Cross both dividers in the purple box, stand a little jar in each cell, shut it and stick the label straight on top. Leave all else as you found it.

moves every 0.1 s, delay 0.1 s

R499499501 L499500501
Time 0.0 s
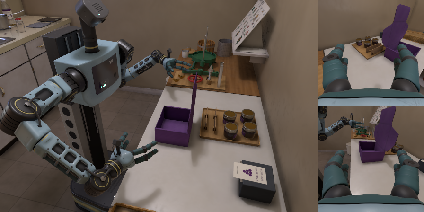C534 R477647408551507585585488450112t519434631i519566631m481566631r481434631e391600387 L527641552560507420420498440112t519566631i519434631m481434631r481566631e428674589

R499498501 L499499501
R499495501e500496500 L499495501e500496500
R500490501e501490500 L499490501e500490500
R500484501e501484500 L500484501e500484500
R499478501e501478500 L500479501e500478500
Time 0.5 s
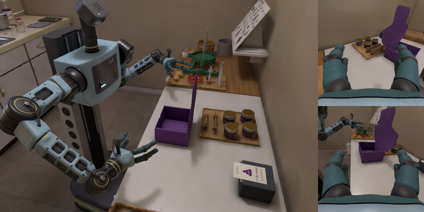C534 R477646407551507585585488450112t519434631i519566631m481566631r481434631e391599387 L527640552560507420420498440112t519566631i519434631m481434631r481566631e428673589

R499473501e500474500 L500474501e500474500
R499468501e499471500 L499468501e501471501
R499465501e498469500 L499465501e502470502
R499465501e498469501 L499465501e502470502
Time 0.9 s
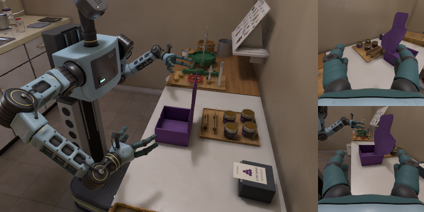C534 R477638407551507585585488450112t519434631i519566631m481566631r481434631e391591387 L527632552560507420420498440112t519566631i519434631m481434631r481566631e428665589

R499467501e499469500 L499468501e501471501
R499469501e500471500 L499470501e500471501
R499470501e500471500 L499471501e500472500
R499471501e500472500 L499472501e500472500
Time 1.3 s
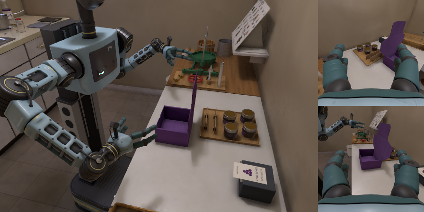C534 R477628408551507585585488450112t519434631i519566631m481566631r481434631e390581387 L527621552560507420420498440112t519566631i519434631m481434631r481566631e429656590

R499471501e500472500 L499471501e500472500
R499472501e500472500 L499472501e500472500
R499472501e501472500 L499472501e500472500
R499473501e501473500 L500473501e500472499
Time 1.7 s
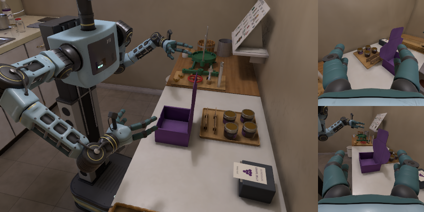C534 R477618407551507585585488450112t519434631i519566631m481566631r481434631e390572387 L527612552560507420420498440112t519566631i519434631m481434631r481566631e429647590

R500472501e501472500 L500472501e500472499
R499470501e500471500 L499471501e500471500
R499471501e500471500 L499471501e499471500
R499470501e500471500 L499471501e499471500
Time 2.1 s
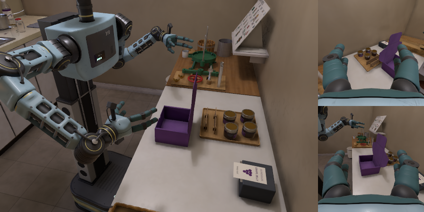C534 R477610407551507585585488450112t519434631i519566631m481566631r481434631e391564387 L528604552560507420420498440112t519566631i519434631m481434631r481566631e429638590

R499470501e500471500 L499471501e500471500
R499470501e500471500 L499471501e500471500
R499471501e500471500 L499471501e500471500
R499470501e500471500 L499470501e500471500
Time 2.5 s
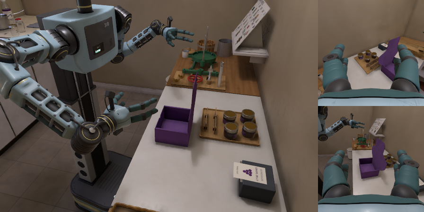C534 R477600407551507585585488450112t519434631i519566631m481566631r481434631e390554387 L527595552560507420420498440112t519566631i519434631m481434631r481566631e429629590

R499470501e500471500 L499470501e500471500
R499470501e500471500 L499471501e500471499
R499470501e500471500 L499471501e500471500
R499471501e501471500 L499471501e500471500
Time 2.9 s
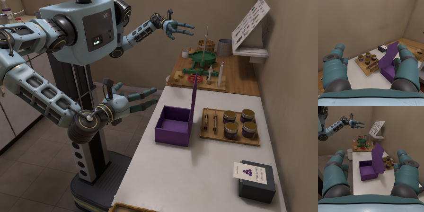C534 R477591407551507585585488450112t519434631i519566631m481566631r481434631e390545387 L527585552560507420420498440112t519566631i519434631m481434631r481566631e429620590

R499472501e501471500 L499472501e500471500
R499475502e502472500 L499475501e498472498
R499479502e503475499 L499480501e497474496
R499485501e503482499 L499486501e497481497
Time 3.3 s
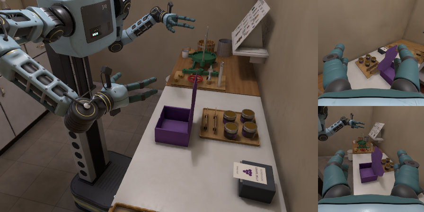C534 R477583407551507585585488450112t519434631i519566631m481566631r481434631e391536387 L527576551560507420420498440112t519566631i519434631m481434631r481566631e428611590

hold
hold
L499498502
L499498502
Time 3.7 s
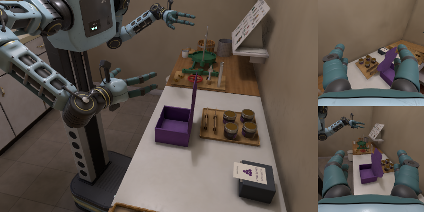C534 R477579407551507586586488450112t519434631i519566631m481566631r481434631e391532387 L527573551560507420420498440112t519566631i519434631m481434631r481566631e428606589

R499498502
hold
hold
B500501498
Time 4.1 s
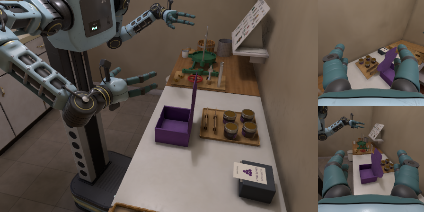C534 R477579408551507585585488450112t519434631i519566631m481566631r481434631e391532387 L527573552560507420420498440112t519566631i519434631m481434631r481566631e428606589

B498503491
B496507481
B494511469
B493516458
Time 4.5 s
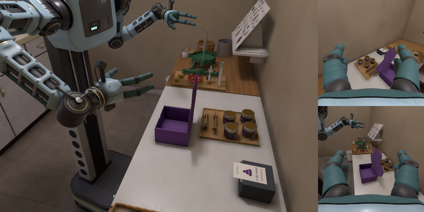C534 R473579407554507584584488447112t519434631i519566631m481566631r481434631e388532389 L529573549557507418418498443112t519566631i519434631m481434631r481566631e429606590

B492519448
B490523440
B489525433
R500499501 B488528426
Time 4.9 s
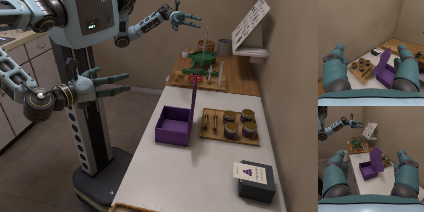C534 R455579407567507574574488434112t519434631i519566631m481566631r481434631e371532401 L533573539544507410410498456112t519566631i519434631m481434631r481566631e440606594

B488529421
B487531418
B487531417
B487531416
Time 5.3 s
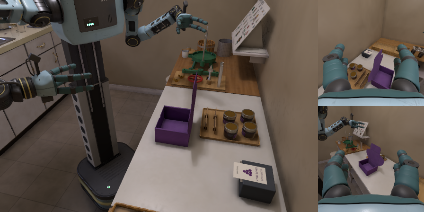C534 R430579412582507557558488419112t519434631i519566631m481566631r481434631e347532424 L535573523522507403403498477112t519566631i519434631m481434631r481566631e457606597

B488530418
B488530421
B488528426
B489525432
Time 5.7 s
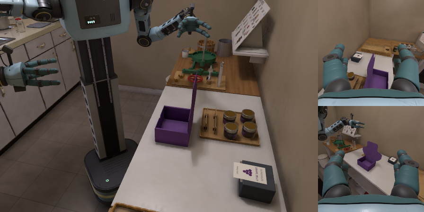C534 R407579422593507537537488408112t519434631i519566631m481566631r481434631e329532454 L535573506499507400400498501112t519566631i519434631m481434631r481566631e476606596

B490522440
B491519448
B493515458
B495511468
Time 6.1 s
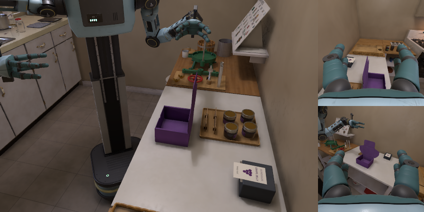C534 R392579433598507521522488403112t519434631i519566631m481566631r481434631e320532479 L532573495483507402402498517112t519566631i519434631m481434631r481566631e490606593

B497508480
B498504491
hold
hold
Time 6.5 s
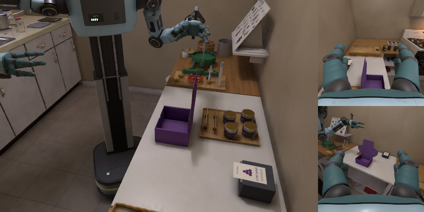C534 R388579437598507516517488402112t519434631i519566631m481566631r481434631e317532489 L531573491478507403403498522112t519566631i519434631m481434631r481566631e495606591

hold
hold
hold
hold
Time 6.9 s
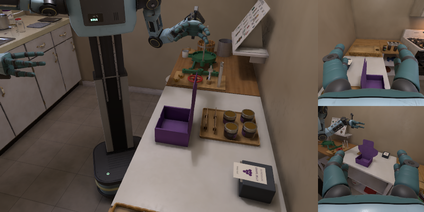C534 R388579436598507516517488402112t519434631i519566631m481566631r481434631e317531489 L531573491478507403402498522112t519566631i519434631m481434631r481566631e495606591

hold
L498498500499501504500
L495494498498502510500e502500500
L491488496496505520500e504499501
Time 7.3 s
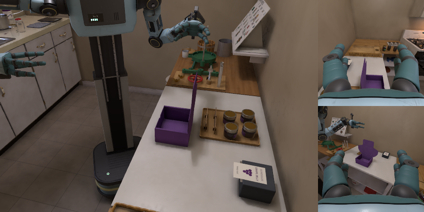C534 R388579437598507516517488402112t519434631i519566631m481566631r481434631e317531489 L531573491477506403403496522112t519566631i519434631m481434631r481566631e495606591

L487481494494507531500e506498502
L484476493493510542500e507498502
L483471493493514553500e507498502
L484468493494519564500e509498501
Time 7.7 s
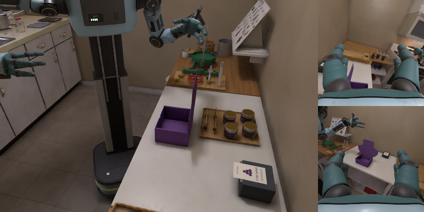C534 R388579437598507516517488402112t519434631i519566631m481566631r481434631e317531489 L526567489470492405411465531112t519566631i519434631m481434631r481566631e496605592

L488466494496524575500e510497501
L494467494499529586500e511497502
L503471493503535596500e512496502
L512480490507540604500e513496502
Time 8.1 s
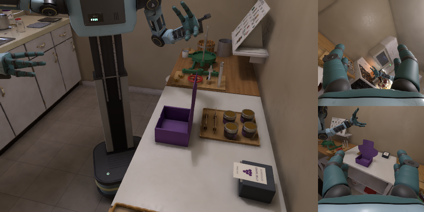C534 R388579437598507516517488402112t519434631i519566631m481566631r481434631e317531489 L522555487465462414474416548112t519566631i519434631m481434631r481566631e500604592

L521493485511546611500e514495502
L527511479513551617500e514494503
L529531472515554623500e515493503
L525554466517555628500
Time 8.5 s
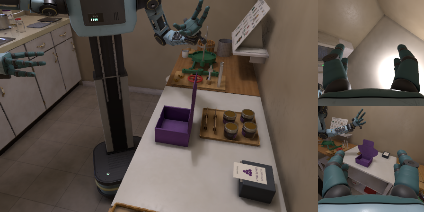C534 R388579437598507516517488402112t519434631i519566631m481566631r481434631e317531489 L529553481486441421586454519112t519566631i519434631m481434631r481566631e504603593

L516576461519554633500
L505597462520549637500
L497613470522541639500
L495619484524528635500
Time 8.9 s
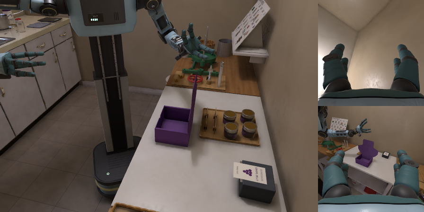C534 R388579437598507516517488402112t519434631i519566631m481566631r481434631e317531489 L535576469512461409551581472112t519566631i519434631m481434631r481566631e509601593

L502612504527514623500e499493511
L515590527529502603500e484497515
L529571549527495577500r500514495e468500518
L537537566523494553500r500511495e457501519
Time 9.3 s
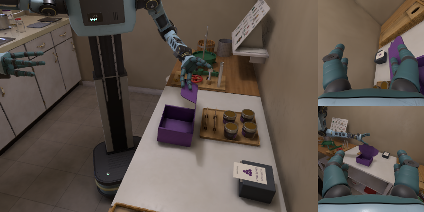C534 R387579437598507516517488402112t519434631i519566631m481566631r481434631e317531489 L536611470515514402430572500112t519566631i519434631m481434631r481560633e510598596

L536515578517493537500e450501517
L530501583513491530500r500503499e450501512
L523496583511489527500r500499501e454499508
L517495578510488525500e459499505
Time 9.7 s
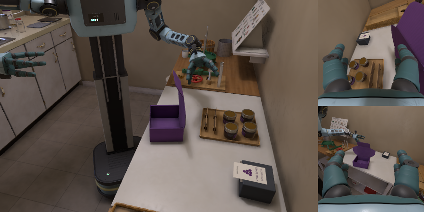C534 R388579437598507516517488402112t519434631i519566631m481566631r481434631e317532489 L547618493510539408406533504112t519566631i519434631m481434631r481569630e496598603

L512496571509488523500r500498501e464498503
L506496562508490519500e470497502
L502497552507491516500e475497501
L499497540505493511500e481497501
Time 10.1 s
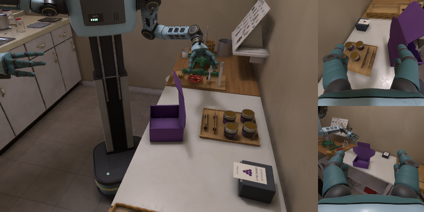C534 R388579437598507516517488402112t519434631i519566631m481566631r481434631e317532489 L551617515509550414400508495112t519566631i519434631m481434631r481567631e484597604

L499498528504495507500e488498500
hold
hold
L501500503
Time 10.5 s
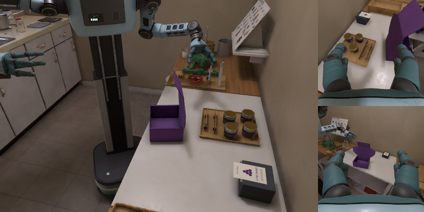C534 R388579437598507516517488402112t519434631i519566631m481566631r481434631e317531489 L550616523509555417401500490112t519566631i519434631m481434631r481567631e479597605

L501500502500500500500
hold
hold
R500499501
R501498496498503499500
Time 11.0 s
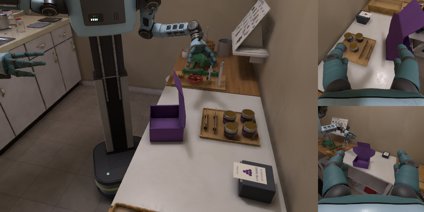C534 R388579437598507516517488402112t519434631i519566631m481566631r481434631e317531489 L550616524509555417401500490112t519566631i519434631m481434631r481567631e479597605

R502496487494509498500
R502492474489517496500e494504507
R500488461483526495500e491504512
R495485447480535495500e488508516
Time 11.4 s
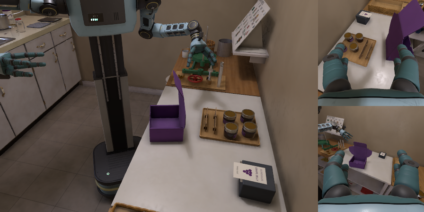C534 R388578433599506509509483402112t519434631i519566631m481566631r481434631e317532490 L551616524509555417401500490112t519566631i519434631m481434631r481567631e479597605

R488484437479543497500e485513520
R479486431481549500500e484518522
R470493431485552505500e484524523
R465506438493552510500e486529522
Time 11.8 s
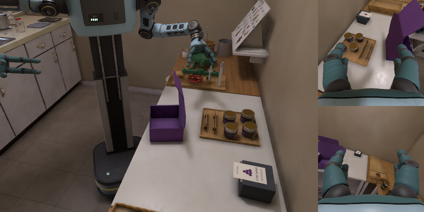C534 R385573414595499467469462413112t519434631i519566631m481566631r481434631e313535495 L550616524509555417401500490112t519566631i519434631m481434631r481567631e479597605

R467521451503547515500e487535521
R476538470513538518500e491539519
R489556490523526520500e495547516
R504575511532512520500e500558513
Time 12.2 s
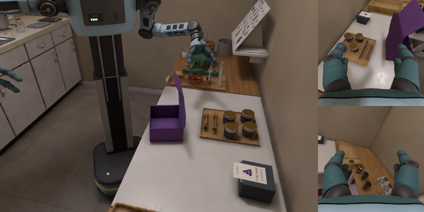C534 R374577395565508424435453440112t519434631i519566631m481566631r481434631e309544501 L550616524509555417401500490112t519566631i519434631m481434631r481567631e479596605

R521591531538498515500e508570510
R542596549540484508500e518579507
R561585564536472500500e526577505
R576563572530464493500e532570503
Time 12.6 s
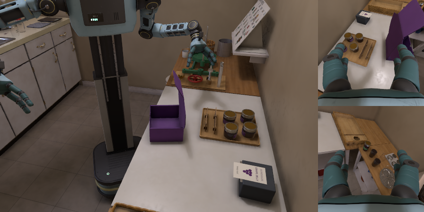C534 R376604400555545430438466430112t519434631i519566631m481566631r481434631e310564505 L550616524509555417401500490112t519566631i519434631m481434631r481567631e479597605

R581538574522460488500e535560501
R575516568515461484500e535549499
R563502558509465484500e531538498
R545495544504473486500
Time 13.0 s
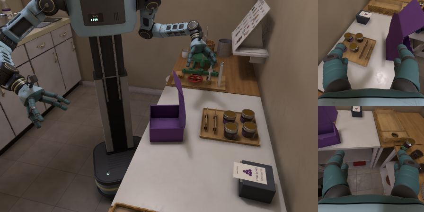C534 R401621423579553471469494405112t519434631i519566631m481566631r481434631e320585505 L551616524509555417401500490112t519566631i519434631m481434631r481567631e479597605

R528494528502483490500
R513497515
hold
hold
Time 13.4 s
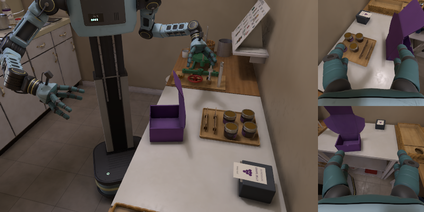C534 R414619434590543493492500400112t519434631i519566631m481566631r481434631e326591505 L551616524509555417401500490112t519566631i519434631m481434631r481567631e479597605

hold
R513514511500499502500 Lt500498500i500502500m500502500r500497500
R527529522500498504500 Lt500488500i500512500m500512500r500487500
R539541532500498506500 Lt500488500i500512500r500488500
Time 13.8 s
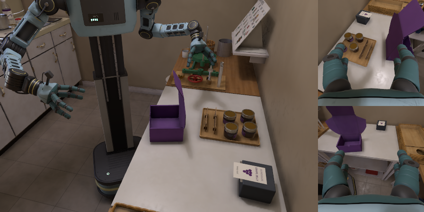C534 R414620435590543493493500400112t519434631i519566631m481566631r481434631e327592505 L551616524509555417401500490112t519565631i519434631m481434631r481566631e479597605

R543545535500498507500 Lt500489500i500511500m500511500r500489500
R545545536500498507500 Lt500489500i500511500m500511500r500489500
R545545537500498507500 Lt500489500i500511500m500511500r500489500
R545545536500498507500 Lt500489500i500511500m500511500r500489500
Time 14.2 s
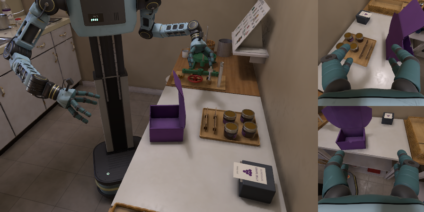C534 R427633445587548496495500400112t519434631i519566631m481566631r481434631e332597506 L551616524509555417401500490086t519551631i519448631m481448631r481552632e479597605

R544546536500498507500 Lt500489500i500511500m500511500r500489500
R544546536500498508500 Lt500489500i500511500m500511500r500489500
R544546536500498508500 Lt500489500i500511500m500511500r500489500
R545545537500498508500 Lt500488500i500512500m500512500r500489500
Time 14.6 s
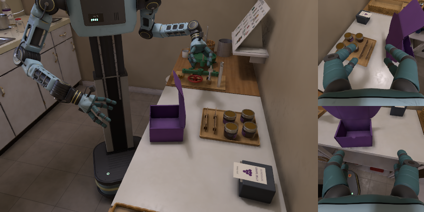C534 R442648456584555498497500400112t519434631i519566631m481566631r481434631e340603508 L551616524509555417401500490059t519537632i519461632m481461632r481539632e479597605

R545545536500498507500 Lt500488500i500512500m500512500r500488500
R546545534500498507500 Lt500488499i500512499m500512499r500487499
R547545531500498506500 Lt500494499r500489499
R551544523 Lt500496500i500506500m500506500r500494500
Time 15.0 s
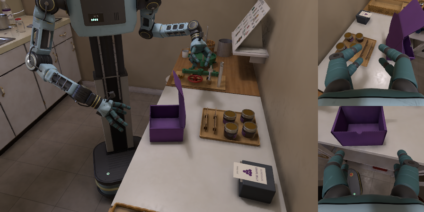C534 R456663467579561500499500400112t519434631i519566631m481566631r481434631e353609509 L551616524509555417401500490031t519522631i519474632m481474632r481526632e479597605

R552541515499499503500 Li500505500m500505500r500496500
R540529508 Lt500495499i500507498m500507498r500493498
Lt500499500i500501500m500501500r500499500
Li500501500m500501500
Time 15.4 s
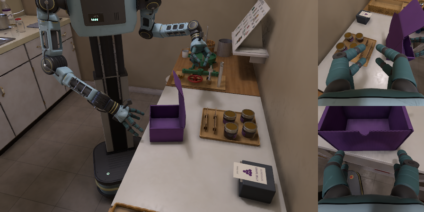C534 R473676473577564501501500400112t519434631i519566631m481566631r481434631e370612509 L551617524509555417401500490020t519517631i519481631m481481631r481518631e479597605

R500501500 Li500499501m500499501r500502501
Lt500501500
hold
hold
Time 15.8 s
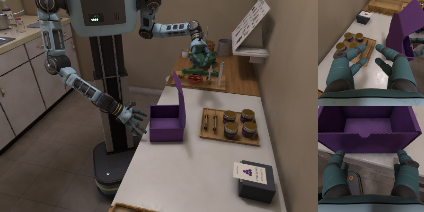C534 R475678473577564500501500400112t519434631i519566631m481566631r481434631e373612509 L551617524509555417401500490019t519517631i519482631m481482631r481518631e479597605

R504500499 L495499494498503496500
R509500499 L490498488496507492500
R513500500500502500500 L485498482494510488500
R515500501500504500500 L484497480493511487500
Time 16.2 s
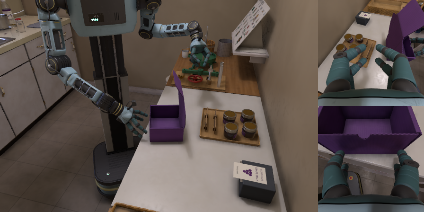C534 R476678473576564500501500400112t519434631i519566631m481566631r481434631e374612509 L550616522508553416400503492020t519518631i519482631m481482631r481518631e478597604

R516499503500507500500 L484497480493511486500
R515499504500509500500 L484497480493511486500
R516499505500510499500 L484498481493511486500
R515499505500511499500 L484497481493511487500
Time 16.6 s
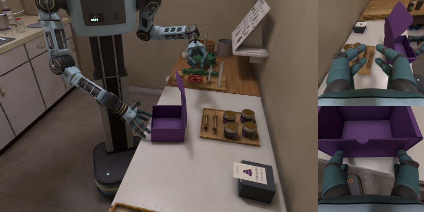C534 R481678473576565496495500400112t519434631i519566631m481566631r481434631e378612510 L545616516505546411402517503020t519518631i519482631m481482631r481518631e476599602

R516500505500511500500 L484497480493511487500
R516499504500511500500 L484497480493511487500
R516500503500511500500 L484498480493511486500
R515499502500510500500 L484498480493511486500
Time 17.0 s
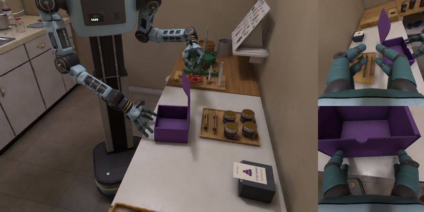C534 R486678474576564487483500401112t519434631i519566631m481566631r481434631e383612516 L540615509500538408406532513020t519518631i519482631m481482631r481518631e474600599

R510500502500508500500 L484497480493511486500
L485497481494510487500
L489498486495507491500
hold
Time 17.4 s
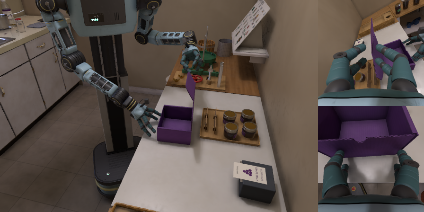C534 R490678474574564481475500403112t519434631i519566631m481566631r481434631e388612520 L535614503495531405414547520020t519518631i519482631m481482631r481518631e474602596

hold
R500499500
L498499501
hold
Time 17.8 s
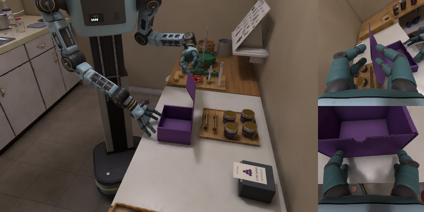C534 R490678474574564480474500403112t519434631i519566631m481566631r481434631e389612521 L534614501493529405417551522020t519518631i519482631m481482631r481518631e474603595

L498502495500498499500
L497507484501494499500
L497510475501493499500
L497511471
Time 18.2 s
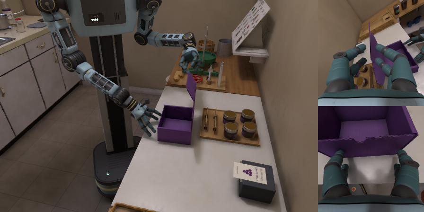C534 R490678475574564480474500403112t519434631i519566631m481566631r481434631e389612520 L534615500494529404417551521020t519518631i519482631m481482631r481518631e473603595

L498509471
L499509473
L499506478
L499504486
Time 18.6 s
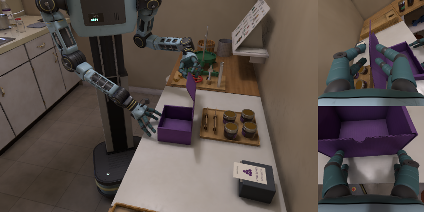C534 R490678474574564480474500403112t519434631i519566631m481566631r481434631e389612521 L533618490499530405416552517020t519518631i519482631m481482631r481518631e473606590

hold
hold
hold
hold
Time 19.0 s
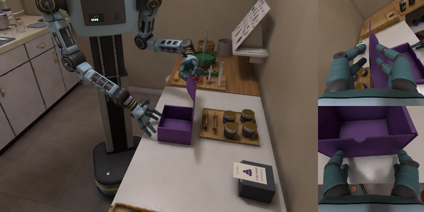C534 R490678474574564480474500403112t519434631i519566631m481566631r481434631e389612520 L533619486499530405416552517020t519518631i519482631m481482631r481518631e475607587

hold
hold
L498499502
hold
hold
L498499501
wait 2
Lt500495500i500505500m500505500r500495500
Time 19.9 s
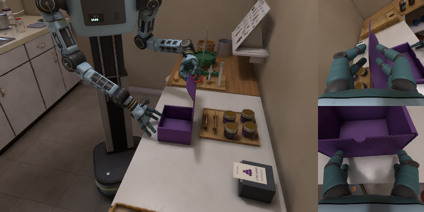C534 R490678474574564480474500403112t519434631i519566631m481566631r481434631e389612520 L533619487499530405416552517020t519518631i519482631m481482631r481518631e474607588

hold
Lt500495500i500505500m500505500r500494500
Lt500495500i500505500m500505500r500494500
Lt500495500i500505500m500505500r500494500
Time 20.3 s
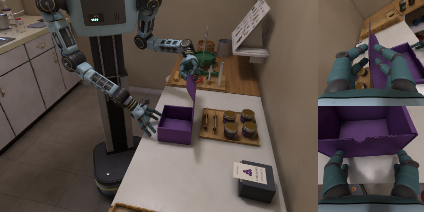C534 R490678474574564480474500403112t519434631i519566631m481566631r481434631e389612520 L533619487499530405416552517010t519513631i519487631m481486631r481513631e474607588

Lt500495500i500505500m500505500r500494500
Lt500495500i500506500m500505500r500494500
Lt500496500i500506500m500505500r500495500
L500498500500500504500t500498499i500504498m500503498r500497498
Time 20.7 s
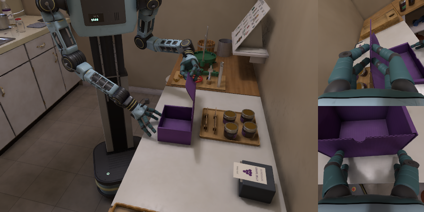C534 R490678474574564480474500403112t519434631i519566631m481566631r481434631e389612520 L533619487499530405416552517000t519507631i519491632m481491632r481508632e474607588

L503497499502499511500t500496497i500508495m500508495r500492495
L507496499503499518500t500492496i500513493m500513493r500487493
L509495499504500522500t500492496
L510496499504500524500
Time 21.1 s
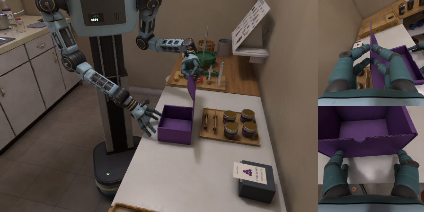C534 R490678474574564480474500403112t519434631i519566631m481566631r481434631e389612520 L534619486496532405410541517000t519507631i519492631m481492631r481506631e477608587

L510496499504500524500
L510497499505500524500e524505490
L510497499505500524500
L510498498505500525500
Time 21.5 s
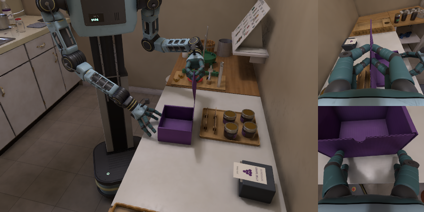C534 R490678474574564480474500403112t519434631i519566631m481566631r481434631e389612520 L538618486487534407403515519000t519507631i519493631m481492631r481506631e485609585

L510499498504499525500
L510499498504499525500
L510500499504499524500
L509501499505500524500
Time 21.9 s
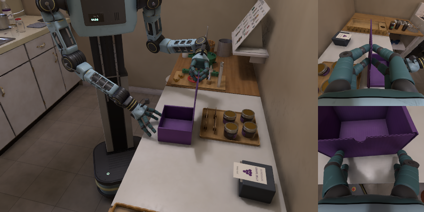C534 R490678474574564480474500403112t519434631i519566631m481566631r481434631e389612520 L541618485478534409403487519000t519507631i519493631m481491631r481506631e492610581

L509502499505500524500
L508502499504500520500
hold
L499500501501500503500
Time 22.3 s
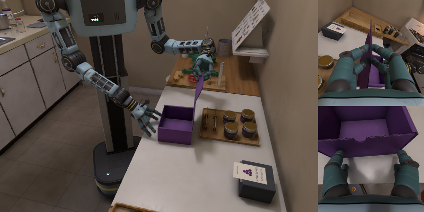C534 R490678474574564480474500403112t519434631i519566631m481566631r481434631e389612520 L544618485469532410409463518000t519507631i519493631m481492631r481506631e499610579

L494498501499500491500
L490497502497500483500
L487497503496500478500
L486497503495500476500
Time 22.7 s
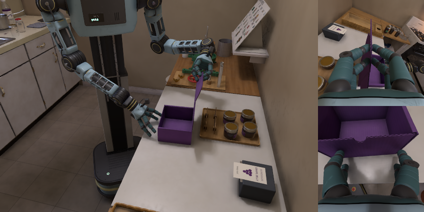C534 R490678474574564480474500403112t519434631i519566631m481566631r481434631e389612520 L543618485472533410406471518000t519507631i519493631m481492631r481506631e498610579

L486498503495500475500
L489498502496500479500
hold
hold
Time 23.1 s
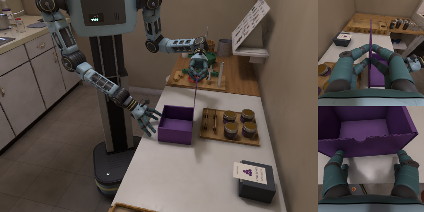C534 R490678474574564480474500403112t519434631i519566631m481566631r481434631e389612520 L539618485481535408402496519000t519507630i519493631m481492631r481506631e491610582

hold
L499499501500500499500
hold
Lt500494497i500508496m500510496r500492496
L498499502t500498499i500503499m500503499r500497499
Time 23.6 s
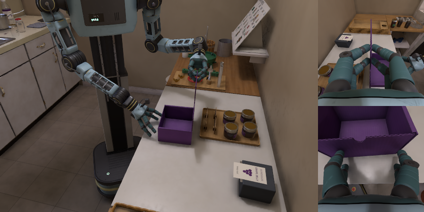C534 R490678474574564480474500403112t519434631i519566631m481566631r481434631e389612520 L539617485482535408402499519000t519507630i519493631m481492631r481506631e489610583

L498499503t500501500i500499500m500499500r500501500
L499498503t500503500i500497500m500497500r500503500
L499498503t500505500i500495500m500495500r500505500
L499498503t500511500i500489500m500489500r500512500
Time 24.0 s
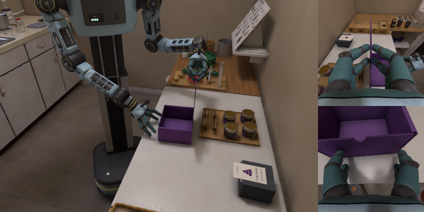C534 R490678474574564480474500403112t519434631i519566631m481566631r481434631e389612521 L539617486482535408402499519003t519509631i519490631m481489631r481508631e489610583

Li500491500m500492500r500510500
Lt500506500i500494500
hold
hold
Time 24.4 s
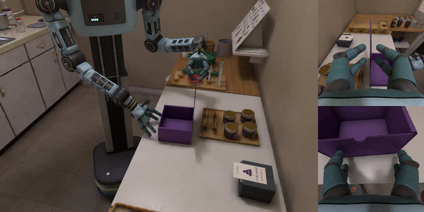C534 R490678474574564480474500403112t519434631i519566631m481566631r481434631e389612520 L539617487482535408402499519022t519519631i519481631m481481631r481519631e489610583

hold
R479489504 L501495512t500499500i500503499m500502499r500497499
R460478505 L503491523500500499500t500496499i500508498m500507498r500492498
R446466501499499499500e441508518 L505488533t500499500i500502500m500502500r500498500
R443459495497499499500e439504511 L506489538500499498500t500497500i500505499m500506499r500495499
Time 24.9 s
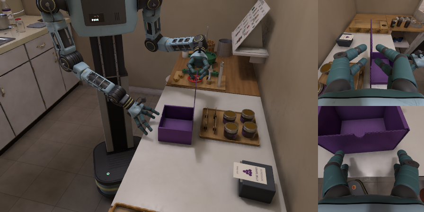C534 R484674475574565480474500404112t519434631i519566631m481566631r481434631e384613523 L540616490482535408402500519016t519517630i519485630m481484630r481515630e489609585

R444456487 L513494541505496498500t500500501i500500501m500500501r500500501
R446455482496499499500 L522501544511493498500t500496499i500506498m500505498r500495498
R447454479496499498500 L529507546516491499500t500500501i500498501m500498501r500502501
R447454479496498498500 L533510547518490499500r500503501
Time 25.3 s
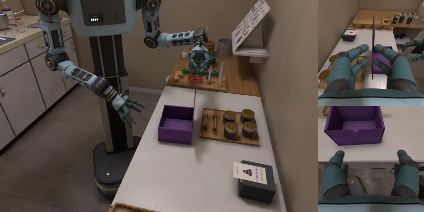C534 R466661471574563478474497403112t519434631i519566631m481566631r481434631e366614526 L545614503487541410401501515011t519515630i519488630m481487630r481512630e488606591

R447453479496498498500 L534512548519489499500
R446454480 L533512546518489499500
R447454480497499499500 L524509534514492499500
R447454479496499498500 L514505519508495499500
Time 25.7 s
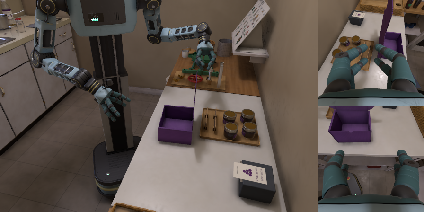C534 R449646465576561477476494403112t519434631i519566631m481566631r481434631e349610524 L556619518497558419400500503015t519516632i519485631m481485631r481516631e492602598

R447454478496499498500
R447454478496499498500
R447453478496499499500 L499499500
R446454479496499499500
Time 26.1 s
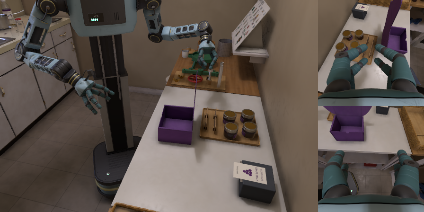C534 R433632458577559475476490403112t519434631i519566631m481566631r481434631e334602521 L559620521500562421400500501015t519516632i519485631m481485631r481516631e493601600

R447453479496499499500
R447453479496498498500
R448453479e468459502
R449453479496498498500e477468508
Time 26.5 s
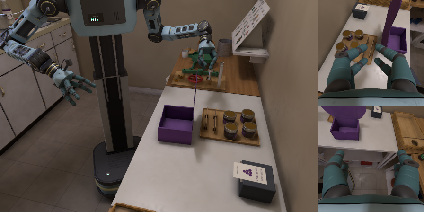C534 R416618452578557474477486404112t519434631i519566631m481566631r481434631e319588519 L559620521500562421400501500015t519516632i519485631m481485631r481516631e493601600

R449453479496499499500e485479513
R448453478496499499500
R447453478496499499500
R450456480496499498500
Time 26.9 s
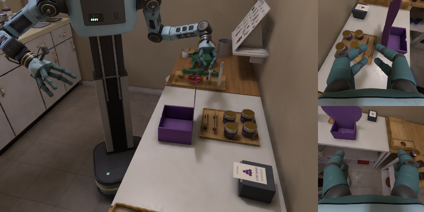C534 R399603445578556473479483404112t519434631i519566631m481566631r481434631e313580522 L559620521500562421400501500015t519516632i519485631m481485631r481516631e493601600

R463467486
R479481492
hold
hold
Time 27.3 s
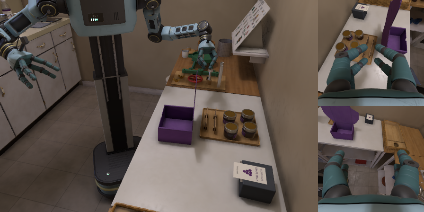C534 R388594441580554472479481404112t519434631i519566631m481566631r481434631e313579524 L559620521500562421400501500015t519516632i519485631m481485631r481516631e493601600

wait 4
L501500500
L501501500
hold
hold
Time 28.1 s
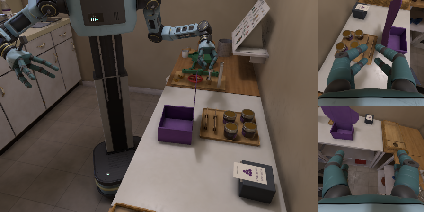C534 R388593441580554472479480404112t519434631i519566631m481566631r481434631e313579524 L559620521500562421400501500015t519516632i519485631m481485631r481516631e493601600

hold
L513511494507502500500
L525522487514504500500
L533532478520506500500
L533536473523507499500
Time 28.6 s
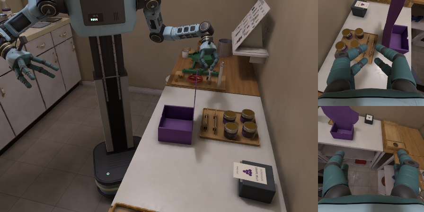C534 R387593441580553472479480404112t519434631i519566631m481566631r481434631e313580524 L561622520499566425400500502015t519516632i519485631m481485631r481516631e498600599

L524539465524507498500
L514540458524507497500
L504541451524507496500
L498541448523506496500
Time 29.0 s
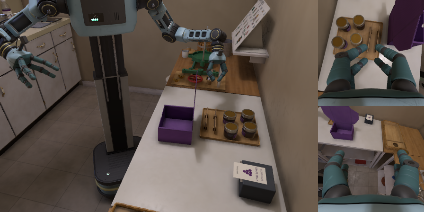C534 R388593441579554472479480404112t519434631i519566631m481566631r481434631e313580524 L570635509494582443401500511015t519516632i519485631m481485631r481516631e517598591

L495541446523506495500
L495541445523507495500
L495541445523507495500
L496539448522507496500
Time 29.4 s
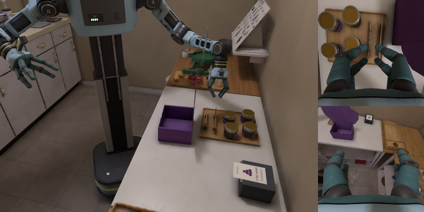C534 R388593440579554472479480404112t519434631i519566631m481566631r481434631e313579524 L568649493494594466402500518015t519516632i519485631m481485631r481516631e529596575

L497527462516505496500
hold
hold
hold
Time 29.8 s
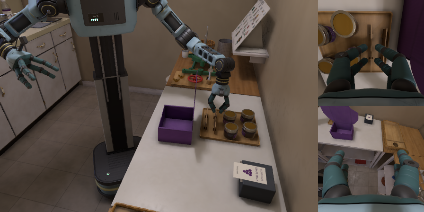C534 R388593440579554472479481404112t519434631i519566631m481566631r481434631e313580524 L568659479496599486403499524015t519516632i519485631m481485631r481516631e533595554

hold
hold
L498515493
L496528488
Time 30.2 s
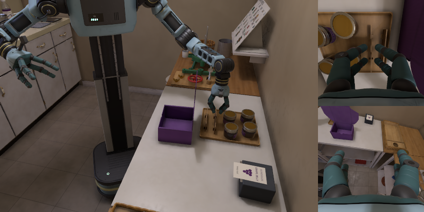C534 R388593441580554472479480404112t519434631i519566631m481566631r481434631e313580524 L567659479497599487403500524015t519516632i519485631m481485631r481516631e532595553

L495535487
R499499501 L496532491
L498526495
L499521499
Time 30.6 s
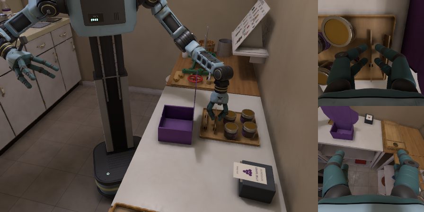C534 R388593440579554472479481404112t519434631i519566631m481566631r481434631e313580524 L566669475496599487403500524015t519516632i519485631m481485631r481516631e530597547

L499514501
hold
hold
hold
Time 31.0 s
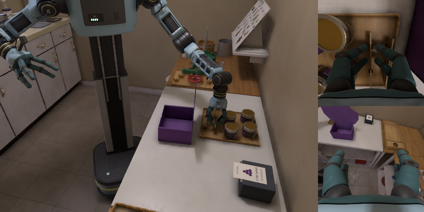C534 R388593440580554472479480404112t519434631i519566631m481566631r481434631e313580524 L566674475497599487403500524015t519516632i519485631m481485631r481516631e529597544

L500500501
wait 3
Lt500494499i500505500m500504500r500495500
hold
Lt500494500i500505500m500505500r500495500
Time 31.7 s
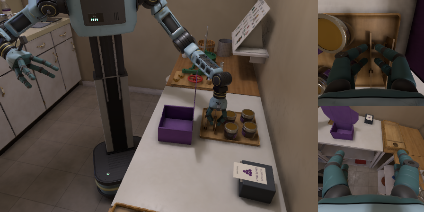C534 R388593440580554472479480404112t519434631i519566631m481566631r481434631e313580524 L566675475497599486403500524013t519515631i519485631m481485631r481515631e528597544

Lt500495500i500505500m500505500r500495500
Lt500495500i500505500m500505500r500495500
Lt500495500i500505500m500505500r500495500
L500494501t500500499i500500499m500505500r500495500
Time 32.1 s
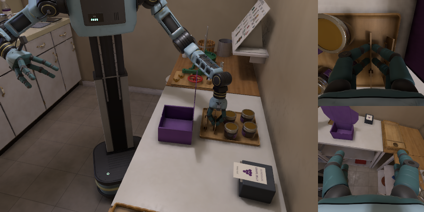C534 R388593440580554472479480404112t519434631i519566631m481566631r481434631e313580524 L566675475497599486403500524001t519508631i519491631m481491631r481509631e528597544

L500485501t500497498i500505497m500504498r500496498
L500471501t500494497i500510495m500508496r500492496
L500456500t500491496i500514494m500513493r500487493
L499455501
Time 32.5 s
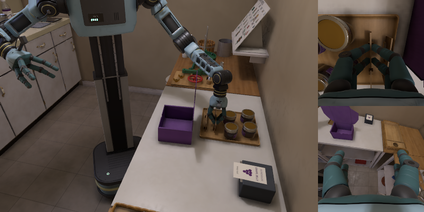C534 R388593440580554472479481404112t519434631i519566631m481566631r481434631e313580524 L566671475497599486403500524000t519507631i519492631m481492631r481508631e529597546

L499468501m500512494r500488494
L499484501
hold
hold
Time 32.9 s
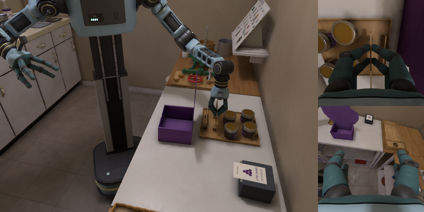C534 R388593440580554472479480404112t519434631i519566631m481566631r481434631e313580524 L566660475497599486403501524000t519507631i519492631m481493631r481507631e531596550

hold
L500494521501507500500
L501489541502515500500
L501484559502521499500
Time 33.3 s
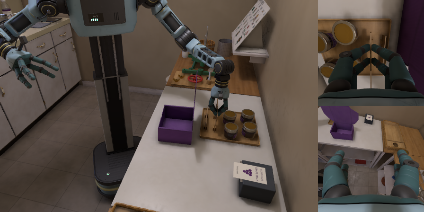C534 R388593440580554472479481404112t519434631i519566631m481566631r481434631e313580524 L566659476497599487403500525000t519507631i519492631m481493631r481507631e532596550

L501483566503524499500
L501482567503525499500
L500482566504526499500
L496483563504526499500
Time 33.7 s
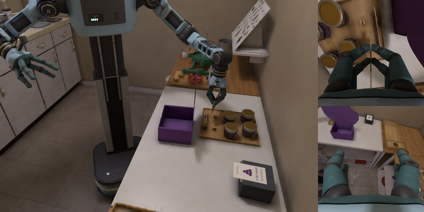C534 R388593441580554472479480404112t519434631i519566631m481566631r481434631e313580524 L567654495496599490412501547000t519507631i519492631m481493631r481507631e535592569

L491484559503526499500
L484487549503525499500
L477490539502525499500
L470493530502525498500
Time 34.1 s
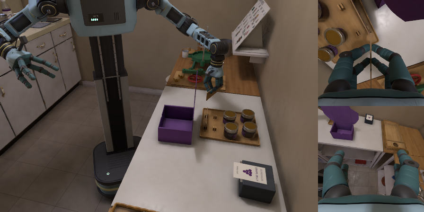C534 R388593440580554472479481404112t519434631i519566631m481566631r481434631e313579524 L565649513495600494428501570000t519507631i519492631m481493631r481507631e535586585

L465495524502525498500
L461496521502525498500
L460497519502525498500
L459497518502525498500
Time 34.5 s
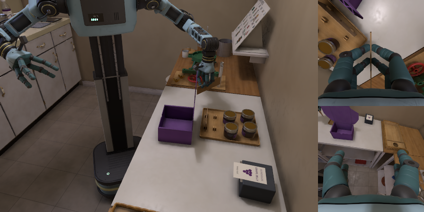C534 R388593440580554472479480404112t519434631i519566631m481566631r481434631e313579524 L555648522497600497450501586000t519507631i519492631m481493631r481507631e532582595

L459497517502525498500
L459496514501525499500
L458497509501523499500
L452498497501513499500
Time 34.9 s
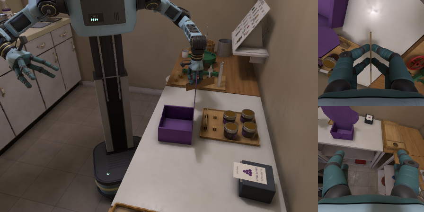C534 R388593440580554472479480404112t519434631i519566631m481566631r481434631e313579524 L543647528499600499475501597000t519507631i519492631m481493631r481507631e529579602

L446499485501501500500
L442499473500490500500
L443499464500484501500
L451500459499481501500
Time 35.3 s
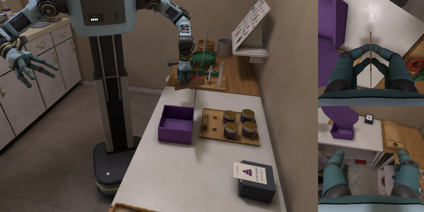C534 R388593441579554472479480404112t519434631i519566631m481566631r481434631e313579524 L527646525500600500483500599000t519507631i519492631m481493631r481507631e529580600

L462501456499479501500
L475502459498477501500
L486502463498476502500
L495502467497476502500
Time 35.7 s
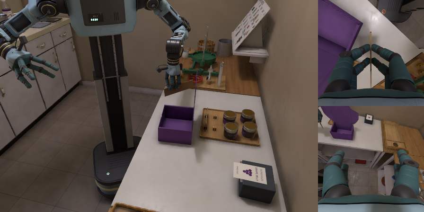C534 R388593440579554472479480404112t519434631i519566631m481566631r481434631e313579524 L513647512500600500462500593000t519507631i519492631m481493631r481507631e528592587

L501503469497475502500
L505503469497475502500
L506504469497475502500
L506504468497475502500
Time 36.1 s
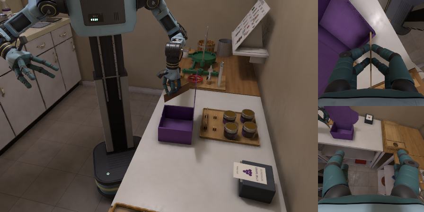C534 R388593440579554472479480404112t519434631i519566631m481566631r481434631e313579524 L512648501499600497439501579000t519507631i519492631m481493631r481507631e523600578

L506504468497475501500
L507503468497475501500
L507503469497475501500
L507503469497475501500
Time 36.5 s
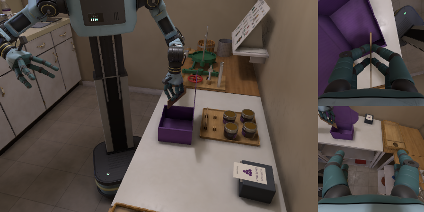C534 R388593440579554472479481404112t519434631i519566631m481566631r481434631e313579524 L514649491498600494419501559000t519507631i519492631m481493631r481507631e519605570

L507504469497475501500
L506504469497475501500
L506504469497475501500
L506503468496475501500
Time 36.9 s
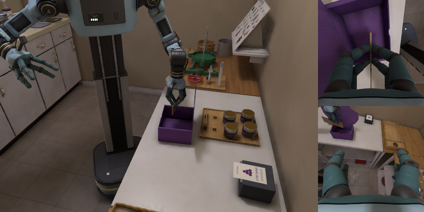C534 R388593440579554472479480404112t519434631i519566631m481566631r481434631e313580524 L516650481498600491406501535000t519507631i519492631m481493631r481507631e514608561

L506503468496476501500
L506503468497476501500
L506503471497477501500
L505502479498483500500
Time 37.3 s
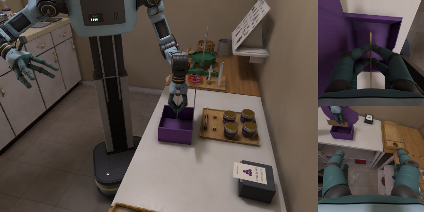C534 R388593440579554472479480404112t519434631i519566631m481566631r481434631e313580524 L517652470499599488400500509000t519507631i519492631m481493631r481507631e510609552

L503501489498490500500
hold
hold
hold
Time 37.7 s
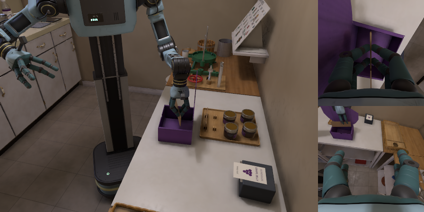C534 R388593440580554472479481404112t519434631i519566631m481566631r481434631e313580524 L519652464501599486400500493000t519507631i519492631m481493631r481507631e507609547

L500500501
L501506501
L501517501500501499500
L502528501
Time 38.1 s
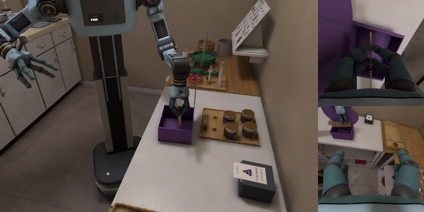C534 R388593440580554472479481404112t519434631i519566631m481566631r481434631e313580524 L519653464501599486400500493000t519507631i519492631m481493631r481507631e507609547

L501535501t500493497i500512495m500513493r500487493
L501538501500501500500
L501538502
L501535502
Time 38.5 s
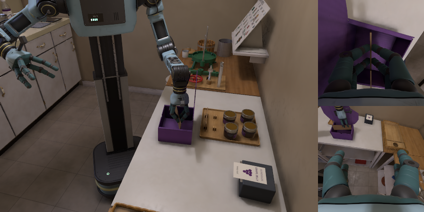C534 R388593440580554472479480404112t519434631i519566631m481566631r481434631e313580524 L519662464501599486400501494000t519507631i519492631m481493631r481507631e506610547

L500528502
L500521501
L500515501
L500510501
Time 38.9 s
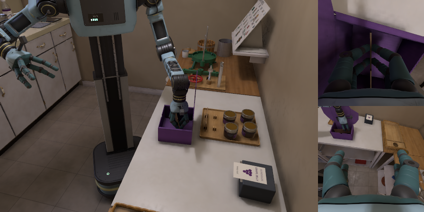C534 R388593440580554472479481404112t519434631i519566631m481566631r481434631e313580524 L519672464501599487400500495000t519507631i519492631m481493630r481507631e505610547

hold
hold
hold
hold
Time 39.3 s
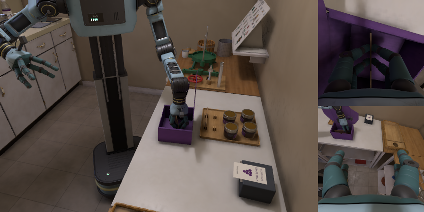C534 R388593440580554472479481404112t519434631i519566631m481566631r481434631e313580524 L519675464501599486400501495000t519507631i519492631m481493630r481507631e505610547

Lt500495498i500509496m500510495r500491495
Lt500498500i500503499m500503499r500497499
Lt500501500i500499500m500499500r500501500
Lt500503500i500497500m500497500r500503500
Lt500505500i500495500m500495500r500505500
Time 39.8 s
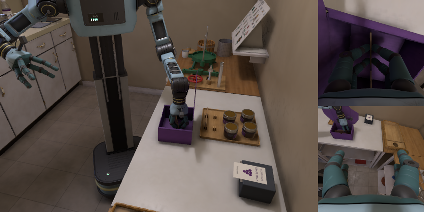C534 R388593440580554472479481404112t519434631i519566631m481566631r481434631e313580524 L519675464501599486400501495001t519508631i519491631m481491631r481509631e504610547

Lt500508500i500492500m500492500r500508500
Lt500506500i500494500m500494500r500506500
Li500497500
L501498501
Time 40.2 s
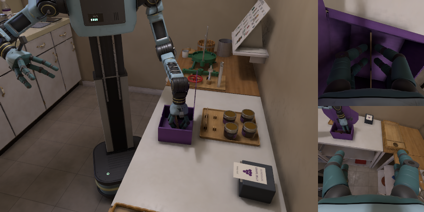C534 R388593440580554472479481404112t519434631i519566631m481566631r481434631e313580524 L519675464501599486400501495015t519515631i519484631m481485631r481515631e504610547

L501489502
L501477503499500500500
L500465511494501500500
L500456520489502500500
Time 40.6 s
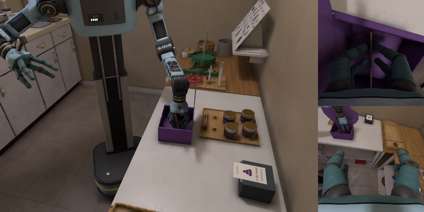C534 R388593440580554472479481404112t519434631i519566631m481566631r481434631e313580524 L519671465501599486400500495016t519516631i519484631m481484631r481516631e505610547

L500451532483503500500
L500450540480505500500
L501454548482505499500
L503460554487505499500e501486571
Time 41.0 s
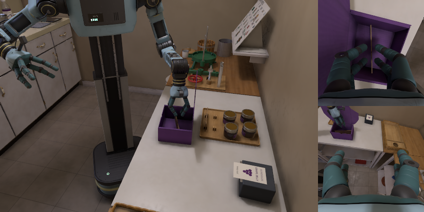C534 R388593440580554472479481404112t519434631i519566631m481566631r481434631e313580524 L519656473500595468400500498016t519516631i519484631m481484631r481516631e505611563

L505468560495505499500
L506475565501504500500
L507481568505504500500
L508483570507504500500
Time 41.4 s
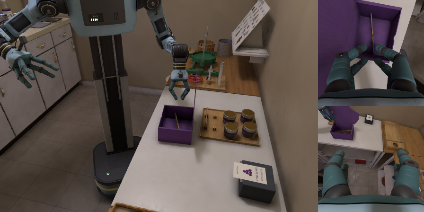C534 R388593440580554472479481404112t519434631i519566631m481566631r481434631e313580524 L521646492499593462400500503016t519516631i519484631m481484631r481516631e506606585

L508485570508504500500
L510485570509504500500
L520488565510504500500
L532491558510505499500
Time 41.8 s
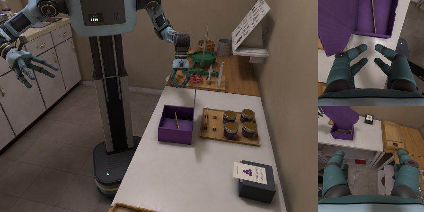C534 R388593440580553472479480404112t519434631i519566631m481566631r481434631e313580524 L524641514498595469400500507016t519516631i519484631m481484631r481516631e503597601

L548496543510506499500
L560501528510506499500
L568505514510506499500e545493486
L570509502510506499500
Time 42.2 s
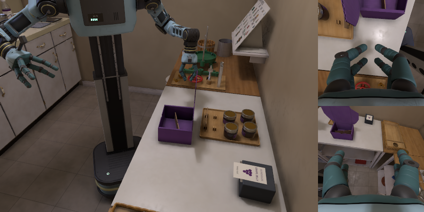C534 R387593441580553472479480404112t519434631i519566631m481566631r481434631e313580524 L538640527497598480401500513016t519516631i519484631m481484631r481516631e506590608

L565514487510504498500
L558519472509503498500
L544523457509501497500
L531525447508501497500
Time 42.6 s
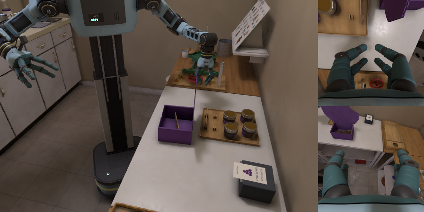C534 R388593441579554472479480404112t519434631i519566631m481566631r481434631e313580524 L558645522497599490402499518016t519516631i519484631m481484631r481516631e522589598

L514525441507502497500
L500525438505503498500
L489524436503503498500
L484523438502503498500
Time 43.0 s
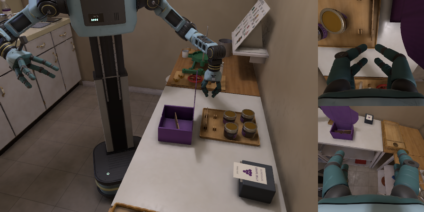C534 R388593440579554472479480404112t519434631i519566631m481566631r481434631e313580524 L563653504499600498402499520016t519516631i519484631m481484631r481516631e534591578

L486516454501503498500
hold
hold
hold
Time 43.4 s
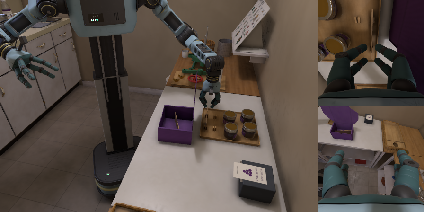C534 R388593440579554472479481404112t519434631i519566631m481566631r481434631e313580524 L559658490500600501403500523016t519516631i519484631m481484631r481516631e534595562

L499500500
hold
hold
L498515495
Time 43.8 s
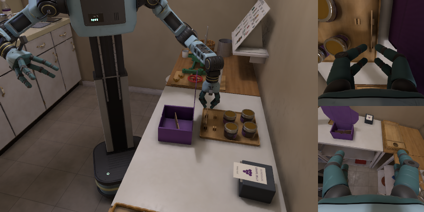C534 R388593441580554472479480404112t519434631i519566631m481566631r481434631e313580524 L558659490500600500403500523016t519516631i519484631m481484631r481516631e533595562

L497529490
L496536489
L497533491
L498527495
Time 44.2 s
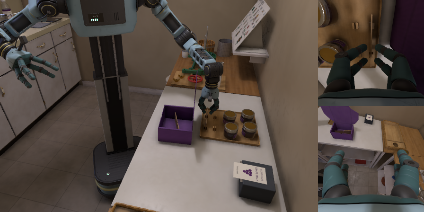C534 R388593440579554472479480404112t519434631i519566631m481566631r481434631e313580524 L558667487500600500403500523016t519516631i519484631m481484631r481516631e531597558

L499522498
L499514501
hold
L500502501500500500500
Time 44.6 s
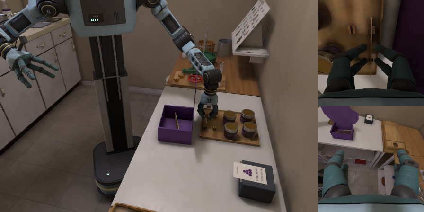C534 R388593440579554472479480404112t519434631i519566631m481566631r481434631e313580524 L557674486500600500403500523016t519516631i519484631m481484631r481516631e529599555

hold
hold
hold
Lt500495500i500505500m500504500r500496500
hold
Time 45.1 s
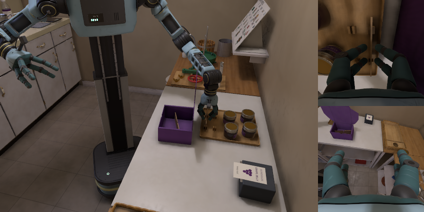C534 R388593440580554472479481404112t519434631i519566631m481566631r481434631e313580524 L557674486500600500403500523016t519516631i519484631m481484631r481516631e529599554

Lt500495500i500505500m500504500r500496500
Lt500495500i500506500m500504500r500496500
Lt500495500i500506500m500504500r500496500
Lt500495500i500506500m500504500r500496500
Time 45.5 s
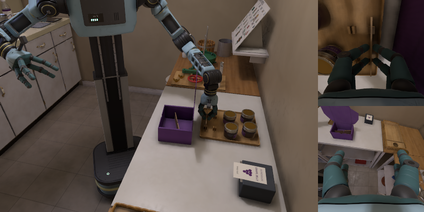C534 R388593440580554472479480404112t519434631i519566631m481566631r481434631e313580524 L557674486500600500403500523004t519510631i519490631m481488631r481512631e529599554

Lt500499500i500501500m500504501r500496501
Lt500500499m500504500r500496500
Lt500497499i500504499m500501500r500499500
Lt500494498i500509496m500505497r500495497
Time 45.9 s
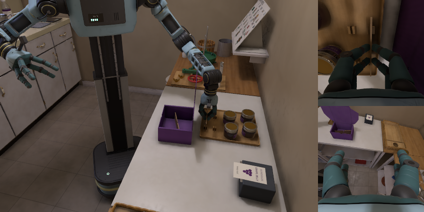C534 R388593440580554472479480404112t519434631i519566631m481566631r481434631e313580524 L557674486500600500403500523001t519509631i519491632m481492632r481508632e529599554

Lt500491497i500514494m500510495r500490495
Lt500490495i500516492m500513493r500487493
L500495501m500512494r500488494
L500485501
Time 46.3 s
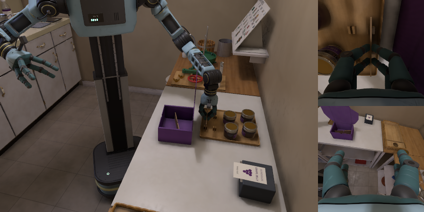C534 R388593440580554472479480404112t519434631i519566631m481566631r481434631e313580524 L557674486500600500403500523000t519507631i519493632m481493630r481507630e529599554

L500471501t500491496i500515493
L500456501
L499456501
L500468501
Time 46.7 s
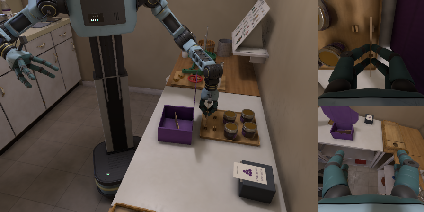C534 R388593440580554472479481404112t519434631i519566631m481566631r481434631e313580524 L557665486500600500403500523000t519507631i519493632m481493630r481507630e531598557

L499484501
hold
hold
hold
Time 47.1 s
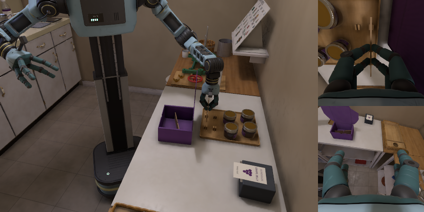C534 R388593440580554472479481404112t519434631i519566631m481566631r481434631e313580524 L557659486500600500403500523000t519507631i519493632m481493630r481507630e532596558

L504495514500508500500
L509492526500516500500
L512489537500522500500
L514488541500525500500
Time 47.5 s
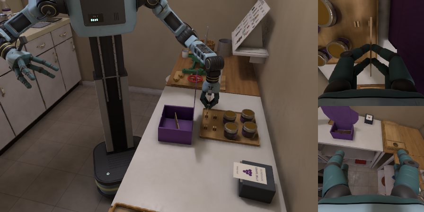C534 R388593440580554472479481404112t519434631i519566631m481566631r481434631e313580524 L559658490500600500405500532000t519507631i519493632m481493630r481507630e534595561

L514487542500525500500
L514487541500526500500
L514487541500525501500
L513487540501525501500
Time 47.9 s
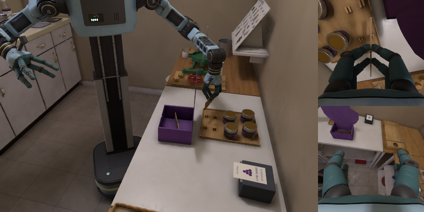C534 R388593440580554472479480404112t519434631i519566631m481566631r481434631e313580524 L564654503500600499418501557000t519507631i519493632m481493630r481507630e538589573

L509488539501525500500
L504488537501526500500
L496489534500526500500
L488490531500526500500
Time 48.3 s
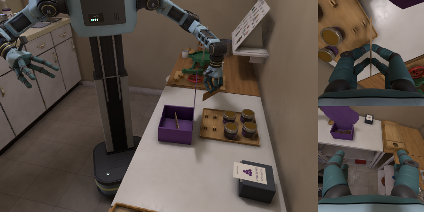C534 R388593440580554472479481404112t519434631i519566631m481566631r481434631e313580524 L567650515500600500437500577000t519507631i519493632m481493630r481507630e539582584

L477491527501525500500
L469492524501525500500
L462493521501525500500
L459494519500525500500
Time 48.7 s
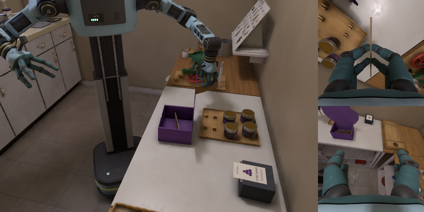C534 R388593440580554472479480404112t519434631i519566631m481566631r481434631e313580524 L560647524501600500460500592000t519507631i519493632m481493630r481507630e536578594

L458494515500525501500
L457495509500524501500e485500516
L451496498501518501500e490506506
L445497487501511501500
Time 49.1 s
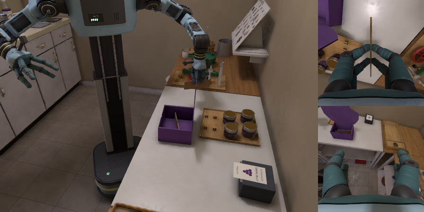C534 R388593441580554472479480404112t519434631i519566631m481566631r481434631e313580524 L547645528500600500487500599000t519507631i519493632m481493630r481507630e531576601

L441498474
L442499464500502501500
L450501453
L460503444
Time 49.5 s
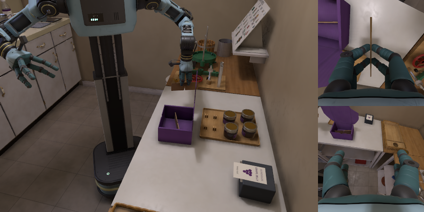C534 R388593441579554472479480404112t519434631i519566631m481566631r481434631e313579524 L529645520500600501494499600000t519507631i519493632m481493630r481507630e532580597

L475506437
L486507432
L493507428499500500500
L495507427
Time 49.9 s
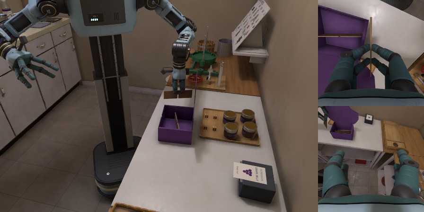C534 R388593440579554472479480404112t519434631i519566631m481566631r481434631e313579524 L520647501500600501494499600000t519507631i519493632m481493630r481507630e535589578

L496507426
L496506430
L497504449
L499501471
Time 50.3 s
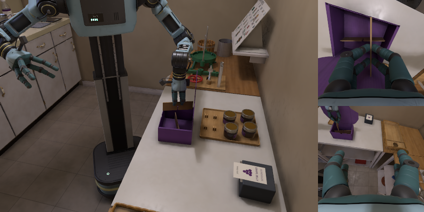C534 R388593440579554472479480404112t519434631i519566631m481566631r481434631e313580524 L518650478500600501494499600000t519507631i519493632m481493630r481507630e530598556

L500500489
hold
hold
hold
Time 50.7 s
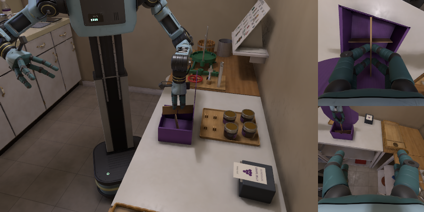C534 R388593440580554472479480404112t519434631i519566631m481566631r481434631e313580524 L518650474500600500494500600000t519507631i519493632m481493630r481507630e528598549

hold
L501513500
L501525500
L501534501
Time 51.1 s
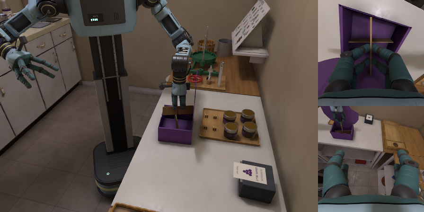C534 R388593440580554472479481404112t519434631i519566631m481566631r481434631e313580524 L518652473500600500494500600000t519507631i519493632m481493630r481507630e528598549

L501535501
L501530501
L501524501
L500520501
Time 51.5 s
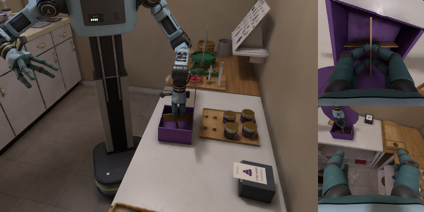C534 R388593440580554472479481404112t519434631i519566631m481566631r481434631e313580524 L518662473500600500494500600000t519507631i519493632m481493630r481507630e526600549

L500519502
L500518502t500492497
L500517502
L500514501
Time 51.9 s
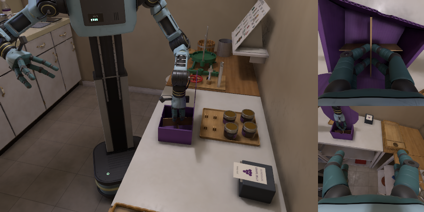C534 R388593440580554472479481404112t519434631i519566631m481566631r481434631e313580524 L518668473500600500494500600000t519507631i519493632m481493630r481507630e524601549

L500512501
L500509500500499500500
L500508501
L500508501
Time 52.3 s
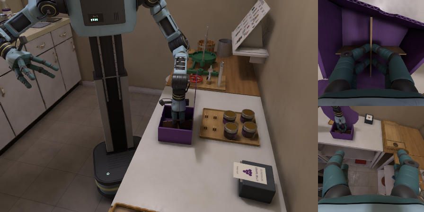C534 R388593440580554472479481404112t519434631i519566631m481566631r481434631e313580524 L518672473500600500493500600000t519507631i519493632m481493630r481507630e523602548

L500508501499499500500
hold
L500503501
hold
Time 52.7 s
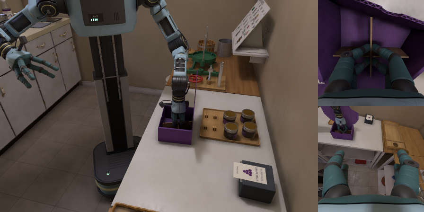C534 R388593440580554472479481404112t519434631i519566631m481566631r481434631e313580524 L518675473500600500492500600000t519507631i519493632m481493630r481507630e522602548

hold
Lt500503499i500498500m500498500r500502500
hold
Lt500509503i500498500m500498500r500506502
Lt500509503i500498500m500498500r500506502
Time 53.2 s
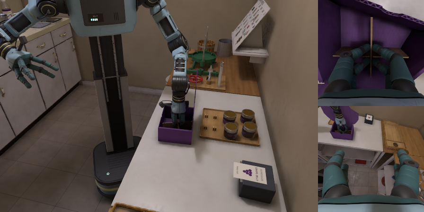C534 R388593440580554472479481404112t519434631i519566631m481566631r481434631e313580524 L518675473500600500492500600002t519510631i519491632m481491631r481509631e522603548

Lt500509503i500498500m500498500r500506502
Lt500510502i500498500m500498500r500506502
Lt500510502i500498500m500498500r500506502
Lt500510502i500498500m500498500r500506502
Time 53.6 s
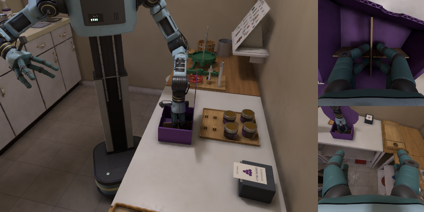C534 R388593440580554472479481404112t519434631i519566631m481566631r481434631e313580524 L518675473500600500492500600016t519522635i519489632m481489631r481516633e522603548

Lt500510501i500498500m500497500r500506501
Lt500510501i500498500r500506501
Lt500510500i500498499m500497500r500506501
Lt500510500i500498500m500497500r500506501
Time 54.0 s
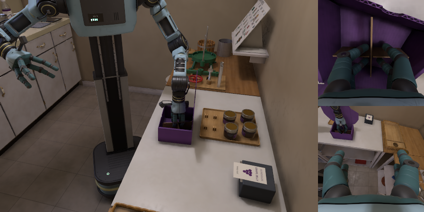C534 R388593440580554472479481404112t519434631i519566631m481566631r481434631e313580524 L518675473500600500492500600031t519535636i519487632m481486631r481523635e522603548

Lt500510499i500498499m500497500r500506500
Lt500510499i500498499m500496500r500506500
L500493501t500522495i500495499m500496500r500513500
L500482501i500495500r500513500
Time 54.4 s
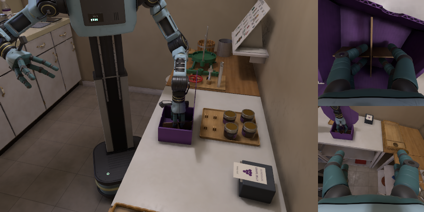C534 R388593440580554472479481404112t519434631i519566631m481566631r481434631e313580524 L518675473500600500492500600046t519547636i519485631m481483631r481529635e522603548

L500468501r500513499
L500456501r500513499
L500448506r500513498
L500442513501501500500t500501500r500513498
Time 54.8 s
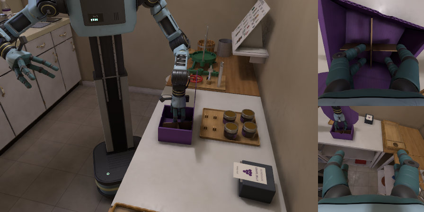C534 R388593440580554472479481404112t519434631i519566631m481566631r481434631e313580524 L518665473500600499492501600067t519564631i519481631m481480631r481545635e524601549

L501447528501504499500r500512498
L502459546501507499500r500509498
L503474561500510499500r500508498
L504484570500511499500r500506499
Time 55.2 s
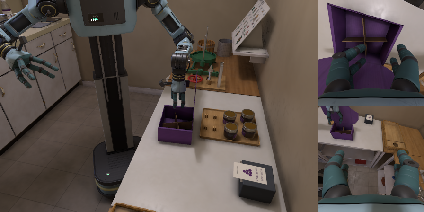C534 R388593440580554472479481404112t519434631i519566631m481566631r481434631e313580524 L519649482501600499497501600068t519565631i519481631m481480631r481558633e530598556

L508491573501511501500r500505499
L512496573502511505500r500504499
L518500571502512508500e517444562
L522502569502512510500e505449560
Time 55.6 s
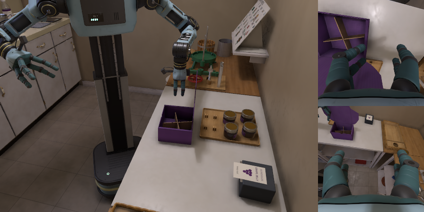C534 R388593441580553472479481404112t519434631i519566631m481566631r481434631e313580524 L522647504499600499508501600068t519565631i519481631m481480631r481564631e538587576

L530503564502512510500e492462555
L540503558502512508500e480480548
L552504547501512506500e473500536
L562504535500512503500e478509520
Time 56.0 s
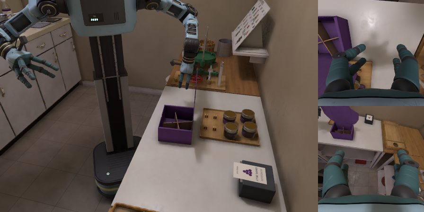C534 R388593440580554472479480404112t519434631i519566631m481566631r481434631e313580524 L531648523488599501521501598068t519565631i519481631m481480631r481564631e538574595

L568503521499511501500e493508503
L570502508499511499500
L568499493499510496500
L564495476498508493500
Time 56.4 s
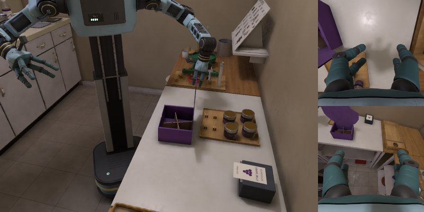C534 R388593441580554472479480404112t519434631i519566631m481566631r481434631e313580524 L552649530486599502533503594068t519565631i519481631m481480631r481564631e534575599

L558493463497507490500
L554491454496506488500
L552489451496505487500
L551488450495505487500
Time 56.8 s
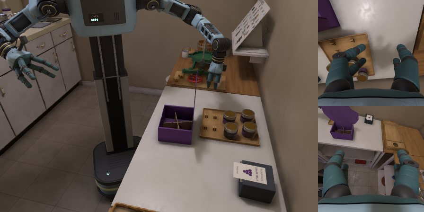C534 R388593440579554472479480404112t519434631i519566631m481566631r481434631e313580524 L570647518495600499541502591068t519565631i519481631m481480631r481564631e542573588

L552487450495504487500
L552488450495505487500
L552488449495505487500
L550488449495505488500
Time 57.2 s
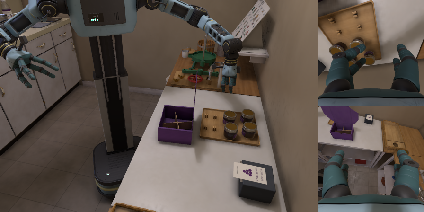C534 R388593440579554472479480404112t519434631i519566631m481566631r481434631e313580524 L586644502508600495546501589068t519565631i519481631m481480631r481564631e548572573

L541490456496504489500
L526493471
hold
hold
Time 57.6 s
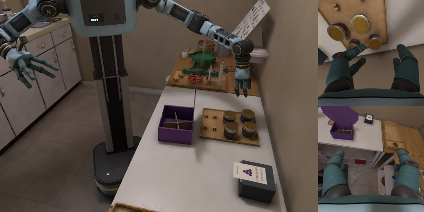C534 R388593440579554472479481404112t519434631i519566631m481566631r481434631e313580524 L599641489517598490549500587068t519565631i519481631m481480631r481564631e547577558

hold
hold
hold
R499505500e499502499 L499504500e499506498
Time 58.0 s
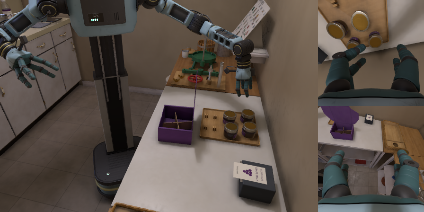C534 R388593441579554472479480404112t519434631i519566631m481566631r481434631e313580524 L599641488518598490549500587068t519565631i519481631m481480631r481564631e547577557

R499513501e499511499 L499512500e499514498
R499523501e499520500 L499522500e499523498
R499530501e500527500 L499530501e499529498
R500533501e501530500 L500532501e499530498
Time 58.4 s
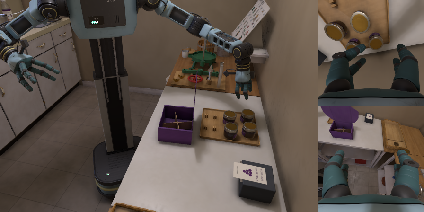C534 R388598440580554472479480404112t519434631i519566631m481566631r481434631e313582524 L599645488518598490549500587068t519565631i519481631m481480631r481564631e547580557

R500532501e501529500 L500531501e499530499
R499529501e500528500 L500528501e500528499
R499523501e499526499 L499522501e501526501
R499514501e499519498 L499514501e501519501
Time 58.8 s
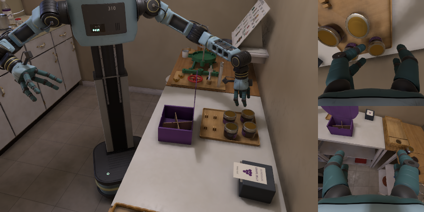C534 R388608440580554472479481404112t519434631i519566631m481566631r481434631e313592524 L599656488518598490549500587068t519565631i519481631m481480631r481564631e546590556

hold
hold
hold
hold
L512511494
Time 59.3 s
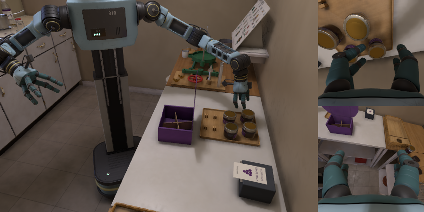C534 R388610440579554472479480404112t519434631i519566631m481566631r481434631e313596524 L599658488518598490549500587068t519565631i519481631m481480631r481564631e547594557

L524522487
L527528485
L520528487500501500500
L510523493
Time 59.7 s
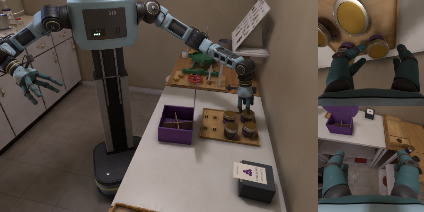C534 R388610440579554472479480404112t519434631i519566631m481566631r481434631e313596524 L606664484518598490549500587068t519565631i519481631m481480631r481564631e545596547

L503519497
L500512500
hold
hold
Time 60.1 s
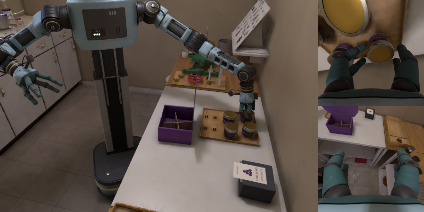C534 R388610440579554472479480404112t519434631i519566631m481566631r481434631e313596524 L607670483518598490550500587068t519565631i519481631m481480631r481564631e542595538

hold
R499500501
hold
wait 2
L500498502
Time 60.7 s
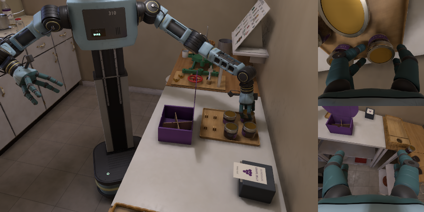C534 R388610440579554472479480404112t519434631i519566631m481566631r481434631e313596524 L607671483518598490550500587068t519565631i519481631m481480631r481564631e542595537

hold
hold
L499499501
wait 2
Lt500496500i500505501m500505501r500498500
hold
Lt500495500i500505501m500505501r500498500
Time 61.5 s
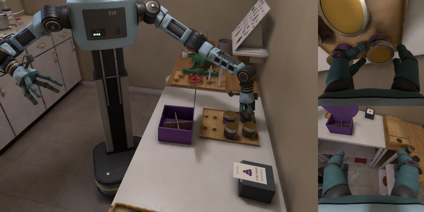C534 R388610440579554472479480404112t519434631i519566631m481566631r481434631e313596524 L608671483518598490550500587066t519564631i519481631m481481631r481564631e542595537

Lt500494500i500507500m500507500r500497500
Lt500493500r500497500
Lt500493499r500497500
Lt500493499i500506498m500506498r500496500
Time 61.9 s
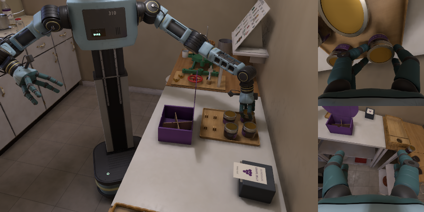C534 R388610440579554472479480404112t519434631i519566631m481566631r481434631e313596524 L608671483518598490550500587053t519557631i519488632m481487632r481561631e542595537

Lt500491499i500508497m500508497r500496500
Lt500487500i500510496m500510497r500496500
Lt499484501i500511495m500510496r500496500
Lt499482502i500512495m500511496r500495500
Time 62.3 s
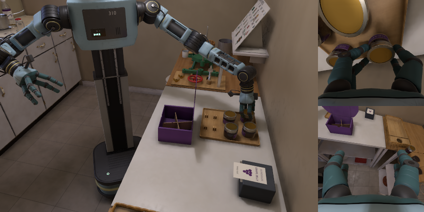C534 R388610440579554472479480404112t519434631i519566631m481566631r481434631e313596524 L608671483518598490550500587050t519555629i519489632m481489632r481557631e542595537

Lt498484503m500512495r500493501
hold
hold
L499492501t501496501i500503499r500493500
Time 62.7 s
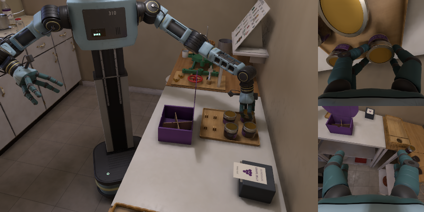C534 R388610440579554472479480404112t519434631i519566631m481566631r481434631e313596524 L608671483518598490550500587049t518554631i519489632m481488632r481556631e542595537

L499484501t501494501i500505498r500492501
L499470501t501491501i500507497r500491501
L497459502t500489502i500510496m500510496r500488502
L489451507t499486502i500512496m500508497r500487502
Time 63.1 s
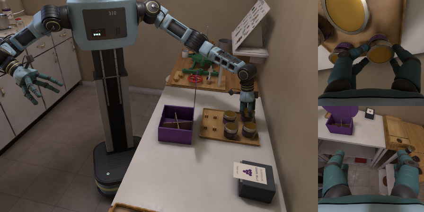C534 R388610440579554472479481404112t519434631i519566631m481566631r481434631e313596524 L608667483518598490550500587050t519554631i519488632m481488632r481555631e543595540

L480451512t498485502
L480463512
L485478508
hold
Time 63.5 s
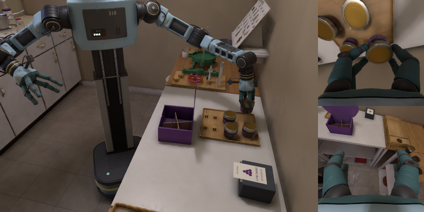C534 R388610440580554472479480404112t519434631i519566631m481566631r481434631e313596524 L604653486519598489550500587049t519551632i519486633m481486633r481552631e547593552

hold
hold
hold
R499498502 L499496502
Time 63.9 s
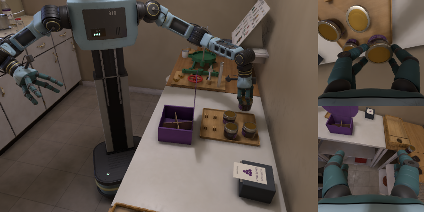C534 R388610440579554472479481404112t519434631i519566631m481566631r481434631e313596524 L602651486518598490550500587049t518551632i519486633m481485633r481552631e548592554

R499492502e500493499 L499491502e501492500
R499484501e500484499 L499483501e501484500
R499475501e499476498 L499474501e501476500
R499469501e499472498 L499467501e501472500
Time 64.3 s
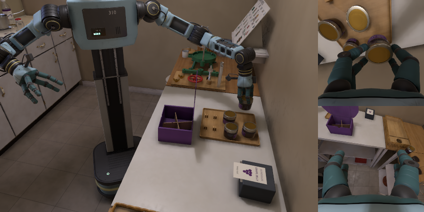C534 R388608441579554472479481404112t519434631i519566631m481566631r481434631e313595524 L602649486518598490550500587049t518551632i519486633m481485633r481552632e548591555

R498467501e499471498 L499466501e501471500
R498469501e500472498 L499468501e500472500
R498471501e500473499 L499470501e500473499
R499473501e500473499 L499472501e500473499
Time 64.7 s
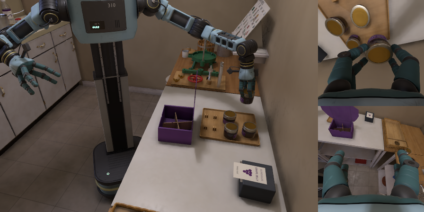C534 R388599440579554472479481404112t519434631i519566631m481566631r481434631e312586524 L602639486518598489550500587049t518551632i519486633m481485633r481552632e548582555

R499473501e500473499 L499472501e500473499
R499474501e500473499 L499472501e500473499
R499474501e500473499 L499472501e499474499
R499476501e500473500 L498474501e499474499
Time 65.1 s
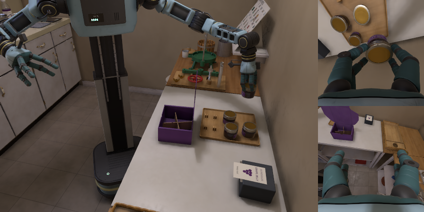C534 R388590440579554472479481404112t519434631i519566631m481566631r481434631e312578524 L602631486518598490550500587049t518551632i519486633m481485633r481552632e548573555

R499480501e501475501 L498479501e498476498
hold
L499493501
hold
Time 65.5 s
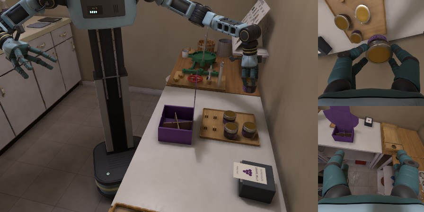C534 R388584440579554472479480404112t519434631i519566631m481566631r481434631e313570524 L602624486518598490550500587049t518551632i519486633m481485633r481552632e548566554

L499497501
hold
hold
L484506516500495501500
L469515531501491503500
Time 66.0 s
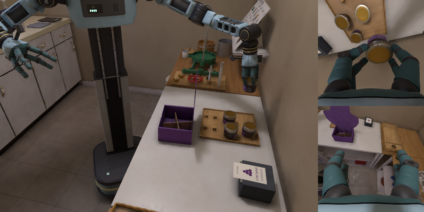C534 R388583440579554472479480404112t519434631i519566631m481566631r481434631e313569524 L602624486518598490550500587049t518551632i519486633m481485633r481552632e548565554

L456522544502487505500
L451524549502486507500
L449525550502486507500
L449526550502485507500e493488547
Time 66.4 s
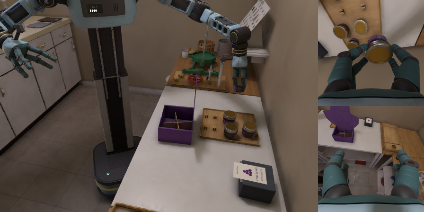C534 R388583440580554472479480404112t519434631i519566631m481566631r481434631e313569524 L592630497515599492540501592049t518551632i519486633m481485633r481552632e548563568

L449526549502485507500
L449526550502485507500
L450525551502485507500
L451525551502485507500
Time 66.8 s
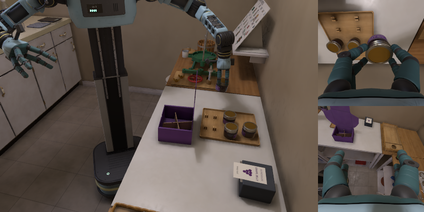C534 R388583440580554472479481404112t519434631i519566631m481566631r481434631e313569524 L576639512509600496525502597049t518551632i519486633m481485633r481552632e545561583

L449523546502484507500
L447519538502482506500
L447513525502480504500
L448507513501477502500
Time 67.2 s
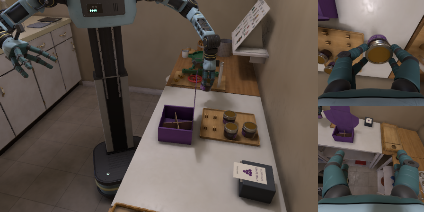C534 R388583441580554472479480404112t519434631i519566631m481566631r481434631e313569524 L561647527502600499507501600049t518551632i519486633m481485633r481552632e536565596

L449502502501475501500
L449499496500474501500
L451497490500474501500
L454496486500475501500
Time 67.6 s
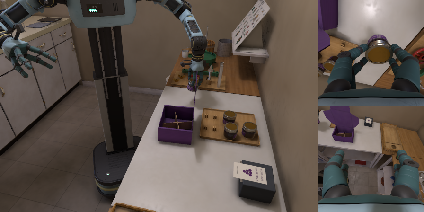C534 R388583440579554472479480404112t519434631i519566631m481566631r481434631e313569524 L545649530501600500481500598049t518551632i519486633m481485633r481552632e529569601

L459496479500475500500
L464496471500475499500
L469495462501474498500
L474495456501474498500
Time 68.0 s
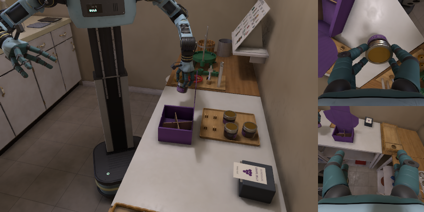C534 R388583441579554472479480404112t519434631i519566631m481566631r481434631e313569524 L531648525501600500455500589049t518551632i519486633m481485633r481552632e525576599

L478495452501474498500
L480495450501474498500
L481495447502475498500
L482496443503475497500
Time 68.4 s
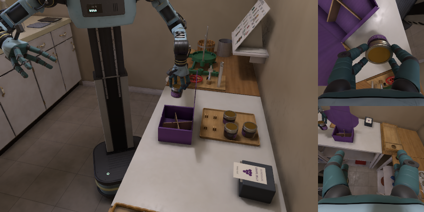C534 R388583440579554472479480404112t519434631i519566631m481566631r481434631e313569524 L523647510503600503432500573049t518551632i519486633m481485633r481552632e522588585

L485497438504475497500
L487497433504475497500
L488497430504475497500
L488497428504476497500
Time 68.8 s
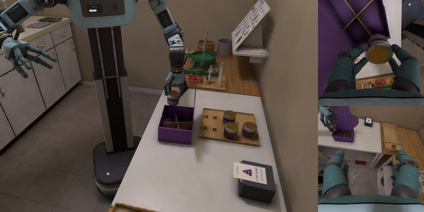C534 R388583440579554472479480404112t519434631i519566631m481566631r481434631e313569524 L518646492505600509414500551049t518551632i519486633m481485633r481552632e516597563

L489498428505476497500
L490498432504477497500
L492498451503483497500
R500499502
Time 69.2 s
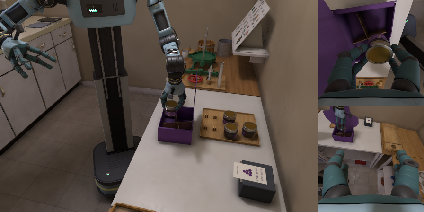C534 R388583440579554472479480404112t519434631i519566631m481566631r481434631e313569524 L514646469505599516404501526049t518551632i519486633m481485633r481552632e508596537

hold
hold
L501499502
hold
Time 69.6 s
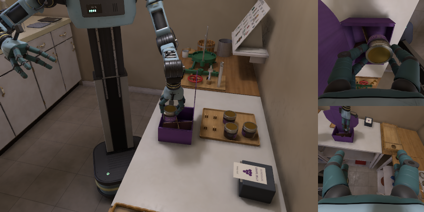C534 R388583440580554472479481404112t519434631i519566631m481566631r481434631e313569524 L512646462506598518402502518049t518551632i519486633m481485633r481552632e506594529

L501505500
L502516500
L502525501499500500500
L502528502
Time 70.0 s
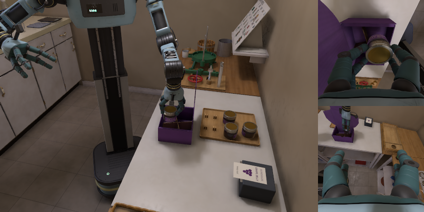C534 R388583440580554472479481404112t519434631i519566631m481566631r481434631e313569524 L513648462506598518402502518049t518551632i519486633m481485633r481552632e506594529

L501529502
L501529501
L500530501
L500531501
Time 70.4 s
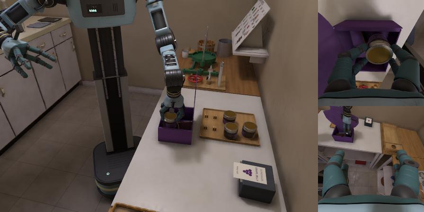C534 R388583440580554472479480404112t519434631i519566631m481566631r481434631e313569524 L513657462506598517402503518049t518551632i519486633m481485633r481552632e504594528

L500529501
L500524501
L501518501
L500513501
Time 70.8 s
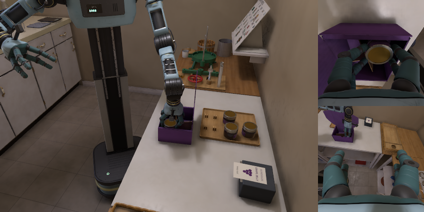C534 R388583440580554472479481404112t519434631i519566631m481566631r481434631e313569524 L513667462506598517402503518049t518551632i519486633m481485633r481552632e503593526

L500509502
hold
hold
hold
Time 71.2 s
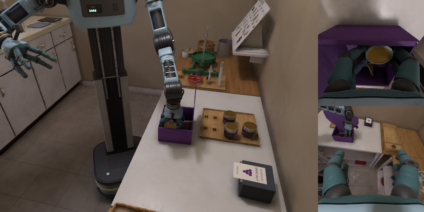C534 R388583440580554472479481404112t519434631i519566631m481566631r481434631e313569524 L513671462506598517402503518049t518551632i519486633m481485633r481552632e502592525

hold
hold
L501499501
L501500501
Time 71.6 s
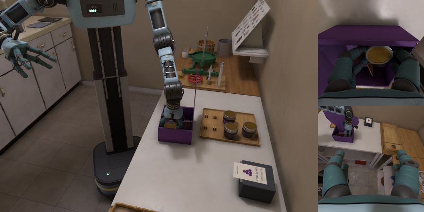C534 R388583440580554472479481404112t519434631i519566631m481566631r481434631e313569524 L513671462506598517402503518049t518551632i519486633m481485633r481552632e502592525

hold
L501500501
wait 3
Lt500503500i500495499m500495499r500503500
Lt500504500r500504500
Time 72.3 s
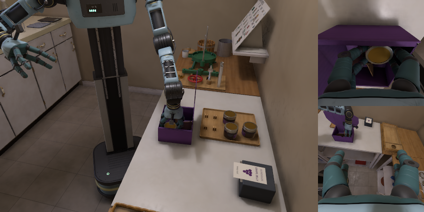C534 R388583440580554472479481404112t519434631i519566631m481566631r481434631e313569524 L513671462506598517402503518049t518551632i519486633m481485633r481552632e502592525

Lt500505500i500495499m500495499r500505500
Lt500503500i500497499m500499499
Lt500499500i500502499m500502499r500499500
Lm500504499
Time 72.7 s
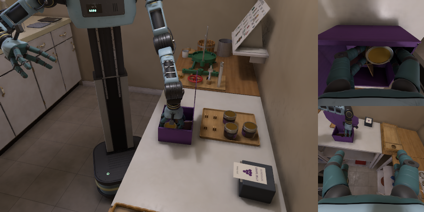C534 R388583440580554472479481404112t519434631i519566631m481566631r481434631e313569524 L513671462506598517402503518059t518556632i519481632m481481632r481557632e502592525

Li500503499
hold
Lm500502500
Lt500500499i500501500m500503500
Lm500504500
Lm500505500
Lm500505499r500499499
hold
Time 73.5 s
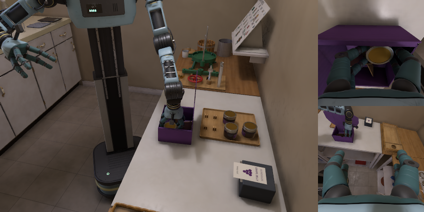C534 R388583440580554472479481404112t519434631i519566631m481566631r481434631e313569524 L513671462506598517402503518054t518554631i519484631m481485632r481555631e502592525

L500497501t500500501m500504498
L500491501m500502498r500497499
L500484501m500500498r500497500
L501477502t501498501m500499498r500496501
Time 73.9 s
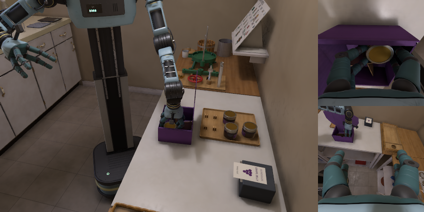C534 R388583440580554472479481404112t519434631i519566631m481566631r481434631e313569524 L513670462506598517402503518054t518555631i519484631m481486631r481554630e502592525

L501469502t500499500m500498500r500499501
L501458502r500501501
L501449502m500499501r500502500
L501443502m500500501e510499504
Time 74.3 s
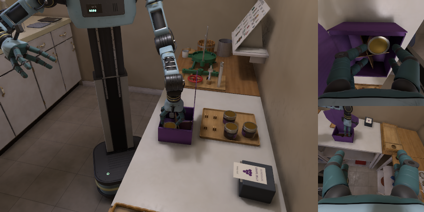C534 R388583440580554472479481404112t519434631i519566631m481566631r481434631e313569524 L513660462506598516402503518053t519554632i519484631m481485630r481553631e504594528

L501451502r500501500e509497501
L501468501e507497498
L500485501
hold
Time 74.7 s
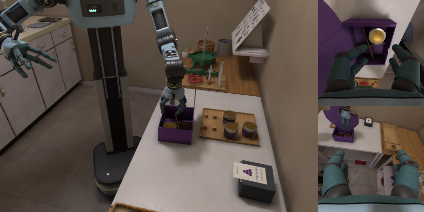C534 R388583440580554472479481404112t519434631i519566631m481566631r481434631e313569524 L513646462506598516402503518053t519554632i519484631m481485631r481554631e506594530

hold
hold
L503500522499507501500t500488499i500482501m500481501r500487500
L506500543497515503500i500474500m500474500
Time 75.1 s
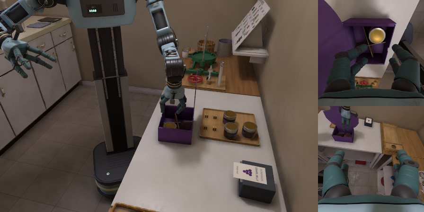C534 R388583440580554472479481404112t519434631i519566631m481566631r481434631e313569524 L513645462506598517402503518053t519553632i519484631m481484631r481554631e507594529

L509501561496521503500
L510500568495524504500
L510501569495525504500
L510501568495525504500
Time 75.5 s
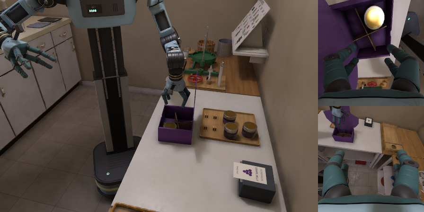C534 R388583440580554472479481404112t519434631i519566631m481566631r481434631e313570524 L516645479506599511408501539066t519542631i519460631m481460631r481542631e511598546

L511502566496525504500
L512502564497525503500m500499500
L514502560498525503500
L516503555498525503500
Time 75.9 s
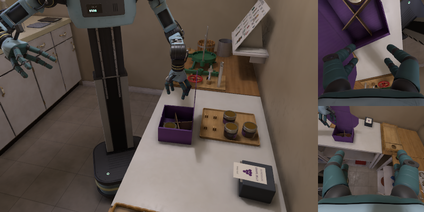C534 R388583440580554472479481404112t519434631i519566631m481566631r481434631e313569524 L520646499504600504422500562067t519542631i519459631m481459631r481542631e518595571

L517503551499525503500
L518503548499525502500
L520503546499525502500
L522503543499525502500
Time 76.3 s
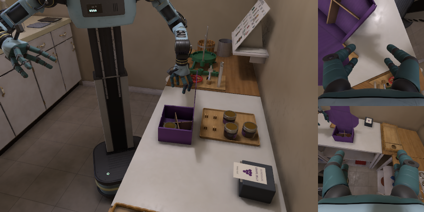C534 R388583440580554472479480404112t519434631i519566631m481566631r481434631e313569524 L525647515502600501441500581067t519542631i519459631m481459631r481542631e523585589

L526503538499526502500
L530503532500525501500
L536502524500525501500
L540502518500525500500
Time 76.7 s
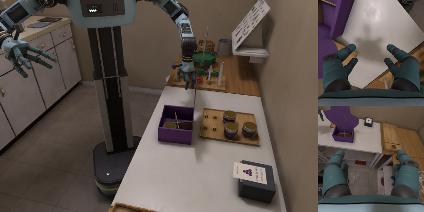C534 R388583441580554472479480404112t519434631i519566631m481566631r481434631e313569524 L534648527500600500466500594067t519542631i519459631m481459631r481542631e526574599

L544502512500525500500
L546502509500525499500
L546502505500525499500
L546502501500525499500
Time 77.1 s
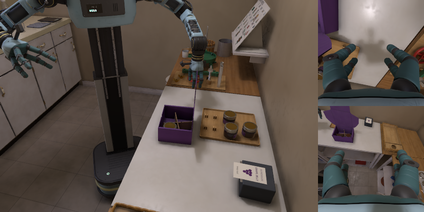C534 R388583440580554472479480404112t519434631i519566631m481566631r481434631e313569524 L548649530499600500493500600067t519542631i519459631m481459631r481542631e531568600

L547503493500525498500
L548503484499525497500
L548503475499525496500
L547503469499525495500
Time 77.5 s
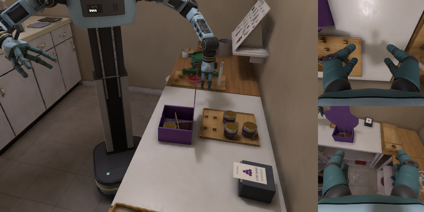C534 R388583441580554472479480404112t519434631i519566631m481566631r481434631e313569524 L563650528501600499520500598067t519542631i519459631m481459631r481542631e537564595

L544503464498525494500
L539505460498524494500
L529509452498520495500
L519513443497515495500
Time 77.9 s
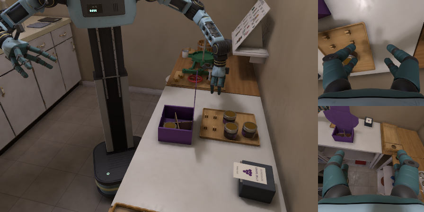C534 R388583440579554472479480404112t519434631i519566631m481566631r481434631e313569524 L576652516505600497546500589067t519542631i519459631m481459631r481542631e544564583

L508516435497512495500
L500517434497510496500
L496512450498507496500
L495506470
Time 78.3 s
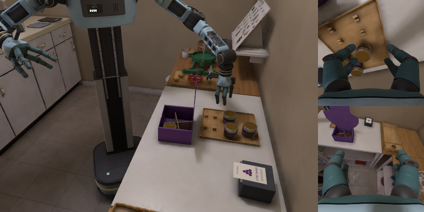C534 R388583440579554472479480404112t519434631i519566631m481566631r481434631e313569524 L580657497509599494557500582067t519542631i519459631m481459631r481542631e542574566

hold
hold
L498500500499500500500
hold
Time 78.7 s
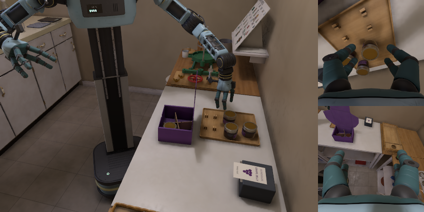C534 R388583440580554472479480404112t519434631i519566631m481566631r481434631e313569524 L579658491511599493559500581067t519542631i519459631m481459631r481542631e541577560

L506506495
L517517486
L523525482
L521527483
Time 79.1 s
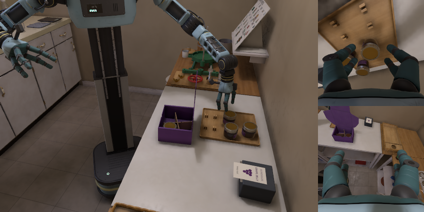C534 R388583441579554472479480404112t519434631i519566631m481566631r481434631e313569524 L582661489510599492559500581067t519542631i519459631m481459631r481542631e540578557

L513525488
L506521495
L502515499
L500509501
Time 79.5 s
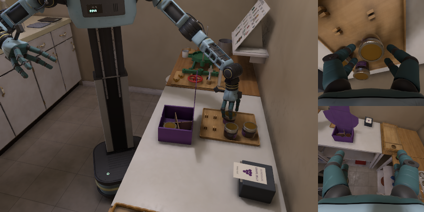C534 R388583440579554472479481404112t519434631i519566631m481566631r481434631e313569524 L586669485510599492559500581067t519542631i519459631m481459631r481542631e536579542

hold
hold
hold
hold
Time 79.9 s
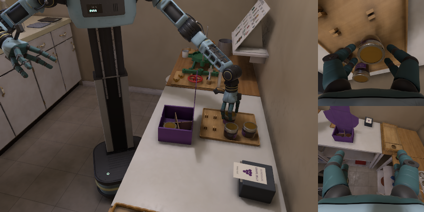C534 R388583440580554472479480404112t519434631i519566631m481566631r481434631e313569524 L586670485510599492559500581067t519542631i519459631m481459631r481542631e534579538

hold
hold
L499499501
L498499501
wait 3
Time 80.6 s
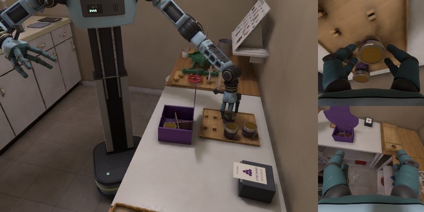C534 R388583440580554472479481404112t519434631i519566631m481566631r481434631e313569524 L586670485510599492559500581067t519542631i519459631m481459631r481542631e534580539

hold
Lt500487500i500512500m500512500r500488500
hold
Lt500489500i500511500m500511500r500488500
Lt500500499i500502500m500503500r500497500
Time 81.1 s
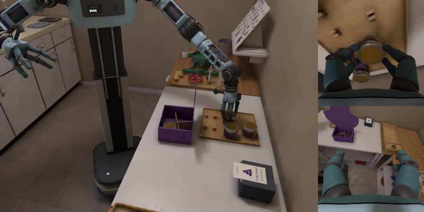C534 R388583440580554472479480404112t519434631i519566631m481566631r481434631e313569524 L586670485510599492559500581051t519533631i519466631m481465631r481534631e534580539

Lt500496499i500508498m500510498r500492498
Lt500492499i500515497m500517497r500485497
L500495501t500491499m500516497
L500489501
L500477501
L499465502
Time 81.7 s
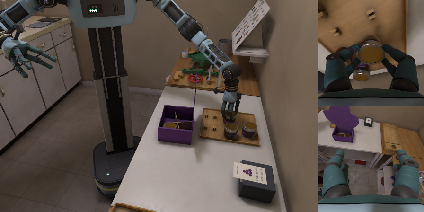C534 R388583440579554472479481404112t519434631i519566631m481566631r481434631e313569524 L586669485510599492559500581049t519533631i519468631m481467631r481534631e535580540

L494454505499500500500
L485449512
L480456515
L483471512
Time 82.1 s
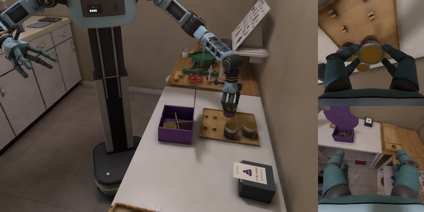C534 R388583440580554472479481404112t519434631i519566631m481566631r481434631e313570524 L584656487511599492559500581049t519533631i519468631m481467631r481534631e539578551

hold
hold
hold
hold
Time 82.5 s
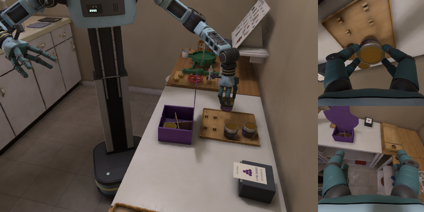C534 R388583440580554472479480404112t519434631i519566631m481566631r481434631e313569524 L581651489511599492559500581049t519533631i519468631m481467631r481534631e542575559

L498498525501500501500
L497499548502499502500
L493499567503498503500
L488498572503498504500
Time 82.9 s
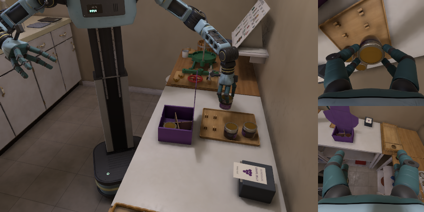C534 R388583440580554472479481404112t519434631i519566631m481566631r481434631e313570524 L581651497509599493559500581049t519533631i519468631m481467631r481534631e543573564

L476497569503497505500
L463496562503496505500e502461548
L450495554504494506500
L442494547504493506500
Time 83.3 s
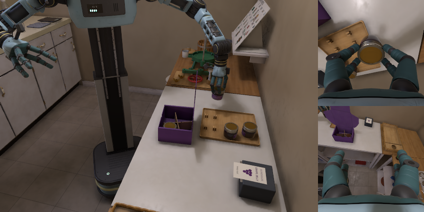C534 R388583441580554472479480404112t519434631i519566631m481566631r481434631e313569524 L574651518505600496555501583049t519533631i519468631m481467631r481534631e546562581

L436494537503493505500e473503544
L432494527502492504500e465518540
L428494513502491502500e464526531
L428494499501491501500e473524517
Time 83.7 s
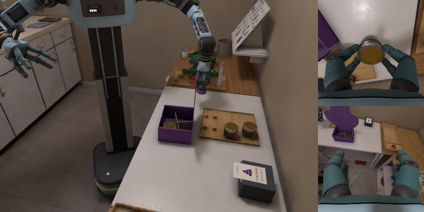C534 R388583440579554472479480404112t519434631i519566631m481566631r481434631e313569524 L554649529500600499549501587049t519533631i519468631m481467631r481534631e539560595

L430494483500491500500e485523500
L436494469500491500500e495525485
L446494454499491499500e501532468
L457494443499491499500e501540455
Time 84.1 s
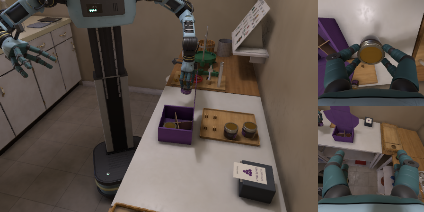C534 R388583441579554472479480404112t519434631i519566631m481566631r481434631e313569524 L532648525501600500540499592049t519533631i519468631m481467631r481534631e533568598

L468494435499491498500
L476494430498491498500e496541437
L486494428498492497500e494536433
L496495426498493497500
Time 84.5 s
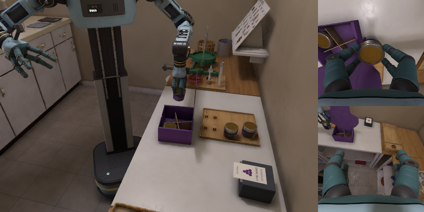C534 R388583440579554472479480404112t519434631i519566631m481566631r481434631e313569524 L522646505504600500530499595049t519533631i519468631m481467631r481534631e532581583

L504497426498494496500
L509498426498494496500
L512498427498494495500
L513498431498494495500
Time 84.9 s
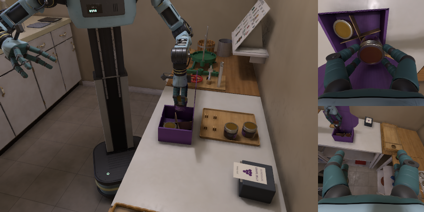C534 R388583440579554472479480404112t519434631i519566631m481566631r481434631e313569524 L522646481508600499523499597049t519533631i519468631m481467631r481534631e528590560

L509498450
L505498472
hold
hold
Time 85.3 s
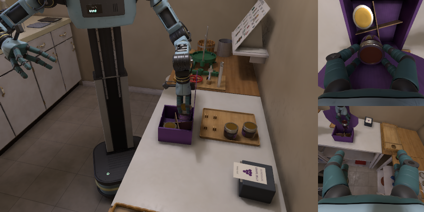C534 R388583440579554472479481404112t519434631i519566631m481566631r481434631e313570524 L525646465511599499519499598049t519533631i519468631m481467631r481534631e524590543

hold
hold
hold
hold
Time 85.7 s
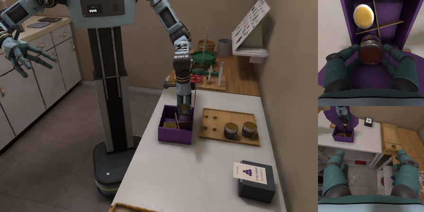C534 R388583440580554472479480404112t519434631i519566631m481566631r481434631e313570524 L525646465512599498519500598049t519533631i519468631m481467631r481534631e524590543

L501500501
L501500501
hold
hold
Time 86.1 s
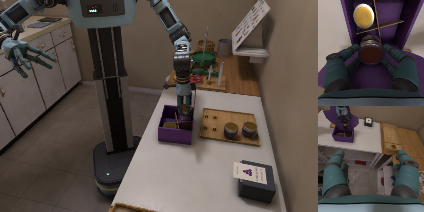C534 R388583440580554472479481404112t519434631i519566631m481566631r481434631e313570524 L525646465512599498519500598049t519533631i519468631m481467631r481534631e524590543

hold
L502511502500499500500
L503523502
L504532503
L505532502
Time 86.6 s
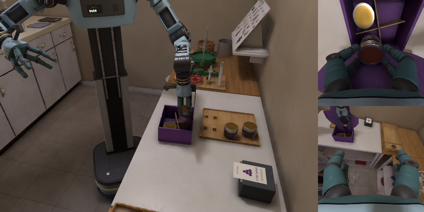C534 R388583440580554472479481404112t519434631i519566631m481566631r481434631e313570524 L526649465511599498518499598049t519533631i519468631m481467631r481534631e523591543

L504532501499500500500
L502533501
L501534501
L501532501
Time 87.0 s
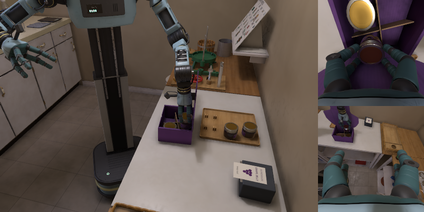C534 R388583440580554472479480404112t519434631i519566631m481566631r481434631e313570524 L527660465511599498518500598049t519533631i519468631m481467631r481534631e521592542

L501526501
L500518501
L500510502
hold
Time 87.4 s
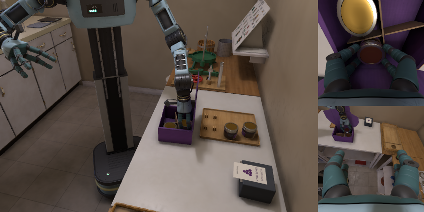C534 R388583440580554472479481404112t519434631i519566631m481566631r481434631e313570524 L527669465511599498518500598049t519533631i519468631m481467631r481533631e518593540

hold
hold
hold
hold
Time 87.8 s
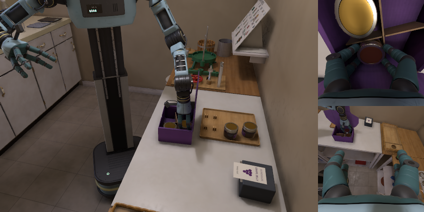C534 R388583440580554472479481404112t519434631i519566631m481566631r481434631e313570524 L527670465511599498518500598049t519533631i519468631m481467631r481533631e518593540

L500500501
L500501501
hold
Li501513498m501514498r501486498
hold
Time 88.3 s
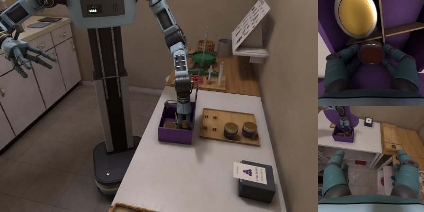C534 R388583440580554472479480404112t519434631i519566631m481566631r481434631e313570524 L527670465511599498518500598049t519533631i519468631m481467631r481533631e518593540

hold
L501501501
L502501501
Li501512498m501514497r501486497
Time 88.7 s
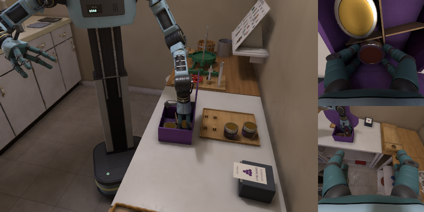C534 R388583440580554472479481404112t519434631i519566631m481566631r481434631e313570524 L527671465511599498518500598049t519533631i519468631m481467631r481534631e518593540

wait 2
Lt499494499i501509498m501511498r501489498
Lt500498500i500503500m500504500r500496500
Lt500501500i500499500m500499500r500501500
Lt500503500i500497500m500497500r500503500
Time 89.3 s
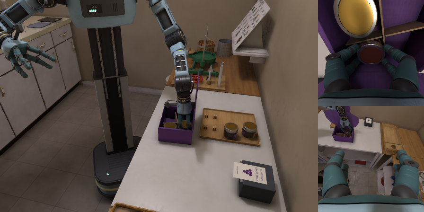C534 R388583440580554472479481404112t519434631i519566631m481566631r481434631e313570524 L527671465511599498518500598049t519533630i519467631m481466631r481534631e518593539

Lt500504500i500496500m500496500r500504500
hold
Lt500503500
hold
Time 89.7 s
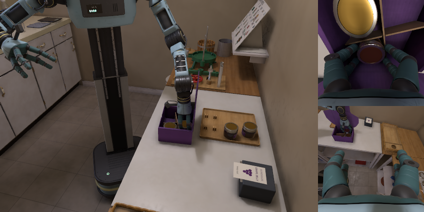C534 R388583440580554472479481404112t519434631i519566631m481566631r481434631e313570524 L527671465511599498518500598057t519537631i519464631m481463631r481538631e518593539

L500499501t500501500
L500494501i500499500
L500488501
L500480502
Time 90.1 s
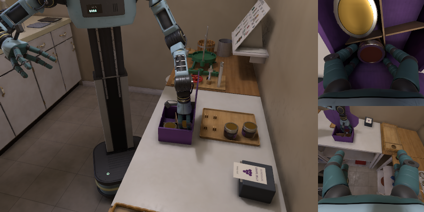C534 R388583440580554472479481404112t519434631i519566631m481566631r481434631e313570524 L527670465511599498518500598059t519538631i519463631m481462631r481538631e518593539

L499473502
L495462502
L492452502
L489446502
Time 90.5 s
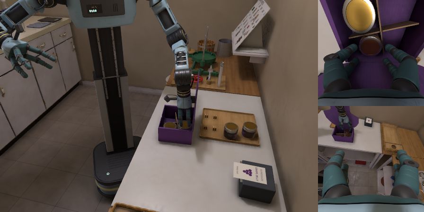C534 R388583440580554472479481404112t519434631i519566631m481566631r481434631e313570524 L527661465511599498518500598059t519538631i519462631m481462631r481538631e520592542

L488446503
L491460503
hold
L498491502
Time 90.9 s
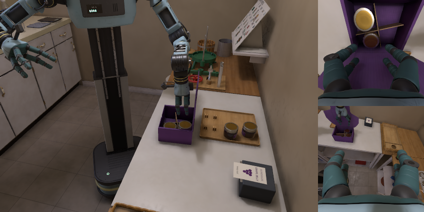C534 R388583440580554472479481404112t519434631i519566631m481566631r481434631e313570524 L523646466512599497518500598059t519538631i519462631m481462631r481538631e523591544

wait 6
L500499502
hold
hold
hold
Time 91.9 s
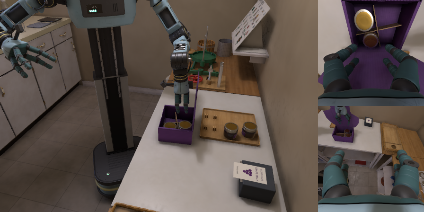C534 R388583440580554472479481404112t519434631i519566631m481566631r481434631e313570524 L523644466511599498518500598059t519538631i519462631m481462631r481538631e523591544

L498502505500507501500t500494501i500506501m500506500r500494500
L495505510501515501500t500488501i500512501m500512500r500488500
L493507514502521502500t500488500i500512500m500512500r500488500
L491508515502524502500t500488500i500512500m500512500r500488500
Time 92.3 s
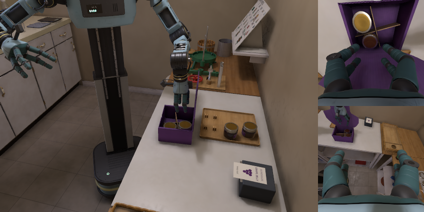C534 R388583440580554472479481404112t519434631i519566631m481566631r481434631e313570524 L522645468511599497527500596045t519530631i519469632m481469631r481531632e524591545

L492508515502524502500t500488500i500513500m500513500r500487500
L492509515501525502500t500497500i500505499m500505499r500495499
L493509516501525501500t500493498i500511497m500511497r500489497
L494509515501525502500t500498499i500504499m500503499r500496499
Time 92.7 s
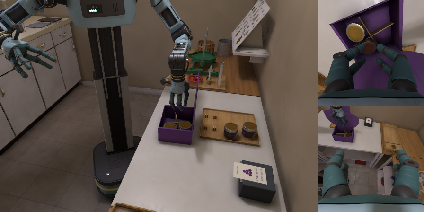C534 R388583440580554472479481404112t519434631i519566631m481566631r481434631e313570524 L519648472508600497551499586023t519520631i519481631m481480631r481520631e527590549

L495509514502525502500t500493499i500509498m500508498r500491498
L497508512502524502500t500500501i500500501m500500501r500499500
L498507510502524502500t500496499i500506498m500507498r500494498
L499507510502524501500t500501501i500497502m500498502r500503502
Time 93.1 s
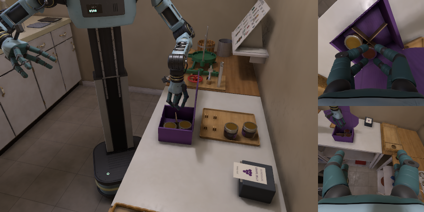C534 R388583440580554472479481404112t519434631i519566631m481566631r481434631e313570524 L518651476506600497573498569012t519515631i519487630m481486630r481513630e529588552

L500507510502525501500i500497501
L500507510502525501500r500504502
L500507510502525502500
L500507509501524502500m500499500
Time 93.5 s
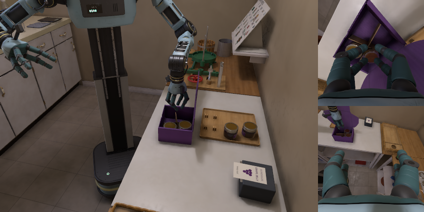C534 R388583440580554472479481404112t519434631i519566631m481566631r481434631e313570524 L518653479504600498588498547015t519516631i519485631m481485631r481516631e532586554

L501507509502524502500
L501508509502524502500
L501508510502525502500
L501507509501523501500
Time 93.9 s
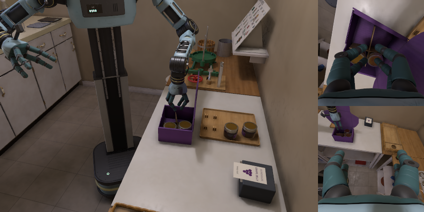C534 R388583440580554472479481404112t519434631i519566631m481566631r481434631e313570524 L518656482501600499598499522015t519516631i519484631m481484631r481516631e534585555

L500505507501517501500
hold
hold
hold
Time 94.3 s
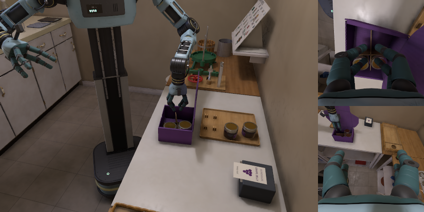C534 R388583440580554472479480404112t519434631i519566631m481566631r481434631e313570524 L518658483500600500600500504015t519516631i519484631m481484631r481516631e535583556

hold
L500511501
L500522501499500500500
L500532501
L500534501499501500500
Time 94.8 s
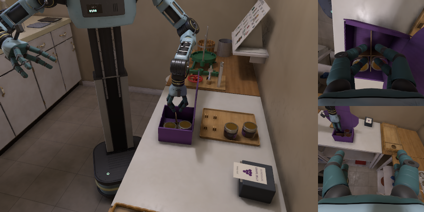C534 R388583440580554472479480404112t519434631i519566631m481566631r481434631e313570524 L518660483500600500600500503015t519516631i519484631m481484631r481516631e534584555

L500530501
L500525501
L500520501
L499517501
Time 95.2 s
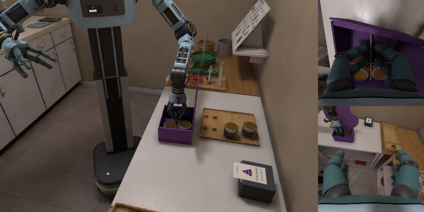C534 R388583440580554472479481404112t519434631i519566631m481566631r481434631e313570524 L518670483500600500600500502015t519516631i519484631m481484631r481516631e531587554

L500512501
hold
hold
hold
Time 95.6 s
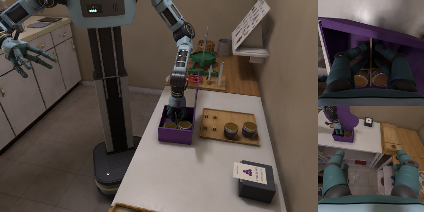C534 R388583440580554472479481404112t519434631i519566631m481566631r481434631e313570524 L518675483500600500600500502015t519516631i519484631m481484631r481516631e529588553

hold
Lt500495500i500504500m500505500r500495500
hold
Lt500494500i500504500m500505500r500494500
Lt500494500i500505500m500505500r500494500
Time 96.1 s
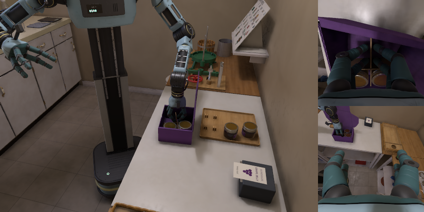C534 R388583440580554472479481404112t519434631i519566631m481566631r481434631e313570524 L518675483500600499600500502008t519512631i519487631m481488631r481512631e529588553

Lt500494500m500505500r500494500
Lt500495500i500504500m500505500r500494500
L500499501500499500500t500499500i500501500m500501500r500498500
L500500501500498500500t500496497i500507497m500508496r500493496
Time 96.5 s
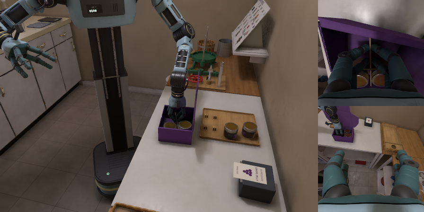C534 R388583440580554472479481404112t519434631i519566631m481566631r481434631e313570524 L518675483500600499600500502000t519507632i519490631m481491632r481507632e529588553

L500500501500497500500t500492495i500513494m500514493r500488493
L500500501500497500500t500489494i500517492m500518491r500484491
L500499501500497500500i500515492m500517491
hold
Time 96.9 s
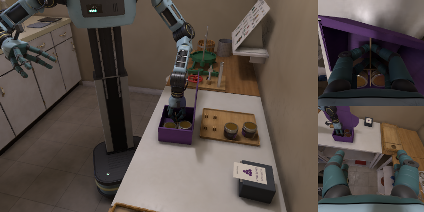C534 R388583440580554472479481404112t519434631i519566631m481566631r481434631e313570524 L518675483500600500600500505000t519506630i519492631m481492631r481506631e529589553

L500499501500498500500i500514493r500486493
L500500501m500516492
hold
hold
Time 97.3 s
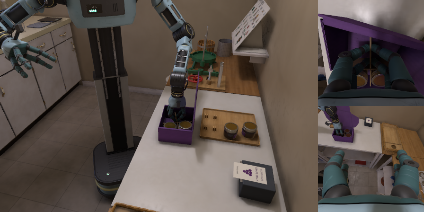C534 R388583440580554472479481404112t519434631i519566631m481566631r481434631e313570524 L518675483500600500600500507000t519506630i519492630m481492631r481506631e529589553

hold
hold
L501500501
hold
hold
L501499501
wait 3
L501500501t500495498i500507497m500509496r500493497
Lt500501500i500501500m500499500r500499500
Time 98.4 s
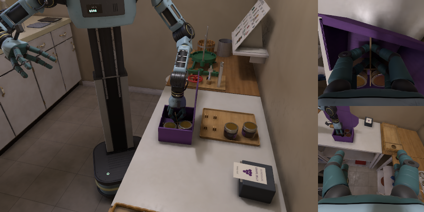C534 R388583440580554472479481404112t519434631i519566631m481566631r481434631e313570524 L518675483500600500600500507000t519506630i519492630m481492631r481506631e529589553

Lt500502500i500498500m500498500r500502500
Lt500504500i500496500m500496500r500504500
Lt500509500i500491500m500492500r500510500
Lt500509500
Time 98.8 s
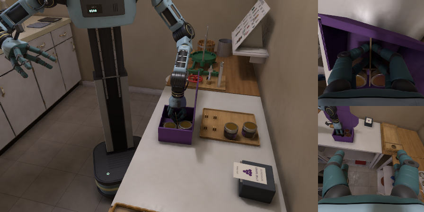C534 R388583440580554472479481404112t519434631i519566631m481566631r481434631e313570524 L518675483500600500600500507004t519509631i519489631m481489631r481509631e529589553

Lt500506500i500496500m500495500
Li500499500
L500496501
L500491501
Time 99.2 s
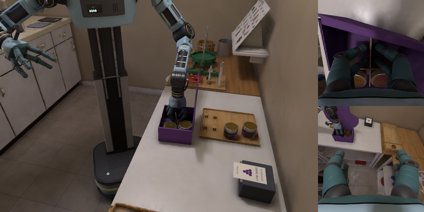C534 R388583440580554472479481404112t519434631i519566631m481566631r481434631e313570524 L518675483500600500600500507018t519517631i519483631m481483631r481517631e529589553

L500483501
L500476501
L500466501
L500455501
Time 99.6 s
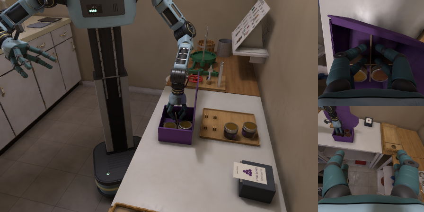C534 R388583440580554472479481404112t519434631i519566631m481566631r481434631e313570524 L518670483500600500600500507018t519517631i519483631m481483631r481517631e531587554

L500446501
L500442502
L500450502
L500467502
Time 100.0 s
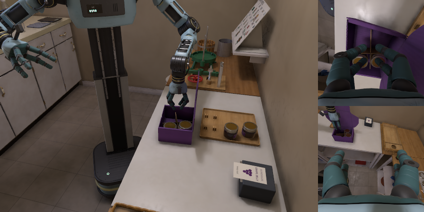C534 R388583440580554472479481404112t519434631i519566631m481566631r481434631e313570524 L518653483500600499600500507018t519517631i519483631m481483631r481517631e536583556

L500484501
hold
hold
hold
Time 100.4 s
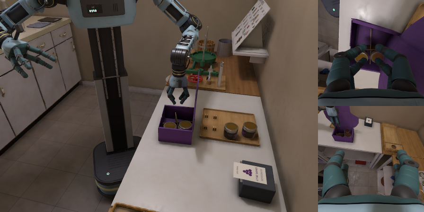C534 R388583440580554472479481404112t519434631i519566631m481566631r481434631e313570524 L518647484500600500600500507018t519517631i519483631m481483631r481517631e538580557

L501498521499492500500
L503496540499484500500
L506495557500478500500
L509496562503477502500
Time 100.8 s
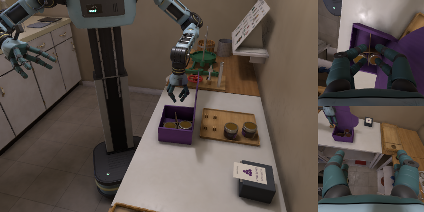C534 R388583440580554472479481404112t519434631i519566631m481566631r481434631e313570524 L519647490500600499599500517018t519517631i519483631m481483631r481517631e540578561

L513499561508480505500e516463536
L517502559513483509500e514463526
L522503557517485512500
L525504555518486513500
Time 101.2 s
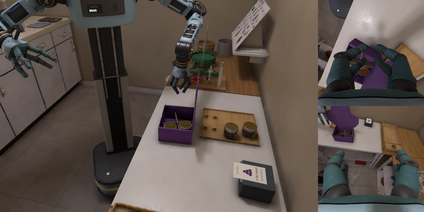C534 R388583441580554472479480404112t519434631i519566631m481566631r481434631e313569524 L523647509494600507593503538018t519517631i519483631m481483631r481517631e546567573

L532504552517486512500
L539504546515485510500
L551503537512484505500
L561503526508483500500
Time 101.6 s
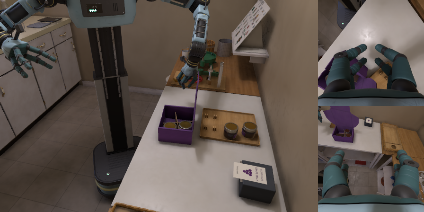C534 R388583440580554472479480404112t519434631i519566631m481566631r481434631e313569524 L533648525480595522585506553018t519517631i519483631m481483631r481517631e550555577

L569501515506482496500
L571498504503482494500
L568492489499484491500
L562487475493486488500
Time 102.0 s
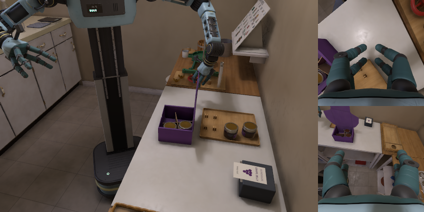C534 R388583440580554472479480404112t519434631i519566631m481566631r481434631e313569524 L554648529478594524573500568018t519517631i519483631m481483631r481517631e551551576

L557482463490489485500
L553480457488490483500
L550479453488491483500
L550478451488491483500
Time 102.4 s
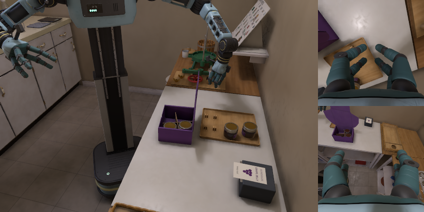C534 R388583440579554472479480404112t519434631i519566631m481566631r481434631e313569524 L573643518489599512563498577018t519517631i519483631m481483631r481517631e550554574

L550478450488491483500
L550478450487490483500
L549478450487490483500
L547479453488491484500
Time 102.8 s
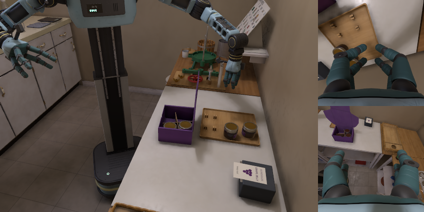C534 R388583440579554472479480404112t519434631i519566631m481566631r481434631e313569524 L589637502505600499554498584018t519517631i519483631m481483631r481517631e549560568

L534484465491494488500
hold
L506495491
hold
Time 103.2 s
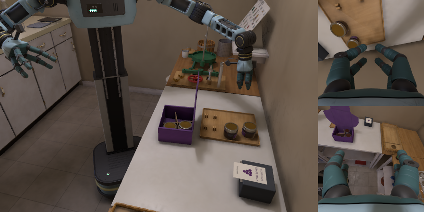C534 R388583440579554472479481404112t519434631i519566631m481566631r481434631e313569524 L600632491517598491548500588018t519517631i519483631m481483631r481517631e548564559

hold
hold
hold
hold
L499500500
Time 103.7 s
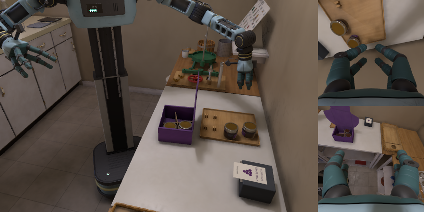C534 R388583440579554472479480404112t519434631i519566631m481566631r481434631e313569524 L600632490518598490548500587018t519517631i519483631m481483631r481517631e548564559

hold
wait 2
B501499500
B508496500
B520489500
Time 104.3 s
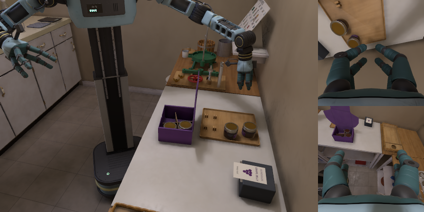C534 R388583440579554472479480404112t519434631i519566631m481566631r481434631e313569524 L600632490518598490548500587018t519517631i519483631m481483631r481517631e548564559

B533482499
B542476499
B546474499
B543475500
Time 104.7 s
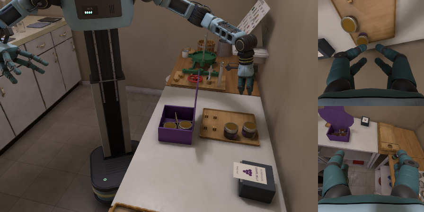C534 R384583425579554471479480404112t519434631i519566631m481566631r481434631e310569511 L596632475518598490549501587018t519517631i519483631m481483631r481517631e545564545

B534481499
B521488500
hold
L502499508499500500500
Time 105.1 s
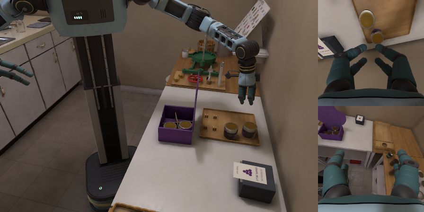C534 R380584409580554472479481404112t519434631i519566631m481566631r481434631e306570496 L592632459518598490549500587018t519517631i519483631m481483631r481517631e541564530

hold
hold
hold
hold
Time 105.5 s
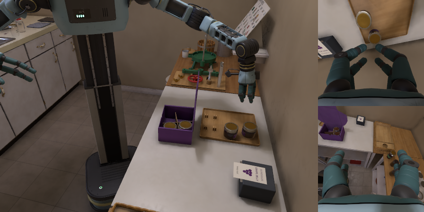C534 R381583412579554471479480404112t519434631i519566631m481566631r481434631e306569495 L593632462518598489549501587018t519517631i519483631m481483631r481517631e541564530

hold
hold
hold
hold
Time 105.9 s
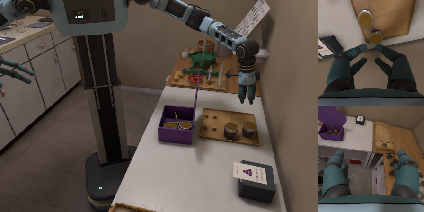C534 R380583411579554471479481404112t519434631i519566631m481566631r481434631e305569495 L592632460518598490549500587018t519517631i519483631m481483631r481517631e541564529

hold
hold
hold
Lt500507500i500497500m500498500r500505500
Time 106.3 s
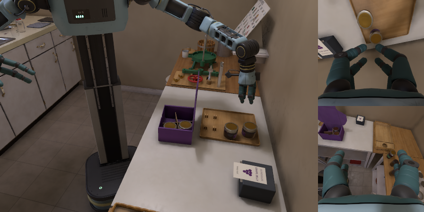C534 R381583411579554472479481404112t519434631i519566631m481566631r481434631e305569495 L592632460518598490549500587018t519517631i519483631m481483631r481517631e541564529

Lt500516501r500509501
Lt500522503r500512502
Lt500522501r500513501
Lt500520500r500513501
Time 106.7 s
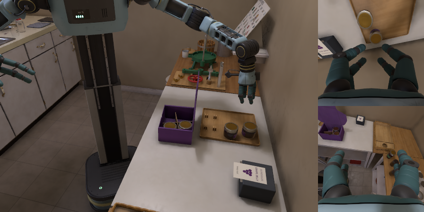C534 R381583411579554471479480404112t519434631i519566631m481566631r481434631e305569495 L592632461518598490549500587038t519535633i519481631m481481631r481526632e541564529

Lt500517499r500513500
Lt500512499r500513500
Lt500510499r500513499
Lt500509499r500511499
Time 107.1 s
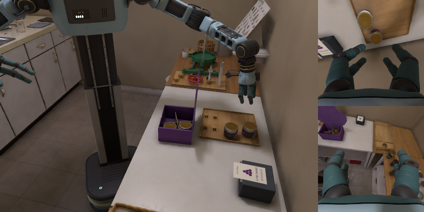C534 R381583411579554471479480404112t519434631i519566631m481566631r481434631e305569495 L592632460518598490549500587059t519555632i519480631m481481631r481541633e541564529

Lt500508499r500509499
Lr500506500
Lr500505500
Lr500504500
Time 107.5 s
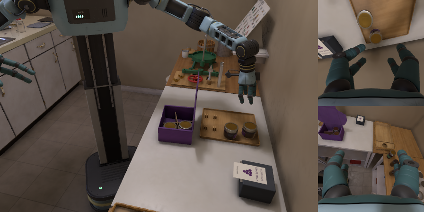C534 R381583411579554471479480404112t519434631i519566631m481566631r481434631e305569495 L592632460518598490549500587068t519564631i519480631m481481631r481552632e541564529

Lr500504500
Lr500504500
Lr500504500
L499499502r500504500
Lr500504500
Lr500504499
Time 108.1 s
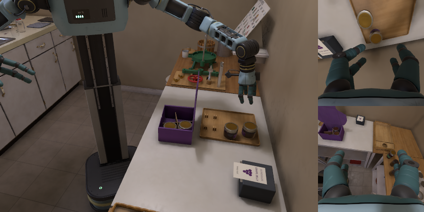C534 R381583411579554471479480404112t519434631i519566631m481566631r481434631e305569495 L592632460518598490549500587068t519564631i519480631m481481631r481558632e541564529

Lr500504499
Lr500504499
hold
hold
R499501501 L499501501
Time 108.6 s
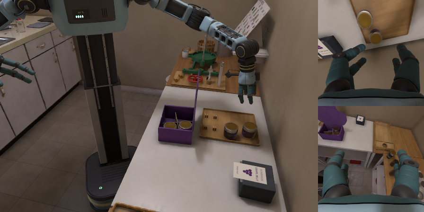C534 R381583411579554471479480404112t519434631i519566631m481566631r481434631e305569495 L592632461518598490549500587068t519564631i519480631m481481631r481563631e541564529

R499507501e500507499 L499506501r500501500e500508499
R499516501e500516499 L499515501e500516499
R499525501e500524500 L499524501e500525499
R499532501e501529501 L500532501e499530498
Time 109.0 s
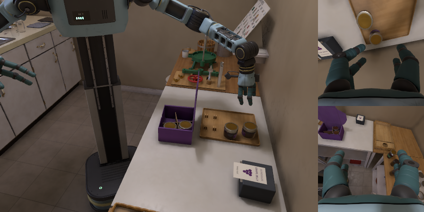C534 R380586411579554471479480404112t519434631i519566631m481566631r481434631e306571495 L592635461518598490549500587068t519564631i519480631m481481631r481565631e541566529

R499533501e501530501 L500533501e499531498
R499531501e500529500 L500531501e499530498
R499529501e500528500 L499528501e500529499
R499527501e500527499 L499526501e500528500
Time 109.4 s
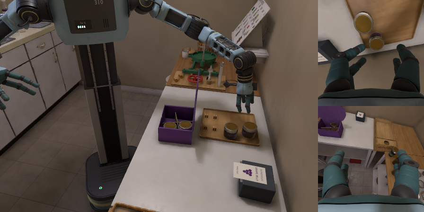C534 R381596411579554471479481404112t519434631i519566631m481566631r481434631e306580495 L592646461518598490549500587068t519564631i519480631m481481631r481565631e541575529

R499527501e500527499 L499526501e500528499
R499526501e500527499 L499525501e500527500
R500524501e499526499 L499524501e501526500
R500519501e499524498 L499519501e502523501
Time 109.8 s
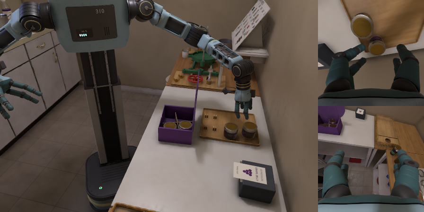C534 R380605411579554471479481404112t519434631i519566631m481566631r481434631e306589495 L592654461518598490549500587068t519564631i519480631m481481631r481565631e541584529

Le501516501
hold
hold
hold
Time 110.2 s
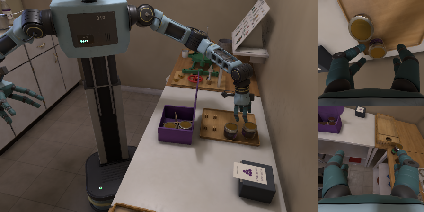C534 R381609411579554471479480404112t519434631i519566631m481566631r481434631e306595495 L592658461518598490549500587068t519564631i519480631m481481631r481565631e541590530

L502502499
L514511494
R499500501 L525522488
L526527487
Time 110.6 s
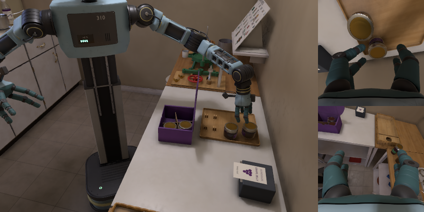C534 R381609411579554471479480404112t519434631i519566631m481566631r481434631e306595495 L595659460518598490549500587068t519564631i519480631m481481631r481565631e541591528

L520527488
L511523493
L505519497
L501513501
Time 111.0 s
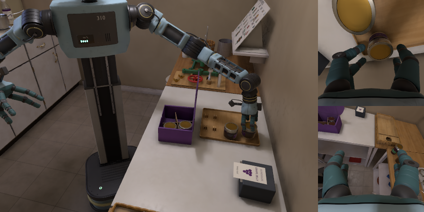C534 R381609411579554471479481404112t519434631i519566631m481566631r481434631e306595495 L601668456517598490549501587068t519564631i519480631m481481631r481565631e537593512

hold
hold
hold
hold
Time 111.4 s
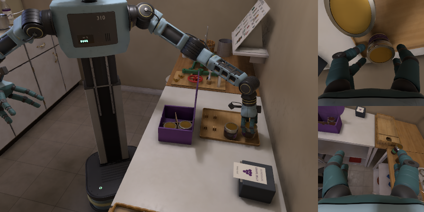C534 R381609411579554471479480404112t519434631i519566631m481566631r481434631e306595495 L601671456518598490549500587068t519564631i519480631m481481631r481565631e536593509

hold
Lt499494500i500505501m500506500r500499499
hold
Lt500493500i500506501m500506500r500498500
Lt500492500i500507500m500506500r500496501
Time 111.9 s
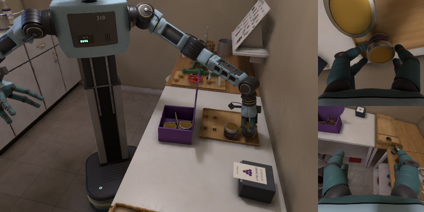C534 R381609411579554471479480404112t519434631i519566631m481566631r481434631e306595495 L601671456518598490549500587059t518559631i519484632m481485631r481564630e536593509

Li500506499r500495501
Lt500491499m500505499
Lt500489500i500506498m500507498r500497500
Lt500487500i500509497m500509497r500497500
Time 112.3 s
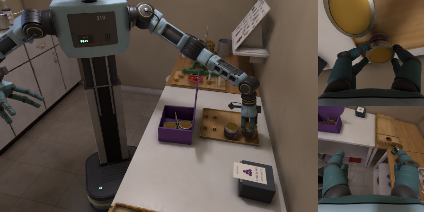C534 R381609411579554471479480404112t519434631i519566631m481566631r481434631e306595495 L601671456518598490549500587051t519554630i519487632m481488632r481559631e536593509

L499499500t500485501i500511496m500511496r500497500
Lt499483502r500496500
Li500512496m500512496r500496500
Lt498485503i500512495m500512495
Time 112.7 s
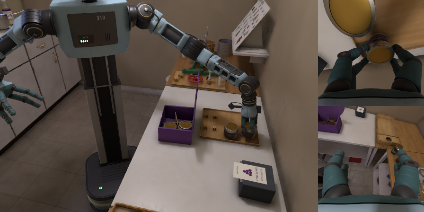C534 R381609411579554471479480404112t519434631i519566631m481566631r481434631e306595495 L601671456518598490549500587049t519553630i519488632m481488632r481556631e536593509

hold
hold
L499492501t500498500i500504499m500504499r500495500
L499484501t501496500i500506498m500504498
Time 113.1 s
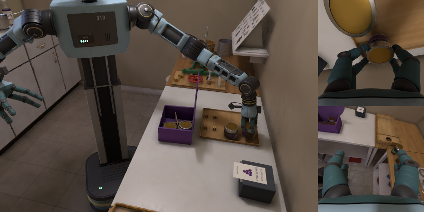C534 R381609411579554471479480404112t519434631i519566631m481566631r481434631e306595495 L601671456518598490549500587049t518554631i519488632m481488632r481555631e536593509

L499470501t501494500i500509497r500494500
L497459502t500491500i500511496m500505498r500492501
L489451507t500489500i500512495r500490501
L480450512t499488500r500489501
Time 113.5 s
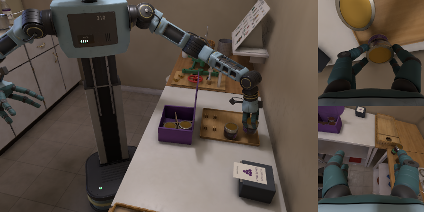C534 R381609411579554472479480404112t519434631i519566631m481566631r481434631e306595495 L601662456518598490549500587050t519553630i519487632m481487632r481554631e538592514

L479463511
L485478508500500500500
hold
hold
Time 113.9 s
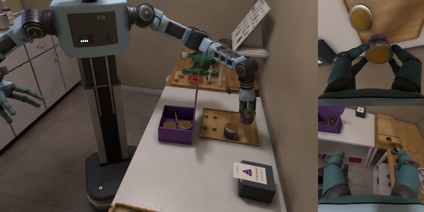C534 R381609412579554471479480404112t519434631i519566631m481566631r481434631e306595495 L596651459519598490548500587049t519551630i519486633m481485633r481552631e541589526

hold
hold
R498498502 L499496502
R498492502e500492499 L498490502e501491500
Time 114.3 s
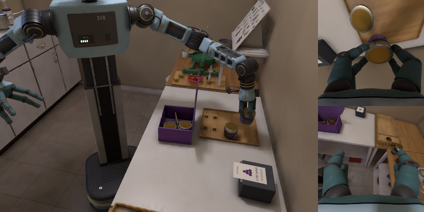C534 R381609411579554471479480404112t519434631i519566631m481566631r481434631e306595495 L596651459518598490548500588049t519551630i519486633m481485633r481552631e542589527

R499484501e500484499 L498482501e501482499
R499475501e500475498 L499473501e501474499
R499467501e499471498 L499466501e501470499
R499466501e499470498 L499465501e501469499
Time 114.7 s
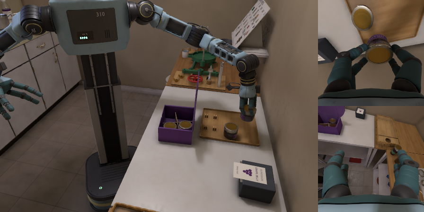C534 R381604411579554472479481404112t519434631i519566631m481566631r481434631e306591495 L596646459518598490548500588049t519551630i519486633m481485633r481552631e542584527

R499467501e499470498 L499466501e501470499
R499470501e500471499 L499469501e500471499
R498470501e500471499 L499469501e500471499
R498471501e500471499 L499470501e500471499
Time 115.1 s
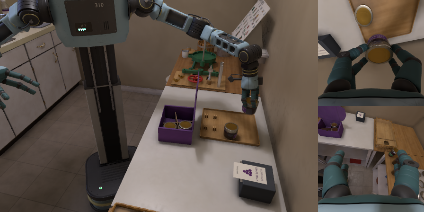C534 R381593411579554472479481404112t519434631i519566631m481566631r481434631e305582495 L596636459518598490548500588049t519551630i519486633m481485633r481552631e542575528

R498471501e500471499 L498470501e500472499
R499476501e500472500 L498474501e499473498
R499482501e500477501 L498481501e499479497
R499491501 L499489501
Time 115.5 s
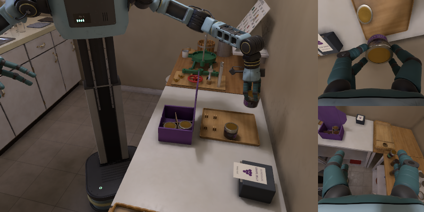C534 R381585411579554472479480404112t519434631i519566631m481566631r481434631e305573495 L596627459518598490548500588049t519551630i519486633m481485633r481552631e542566528

hold
hold
hold
B499501500
B492505500
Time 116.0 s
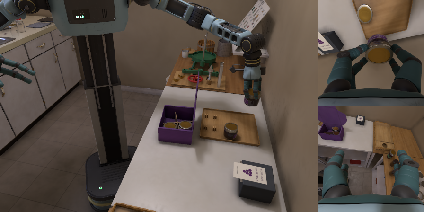C534 R381583411579554471479480404112t519434631i519566631m481566631r481434631e306570495 L596626459518598490548500588049t519551630i519486633m481485633r481552631e542563527

B479512500
B465520500
B455525500
B453527500
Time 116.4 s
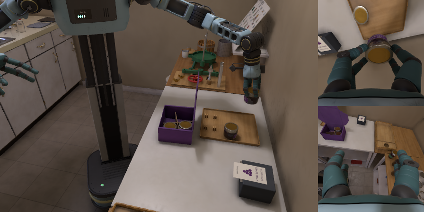C534 R382584417580554472479481404112t519434631i519566631m481566631r481434631e308570504 L597626465519598490548499588049t519551630i519486633m481485633r481552631e544562536

B457524501
B467519501
B482510500
hold
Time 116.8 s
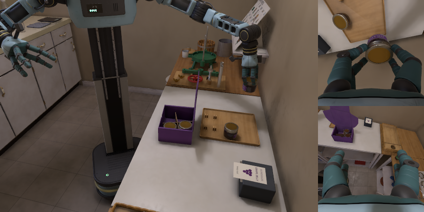C534 R389582442579554471479480404112t519434631i519566631m481566631r481434631e312569523 L604625490518598489548501588049t519551630i519486633m481485633r481552631e549563555

hold
hold
hold
hold
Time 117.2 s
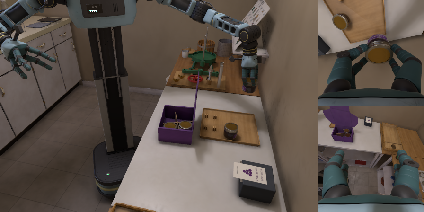C534 R387584439579554472479481404112t519434631i519566631m481566631r481434631e313569524 L603626487518598490548500588049t519551630i519486633m481485633r481552631e549563556

hold
hold
hold
hold
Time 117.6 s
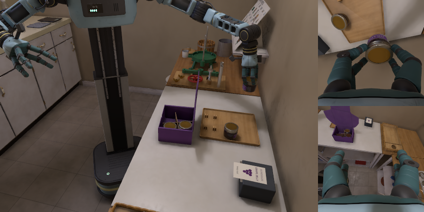C534 R388583441579554471479480404112t519434631i519566631m481566631r481434631e313570524 L603625489518598489548501588049t519551630i519486633m481485633r481552631e549562557

hold
hold
hold
hold
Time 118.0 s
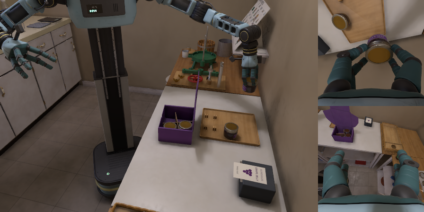C534 R388583440579554472479481404112t519434631i519566631m481566631r481434631e313570524 L603626488518598490548500588049t519551630i519486633m481485633r481552631e549562557

L484507516499503503500
L469515530498506506500
L456522544498509508500
L451522550498510509500e509446548
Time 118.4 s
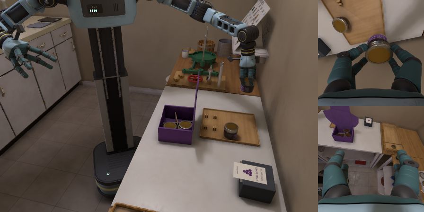C534 R388583440579554472479481404112t519434631i519566631m481566631r481434631e313569524 L600628492516598488550502587049t519551630i519486633m481485633r481552631e550561562

L448522547498511510500e514415520
L448522543498511511500e513408492
L449523544498510511500e507422482
L452523548499508510500e501448487
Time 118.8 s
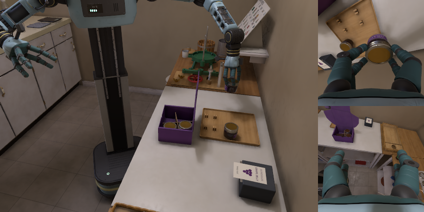C534 R388583441579554471479480404112t519434631i519566631m481566631r481434631e313570524 L585635506505599484560510579049t519551630i519486633m481485633r481552631e553540572

L452523551499509510500e498469497
L452523553498509510500e498485503
L447521548498511509500
L441519539498513508500
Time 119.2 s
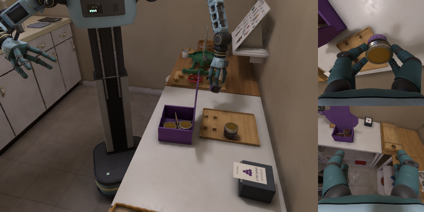C534 R388583440579554472479481404112t519434631i519566631m481566631r481434631e313569524 L570643520492598482566518573049t519551630i519486633m481485633r481552631e554526569

L436512524498517504500
L432505510498520500500
L437500498498520498500
L444497490498518498500e502491469
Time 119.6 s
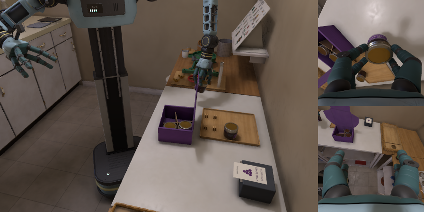C534 R388583441579554471479480404112t519434631i519566631m481566631r481434631e313569524 L551649530485597482576523561049t519551630i519486633m481485633r481552631e553525569

L453497486498515499500
L460497484498514498500
L464497476499515495500
L466496464502518491500
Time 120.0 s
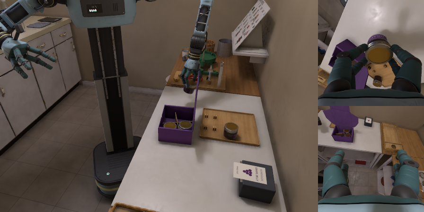C534 R388584440579554472479481404112t519434631i519566631m481566631r481434631e313569524 L535648527483597483586522546049t519551630i519486633m481485633r481552631e554524564

L469495451504519488500
L474493443505520487500e478611539
L480492442504520488500e471611520
L484493443502521490500
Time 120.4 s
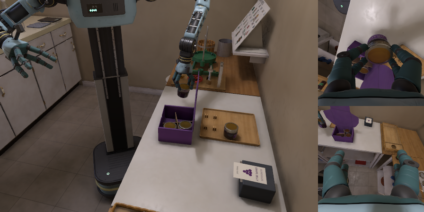C534 R388583440579554472479481404112t519434631i519566631m481566631r481434631e313569524 L525647514491599489595511528049t519551630i519486633m481485633r481552631e552545575

L488495447498522493500
L493498451494523496500
L499499455491524499500
L503500459490524501500
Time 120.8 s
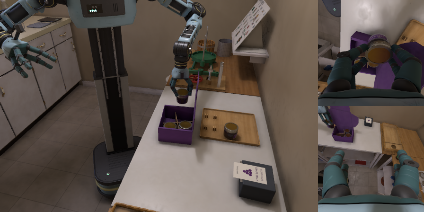C534 R388583440579554472479481404112t519434631i519566631m481566631r481434631e313569524 L521646497498599490600503505049t519551630i519486633m481485633r481552631e544570572

L504499470491518501500
L503499483
hold
hold
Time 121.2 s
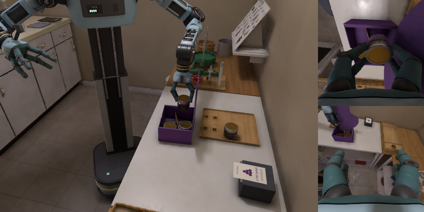C534 R388583440579554472479480404112t519434631i519566631m481566631r481434631e313569524 L522646486494598482599503483049t519551630i519486633m481485633r481552631e543573568

hold
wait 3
L501500501
hold
hold
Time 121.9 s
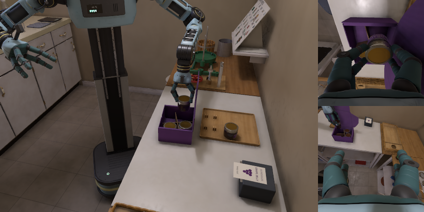C534 R388583440579554472479480404112t519434631i519566631m481566631r481434631e313569524 L522646485494598481598503482049t519551630i519486633m481485633r481552631e543573568

hold
L502509501
L504520500501501500500
L504528500
L503529500
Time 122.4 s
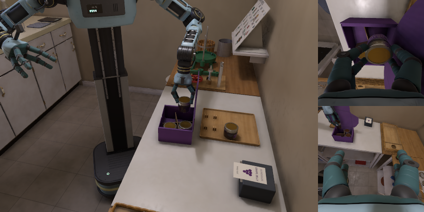C534 R388583440579554472479480404112t519434631i519566631m481566631r481434631e313569524 L522649485494598481598503482049t519551630i519486633m481485633r481552631e542574567

L501528501
L500529501
L500530501
L500531501
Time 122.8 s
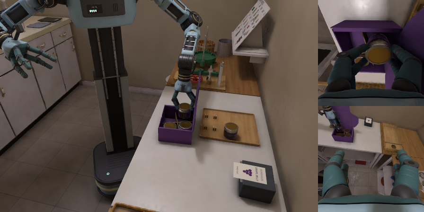C534 R388583440579554472479480404112t519434631i519566631m481566631r481434631e313569524 L523658485493598482598503481049t519551630i519486633m481485633r481552631e539578566

L501527502
L500522501
L500516501
L500512501
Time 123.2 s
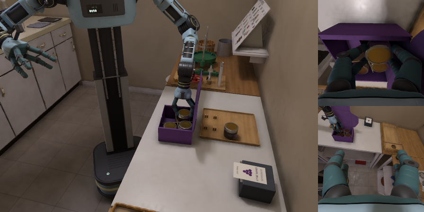C534 R388583440579554472479481404112t519434631i519566631m481566631r481434631e313569524 L523668485493598482598503482049t519551630i519486633m481485633r481552631e536582564

hold
L500503501t500501502m500507498r500500501
Lt499501503m500506498r500499501
Lt499498503i500512495
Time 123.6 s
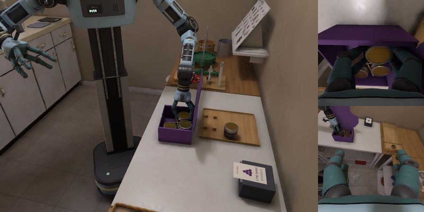C534 R388583440579554472479480404112t519434631i519566631m481566631r481434631e313569524 L523671485494598482598503481050t519552630i519486633m481485633r481553631e535584563

Lt499495503i499508497r500494501
Lt499492502i499506498m501503499r500490501
Lt499502501i500497500m500497499r500499502
Lt500506499i500497500m500495499
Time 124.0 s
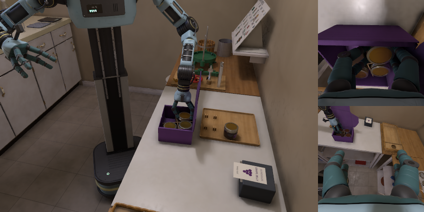C534 R388583440579554472479480404112t519434631i519566631m481566631r481434631e313569524 L523671485494598482598503482050t518555633i519488632m481487632r481555631e535584563

Lt500510497i500498499m500495499r500501501
Li500500499m500498499r500505500
L501500501t501507496i500501500m500502500r500507498
Lt501506495i500502500r500507497
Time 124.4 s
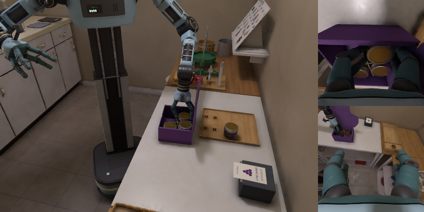C534 R388583440579554472479481404112t519434631i519566631m481566631r481434631e313569524 L523671485494598482598503482058t518559632i519485632m481482631r481557632e535584563

Lt502503496m500503500r500503498
Lt501500498m500502500r500501498
Lt501497501r500499499
Lt499495504r500497499
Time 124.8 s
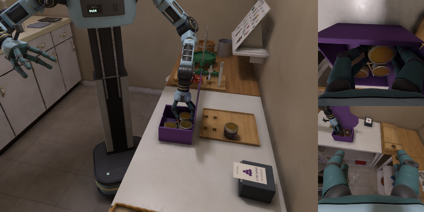C534 R388583440579554472479481404112t519434631i519566631m481566631r481434631e313569524 L523671485493598482598503481059t520562628i519487632m481485631r481561630e535584563

Lt498495505r500496501
Lt499498503r500498501
Lt499500501
L499500501t500501499r500500501
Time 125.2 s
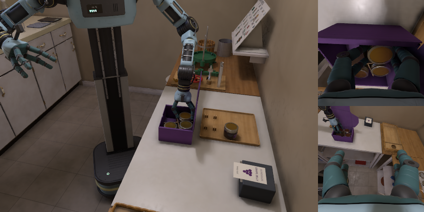C534 R388583440579554472479480404112t519434631i519566631m481566631r481434631e313569524 L524671485494598482598503482055t518558632i519487632m481486631r481558630e535584563

Lt500501498r500499502
Lt500501498r500498502
Lt500501498
L499500501t501500500
Lt500499501
Lr500498499
Lr500500499
Lr500502498
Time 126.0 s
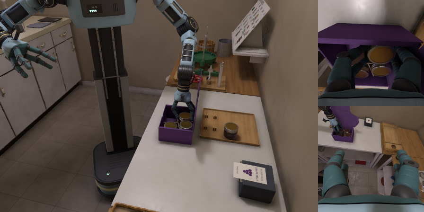C534 R388583440579554472479480404112t519434631i519566631m481566631r481434631e313569524 L523671485494598482598503482056t519559631i519487632m481486631r481558631e535584563

Lr500502498
L500498500t500500501
L500493500t500499501r500499500
L500487501t500499501r500499501
L499480501t500498501
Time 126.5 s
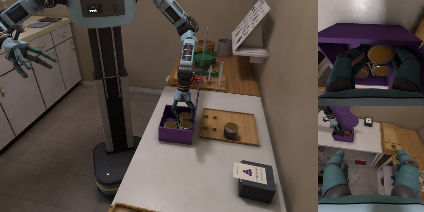C534 R388583440579554472479481404112t519434631i519566631m481566631r481434631e313569524 L523670485494598482598503482056t519559631i519487632m481486631r481560630e535584563

L498473501r500499501
L495463502t500498500
L492453502t500500499
L489446503t500501499i500499500
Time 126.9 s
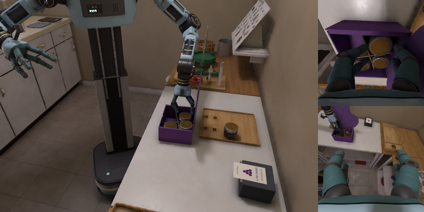C534 R388583440579554472479480404112t519434631i519566631m481566631r481434631e313569524 L522661485494598482598503482054t519557632i519487632m481486631r481559631e538581565

L487446503
L490460503
L494477502t500501500
hold
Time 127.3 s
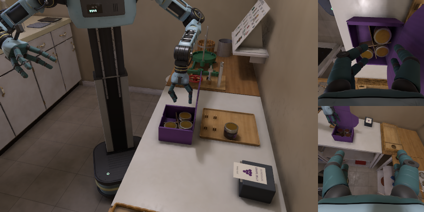C534 R388583440580554472479480404112t519434631i519566631m481566631r481434631e313569524 L519646485494598482598503482056t519558631i519486632m481486631r481559631e543574567

hold
hold
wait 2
L501500512503493499500t500494500i500482500m500482501r500493500e499500506
L502501524506486499500t500488500i500472499m500473500r500487500
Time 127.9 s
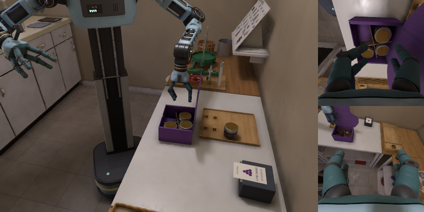C534 R388583440579554472479480404112t519434631i519566631m481566631r481434631e313569524 L519645485494598482598503481057t519559631i519486632m481486631r481559631e543573567

L504501534509481499500t500488500i500475499r500487500
L505502538510479499500t500489500m500485499r500488500
L507502540512480500500t500501500i500499499m500498499r500498501
L510503542513481502500t500497501i500512499m500511499r500491501
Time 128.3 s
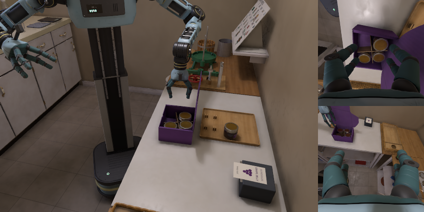C534 R388583440580554472479481404112t519434631i519566631m481566631r481434631e313569524 L520645494497599489600503498069t519546631i519461631m481461631r481546631e544571571

L514503544515483505500t500498500i500502500m500502500r500496500
L517504546516484507500t500490499i500508499m500508499r500487499
L520504547517485509500t500497499i500492500m500492500r500501499
L522503547518486510500r500503500
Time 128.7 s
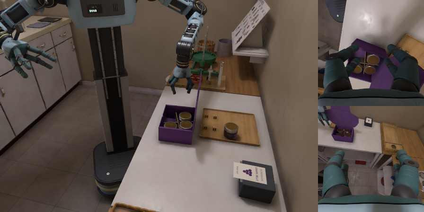C534 R388583440580554472479481404112t519434631i519566631m481566631r481434631e313569524 L524647507495600503598505519060t519542631i519466631m481466631r481539631e547565575

L525503544518486510500
L529503540517486510500
L540503534514484506500
L551503528510481501500
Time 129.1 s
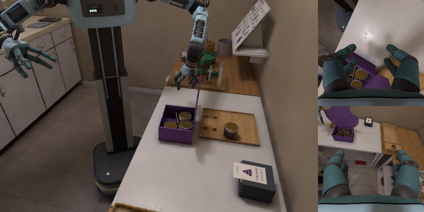C534 R388583440579554472479480404112t519434631i519566631m481566631r481434631e313569524 L531648522482596520593510535065t519541631i519460631m481459631r481541631e549557576

L561503521507480496500
L566503513505479494500
L563503504502480492500
L558502495498481490500
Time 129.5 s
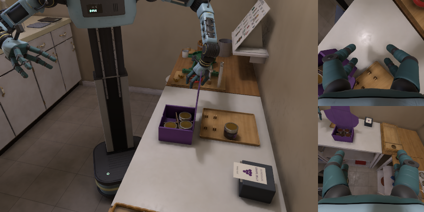C534 R388583440579554472479480404112t519434631i519566631m481566631r481434631e313569524 L549649529477594525583505555066t519541631i519459631m481459631r481541631e551552576

L550502485493483487500
L544502478490485485500
L540503473488486484500
L538503470487487484500
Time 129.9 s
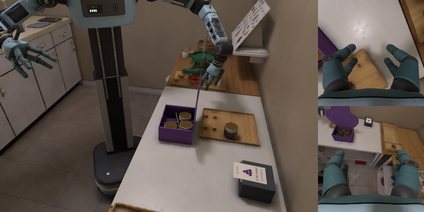C534 R388583440579554472479480404112t519434631i519566631m481566631r481434631e313569524 L566650525484597517571500570066t519541631i519459631m481459631r481541631e550555575

L536505468487487484500
L533508464487487485500
L526516457490487487500
L518522451493489491500
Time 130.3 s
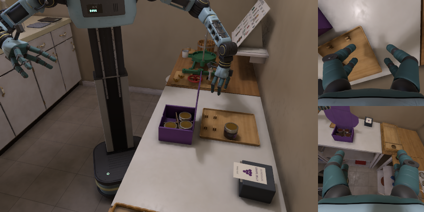C534 R388583440579554472479480404112t519434631i519566631m481566631r481434631e313569524 L578652515498600502560499580066t519541631i519459631m481459631r481541631e549560574

L509519460
L502511474498497497500
hold
hold
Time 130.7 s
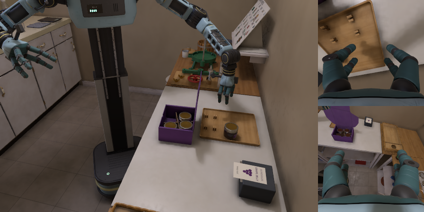C534 R388583440579554472479481404112t519434631i519566631m481566631r481434631e313569524 L583658502505600497551500586066t519541631i519459631m481459631r481541631e545571564

hold
hold
B503498500
B513492500
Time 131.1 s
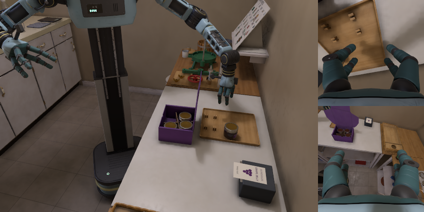C534 R388583441579554471479480404112t519434631i519566631m481566631r481434631e313569524 L583658502506600496551500586066t519541631i519459631m481459631r481541631e545571564

B526484500
B538476500
B546471500
B549470501
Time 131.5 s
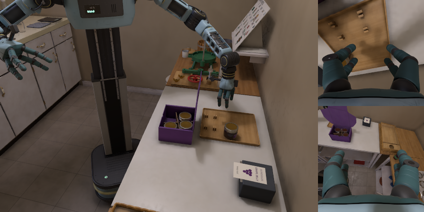C534 R385582432579554471479480404112t519434631i519566631m481566631r481434631e310569514 L580658493506600495552501586066t519541631i519459631m481459631r481541631e542571554

B547471501
L501500502 B540475500
B529482500
B515491500
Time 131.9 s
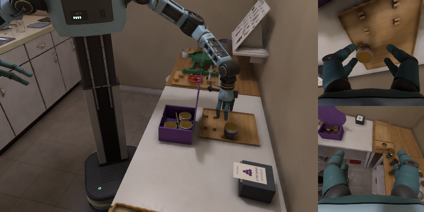C534 R378584407580554472479481404112t519434631i519566631m481566631r481434631e303569492 L573658468506600497551500586066t519541631i519459631m481459631r481541631e535571532

hold
hold
hold
hold
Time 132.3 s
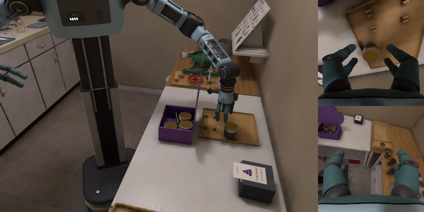C534 R377583405580554472479480404112t519434631i519566631m481566631r481434631e302570489 L572658466506600496551500586066t519541631i519459631m481459631r481541631e534571529

hold
hold
hold
hold
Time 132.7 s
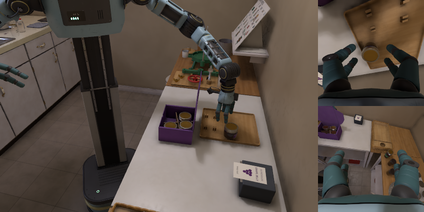C534 R378583404579554472479481404112t519434631i519566631m481566631r481434631e302569488 L573658465506600496551500586066t519541631i519459631m481459631r481541631e534572528

hold
hold
hold
hold
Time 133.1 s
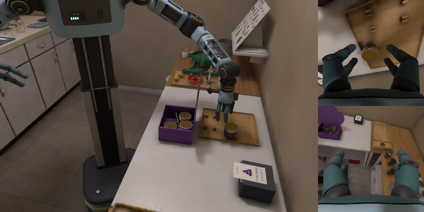C534 R378583405579554472479480404112t519434631i519566631m481566631r481434631e302569488 L573658466506600496551500586066t519541631i519459631m481459631r481541631e534571528

hold
L513510493
L525520486
L527527483
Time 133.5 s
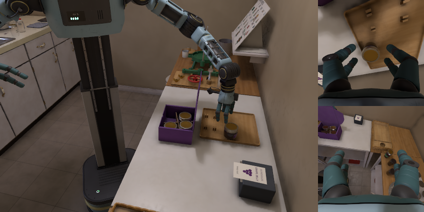C534 R378583404579554472479480404112t519434631i519566631m481566631r481434631e302569488 L573658465506600496551500586066t519541631i519459631m481459631r481541631e534572527

L521527485
L511523491
L505519496
L501512500
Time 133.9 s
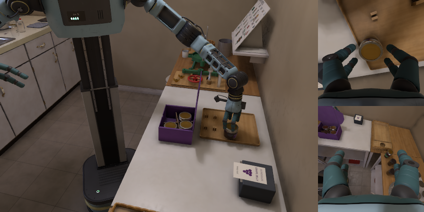C534 R378583404579554472479481404112t519434631i519566631m481566631r481434631e302569488 L581667460505600496551501586066t519541631i519459631m481459631r481541631e529577510

L499506501
hold
hold
hold
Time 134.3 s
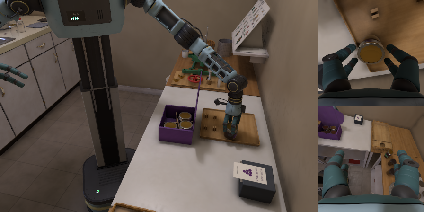C534 R378583404579554472479480404112t519434631i519566631m481566631r481434631e302569488 L581670460506600496551500586066t519541631i519459631m481459631r481541631e527577505

hold
Lt500488500i500512500m500512500r500488500
Li500513500
Lt500489500m500511500r500489500
Lt500499500i500503500m500503500r500498500
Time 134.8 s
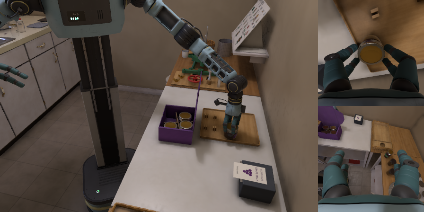C534 R378583404579554472479480404112t519434631i519566631m481566631r481434631e302569488 L581670460506600496551500586052t519534631i519466631m481465631r481535632e527577505

Lt500495499i500509498m500509498r500492498
Lt500491498i500516497m500516497r500485497
L499496501
L499489501r500486497
L500478501i500514497
L500464501
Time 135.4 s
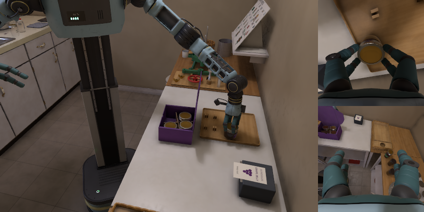C534 R378583404579554472479481404112t519434631i519566631m481566631r481434631e302569488 L581670460506600496551500586050t519533631i519467631m481467631r481533631e528577506

L494454504
L483449510
L478456513
L481470510
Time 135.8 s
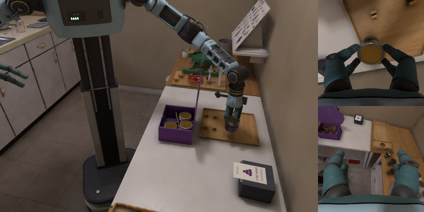C534 R378583404580554472479481404112t519434631i519566631m481566631r481434631e302569488 L580658460506600496551500586049t519533631i519467631m481467631r481533631e533574518

hold
hold
hold
hold
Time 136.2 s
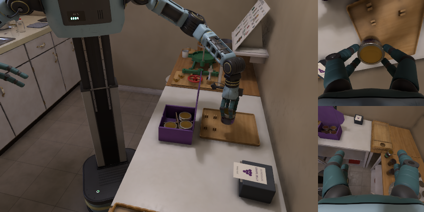C534 R378583404580554472479480404112t519434631i519566631m481566631r481434631e302569488 L576651463506600496551500586049t519533631i519467631m481467631r481533631e535570527

B499501500
B493505500
B481512500
B467520499
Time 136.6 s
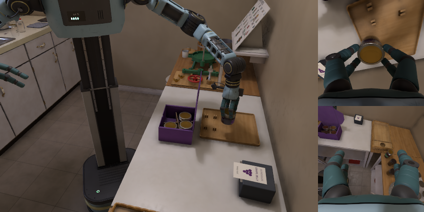C534 R378584405579554472479481404112t519434631i519566631m481566631r481434631e303569489 L576651463506600496551500586049t519533631i519467631m481467631r481533631e536569528

B456527499
B451530499
B451530499
L500500500 B456527499
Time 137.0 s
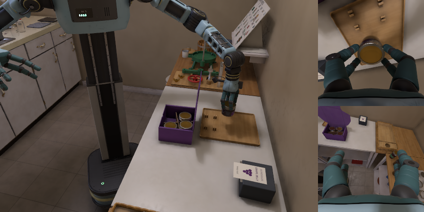C534 R383583424579554471479480404112t519434631i519566631m481566631r481434631e308570508 L581650482506600496552500586049t519533631i519467631m481467631r481533631e541569546

B466522499
B480513500
hold
hold
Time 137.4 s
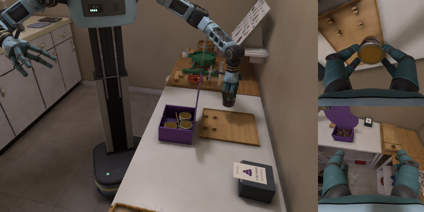C534 R388583442579554471479480404112t519434631i519566631m481566631r481434631e313569524 L586651499506600495552501586049t519533631i519467631m481467631r481533631e546570562

hold
hold
hold
hold
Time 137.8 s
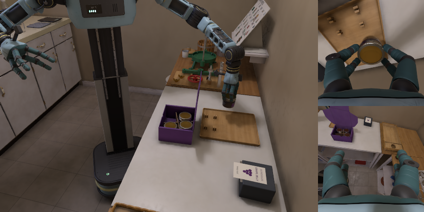C534 R387584439579554471479481404112t519434631i519566631m481566631r481434631e313569524 L586651497506600497552500586049t519533631i519467631m481467631r481533631e546570562

hold
hold
hold
hold
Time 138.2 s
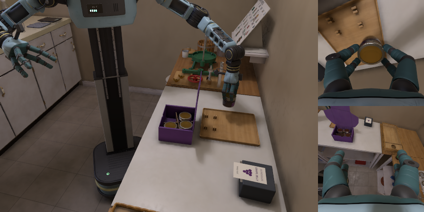C534 R388583441579554471479480404112t519434631i519566631m481566631r481434631e313569524 L586651498506600496552500586049t519533631i519467631m481467631r481533631e546570562

hold
hold
L492499524500499501500
L484500545501498502500
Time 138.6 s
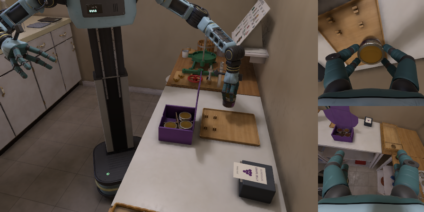C534 R388583440579554471479480404112t519434631i519566631m481566631r481434631e313569524 L586651498506600496552500586049t519533631i519467631m481467631r481533631e546569562

L472499560502496503500
L463496561502496503500e517431537
L454495552502496503500e523405502
L447496544502496504500e522398469
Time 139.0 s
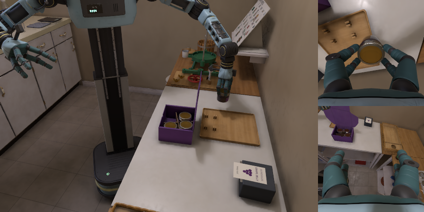C534 R388583440579554471479480404112t519434631i519566631m481566631r481434631e313570524 L581651513505600497548500587049t519533631i519467631m481467631r481533631e549558575

L443496539502494504500e513410456
L438495536502492504500e504434458
L432494526502491503500
L426494515502491503500
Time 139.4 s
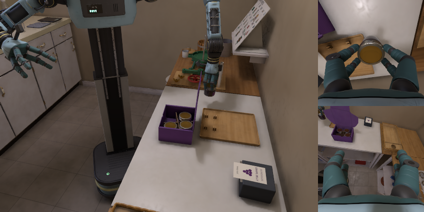C534 R388583440579554471479480404112t519434631i519566631m481566631r481434631e313569524 L564650525502600498544500590049t519533631i519467631m481467631r481533631e554530565

L424494501501491502500
L426494486500491502500
L435494470499491500500
L449494456499490499500e486590551
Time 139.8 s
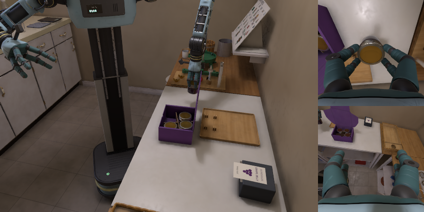C534 R387583440579554471479480404112t519434631i519566631m481566631r481434631e313569524 L541648528500600500535499594049t519533631i519467631m481467631r481533631e554527564

L460493445499490499500e473612545
L466493438499491499500
L465494433499492499500
L463495431499491498500
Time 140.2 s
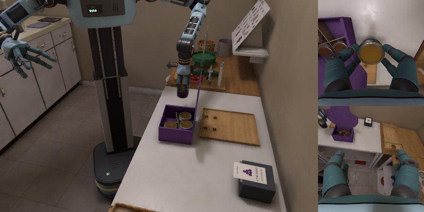C534 R388583440579554471479480404112t519434631i519566631m481566631r481434631e313569524 L527647513502600500525500597049t519533631i519467631m481467631r481533631e548557578

L462496430498491497500
L461497431498490497500e467551439
L466497441498492497500e472535444
L477497462
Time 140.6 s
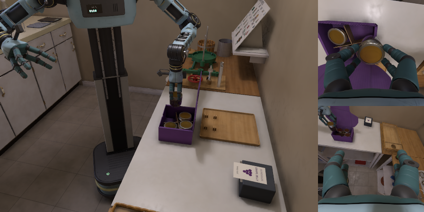C534 R387583440579554471479481404112t519434631i519566631m481566631r481434631e313569524 L515646492504600500515500599049t519533631i519467631m481467631r481533631e537582564

L488497482499497498500
L496498496499499499500
L500499501
hold
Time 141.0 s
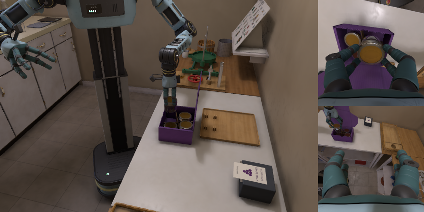C534 R387583440579554471479481404112t519434631i519566631m481566631r481434631e313570524 L509645482506600499510500600049t519533631i519467631m481467631r481533631e532587554

hold
hold
hold
L501499502
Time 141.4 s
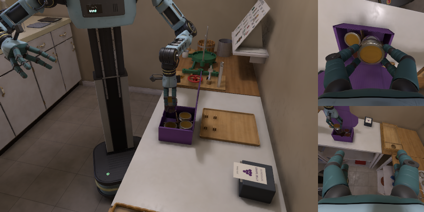C534 R387583440579554471479481404112t519434631i519566631m481566631r481434631e313569524 L509646482506600499510500600049t519533631i519467631m481467631r481533631e532587554

Li501514497m501515497r501487497
Li501514497m501515497r501487497
Li501514497m501515497r501487497
Li501514497m501514497r501486498
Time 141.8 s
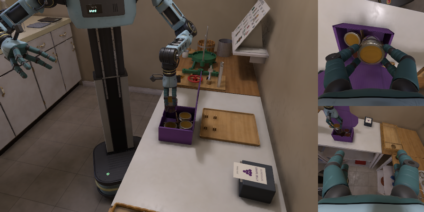C534 R387583440579554471479480404112t519434631i519566631m481566631r481434631e313570524 L510646482506600499510501600049t519533631i519467631m481467631r481533631e532587555

Li501514497m501514497r501486498
L500500501i501514497m501514497r501486498
L500509501i501514498m501514498r501486498
L500520500500500499500i501514498m501514498r501486498
L500527501i501514498m501514498r501486498
L499529501i501514497m501514497r501486498
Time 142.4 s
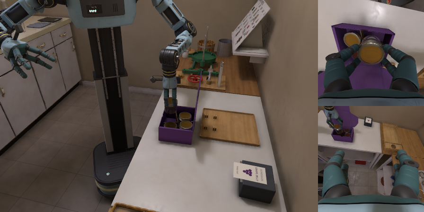C534 R387583440579554471479480404112t519434631i519566631m481566631r481434631e313569524 L510648482506600499510500600049t519533631i519467631m481467631r481533631e531587555

L499528501i501514497m501514497r501486498
L499529501i501514497m501515497r501486498
L499530501i501514497m501514497r501486497
L500530502i501514497m501514497r501486497
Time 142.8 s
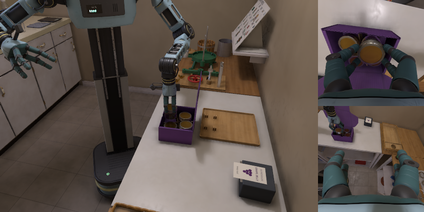C534 R387583440579554471479481404112t519434631i519566631m481566631r481434631e313569524 L510658482507600499510500600049t519533631i519467631m481467631r481533631e529589554

L500527502i501514497m501514497r501486497
L500522502i501514497m501514497r501486498
L500516501i502514497m502514497r502486498
L500512501i502514497m502514497r502486498
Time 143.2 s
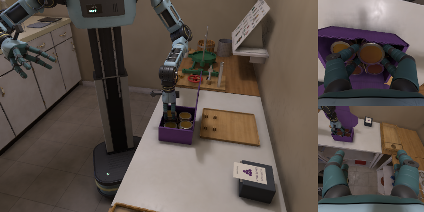C534 R387583440579554471479481404112t519434631i519566631m481566631r481434631e313569524 L510667482507600499510500600049t519533631i519468631m481467631r481533631e526591553

Li502514497m502514497r502486497
L500503501i502514497m502514497r502486497
Li502514497m502514497r502486497
Li502514497m502514497r502486497
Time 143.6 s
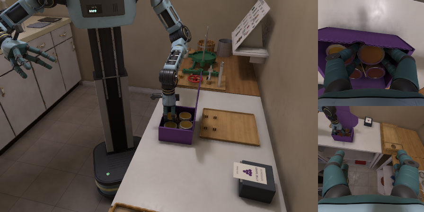C534 R387583440579554471479481404112t519434631i519566631m481566631r481434631e313569524 L510670482507600499510500600049t519533631i519468631m481467631r481533631e525592553

Li502514497m502514497r502486498
Li502514497m502514497r502486498
Li502514497m502514497r502486498
Li502514497m502514497r502486497
Li502514497m502514497r502486497
Li502514497m502514497r502486497
Li502514497m502514497r502486498
Li502514497m502514497r502486498
Li502514497m502514497r502486498
Li502514498m502514498r502486498
Li502514497m502514497r502486497
Li502514497m502514497r502486497
Li502514497m502514497r502486498
L501498500i502514497m502514497r502486498
Li502514497m502514497r502486498
Lt499491499i502514497m502514497r502486498
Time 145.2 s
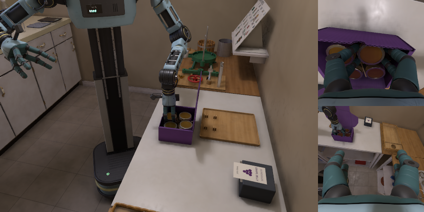C534 R387583440579554471479481404112t519434631i519566631m481566631r481434631e313569524 L510670482507600499510500600049t519533631i519468631m481467631r481534631e525592553

Li502514497m502514497r502486498
Li502514497m502514497r502486497
Li502514497m502514497r502486497
L500500501t500493499i502511498m502511498r502489498
Lt500497500i501504500m501504500r501496500
Lt500501500i500499500m500499500r500501500
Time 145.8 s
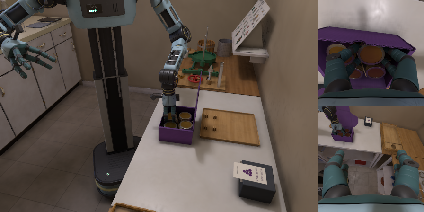C534 R387583440579554471479481404112t519434631i519566631m481566631r481434631e313569524 L510670481507600499510500600050t519534631i519468631m481467631r481534631e525592553

Lt500503500i500497500m500497500r500503500
Lt500504500i500496500m500496500r500504500
hold
hold
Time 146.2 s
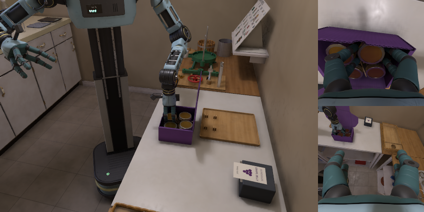C534 R387583440579554471479480404112t519434631i519566631m481566631r481434631e313569524 L510670481507600499510500600057t519537631i519464631m481465631r481537631e525592553

Lm500497500
L500499501
L500494501m500496500
L500488501
L500480501
L500474501i500499500m500499500
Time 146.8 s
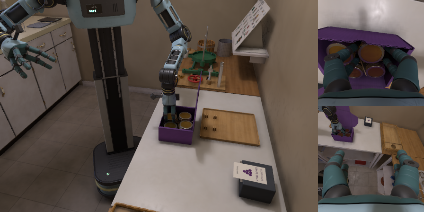C534 R387583440579554471479481404112t519434631i519566631m481566631r481434631e313569524 L510669481507600499510500600059t519538631i519463631m481462631r481538631e525592553

L496463502
L492453503m500501500
L487447504
L484446504
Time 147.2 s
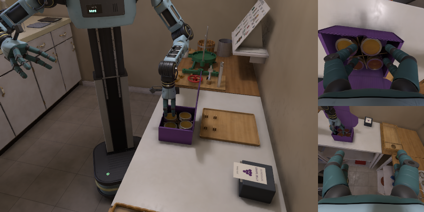C534 R387583440579554471479481404112t519434631i519566631m481566631r481434631e313569524 L509659482507600499510501600059t519538631i519462631m481461631r481538631e528590554

L487459503
L492476502
L497490502
hold
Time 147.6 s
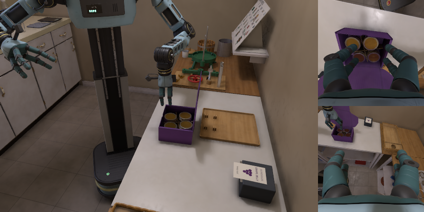C534 R387583440579554471479481404112t519434631i519566631m481566631r481434631e313569524 L505645482507600498510501600059t519538631i519462631m481461631r481538631e530588554

hold
hold
L506511500500499500500
L511523499500498500500
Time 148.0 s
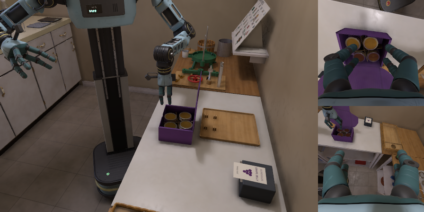C534 R387583440579554471479481404112t519434631i519566631m481566631r481434631e313569524 L504644483507600499510500600059t519538631i519462631m481461631r481538631e530588554

L516533499
L517534499500498500500
L513525500500498500500
hold
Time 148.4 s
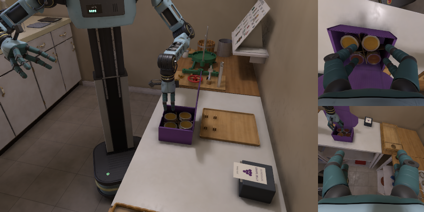C534 R387583440579554471479481404112t519434631i519566631m481566631r481434631e313569524 L509653482507600500508500600060t519538631i519462631m481461631r481538631e529589554

hold
hold
hold
L500511501
L501522501
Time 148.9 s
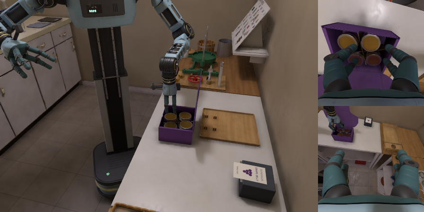C534 R387583440579554471479481404112t519434631i519566631m481566631r481434631e313569524 L510656482507600500507500600060t519538631i519462631m481461631r481538631e529589554

L500527501
L501524501
L500518501
L500515501
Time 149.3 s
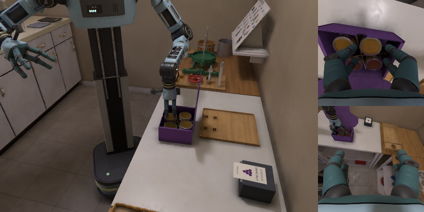C534 R387583440579554471479481404112t519434631i519566631m481566631r481434631e313569524 L510663482507600500507500600060t519538631i519462631m481461631r481538631e527591554

L500513501
L500513501
L500513501
L500512501
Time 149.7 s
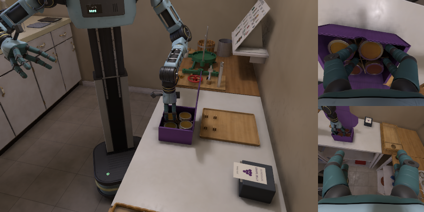C534 R387583440579554471479481404112t519434631i519566631m481566631r481434631e313569524 L510667482507600500507500600060t519538631i519462631m481461631r481538631e525592553

hold
L501504501
hold
hold
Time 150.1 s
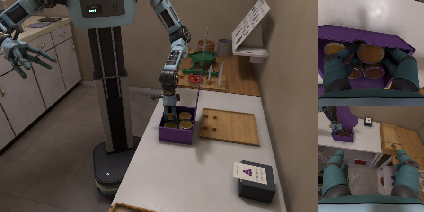C534 R387583440579554471479481404112t519434631i519566631m481566631r481434631e313569524 L510671482507600500507500600060t519538631i519462631m481462631r481538631e524592553

hold
Lt500495500i500505500m500506500r500494500
Lm500510500r500490500
Lt500495500i500505500m500505500r500495500
Lt500501500i500499500m500501500r500499500
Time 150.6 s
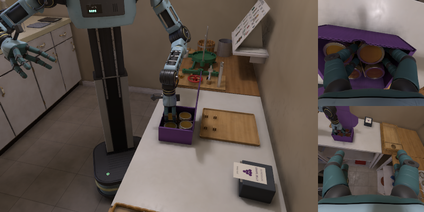C534 R387583440579554471479481404112t519434631i519566631m481566631r481434631e313569524 L510671482507600500507500600055t519535631i519464631m481465631r481534631e524592553

Lt500496499i500507499m500506499r500494499
Lt500491499i500514498m500513498r500487498
Lt500488498i500519497m500518497r500482496
hold
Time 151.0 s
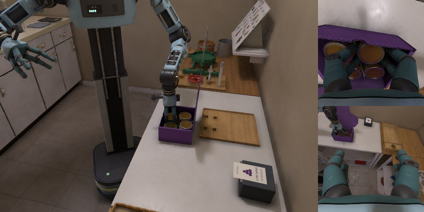C534 R387583440579554471479481404112t519434631i519566631m481566631r481434631e313569524 L510671482507600500507500600053t519534631i519465631m481467631r481533631e524592553

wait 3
L500499501
L501499501
hold
hold
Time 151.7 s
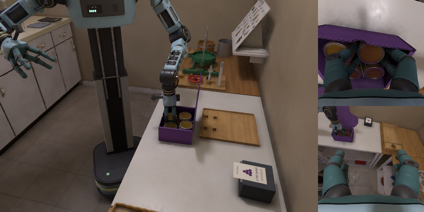C534 R387583440579554471479481404112t519434631i519566631m481566631r481434631e313569524 L510671482507600499506500600051t519533631i519466631m481468631r481532631e524592553

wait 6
L501500500
hold
hold
hold
Lt500495500i500509499m500508499r500492499
Lt500499500i500501500m500499500r500499500
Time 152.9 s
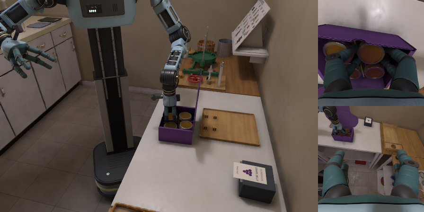C534 R387583440579554471479480404112t519434631i519566631m481566631r481434631e313569524 L510671482507600500507500600051t519534631i519466631m481468631r481532631e524592553

Lt500502500i500498500m500498500r500502500
Lt500504500i500496500m500496500r500504500
Li500496500
hold
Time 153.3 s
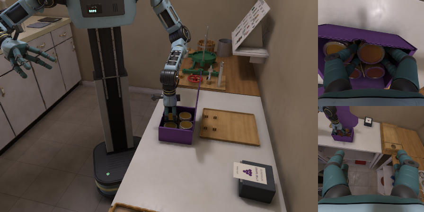C534 R387583440579554471479481404112t519434631i519566631m481566631r481434631e313569524 L511671481507600500507500600057t519537631i519463631m481465631r481535631e524592553

Li500497500
Li500497500m500499500
L500496501i500497500
L500491501i500497500
L500483501i500497500
L500477501i500497500
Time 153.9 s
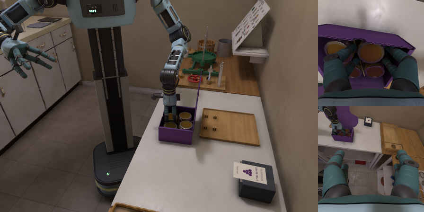C534 R387583440579554471479481404112t519434631i519566631m481566631r481434631e313569524 L511669482507600500507500600060t519538631i519461631m481463631r481536631e525592553

L498467502i500499500m500498500r500502500
L494457503i500501500
L489449504i500502500
L485445504
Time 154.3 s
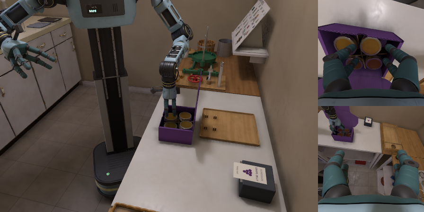C534 R387583440579554471479481404112t519434631i519566631m481566631r481434631e313569524 L510659482507600499507500600062t519538631i519460631m481462631r481538631e527590554

L485453504
L490469503
L495485502
hold
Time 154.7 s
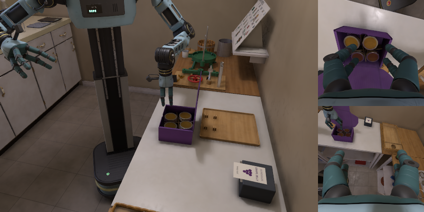C534 R387583440579554471479481404112t519434631i519566631m481566631r481434631e313569524 L505645483507600499507500600061t519538631i519461631m481462631r481538631e530589555

hold
hold
L510501495502502499500t499506500i500495500m500494500r500506500
L520502489503504499500t499518500i500483500m500482500r500518500
L529503483505506498500t500519500i500481500m500481500r500519500
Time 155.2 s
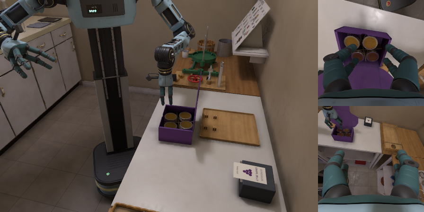C534 R387583440579554471479480404112t519434631i519566631m481566631r481434631e313569524 L506645483507600500507500600062t519539631i519461631m481461631r481539631e530588554

L532504481505506498500
L533504481506507497500
L533504481506506497500
L533503481506507497500i500499500
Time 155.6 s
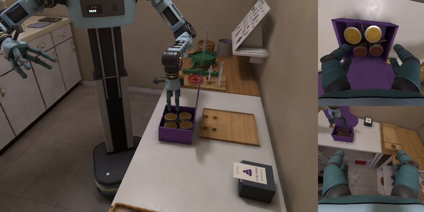C534 R387583440579554471479481404112t519434631i519566631m481566631r481434631e313569524 L515646477510599505513493599099t519558631i519443631m481443631r481557631e530587548

L531503482505506497500
L523502488
hold
L505500499500501499500
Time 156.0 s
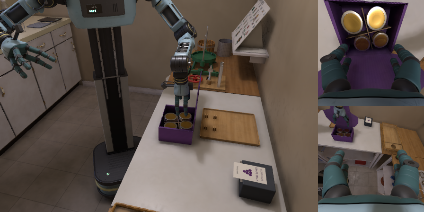C534 R387583440579554471479480404112t519434631i519566631m481566631r481434631e313570524 L525647471513599511520487597100t519558631i519442631m481442631r481558631e530585540

hold
L500499501
hold
L502506500
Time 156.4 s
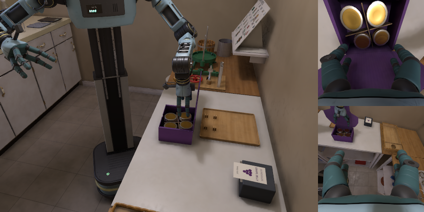C534 R387583440579554471479480404112t519434631i519566631m481566631r481434631e313570524 L526647470514598511520486597100t519558631i519442631m481442631r481558631e530585540

L505519500500498500500
L507531500
L508537500500497500500
L507537500
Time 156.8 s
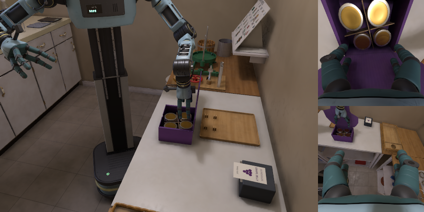C534 R387583440579554471479481404112t519434631i519566631m481566631r481434631e313570524 L527652470514598511519486597100t519558631i519442631m481442631r481558631e529586539

L505534500500498500500
L503528501
L501522501
L500516502
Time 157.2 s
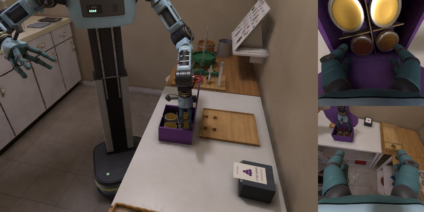C534 R387583440579554471479480404112t519434631i519566631m481566631r481434631e313570524 L529663469513598512517486597100t519558631i519442631m481442631r481558631e525587536

L500513502
L500509503
L501505503
L501502504
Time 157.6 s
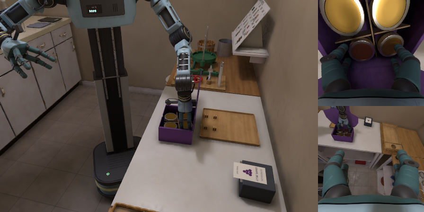C534 R387583440579554471479481404112t519434631i519566631m481566631r481434631e313570524 L529668470513598512517486598100t519558631i519442631m481442631r481558631e523588536

L501500505
hold
hold
hold
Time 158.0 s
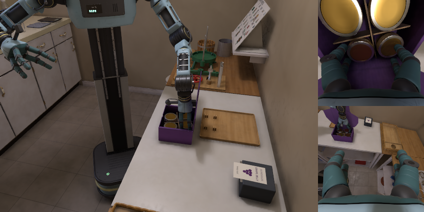C534 R387583440579554471479481404112t519434631i519566631m481566631r481434631e313570524 L529669471513598512517486598101t519558631i519441631m481442631r481558631e524588536

hold
Li500502500
hold
hold
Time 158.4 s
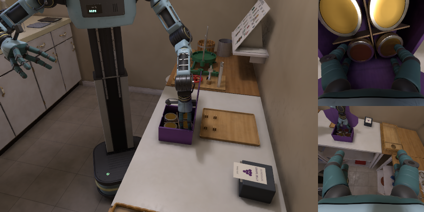C534 R387583440579554471479481404112t519434631i519566631m481566631r481434631e313570524 L529669471513598512517486598101t519558631i519441631m481442631r481558631e524588537

L501500503
hold
Li500502501
L500498500
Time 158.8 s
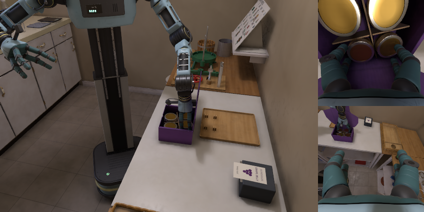C534 R387583440579554471479481404112t519434631i519566631m481566631r481434631e313570524 L529669471514598512517486598100t519558631i519441631m481442631r481558631e524589537

L499497498
L498491497
L498483497
L497475503i500499500
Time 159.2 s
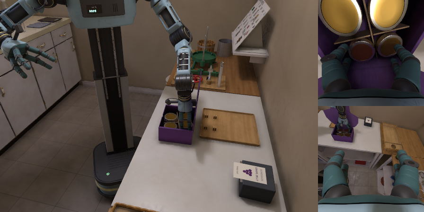C534 R387583440579554471479481404112t519434631i519566631m481566631r481434631e313570524 L529667470514598512517486598099t519558631i519443631m481442631r481558631e524588537

L495471512499501501500
L492474528499501502500e520493530
L490481545499502504500
L488489560499503506500
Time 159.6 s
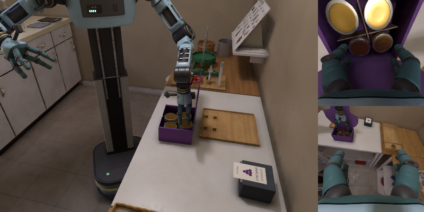C534 R387583440579554471479481404112t519434631i519566631m481566631r481434631e313570524 L527659474513599511518487598100t519558631i519442631m481442631r481558631e528587541

L487494568499503507500
L487496572499503507500
L486496572499503507500
L488497561499503506500
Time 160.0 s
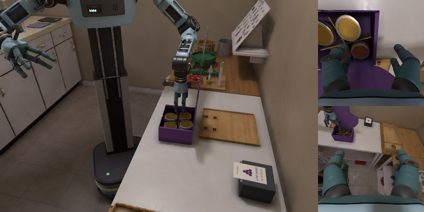C534 R387583440579554471479480404112t519434631i519566631m481566631r481434631e313569524 L524657495507599508522490597100t519558631i519442631m481442631r481558631e536582560

L492497540
hold
hold
hold
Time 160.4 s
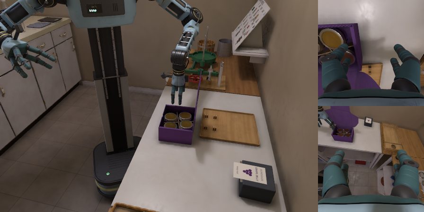C534 R387583440579554471479480404112t519434631i519566631m481566631r481434631e313569524 L521656507503600507524492597100t519558631i519442631m481442631r481558631e541574571

hold
L498511501500498501500
L497522502500496501500
L497528502500496501500
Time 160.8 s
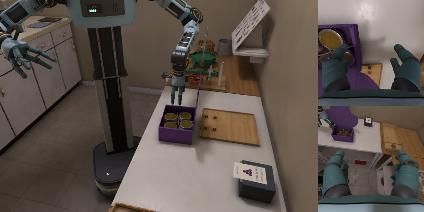C534 R387583440579554471479480404112t519434631i519566631m481566631r481434631e313569524 L521657507502600508523492597100t519558631i519442631m481442631r481558631e541574571

L498526501
L499523501
L500521501
L500518501
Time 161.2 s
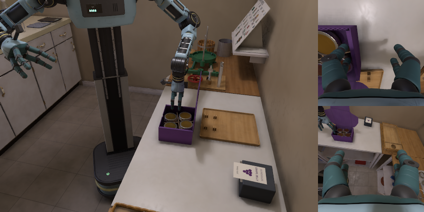C534 R387583440579554471479481404112t519434631i519566631m481566631r481434631e313569524 L520666508501600508520492598100t519558631i519442631m481442631r481558631e538579571

L500515501
L500512501
L499511501
L498508501
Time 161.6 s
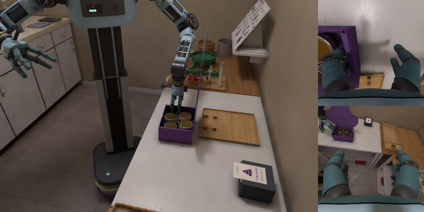C534 R387583440579554471479480404112t519434631i519566631m481566631r481434631e313569524 L520671508501600508521492598100t519558631i519442631m481442631r481558631e536581570

L497504501
L496501501
L496500501
hold
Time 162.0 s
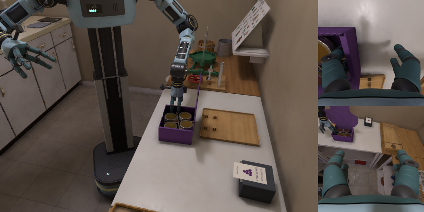C534 R387583440579554471479480404112t519434631i519566631m481566631r481434631e313569524 L520672508501600508520492598100t519558631i519442631m481442631r481558631e535582569

hold
hold
hold
L501498501
L503496501
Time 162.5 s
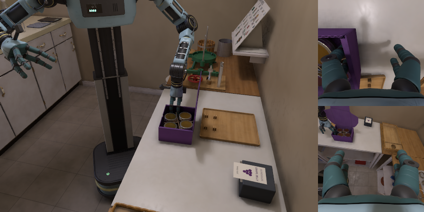C534 R387583440579554471479481404112t519434631i519566631m481566631r481434631e313569524 L519673508501600508520492598100t519558631i519442631m481442631r481558631e535583569

L503490501
L502483501
L501477501
L500472500
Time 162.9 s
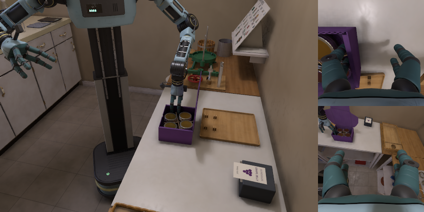C534 R387583440579554471479481404112t519434631i519566631m481566631r481434631e313569524 L520669508501600508520492598100t519558631i519442631m481442631r481558631e536581570

L498465494499499500500
L495458486499498499500
L489460472498497498500
L484466459497496498500
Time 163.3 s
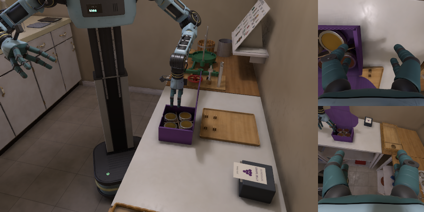C534 R387583440579554471479480404112t519434631i519566631m481566631r481434631e313569524 L519658505502600507519493598100t519558631i519442631m481442631r481558631e539578570

L480473449496495497500
L479476445495495497500
L479477443495495497500
L479478447495495497500
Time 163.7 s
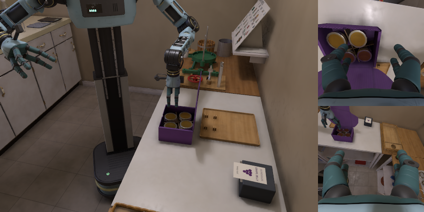C534 R387583440579554471479481404112t519434631i519566631m481566631r481434631e313569524 L513649489504600503514496599100t519558631i519442631m481442631r481558631e536583561

L485484462
L491490479
hold
hold
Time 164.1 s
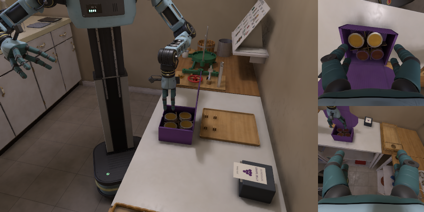C534 R387583440579554471479481404112t519434631i519566631m481566631r481434631e313569524 L508645477507600500510499599100t519558631i519442631m481442631r481558631e530587550

hold
hold
B500499502
B502497508
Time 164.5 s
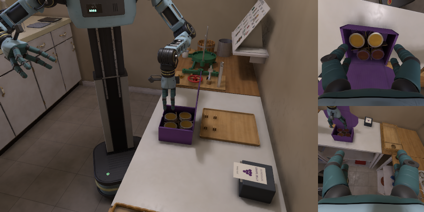C534 R387583440579554471479480404112t519434631i519566631m481566631r481434631e313569524 L508644477507600500510500599100t519558631i519442631m481442631r481558631e530587549

L500500501 B504494518
B506490528
B507487537
B510484546
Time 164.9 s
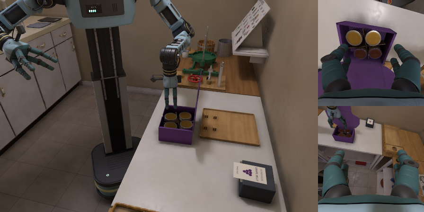C534 R392583436581554476484480403112t519434631i519566631m481566631r481434631e313569517 L511644480506600500505500600100t519558631i519442631m481442631r481558631e528587552

B512481554
B513478562
B514476568
B516475574
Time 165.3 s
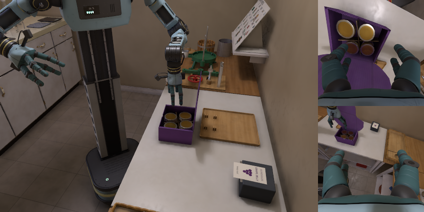C534 R406583425584554489500481402112t519434631i519566631m481566631r481434631e314569494 L516644487506600501489500599100t519558631i519442631m481442631r481558631e523587561

B518473578
B519472582
B519471585
B519471586
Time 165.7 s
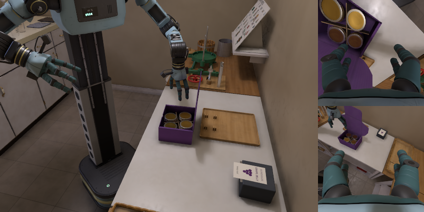C534 R429583414584554508522481404112t519434631i519566631m481566631r481434631e323569462 L521644499506600503466500594100t519558631i519442631m481442631r481558631e512587573

B519470586
B519471585
B518472583
B517473579
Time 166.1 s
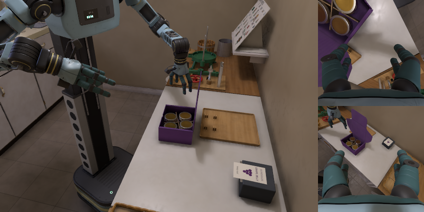C534 R455583408579554529545481413112t519434631i519566631m481566631r481434631e341569429 L524644514505600504444500583100t519558631i519442631m481442631r481558631e497587583

B516474575
B515476570
B514478563
B512480556
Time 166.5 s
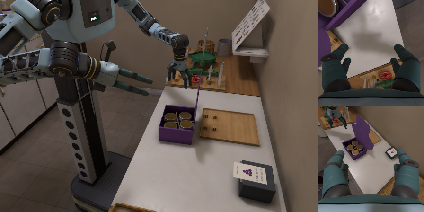C534 R478583408572554545562481424112t519434631i519566631m481566631r481434631e363569404 L524644526504600505428500570100t519558631i519442631m481442631r481558631e482587588

B510483548
B508486539
B507489530
B505493521
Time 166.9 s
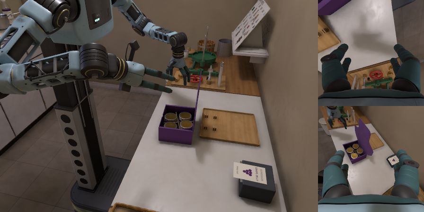C534 R492583411565554554571481433112t519434631i519566631m481566631r481434631e381569391 L522644534504600506420500560100t519558631i519442631m481442631r481558631e472587590

B502496511
hold
hold
hold
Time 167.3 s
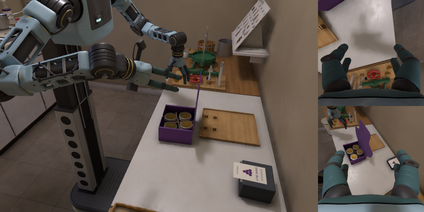C534 R496583412564554556573481435112t519434631i519566631m481566631r481434631e386569387 L522644535503600506418500557100t519558631i519442631m481442631r481558631e469587590

hold
hold
R507511502500499500500t500507500i500493500m500493500r500507500 L503496500493497501500t500493500i500506500m500507500r500494500
R513522505500497500500t500512500i500488500m500488500r500512500 L506491499487493501500t500488500i500511500m500512500r500489500
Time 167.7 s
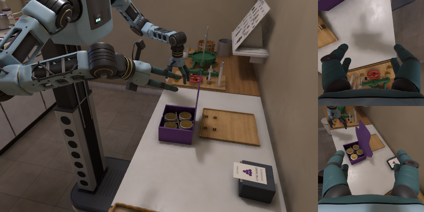C534 R495583412564554556573481435112t519434631i519566631m481566631r481434631e386569387 L522644535503600505418500557100t519558631i519442631m481442631r481558631e469587590

R519531507500496500500t500512500i500489500m500489500r500511500 L509487499481491502500t500488500i500511500m500512500r500489500
R522533508500496501500t500511500i500489500m500489500r500511500 L511486499479489502500t500488500i500511500m500512500r500489500
R522535507500496501500t500511500i500489500m500489500r500511500 L512486499479489502500t500488500i500511500m500512500r500489500
R522535507499496501500t500511500i500489500m500489500r500511500 L512486499479489502500t500488500i500511500m500512500r500489500
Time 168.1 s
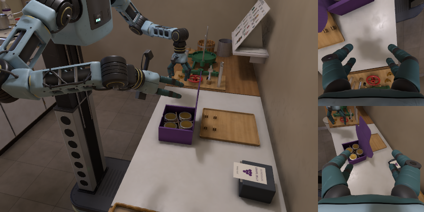C534 R502593414561554559576481438087t519449631i519552632m481552632r481448632e391569385 L525641534501599487413508548072t519543631i519454632m481455631r481545631e467587592

R522536507499496500500t500511500i500489500m500489500r500511500 L512487498478489502500t500488500i500511500m500512500r500489500
R522535507499496500500t500511500i500489500m500489500r500511500 L512488497478489502500t500488500i500511500m500512500r500489500
R523535508500496500500t500511500i500489500m500489500r500511500 L514489495478489502500t500488500i500512500m500512500r500488500
R523535508500496501500t500512500i500489500m500489500r500511500 L516491493478489502500t500489500i500512500m500512500r500488500
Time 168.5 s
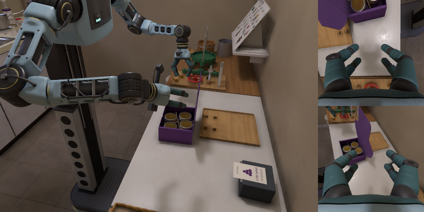C534 R509604416558554561579482442060t519463631i519539632m481539632r481461632e399572385 L529637533501593464407515535044t519528631i519467632m481469631r481533632e464587594

R523535508500496501500t500512500i500489500m500489500r500511500 L520493489478489502500t500495500i500512500m500506500r500488500
R523535508499496501500t500513500i500488500m500488500r500512500 L522496486479489502500t500497500i500506500m500506500r500494500
R522535507499496500500t500506499i500487499m500487499r500513499 L525498483479489501500t500498499i500503499m500502499r500498499
R522535507499496500500t500505499i500494499m500494499r500506499 L525500481479489501500t500494499i500507498m500508498r500494498
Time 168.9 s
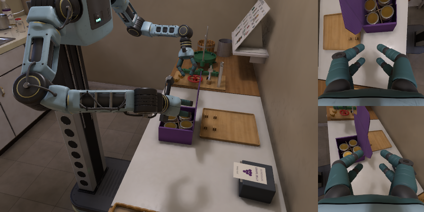C534 R517616418554554564582483445032t519478631i519526632m481527632r481474632e409579388 L535634528504583444404518520025t519520631i519478632m481478631r481521632e463589592

R522535507500496500500t500501499i500497499m500497499r500503499 L526501480478489501500t500499500i500502500m500502500r500498500
R522535508500496501500t500504499i500495498m500495498r500505498 L526501480478489502500i500501500
R522535508500496501500t500501500i500497500m500497500r500503500 L526502480478489502500
R521533507499496501500t500502500i500495499m500495499r500505499 L524502480480489502500
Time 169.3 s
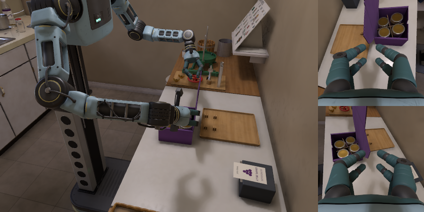C534 R524627420551554567585483449022t519482630i519520630m481520630r481480630e420585394 L544634522510567427402518504020t519518631i519481631m481481631r481519631e464592585

R515524505t500506498i500490497m500490497r500510497 L517501486486492501500t500501500
R508513504t500501500i500498500m500498500r500502500 L509500492492495500500
R502504502t500498501i500503501m500503501r500497501
Rt500496502
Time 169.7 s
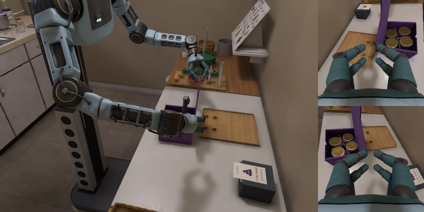C534 R529635421548555568586484452013t519484630i519514629m481514629r481486629e429587399 L550635517515555418402517493022t519519631i519481631m481481631r481519631e466594579

hold
Ri500502501m500502501r500498501
hold
R500501501 L499501499
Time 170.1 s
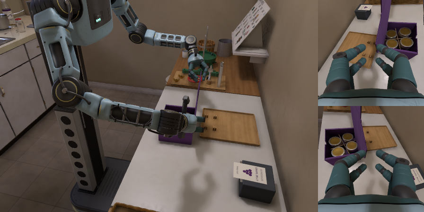C534 R529635422548555568586483452021t519481631i519519631m481519631r481481631e429587399 L550635517516555418402517492022t519519631i519481631m481481631r481519631e466594578

R500505508 L497505493
R501510516 L494510485
R502514523 L493515479
R503516525501500500500 L493517477
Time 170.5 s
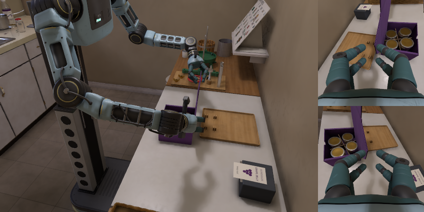C534 R529637424548555568586483452022t519481631i519519631m481519631r481481631e429588400 L549637514516555418402517492022t519519631i519481631m481481631r481519631e466595577

R503517526 L493517476
R503517525 L493517477500500501500
R502512519 L494512483
hold
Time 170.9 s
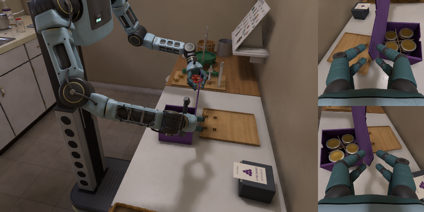C534 R531642432548555568586484452022t519481631i519519631m481519631r481481631e431590404 L547642507515555418402516492022t519519631i519481631m481481631r481519631e466597573

hold
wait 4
R498499500
hold
hold
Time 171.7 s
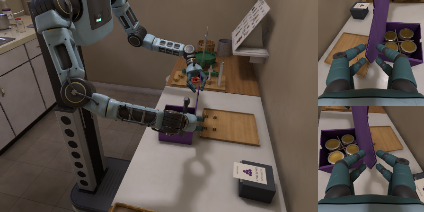C534 R531643434548555568586484452022t519481631i519519631m481519631r481481631e432591406 L546643505515555418402516492022t519519631i519481631m481481631r481519631e466597571

hold
Rt500505500i500495500m500495500r500505500 Lt500495500i500505500m500505500r500494500
hold
Rt500506500i500495500m500495500r500505500 Lt500495500i500505500m500505500r500494500
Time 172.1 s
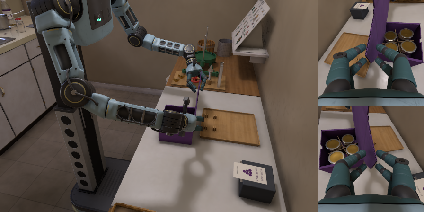C534 R531643434548555568586484452017t519484631i519517631m481517631r481483631e431591406 L546643505515555418402516492018t519517631i519483631m481483631r481517631e466597571

Rt500506500i500495500m500495500r500505500 Lt500495500i500505500m500505500r500494500
Rt500505500i500495500m500495500r500505500 Lt500495500i500505500m500505500r500494500
Rt500506500i500495500m500495500r500505500 Lt500495500i500505500m500505500r500494500
Rt500506500i500495500m500495500r500505500 Lt500495500i500505500m500505500r500494500
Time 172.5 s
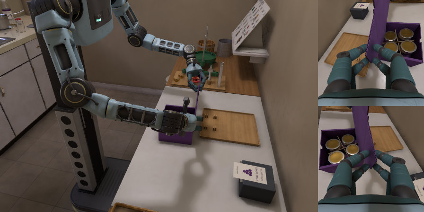C534 R531643434548555568586484452005t519490631i519512631m481512631r481488631e431591406 L546643505515555418402516492006t519511631i519489631m481489631r481510632e466597571

Ri500495500m500495500r500505500 Lt500495500i500505500m500505500r500495500
Rt500500499i500499500m500499500r500505500 Lt500499499i500502499m500502499r500497498
Rt500505497i500494497m500495497r500504498 Lt500496497i500508496m500508496r500491495
R499499501t500509496i500488494m500489494r500509495 Lt500492496i500514493m500514493r500485492
Rt500512494i500483491m500483491r500514491 Lt500490495i500516492m500516492r500483491
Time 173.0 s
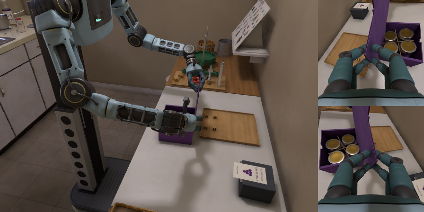C534 R531643434548555568586484452001t519493631i519510632m481510632r481492632e431591405 L546643505515555418402516492001t519508631i519491631m481491631r481508632e466597571

R498499501500501501500r500515492 L498499501500499500500
R493499502500506503500t500511495r500514493 L493499501501494502500
R488499504501513505500 L487499501501487505500
R483499507502518507500i500484492 L481498500500482507500
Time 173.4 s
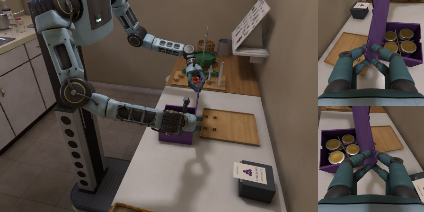C534 R531643434548555568586485451000t519494631i519509631m481508631r481494630e431591405 L546643505516556418402515491000t519506630i519492631m481492631r481507631e465597572

R480499509504520507500e466502492 L478499499499479508500
R481499511505521507500 L478499497498479508500
R482500513506521507500 L479499495497479508500
R483500515507522506500 L480499493496479508500
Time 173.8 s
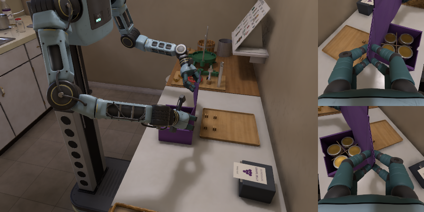C534 R526643436557557559575493434000t518494631i519508630m481508631r481494630e420592403 L541643505528558423405507471000t519507630i519492630m481492631r481506631e454600574

R484500517508522505500 L480500491495478507500
R486501518509521504500 L480500490493479507500
R488501518510521503500 L481500488492479506500
R490501519510521502500 L483501487491479506500
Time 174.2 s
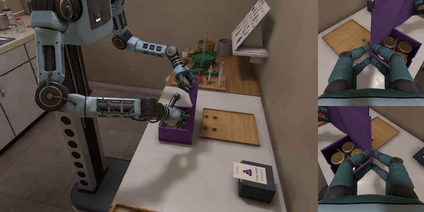C534 R521643440566557549558502418000t518494631i519507630m481508630r481494630e411593404 L535643503540557429414498450000t519507630i519493630m481492630r481506631e443602572

R492501520510521501500 L485501486491479505500
R494501521511521500500 L486501485490479504500
R495502521511520499500i500486494m500487494 L487501484490479503500
R496502520511520498500 L488502483489480502500
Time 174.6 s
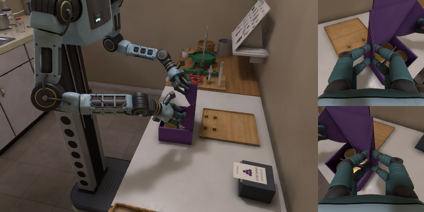C534 R518643446575553539538513408000t518493631i519507630m481507629r481493631e403597413 L530644500553554434428487432000t519507630i519493630m481493630r481507631e431603564

R497503518510519497500 L489503484489481501500
R495506515508515492500 L488505487489486495500i500512494m500513494
R492509513504509487500 L487508491491492489500
R489512509500504483500 L486510495493497484500
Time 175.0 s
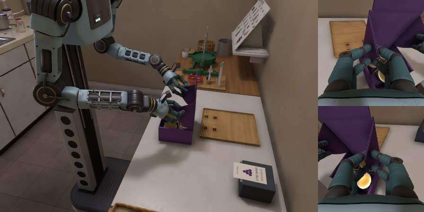C534 R517644451584547528519522404000t518493632i519507630m481507629r481493631e397601429 L527644495565547441444478420000t519508631i519494629m481493630r481507631e421601554

R487514506498501482500t500513494i500488495m500489496r500516492 L485512498494499482500
R487516503497500482500 L485515501495500482500m500511495
R487518502496500481500 L486518505496500482500
R487519502496500481500 L487520508497500482500
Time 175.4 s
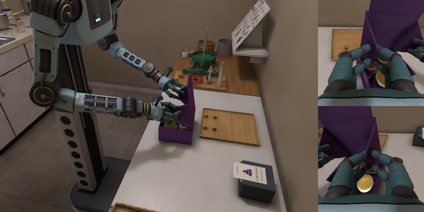C534 R514647453592531524519518404000t519493632i519507630m481506629r481492631e396599423 L523647493574530440443482420000t519508631i519493630m481494629r481508632e426601570

R489519501496499481500 L488520507497501481500
R490519501496499481500 L489519505497501481500i500512495r500482490
R492518501496499482500 L490518503497502481500
R495513501497499487500 L493513501
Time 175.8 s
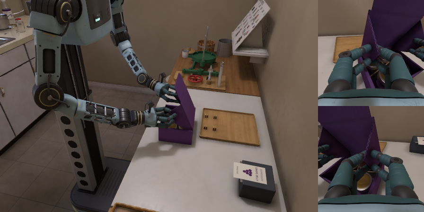C534 R510652454597512523522510403000t518492632i519507630m481507629r481492631e402599417 L520652495579513440441491420000t519508631i519494629m481494629r481508631e441600579

L496507500499502492500
L498503500
hold
hold
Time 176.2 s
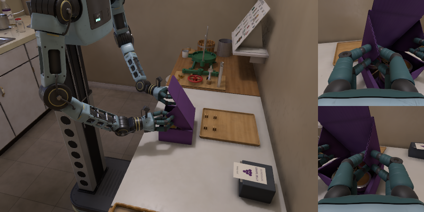C534 R509655454597502523523505403000t518492632i519507630m481507630r481492631e406600419 L518655496579502439439496421000t519508631i519494629m481493629r481507631e445601576

Rt500514493i500489495m500489496r500517491
Lt500494498i500505498m500506498r500491496
Lt500501500i500501500m500499500r500499500
Lt500502500i500498500m500498500r500502500
L499501500500500500500t500504500i500496500m500496500r500504500
Lt500506499i500493500m500493500r500508499
Lt500505500i500491501m500491501
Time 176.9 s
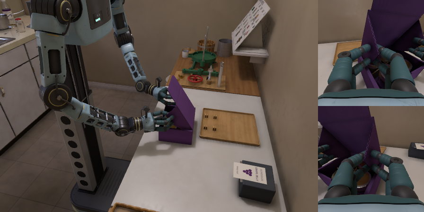C534 R509655454597502523523505403000t518493632i519507630m481507630r481493631e406600419 L518655496579502439439496421004t519511631i519491630m481491629r481510632e445601576

Li500492501m500491501r500505499
Li500497501m500493502r500501500
L499499502501502500500i500500501m500497501
Rt500514492m500490496r500517490 L496499506504506499500m500502500
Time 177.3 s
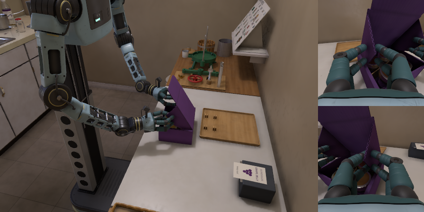C534 R509655454597502523523505403000t518493632i519507630m481507630r481493631e406600419 L518655496579502439439496421017t519516631i519483631m481481631r481516631e445601575

L489499509505507499500m500504500
L479499510504506499500
L471499509
L466498508
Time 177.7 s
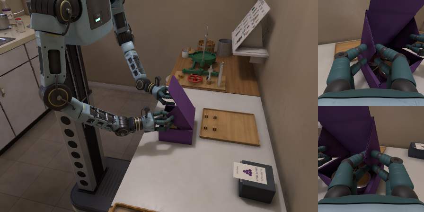C534 R509655454597502523523505403000t518493631i519507630m481507630r481493631e406600419 L515655498576504435435500424016t519516631i519484631m481483631r481516631e445599580

L470498507
hold
hold
hold
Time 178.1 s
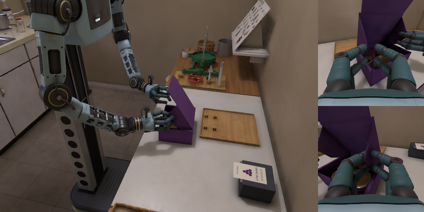C534 R509655454597502523523505403000t518493631i519507630m481507630r481493631e406600419 L506655500575504434434500425016t519516631i519484631m481484631r481516631e440598584

Ri500490496m500491497
L500500500
hold
hold
hold
L500501500
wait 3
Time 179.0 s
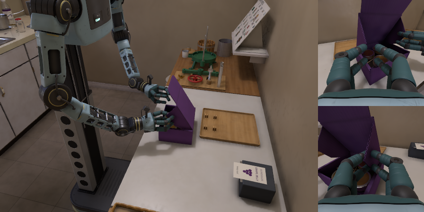C534 R509655454597502523523505403000t518493631i519507630m481507630r481493631e406600419 L505655500575504434434500425016t519516631i519484631m481484631r481516631e440598584

L505489519t500506500i500495500m500494500r500506500
L509479536501501501500t500518500i500483500m500482500r500518500
L513473541506504505500i500483500
L513473533510508509500
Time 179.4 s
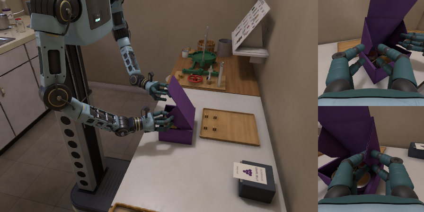C534 R509655454597502523523505403000t518493631i519507630m481507630r481493631e406600419 L507651506574505433433500425035t519527631i519475632m481475631r481525632e440596588

L514473523514511513500
L514473516515513514500
Rt500515492m500490497r500518489 L514473513516513515500
L514473511516514515500
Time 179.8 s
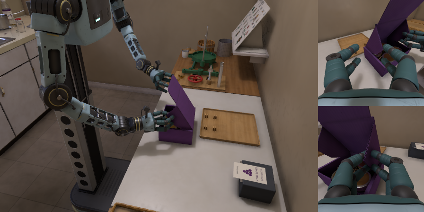C534 R509655454597502523523505403000t518493631i519507630m481507630r481493631e406600419 L511644514565525428425501434051t519534631i519466631m481466631r481534631e442585603

L515472508516514515500
L517471505516514515500
L521469500517514514500
L525467496517513514500
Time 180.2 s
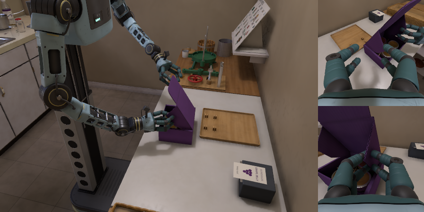C534 R509655454597502523523505403000t518493631i519507630m481508630r481493631e406600419 L516635516548547426416499446051t519534631i519466631m481466631r481534631e444578609

L529466492517513515500
L531466489517513515500
L530466486517513515500
L528467483517513515500
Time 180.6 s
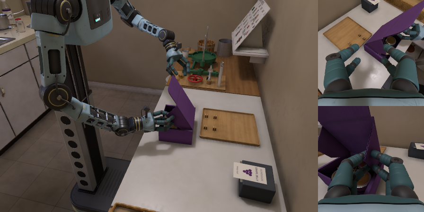C534 R509655454597502523523505403000t518493631i519507630m481508630r481493631e406600419 L525625513528566431409495458051t519534631i519466631m481466631r481534631e454579607

L522471474515511513500
L515476463512509510500
L504485448507506506500
L495493437504503503500
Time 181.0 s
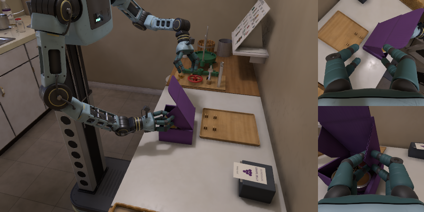C534 R509655454597502523523505403000t518493631i519507630m481507630r481493631e406600419 L531617505511579440406488467051t519534631i519466631m481466631r481534631e472581595

Ri500491497 L488499430
L486501432
L489500450
L493500471
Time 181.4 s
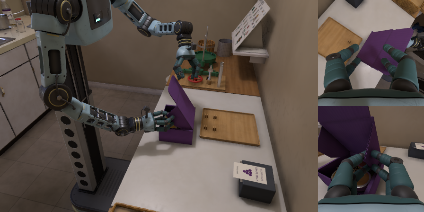C534 R509655454597502523523505403000t518493631i519507630m481508630r481493631e406600419 L528617484508581442406487469051t519534631i519466631m481466631r481534631e480585579

hold
hold
hold
hold
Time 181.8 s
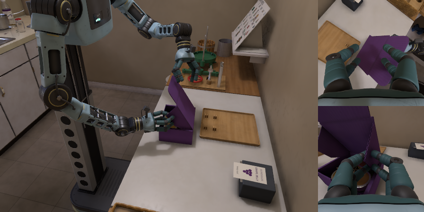C534 R509655454597502523523504403000t518493631i519507630m481508630r481493630e406600419 L527617479508581442406487469051t519534631i519466631m481466631r481534631e481587574

hold
L491505503
L482511505
L475517506
L474521506
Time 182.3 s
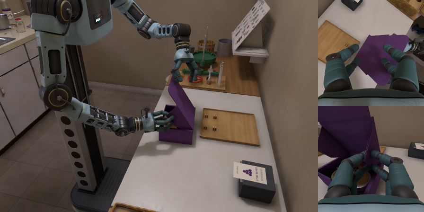C534 R509655454597502523523504403000t518493631i519507630m481508630r481493630e406600419 L525618479509581442406487469051t519534631i519466631m481466631r481534631e480587575

L478525505
L483529504
L493530502r500501500
L500530500r500501500
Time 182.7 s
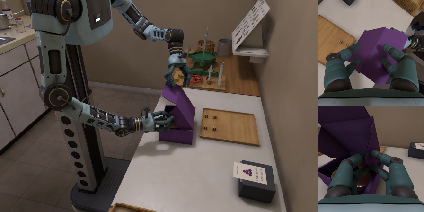C534 R509655454597502523523504403000t518493631i519507630m481508630r481493630e406600419 L518625481509581441406487468051t519534631i519466631m481466631r481533631e474590578

L504522500
hold
hold
hold
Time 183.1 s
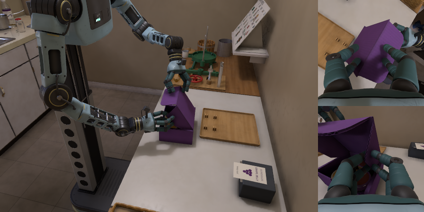C534 R509655454597502523523504403000t518493631i519507630m481508630r481493630e406600419 L518632481508581441406487469051t519534631i519466631m481466631r481536631e473591578

Lr500498500
hold
Rt500508496i500495498m500494498r500509495
Rt500499500i500499500m500499500r500501500 Lr500497500
Rt500498500i500502500m500502500r500498500
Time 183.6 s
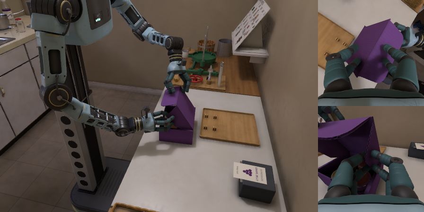C534 R509655454597502523523504403000t518493631i519507630m481508630r481493631e406600419 L519633481508581441406487469051t519534631i519466631m481466631r481536631e473591578

Rt500496499i500505500m500505500r500496499
Rt500492499i500510500m500510500r500492499 Lr500496500
Rt500492500i500511501m500511501r500492500
Rm500510501r500495501
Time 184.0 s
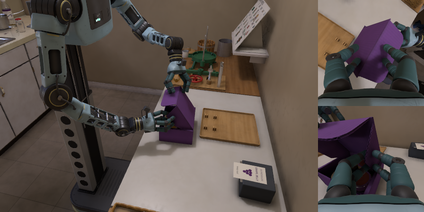C534 R509655454597502523523505403008t518488631i519512630m481512630r481488630e406600419 L519633481508581441406487469051t519534631i519466631m481466631r481536631e473591578

Rt500499500i500502500m500505500
R497500499498498500500i500499500m500499500r500499500 Lr500495500
R494499496496494500500m500496500
R487499496495492500500
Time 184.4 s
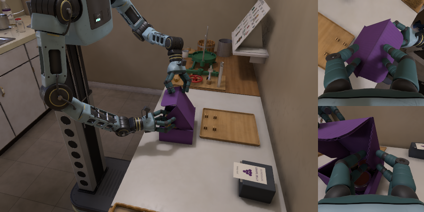C534 R509655454597502524524504403019t518483631i519518631m481521631r481483631e406600419 L519633481508581441406487469051t519534631i519466631m481466631r481536631e473591578

R478498499 Lr500494500
R470498501498496500500
R465496501
R467491491 Lr500494500
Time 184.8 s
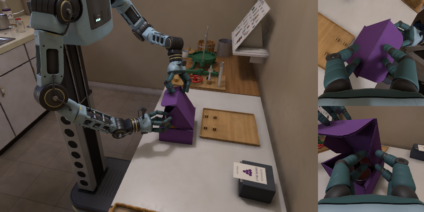C534 R504655454595504530530500405018t518483631i519517631m481517631r481483631e403598414 L519633481508581441406487469051t519534631i519466631m481466631r481535631e473591578

R474484475 Lr500494500
R483483469 Lr500493500
R491487476
hold
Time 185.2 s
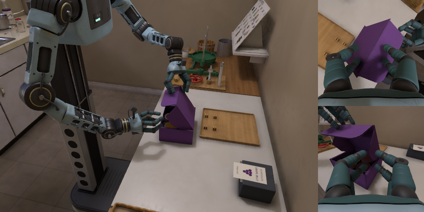C534 R495651448595504531531500405018t518483631i519517631m481517631r481483631e396593408 L518633481508581441406487469051t519534631i519466631m481466631r481535631e473591578

hold
hold
hold
L497505501499500494500
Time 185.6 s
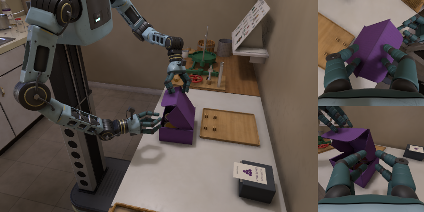C534 R494650445595504531531500405018t518483631i519517631m481517631r481483631e395591406 L518633481508581441406487469051t519534631i519466631m481466631r481534632e473591578

L494509502498500488500r500494499
L490513502497500484500r500494499
L489514503497500482500
L488514503496500481500
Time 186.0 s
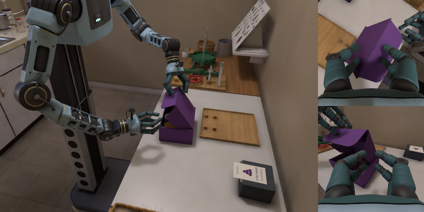C534 R494650445595503531531500405018t518483631i519517631m481517631r481483631e395592406 L517635481515579440405494469051t519534631i519466631m481466631r481534631e470592580

L489514503496500481500
L489516503496500481500
L490516503497500481500
L491517503497500481500
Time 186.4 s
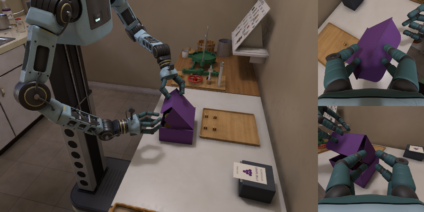C534 R493650445595503531531500405018t518483631i519517631m481517631r481483631e395592406 L514639482530572437406511469051t519534631i519466631m481466631r481533631e462594584

L491517503497500481500r500496500
L492517502496500481500r500497500
L493516502496500481500
L494514502496500481500r500498500
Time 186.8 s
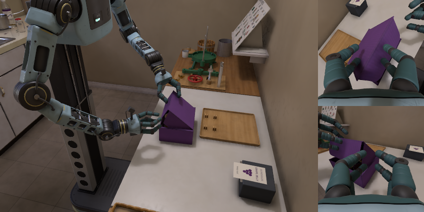C534 R493650445595503531531500405018t518483631i519517631m481517631r481483631e395592406 L511644482543562434410528468051t519534631i519466631m481466631r481532631e452596585

L494515502497500482500
L494516502498500484500
L493518502499500488500r500499500
L493517502500500496500
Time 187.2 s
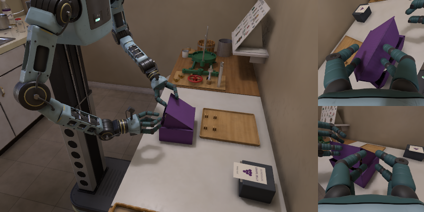C534 R493650445595503531531500405018t518483631i519517631m481517631r481483631e395592406 L509648483553550432416543466051t519534631i519466631m481466631r481532631e441599582

L494514502501500505500
L496510502502500511500r500500501
L497508502503500515500e528496511
L497508502504500517500m500502500e532495511
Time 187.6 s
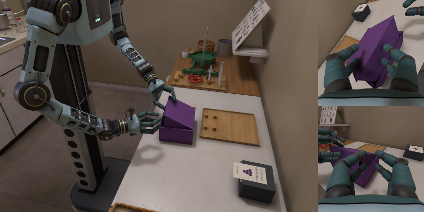C534 R493650445595503531531500405018t518483631i519517631m481517631r481483631e395592406 L507652483553550432416543467051t519534631i519466631m481464631r481533631e439599581

L497508502504500518500r500501500
L497506502503500513500m500503500
L498504502501500508500
hold
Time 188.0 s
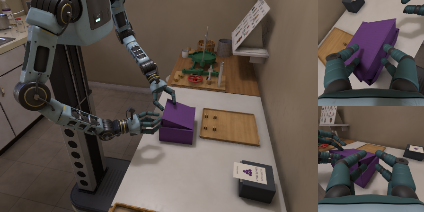C534 R494650445595503531531500405018t518483631i519517631m481517631r481483631e395592406 L506655483544561434410530468051t519534631i519466631m481465631r481533632e448598584

hold
L499500501m500503500
Lm500504500
L499503501501500503500
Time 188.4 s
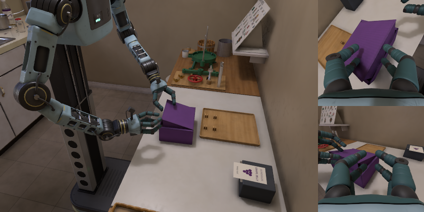C534 R494650445595503531531500405018t518483631i519517631m481517631r481483631e395592406 L506655483542563434409527468051t519534631i519466631m481465631r481534631e449597584

L498507501501500507500
L497512501502500510500
L496514501502500511500m500504500
L496514501502500510500
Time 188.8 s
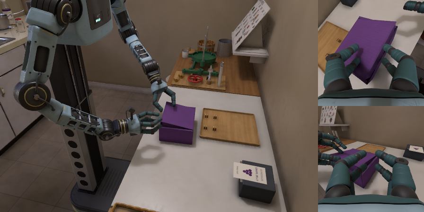C534 R494650445595503531531500405018t518483631i519517631m481517631r481483631e395592406 L506657484537566435407522469051t519534631i519466631m481465631r481534631e451597584

L495511501
L495508501
L494506501
L495505501
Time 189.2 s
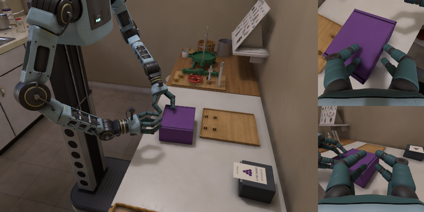C534 R494650445595504531531500405018t518483631i519517631m481517631r481483631e395592406 L504661484533570436406516469051t519534631i519466631m481467631r481534631e454597583

L496503501m500503499
hold
Lm500503499
hold
hold
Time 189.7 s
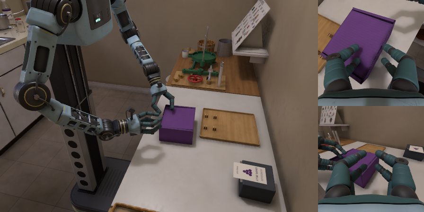C534 R494650445595503531531500405018t518483631i519517631m481517631r481483631e395592406 L504662484533570436406516469051t519534631i519466631m481466631r481534631e453597583

R508497489492500502500 L499490501t500488500i500512500m500513500r500488500
R516496478484501503500 L500480502m500512501
R523494468478501505500 L504470504499502501500t500488500i500513500m500512501r500487500
R524494465476501505500 L509467507498504502500t500488500i500513499m500512500r500487499
R525493464475501505500 L515469512498508502500t500498499i500504499m500504499r500495499
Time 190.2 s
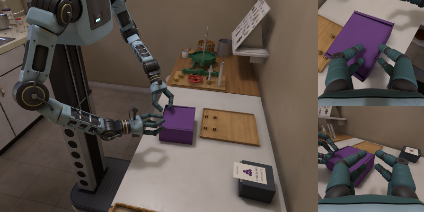C534 R498649440595510529530489405018t518483631i519517631m481517631r481483631e395590403 L504657484532570436406515469029t519522631i519477631m481477631r481523632e454596585

R526493464475501505500 L521472516498512503500t500494498i500509497m500509497r500490497
R526493464475501505500 L524474520497514504500t500498500i500502500m500502500r500498500
R526493465475502505500 L527474522497515504500t500494499i500507498m500507498r500493498
R526493466475502505500 L528474523497515504500t500492497i500511496m500511496r500490496
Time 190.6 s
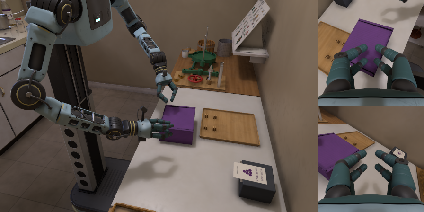C534 R506647428594523524531466411018t518483631i519517631m481517631r481483631e395588400 L509648488523570432403512479013t519515630i519485630m481485630r481514630e465588592

R526493467474502505500 L528474522497515504500t499500500i500500501m500501500r500499500
R527494469474501505500 L528474522497515504500t500498500i500503499m500503499r500496499
R527494472475501505500 L528473521497515505500t500503502i500496502m500496502r500503502
R528494476475502506500 L527473520497515505500t500498499i500504499m500504499r500496499
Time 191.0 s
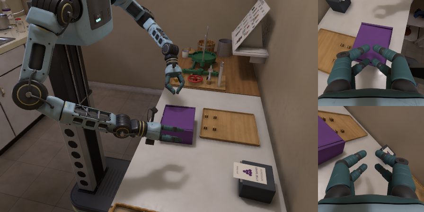C534 R514646417593534515533444423018t518483631i519517631m481517631r481483631e397590402 L518641495508569428400507495005t518512629i519490629m481490629r481509629e475578597

R528494480475502506500 L527473520496515505500t500501500i500499501m500499501r500502501
R528494484475502505500 L526473520496515504500t500497499i500505499m500505499r500496499
R528494486475502505500 L525475519496515504500t500502501i500498501m500498501r500502501
R529494487475502505500 L517481513t500498500i500503499m500503499r500497499
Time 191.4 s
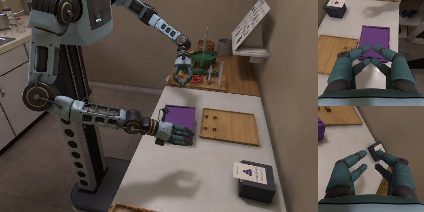C534 R523644410590542503536428441018t518483631i519517631m481517631r481483631e401595408 L526632501493566426401502511003t519511629i519491629m481491629r481508629e480574596

R530493487474502505500e530512522 Lt500503502i500495502m500495502r500506502
R530494487474501505500e532509520 L503495502
R530493487475501505500 L500498501500501500500r500505502
R529494487475501505500
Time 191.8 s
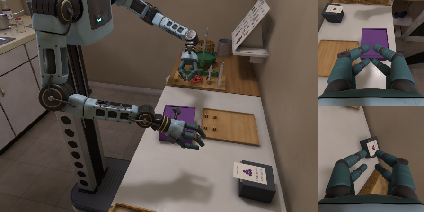C534 R533643405588547489540416462018t518483631i519517631m481517631r481483631e410599415 L531628504485564425402500520006t518512631i519490630m481489630r481511630e482573594

R528494488476502505500
R520496492482501504500
R511497496490501502500
R503498498 L498500500
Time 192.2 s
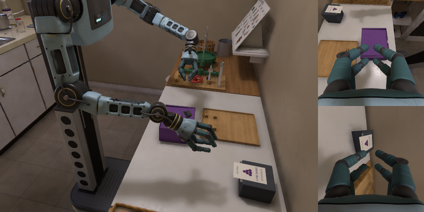C534 R542641401585547476545412484018t518483631i519517631m481517631r481483631e420601421 L531628505484564425402500521009t518513631i519488631m481487631r481513631e483573594

hold
hold
hold
hold
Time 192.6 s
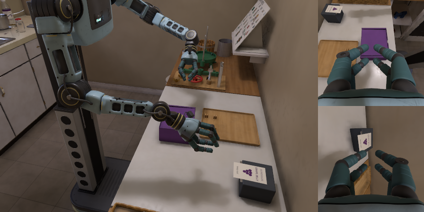C534 R543641400584547474545412487018t518483631i519517631m481517631r481483631e421601422 L531628505484564425402500521009t518513631i519488631m481487631r481513631e482573594

hold
hold
L498499500
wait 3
R499500500
R499504500e502504499 L499504500e502502499
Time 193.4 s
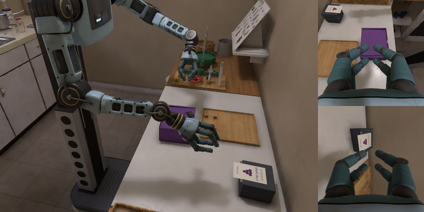C534 R543641400584547474545412487018t518483631i519517631m481517631r481483631e421601422 L531628505484564425402500521009t518513631i519488631m481487631r481513631e482573594

R499512500e502512499 L499511499e502510499
R499521500e502520500 L499521500e502520499
R499530500e503526501 L499529500e501527498
R499533500e503528502 L499533500e500530497
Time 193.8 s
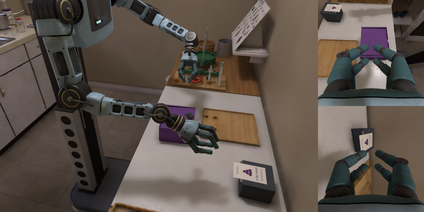C534 R543644400584547474545412487018t518483631i519517631m481517631r481483631e422603422 L531631505484564425402500521009t518513631i519488631m481487631r481513631e483576594

R499531500e502528501 L499531500e501530498
R499529500e502528501 L499529500e501529498
R499527500e502528500 L498527500e501528499
R499526500e501528500 L498526500e501528499
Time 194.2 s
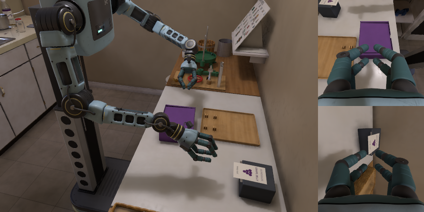C534 R543655400584547474545412487018t518483631i519517631m481517631r481483631e422612422 L531641505484564425402500521009t518513631i519488631m481487631r481513631e483585593

R499521500e500528498 L499522500e501526501
R499513500e500521497 L499514500e501519501
R499506500
hold
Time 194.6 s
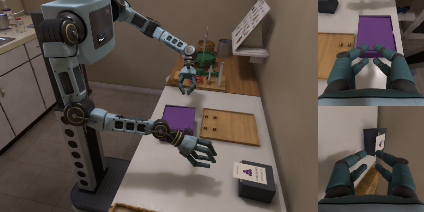C534 R543662400584547474545412487018t518483631i519517631m481517631r481483631e422621422 L531649505484564425402500521009t518513631i519488631m481487631r481513631e483593594

hold
hold
R520506494
R540512488
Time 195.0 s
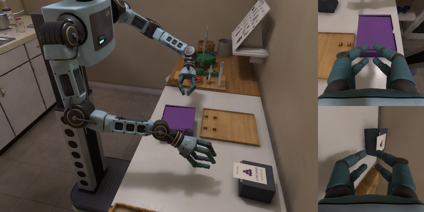C534 R543662400584547474545412487018t518483631i519517631m481517631r481483631e422622422 L531649505484564425402500521009t518513631i519488631m481487631r481513631e483594594

R551514486
R548512487
R537507490
R527503492
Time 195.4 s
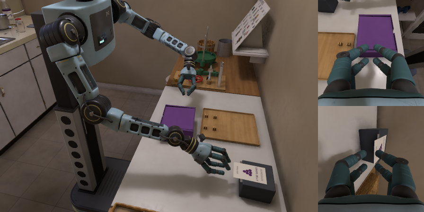C534 R558667396585547474545412486018t518483631i519517631m481517631r481483631e437618422 L531649505484564425402500521009t518513631i519488631m481487631r481513631e483594594

R521501494
R518500494
R513500496
hold
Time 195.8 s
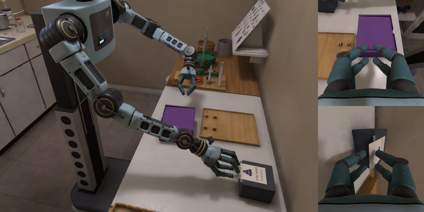C534 R565668393585547474545412487018t518483631i519517631m481517631r481483631e449611423 L531649505484564425402500521009t518513631i519488631m481487631r481513631e483594594

hold
hold
hold
hold
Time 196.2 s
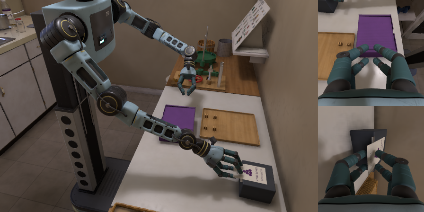C534 R567668393584547474545412487018t518483631i519517631m481517631r481483631e452609423 L531649505484564425402500521009t518513631i519488631m481487631r481513631e483594594

hold
Rt500505500i500496500m500495500r500504500
hold
Rt500505500i500496500r500504500
Rt500505500i500496500m500495500r500505500
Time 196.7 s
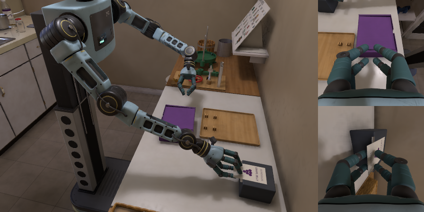C534 R567668393584547474545412487012t518486631i519515631m481514631r481485631e453609423 L531649505484564425402500521009t518513631i519488631m481487631r481513631e483594594

Rt500505500i500496500m500495500
Rt500505500i500496500m500495500r500504500
Rt500505500i500496500m500495500r500505500
Ri500496500m500495500
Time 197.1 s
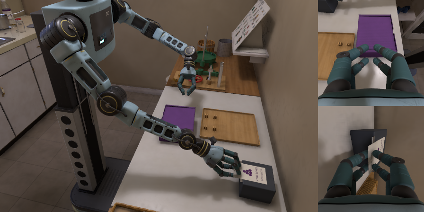C534 R567668393584547474545412487002t518492631i519510631m481509631r481490631e453609423 L531649505484564425402500521009t518513631i519488631m481487631r481513631e483594594

Ri500501500m500500499r500505500
Rt500503498i500496498m500495497r500503498
Rt500506497i500491496m500490495r500507496
Rt500506497i500489496m500488495r500508496
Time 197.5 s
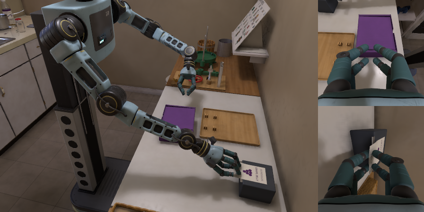C534 R567668393584547474545412487000t518494631i519510631m481509631r481493631e452609423 L531649505484564425402500521009t518513631i519488631m481487631r481513631e483594594

Rr500507497
R498495499500501500500i500491496
R497490500i500492496m500490496
R496486500
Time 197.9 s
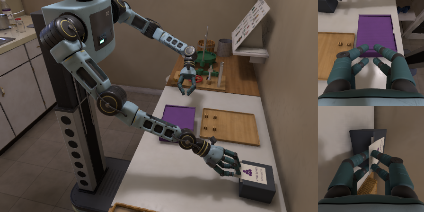C534 R567667393584547474545412487000t518494631i519508631m481507631r481494630e452609423 L531649505484564425402500521009t518513631i519488631m481487631r481513631e483594594

R494483501
R491477502
R490470503
R489466503
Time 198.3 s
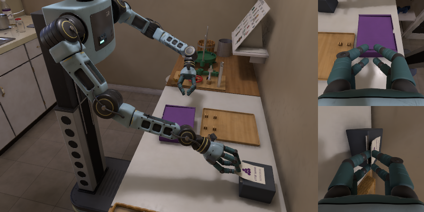C534 R566663393584547474545412486000t518495630i519508630m481507631r481494630e448612422 L531649505484564425402500521009t518513631i519488631m481487631r481513631e483594594

R489464504
R489463504e482504485
R489464504
R491473503
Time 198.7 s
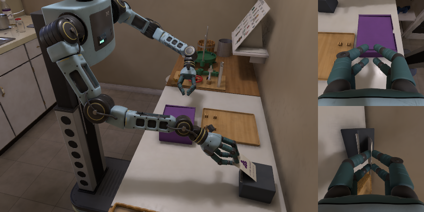C534 R563652394584547473545412486000t518495630i519508630m481507631r481494630e441615418 L531649505484564425402500521009t518513631i519488631m481487631r481513631e483594594

R494485502
hold
hold
hold
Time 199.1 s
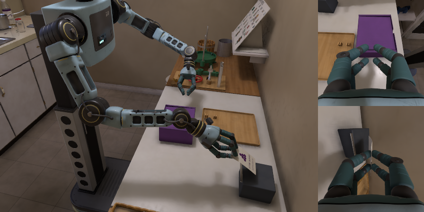C534 R561645395584547474545412486000t518495630i519508630m481507631r481494630e438615415 L531649505484564425402500521009t518513631i519488631m481487631r481513631e483594594

hold
R488498519500498500500
R477496538501497501500
R468495554501496501500
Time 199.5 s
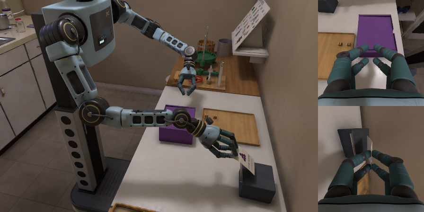C534 R560645396584547474545412486000t518495630i519508630m481507631r481494630e437615415 L531649505484564425402500521009t518513631i519488631m481487631r481513631e483594594

R464494560501496501500
R464494561500495501500
R464495562500495501500
R464496562500495501500
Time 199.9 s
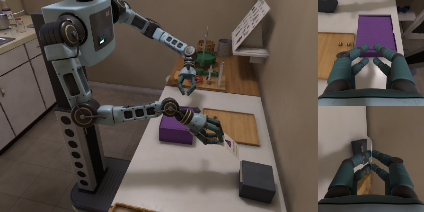C534 R550644413585548478547413488000t518495630i519508630m481507631r481494630e427621421 L531649505484564425402500521009t518513631i519488631m481487631r481513631e483594594

R463497562500496501500
R463498562500497501500
R463500562
R463502563e473504534
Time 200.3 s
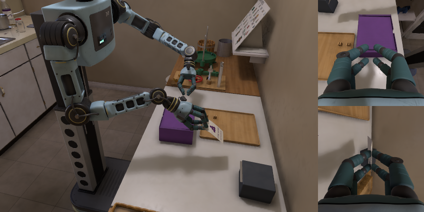C534 R539643433585550482549413490000t518495630i519508630m481507631r481494630e418624429 L531649505484564425402500521009t518513631i519488631m481487631r481513631e483594594

R464503562
R464503562
R464504561
R464504561
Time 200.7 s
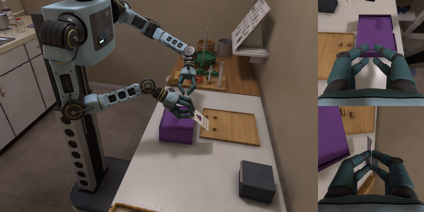C534 R529644453585550482549413491000t518495630i519508630m481507631r481494630e409625441 L531649505484564425402500521009t518513631i519488631m481487631r481513631e483594594

R465504558
R475502543
R485501524
hold
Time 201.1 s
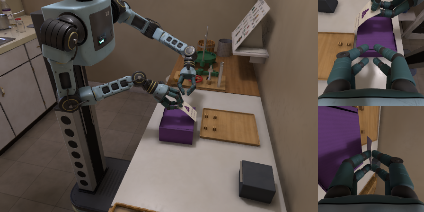C534 R518645472585550482549413490000t518495630i519508630m481506631r481494630e401624452 L531649505484564425402500521009t518513631i519488631m481487631r481513631e483594594

hold
hold
hold
hold
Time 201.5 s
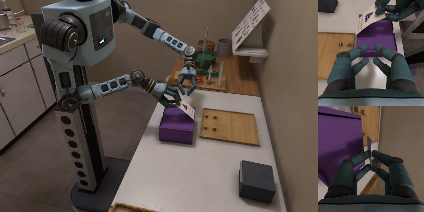C534 R517645474585550482549413490000t518495630i519508630m481506631r481494630e400623453 L531649505484564425402500521009t518513631i519488631m481487631r481513631e483594594

R494504501
R489509501501500500500
R485513502
R484515502
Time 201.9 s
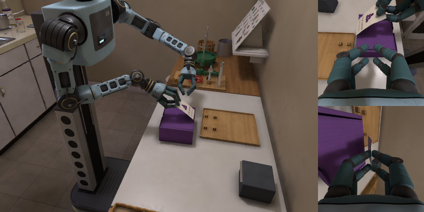C534 R516646474585550483549413490000t518495630i519508630m481506631r481494630e399623453 L531649505484564425402500521009t518513631i519488631m481487631r481513631e483594594

R485516502
R486517501
R487518501
R489519501
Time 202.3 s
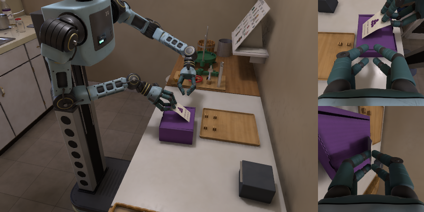C534 R512651475585550483549413490000t518495630i519508630m481506631r481494630e395622452 L531649505484564425402500521009t518513631i519488631m481487631r481513631e483594594

R490519501
R491519501
R493514500
R496508500
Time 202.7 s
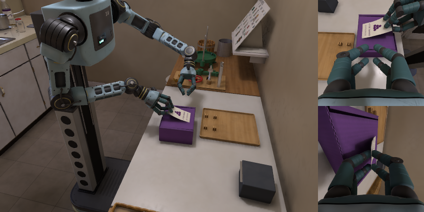C534 R509657476585550483549413490000t518495630i519508630m481506631r481494630e393622452 L531649505484564425402500521009t518513631i519488631m481487631r481513631e483594594

hold
hold
hold
hold
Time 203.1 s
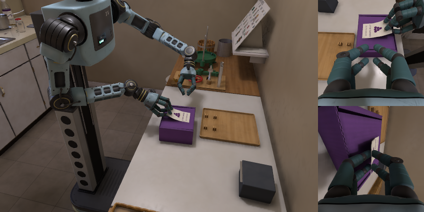C534 R508659476585550483549413490000t518495630i519508630m481506631r481494630e393622452 L531649505484564425402500521009t518513631i519488631m481487631r481513631e483594594

hold
hold
R499499498
hold
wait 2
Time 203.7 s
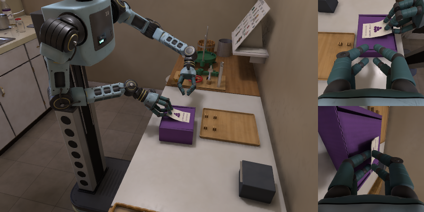C534 R508659476585550483549413490000t518495630i519508630m481506631r481494630e393622452 L531649505484564425402500521009t518513631i519488631m481487631r481513631e483594594

hold
L497503477
L496507456
L494510437
L494511430
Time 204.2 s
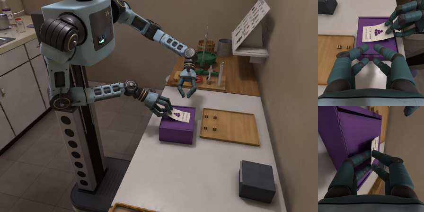C534 R508659476585550483549413490000t518495630i519508630m481506631r481494630e393622452 L530650498484564425402500521009t518513631i519488631m481487631r481513631e484595591

R499500499 L494511428
L494512432500499499500
L494513448
L496513468
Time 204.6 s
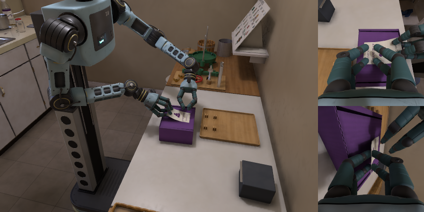C534 R508659476585550483549413490000t518495630i519508630m481506631r481494630e393622452 L528654476484564425402500521009t518513631i519488631m481487631r481513631e489601576

L497513485
L499513495
L499513499
L499512500
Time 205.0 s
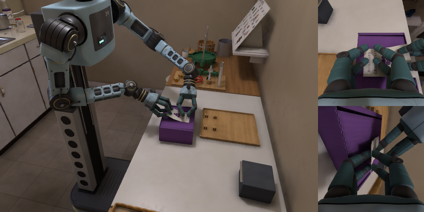C534 R508659476585550483549413490000t518495630i519508630m481506631r481494630e393622452 L528659470484564425402500520009t518513631i519488631m481487631r481513631e489603568

L499509500
Lm500499501
hold
Lm500498502
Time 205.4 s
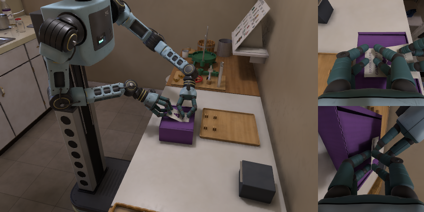C534 R508659476585550483549413490000t518495631i519508630m481507631r481494630e393622452 L528659470485564424402501520009t518513631i519488631m481488630r481513631e488603567

hold
hold
R498500500t500502499i500496498m500495498r500503498 Lm500497502
Rt500501500i500501500m500501500r500501500
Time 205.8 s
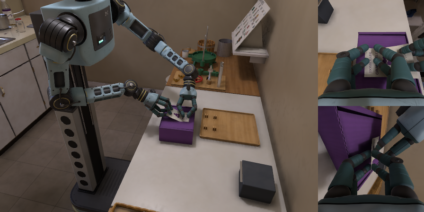C534 R508659476585550483549413490000t518495631i519508630m481507631r481494630e393622452 L528659470485564424402501520009t518513631i519488631m481489630r481514631e488603567

R497499500t500498500i500502500m500502500r500498500 Lm500496503
R496499500t500496500i500504500m500504500r500496500
Rt500490500i500508500m500508500r500491500 Lm500495503
Rt500490500i500505501m500507500r500491500
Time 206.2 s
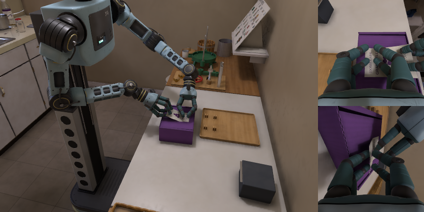C534 R507659476585550483549413490003t518491631i519510630m481509631r481490631e393622452 L528659470485564424402501520009t518513631i519488631m481489630r481514631e488603567

Rt500492499r500492500 Lm500494503r500498500
Ri500501500r500495499 Lm500493503
Ri500501500
Ri500499500m500499500r500501499 Lm500492503r500497500
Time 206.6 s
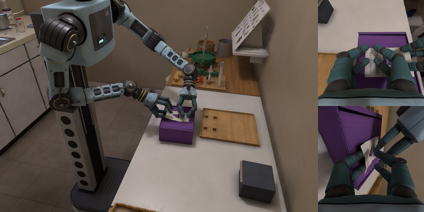C534 R507659476585550483549413490017t518481631i519515631m481515631r481481631e393622452 L528659470485564424402501520009t518513631i519488631m481489630r481514631e489603567

R495499501t500506498i500492497m500492497r500510497
R491500501t500512496i500483493m500483493r500519493 Lm500491504
R487500502t500517493i500477488m500477488r500525488
R483499503t501511496i500486493m500485493r500517492e488497495 Lm500491504
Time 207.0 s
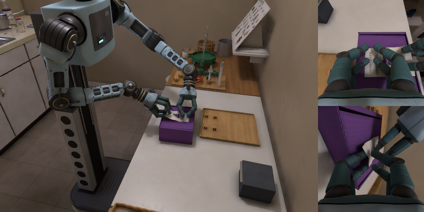C534 R507660476585550483549413490001t518488629i519505627m481505627r481489629e392622452 L528659470485564425402501520009t518513631i519488631m481489630r481514631e488603567

R478498504t500506498i500494498m500494498r500511495 Lm500490504
R477498504t500502500i500498500m500498500r500506498 Lm500488504r500495499
R475498503t500501500i500501501m500501501r500503499 Lm500486504r500492499
R472498502t500499500i500503501m500503501r500501499 Lm500488503r500488498
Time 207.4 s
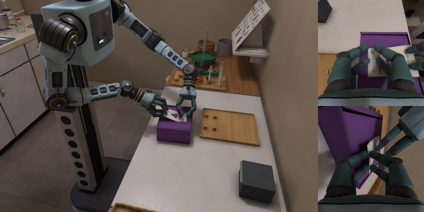C534 R503660476585550483549413490000t518489630i519503627m481504627r481490630e390621450 L527659470484564425402499520009t518513631i519488631m481490631r481521633e489603568

R473498501t500499500i500504502m500504502r500500499 Lr500486497
Rt500498500i500504502m500504502r500499499 Lm500488503r500486497
Ri500504502m500504502 Lm500488503r500486496
R496500500t500498500r500499500 Lm500487503r500494498
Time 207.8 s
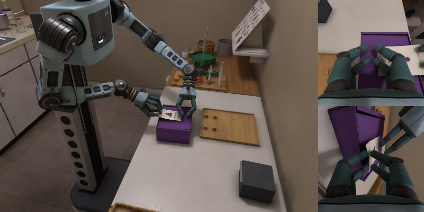C534 R495659477585550483549413490003t518488630i519507629m481508629r481489630e384619449 L527659470484564425402500520009t518513631i519488631m481490630r481510631e489603567

Ri500503501m500503501r500498501 Lm500486504r500503500
Lm500485504r500506501
Rr500498501 Lm500484504
Lm500484505r500504501
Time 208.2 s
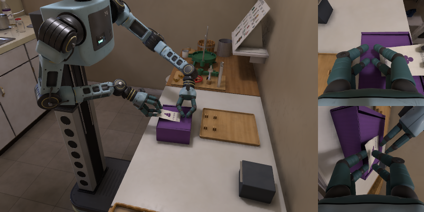C534 R495659477585550483549413490008t518486630i519510630m481510630r481488630e383619449 L527660470485564425402501520009t518513631i519488631m481490630r481510630e488604567

R502501499m500501500 Lm500483505r500504501
R504502500i500501500 Lr500504502
Lm500483505r500505502
Rt500499501 Lm500482505
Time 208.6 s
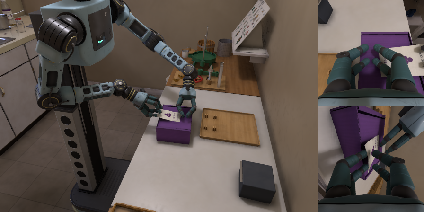C534 R495659477585550483549413490008t518486630i519511630m481511631r481487631e383619449 L527660470485564425402501520009t518513631i519488631m481489630r481511630e488604567

R502501499 Lr500505502
Lm500481505
Rr500499500 Lr500506502
Lm500480506
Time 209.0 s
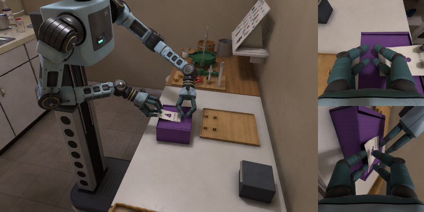C534 R495659477585550483549413490010t518485631i519511630m481511630r481487631e384619449 L527660470485564425402501520009t518513631i519488631m481489630r481511630e488604567

L500504501e502498501
R501500500 L499499501r500507502
R503499499 L498494500501499501500m500480505
R506497499 L497490500m500481504r500499500
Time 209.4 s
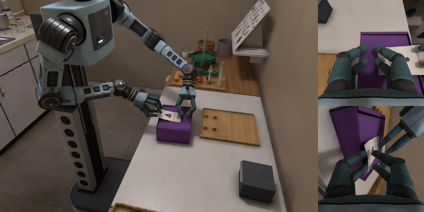C534 R495659477585550483549413490010t518485631i519511630m481511630r481486631e384619449 L527659470485564425402501520009t518513631i519488631m481484633r481516632e489603568

R509496498 L496486500500499500500m500488502r500497499
R509495498 L494483500500499500500m500505499r500496499
R506496498 L494486500m500514497
R503498499 L496491500m500515496
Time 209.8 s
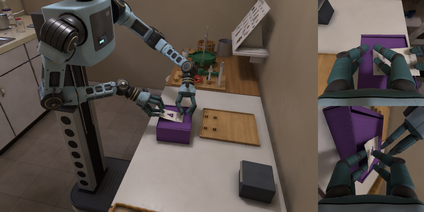C534 R499658477585550483549413490010t518485631i519511630m481511630r481486631e385620449 L526655470486565425402500519009t518513631i519488631m481473635r481514632e489602571

L498496500m500511497
hold
Lm500503499
hold
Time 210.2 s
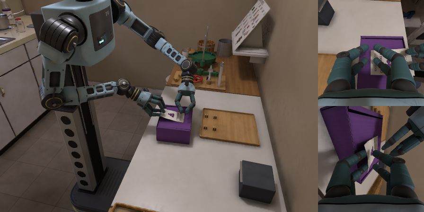C534 R499658476585550483549413490010t518485631i519511630m481511630r481486631e386620450 L526654470486565425402500519009t518513631i519488631m481486632r481514631e489601572

hold
hold
R498499500
R497499500
hold
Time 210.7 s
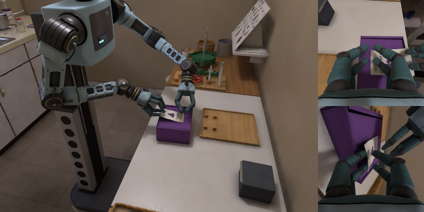C534 R499658476585550483549413490010t518485631i519511630m481511630r481486631e386620450 L525654470486565425402500519009t518513631i519488631m481487631r481514631e489601572

hold
hold
hold
R503500499 L499501500
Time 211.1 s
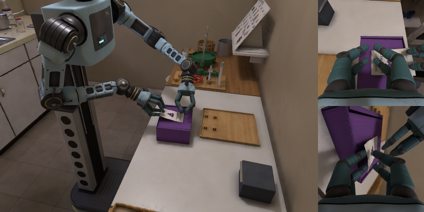C534 R499658476585550483549413490010t518485631i519511630m481511630r481486631e385620450 L525654470486564425402500519009t518513631i519488631m481487631r481514631e489601572

R506500498 L499503500
R510499497 L499505500
R510499497 L499506500
R508499498 L498508500
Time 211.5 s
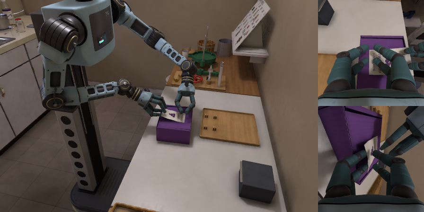C534 R501658476585550483549413490010t518485631i519511630m481511630r481486631e387620450 L525655470486564425402500519009t518513631i519488631m481487631r481514631e489601572

R506499499 L497509500
L497510500
L498511500
L499511500
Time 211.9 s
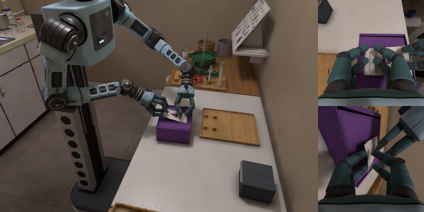C534 R503658476585550483549413490010t518485631i519511630m481511630r481486631e389621450 L525658470486564425402500519009t518513631i519488631m481487631r481514631e488602571

L499511500
L499508500
hold
Lr500499500
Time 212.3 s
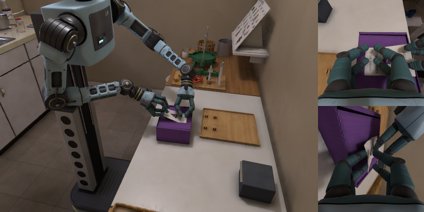C534 R503658476585550483549413490010t518485631i519511630m481511630r481486631e389621450 L525659470486564424402500519009t518513631i519488631m481487631r481514631e488603570

hold
L498507500m500499501
Lr500498500
hold
R499498500
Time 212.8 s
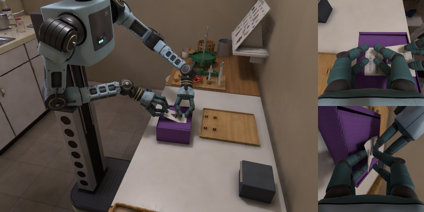C534 R503658476585550483549413490010t518485631i519511630m481511630r481486631e389621450 L525659470486564425402501519009t518513631i519488631m481487631r481514631e488603570

R499496500t500498500i500502500m500502500r500498500 Lm500499501
R499495500t500495500i500505500m500505500r500495500
R499495500t500489500i500512501m500512501r500489500 Lm500498501r500498500
R499495500t500488499i500513500m500512500r500487499
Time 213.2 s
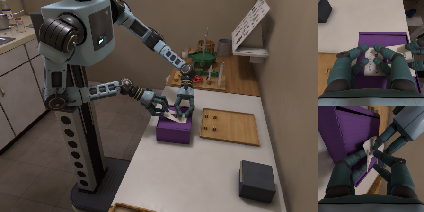C534 R503657476585550483549413490017t518481632i519514630m481514631r481482631e389621450 L525659470486564425402501519009t518513631i519488631m481487631r481514631e488603570

R499495500t500490499i500510500m500510500r500489499 Lr500497500
R498495500t500494499r500492499
Rr500496499 Lm500498502
Rt500501500i500497500m500497500r500503500 Lr500497499
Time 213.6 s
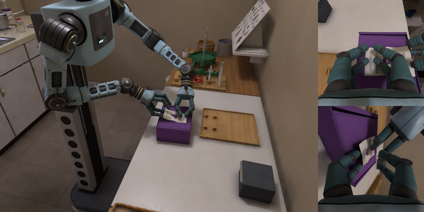C534 R504655476585550483549413490039t518469631i519525631m481525631r481470631e389621450 L525659470486564425402500519009t518513631i519488631m481488630r481514631e488603570

Rt500510499i500487497m500486497r500515497 Lm500497502
R498499499t500518496i500477492m500476492r500526492 Lr500497499
Rt500521494i500474489m500474489r500530489 Lm500496502
Rt500496502i500512503m500512503r500492503 Lr500501500
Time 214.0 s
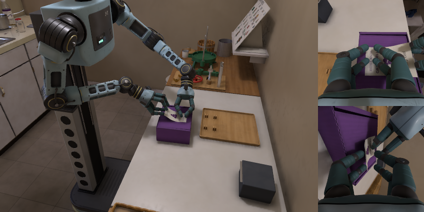C534 R503655476585550483549413490012t518482628i519510627m481510627r481486627e388621450 L525659470486564425402501519009t518513631i519488631m481489631r481511631e488603570

Rt500489504i500520506r500483506 Lm500495502
hold
Lm500494503
Ri500504501m500504500 Lr500501501
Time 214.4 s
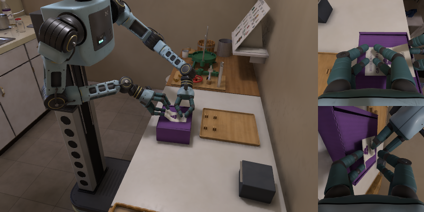C534 R503655476585550483549413490032t518475631i519523630m481524631r481476631e388621450 L525659470486564424402501519009t518513631i519488631m481489630r481512631e488603570

R501500499 Lm500494503r500502501
R502500499
Lm500493503
hold
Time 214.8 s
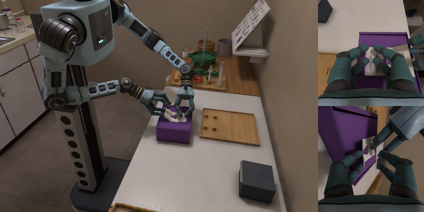C534 R503655476585550483549413490035t518474631i519526631m481526631r481474631e389621450 L525659470486564424402501519009t518513631i519488631m481488631r481512631e488603570

hold
Lm500492503
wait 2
R498500500
R495500500 Lm500491503r500502500
R492500501
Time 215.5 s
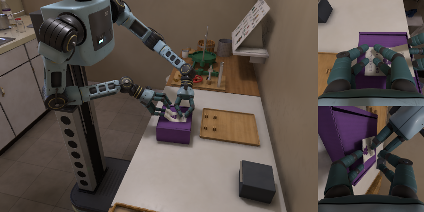C534 R503655476585550483549413490035t518474631i519526631m481526631r481474631e389621450 L525659470486564425402501519009t518513631i519488631m481488631r481512631e488603570

R491500501
R489501502
R488501502 Lm500491503r500500501
R490501501 Lr500499500
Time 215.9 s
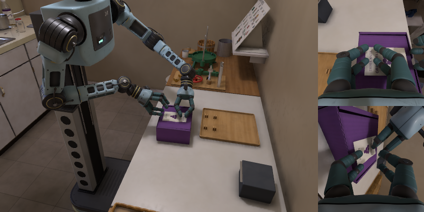C534 R500655476585550483549413490035t518474631i519526631m481526631r481474631e386620450 L525659470486564425402501519009t518513631i519488631m481488631r481514631e488603570

Lm500490504
hold
R500500499
hold
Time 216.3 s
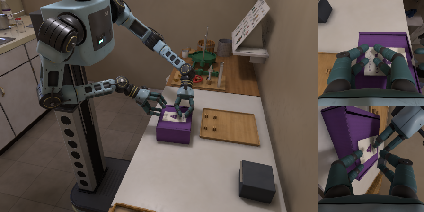C534 R498655477585550483549413490035t518474631i519526631m481526631r481474631e384619450 L525659470486564425402501519009t518513631i519488631m481487631r481513631e488603570

hold
R494499488 L500507499
R487497478
R481496468 L495507500
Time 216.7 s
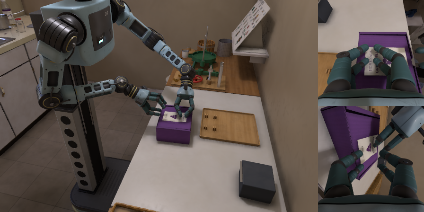C534 R497655475585550483549413490035t518474631i519526631m481526631r481474631e384619449 L525659470486564424402501519009t518513631i519488631m481488631r481513631e488603570

R478495465 L489508501m500489504
R478494464 L483508502
R478494464e478485467 L479508503m500491503
R478494464 L477509503m500495502
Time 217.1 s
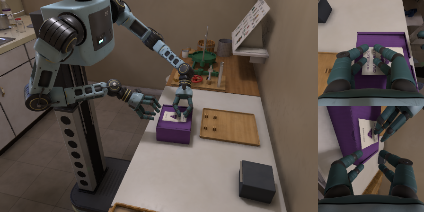C534 R490653465585550483549413490035t518474631i519526631m481526631r481474631e376616441 L523659471487564424402502518009t518513631i519488631m481480633r481513631e487603572

R479495466 L476509502m500501500
R485496475 L475510502m500509499
R491498486 L474509502m500516498e495501509
L474509503m500522497
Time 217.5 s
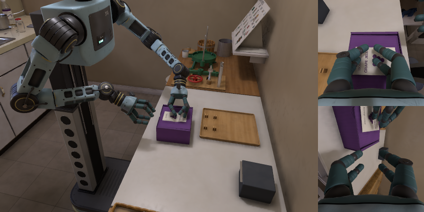C534 R484651455585550483549413490035t518474631i519526631m481526631r481474631e370610431 L517659472489564424402504518009t518513631i519488631m481466635r481511630e485604576

L475509504m500526495r500504502
L475509504m500528494r500506503
L475509504m500525493r500509504
L475506504m500524492r500511504
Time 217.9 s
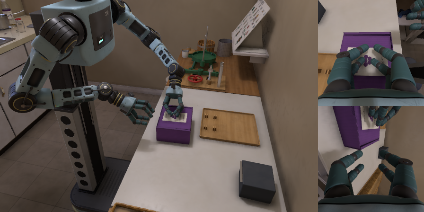C534 R483651454585550483549413490035t518474631i519526631m481526631r481474631e369609431 L511659473488564424402504518009t518513631i519488631m481477634r481508629e484603580

L477502504m500525491r500508502
L483494503m500523491r500501500
L491484501m500506498
L497483500m500491504r500499500
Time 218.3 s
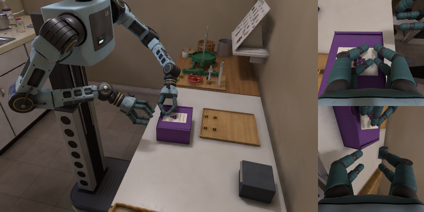C534 R483651454585550483549413490035t518474631i519526631m481526631r481474631e369610431 L505659474487565425402501519009t518513631i519488631m481500626r481515632e482603583

Lm500487505
Lm500489504r500498499
hold
hold
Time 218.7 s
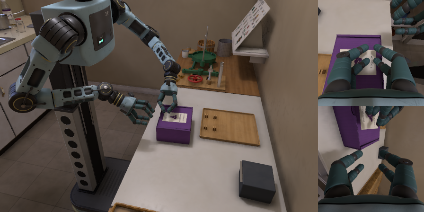C534 R483651454585550483549413490035t518474631i519526631m481526631r481474631e369610431 L505656474486565425402500519009t518513631i519488631m481489630r481514631e483602584

hold
hold
hold
R498500500
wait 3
R504497491t500494500i500505500m500505500r500494500 L504492520t500506500i500494500m500494500r500506500
R509495481t500482500i500517500m500517500r500482500 L509483540t500518500i500482500m500482500r500518500
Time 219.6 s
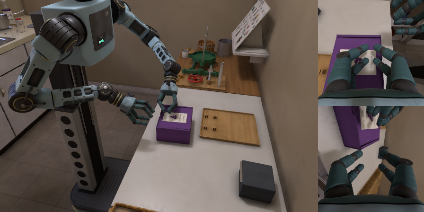C534 R483651454585550483549413490035t518474631i519526631m481526631r481474631e369609431 L505655474486565425402500519010t518513631i519487631m481487631r481513631e483602584

R514493473t500472500i500528500m500528500r500471500 L514476557t500528500i500471500m500471500r500529500
R515492471t500469500i500533500m500533500r500466500 L515474562t500535500i500464500m500464500r500536500
R515492470i500527499m500526499r500474499 L516473564t500537500i500461500m500461500r500539500
R515492469t500487499i500516499m500516499 L516473564t500525499m500472499
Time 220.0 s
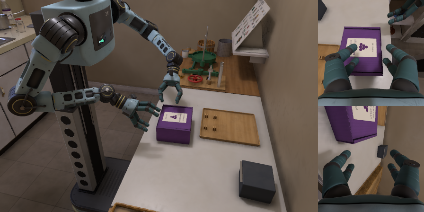C534 R487650447585550483549413490096t518443632i519555632m481555632r481444633e371610426 L509649491486565425402500518074t518547632i519456632m481456632r481544632e480596595

R515492468 L516472564
R515492470 L515474561
R511494478 L510480545
hold
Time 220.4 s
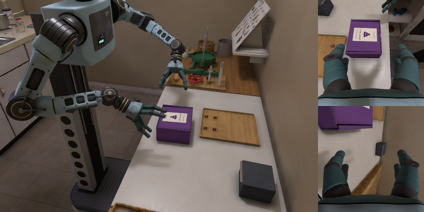C534 R492647437585550483549413490112t518434631i519566631m481566631r481434631e375610418 L515641510486565425402500518112t518565631i519434631m481435631r481566631e475586607

R501498495 L501495510
hold
hold
hold
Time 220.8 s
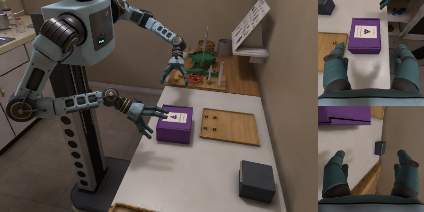C534 R493647435585550483549413490112t518434631i519566631m481566631r481434631e376610416 L516639515486565425402500519112t518566631i519434631m481435631r481566631e473583610

hold
hold
hold
hold
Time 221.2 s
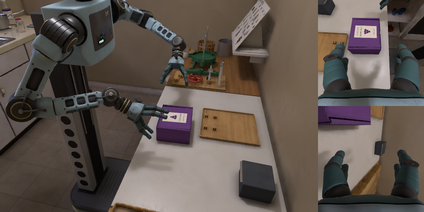C534 R493647435585550483549413490112t518434631i519566631m481566631r481434631e376610416 L516639515486565425402500519112t518566631i519434631m481435631r481566631e473583610

hold
hold
hold
hold
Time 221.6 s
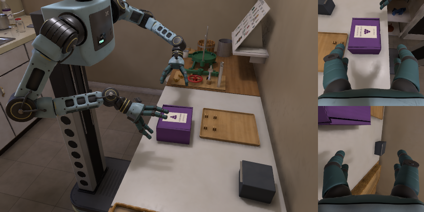C534 R493647435585550483549413490112t518434631i519566631m481566631r481434631e376610416 L516639515486565425402500519112t518566631i519434631m481435631r481566631e473583610

done
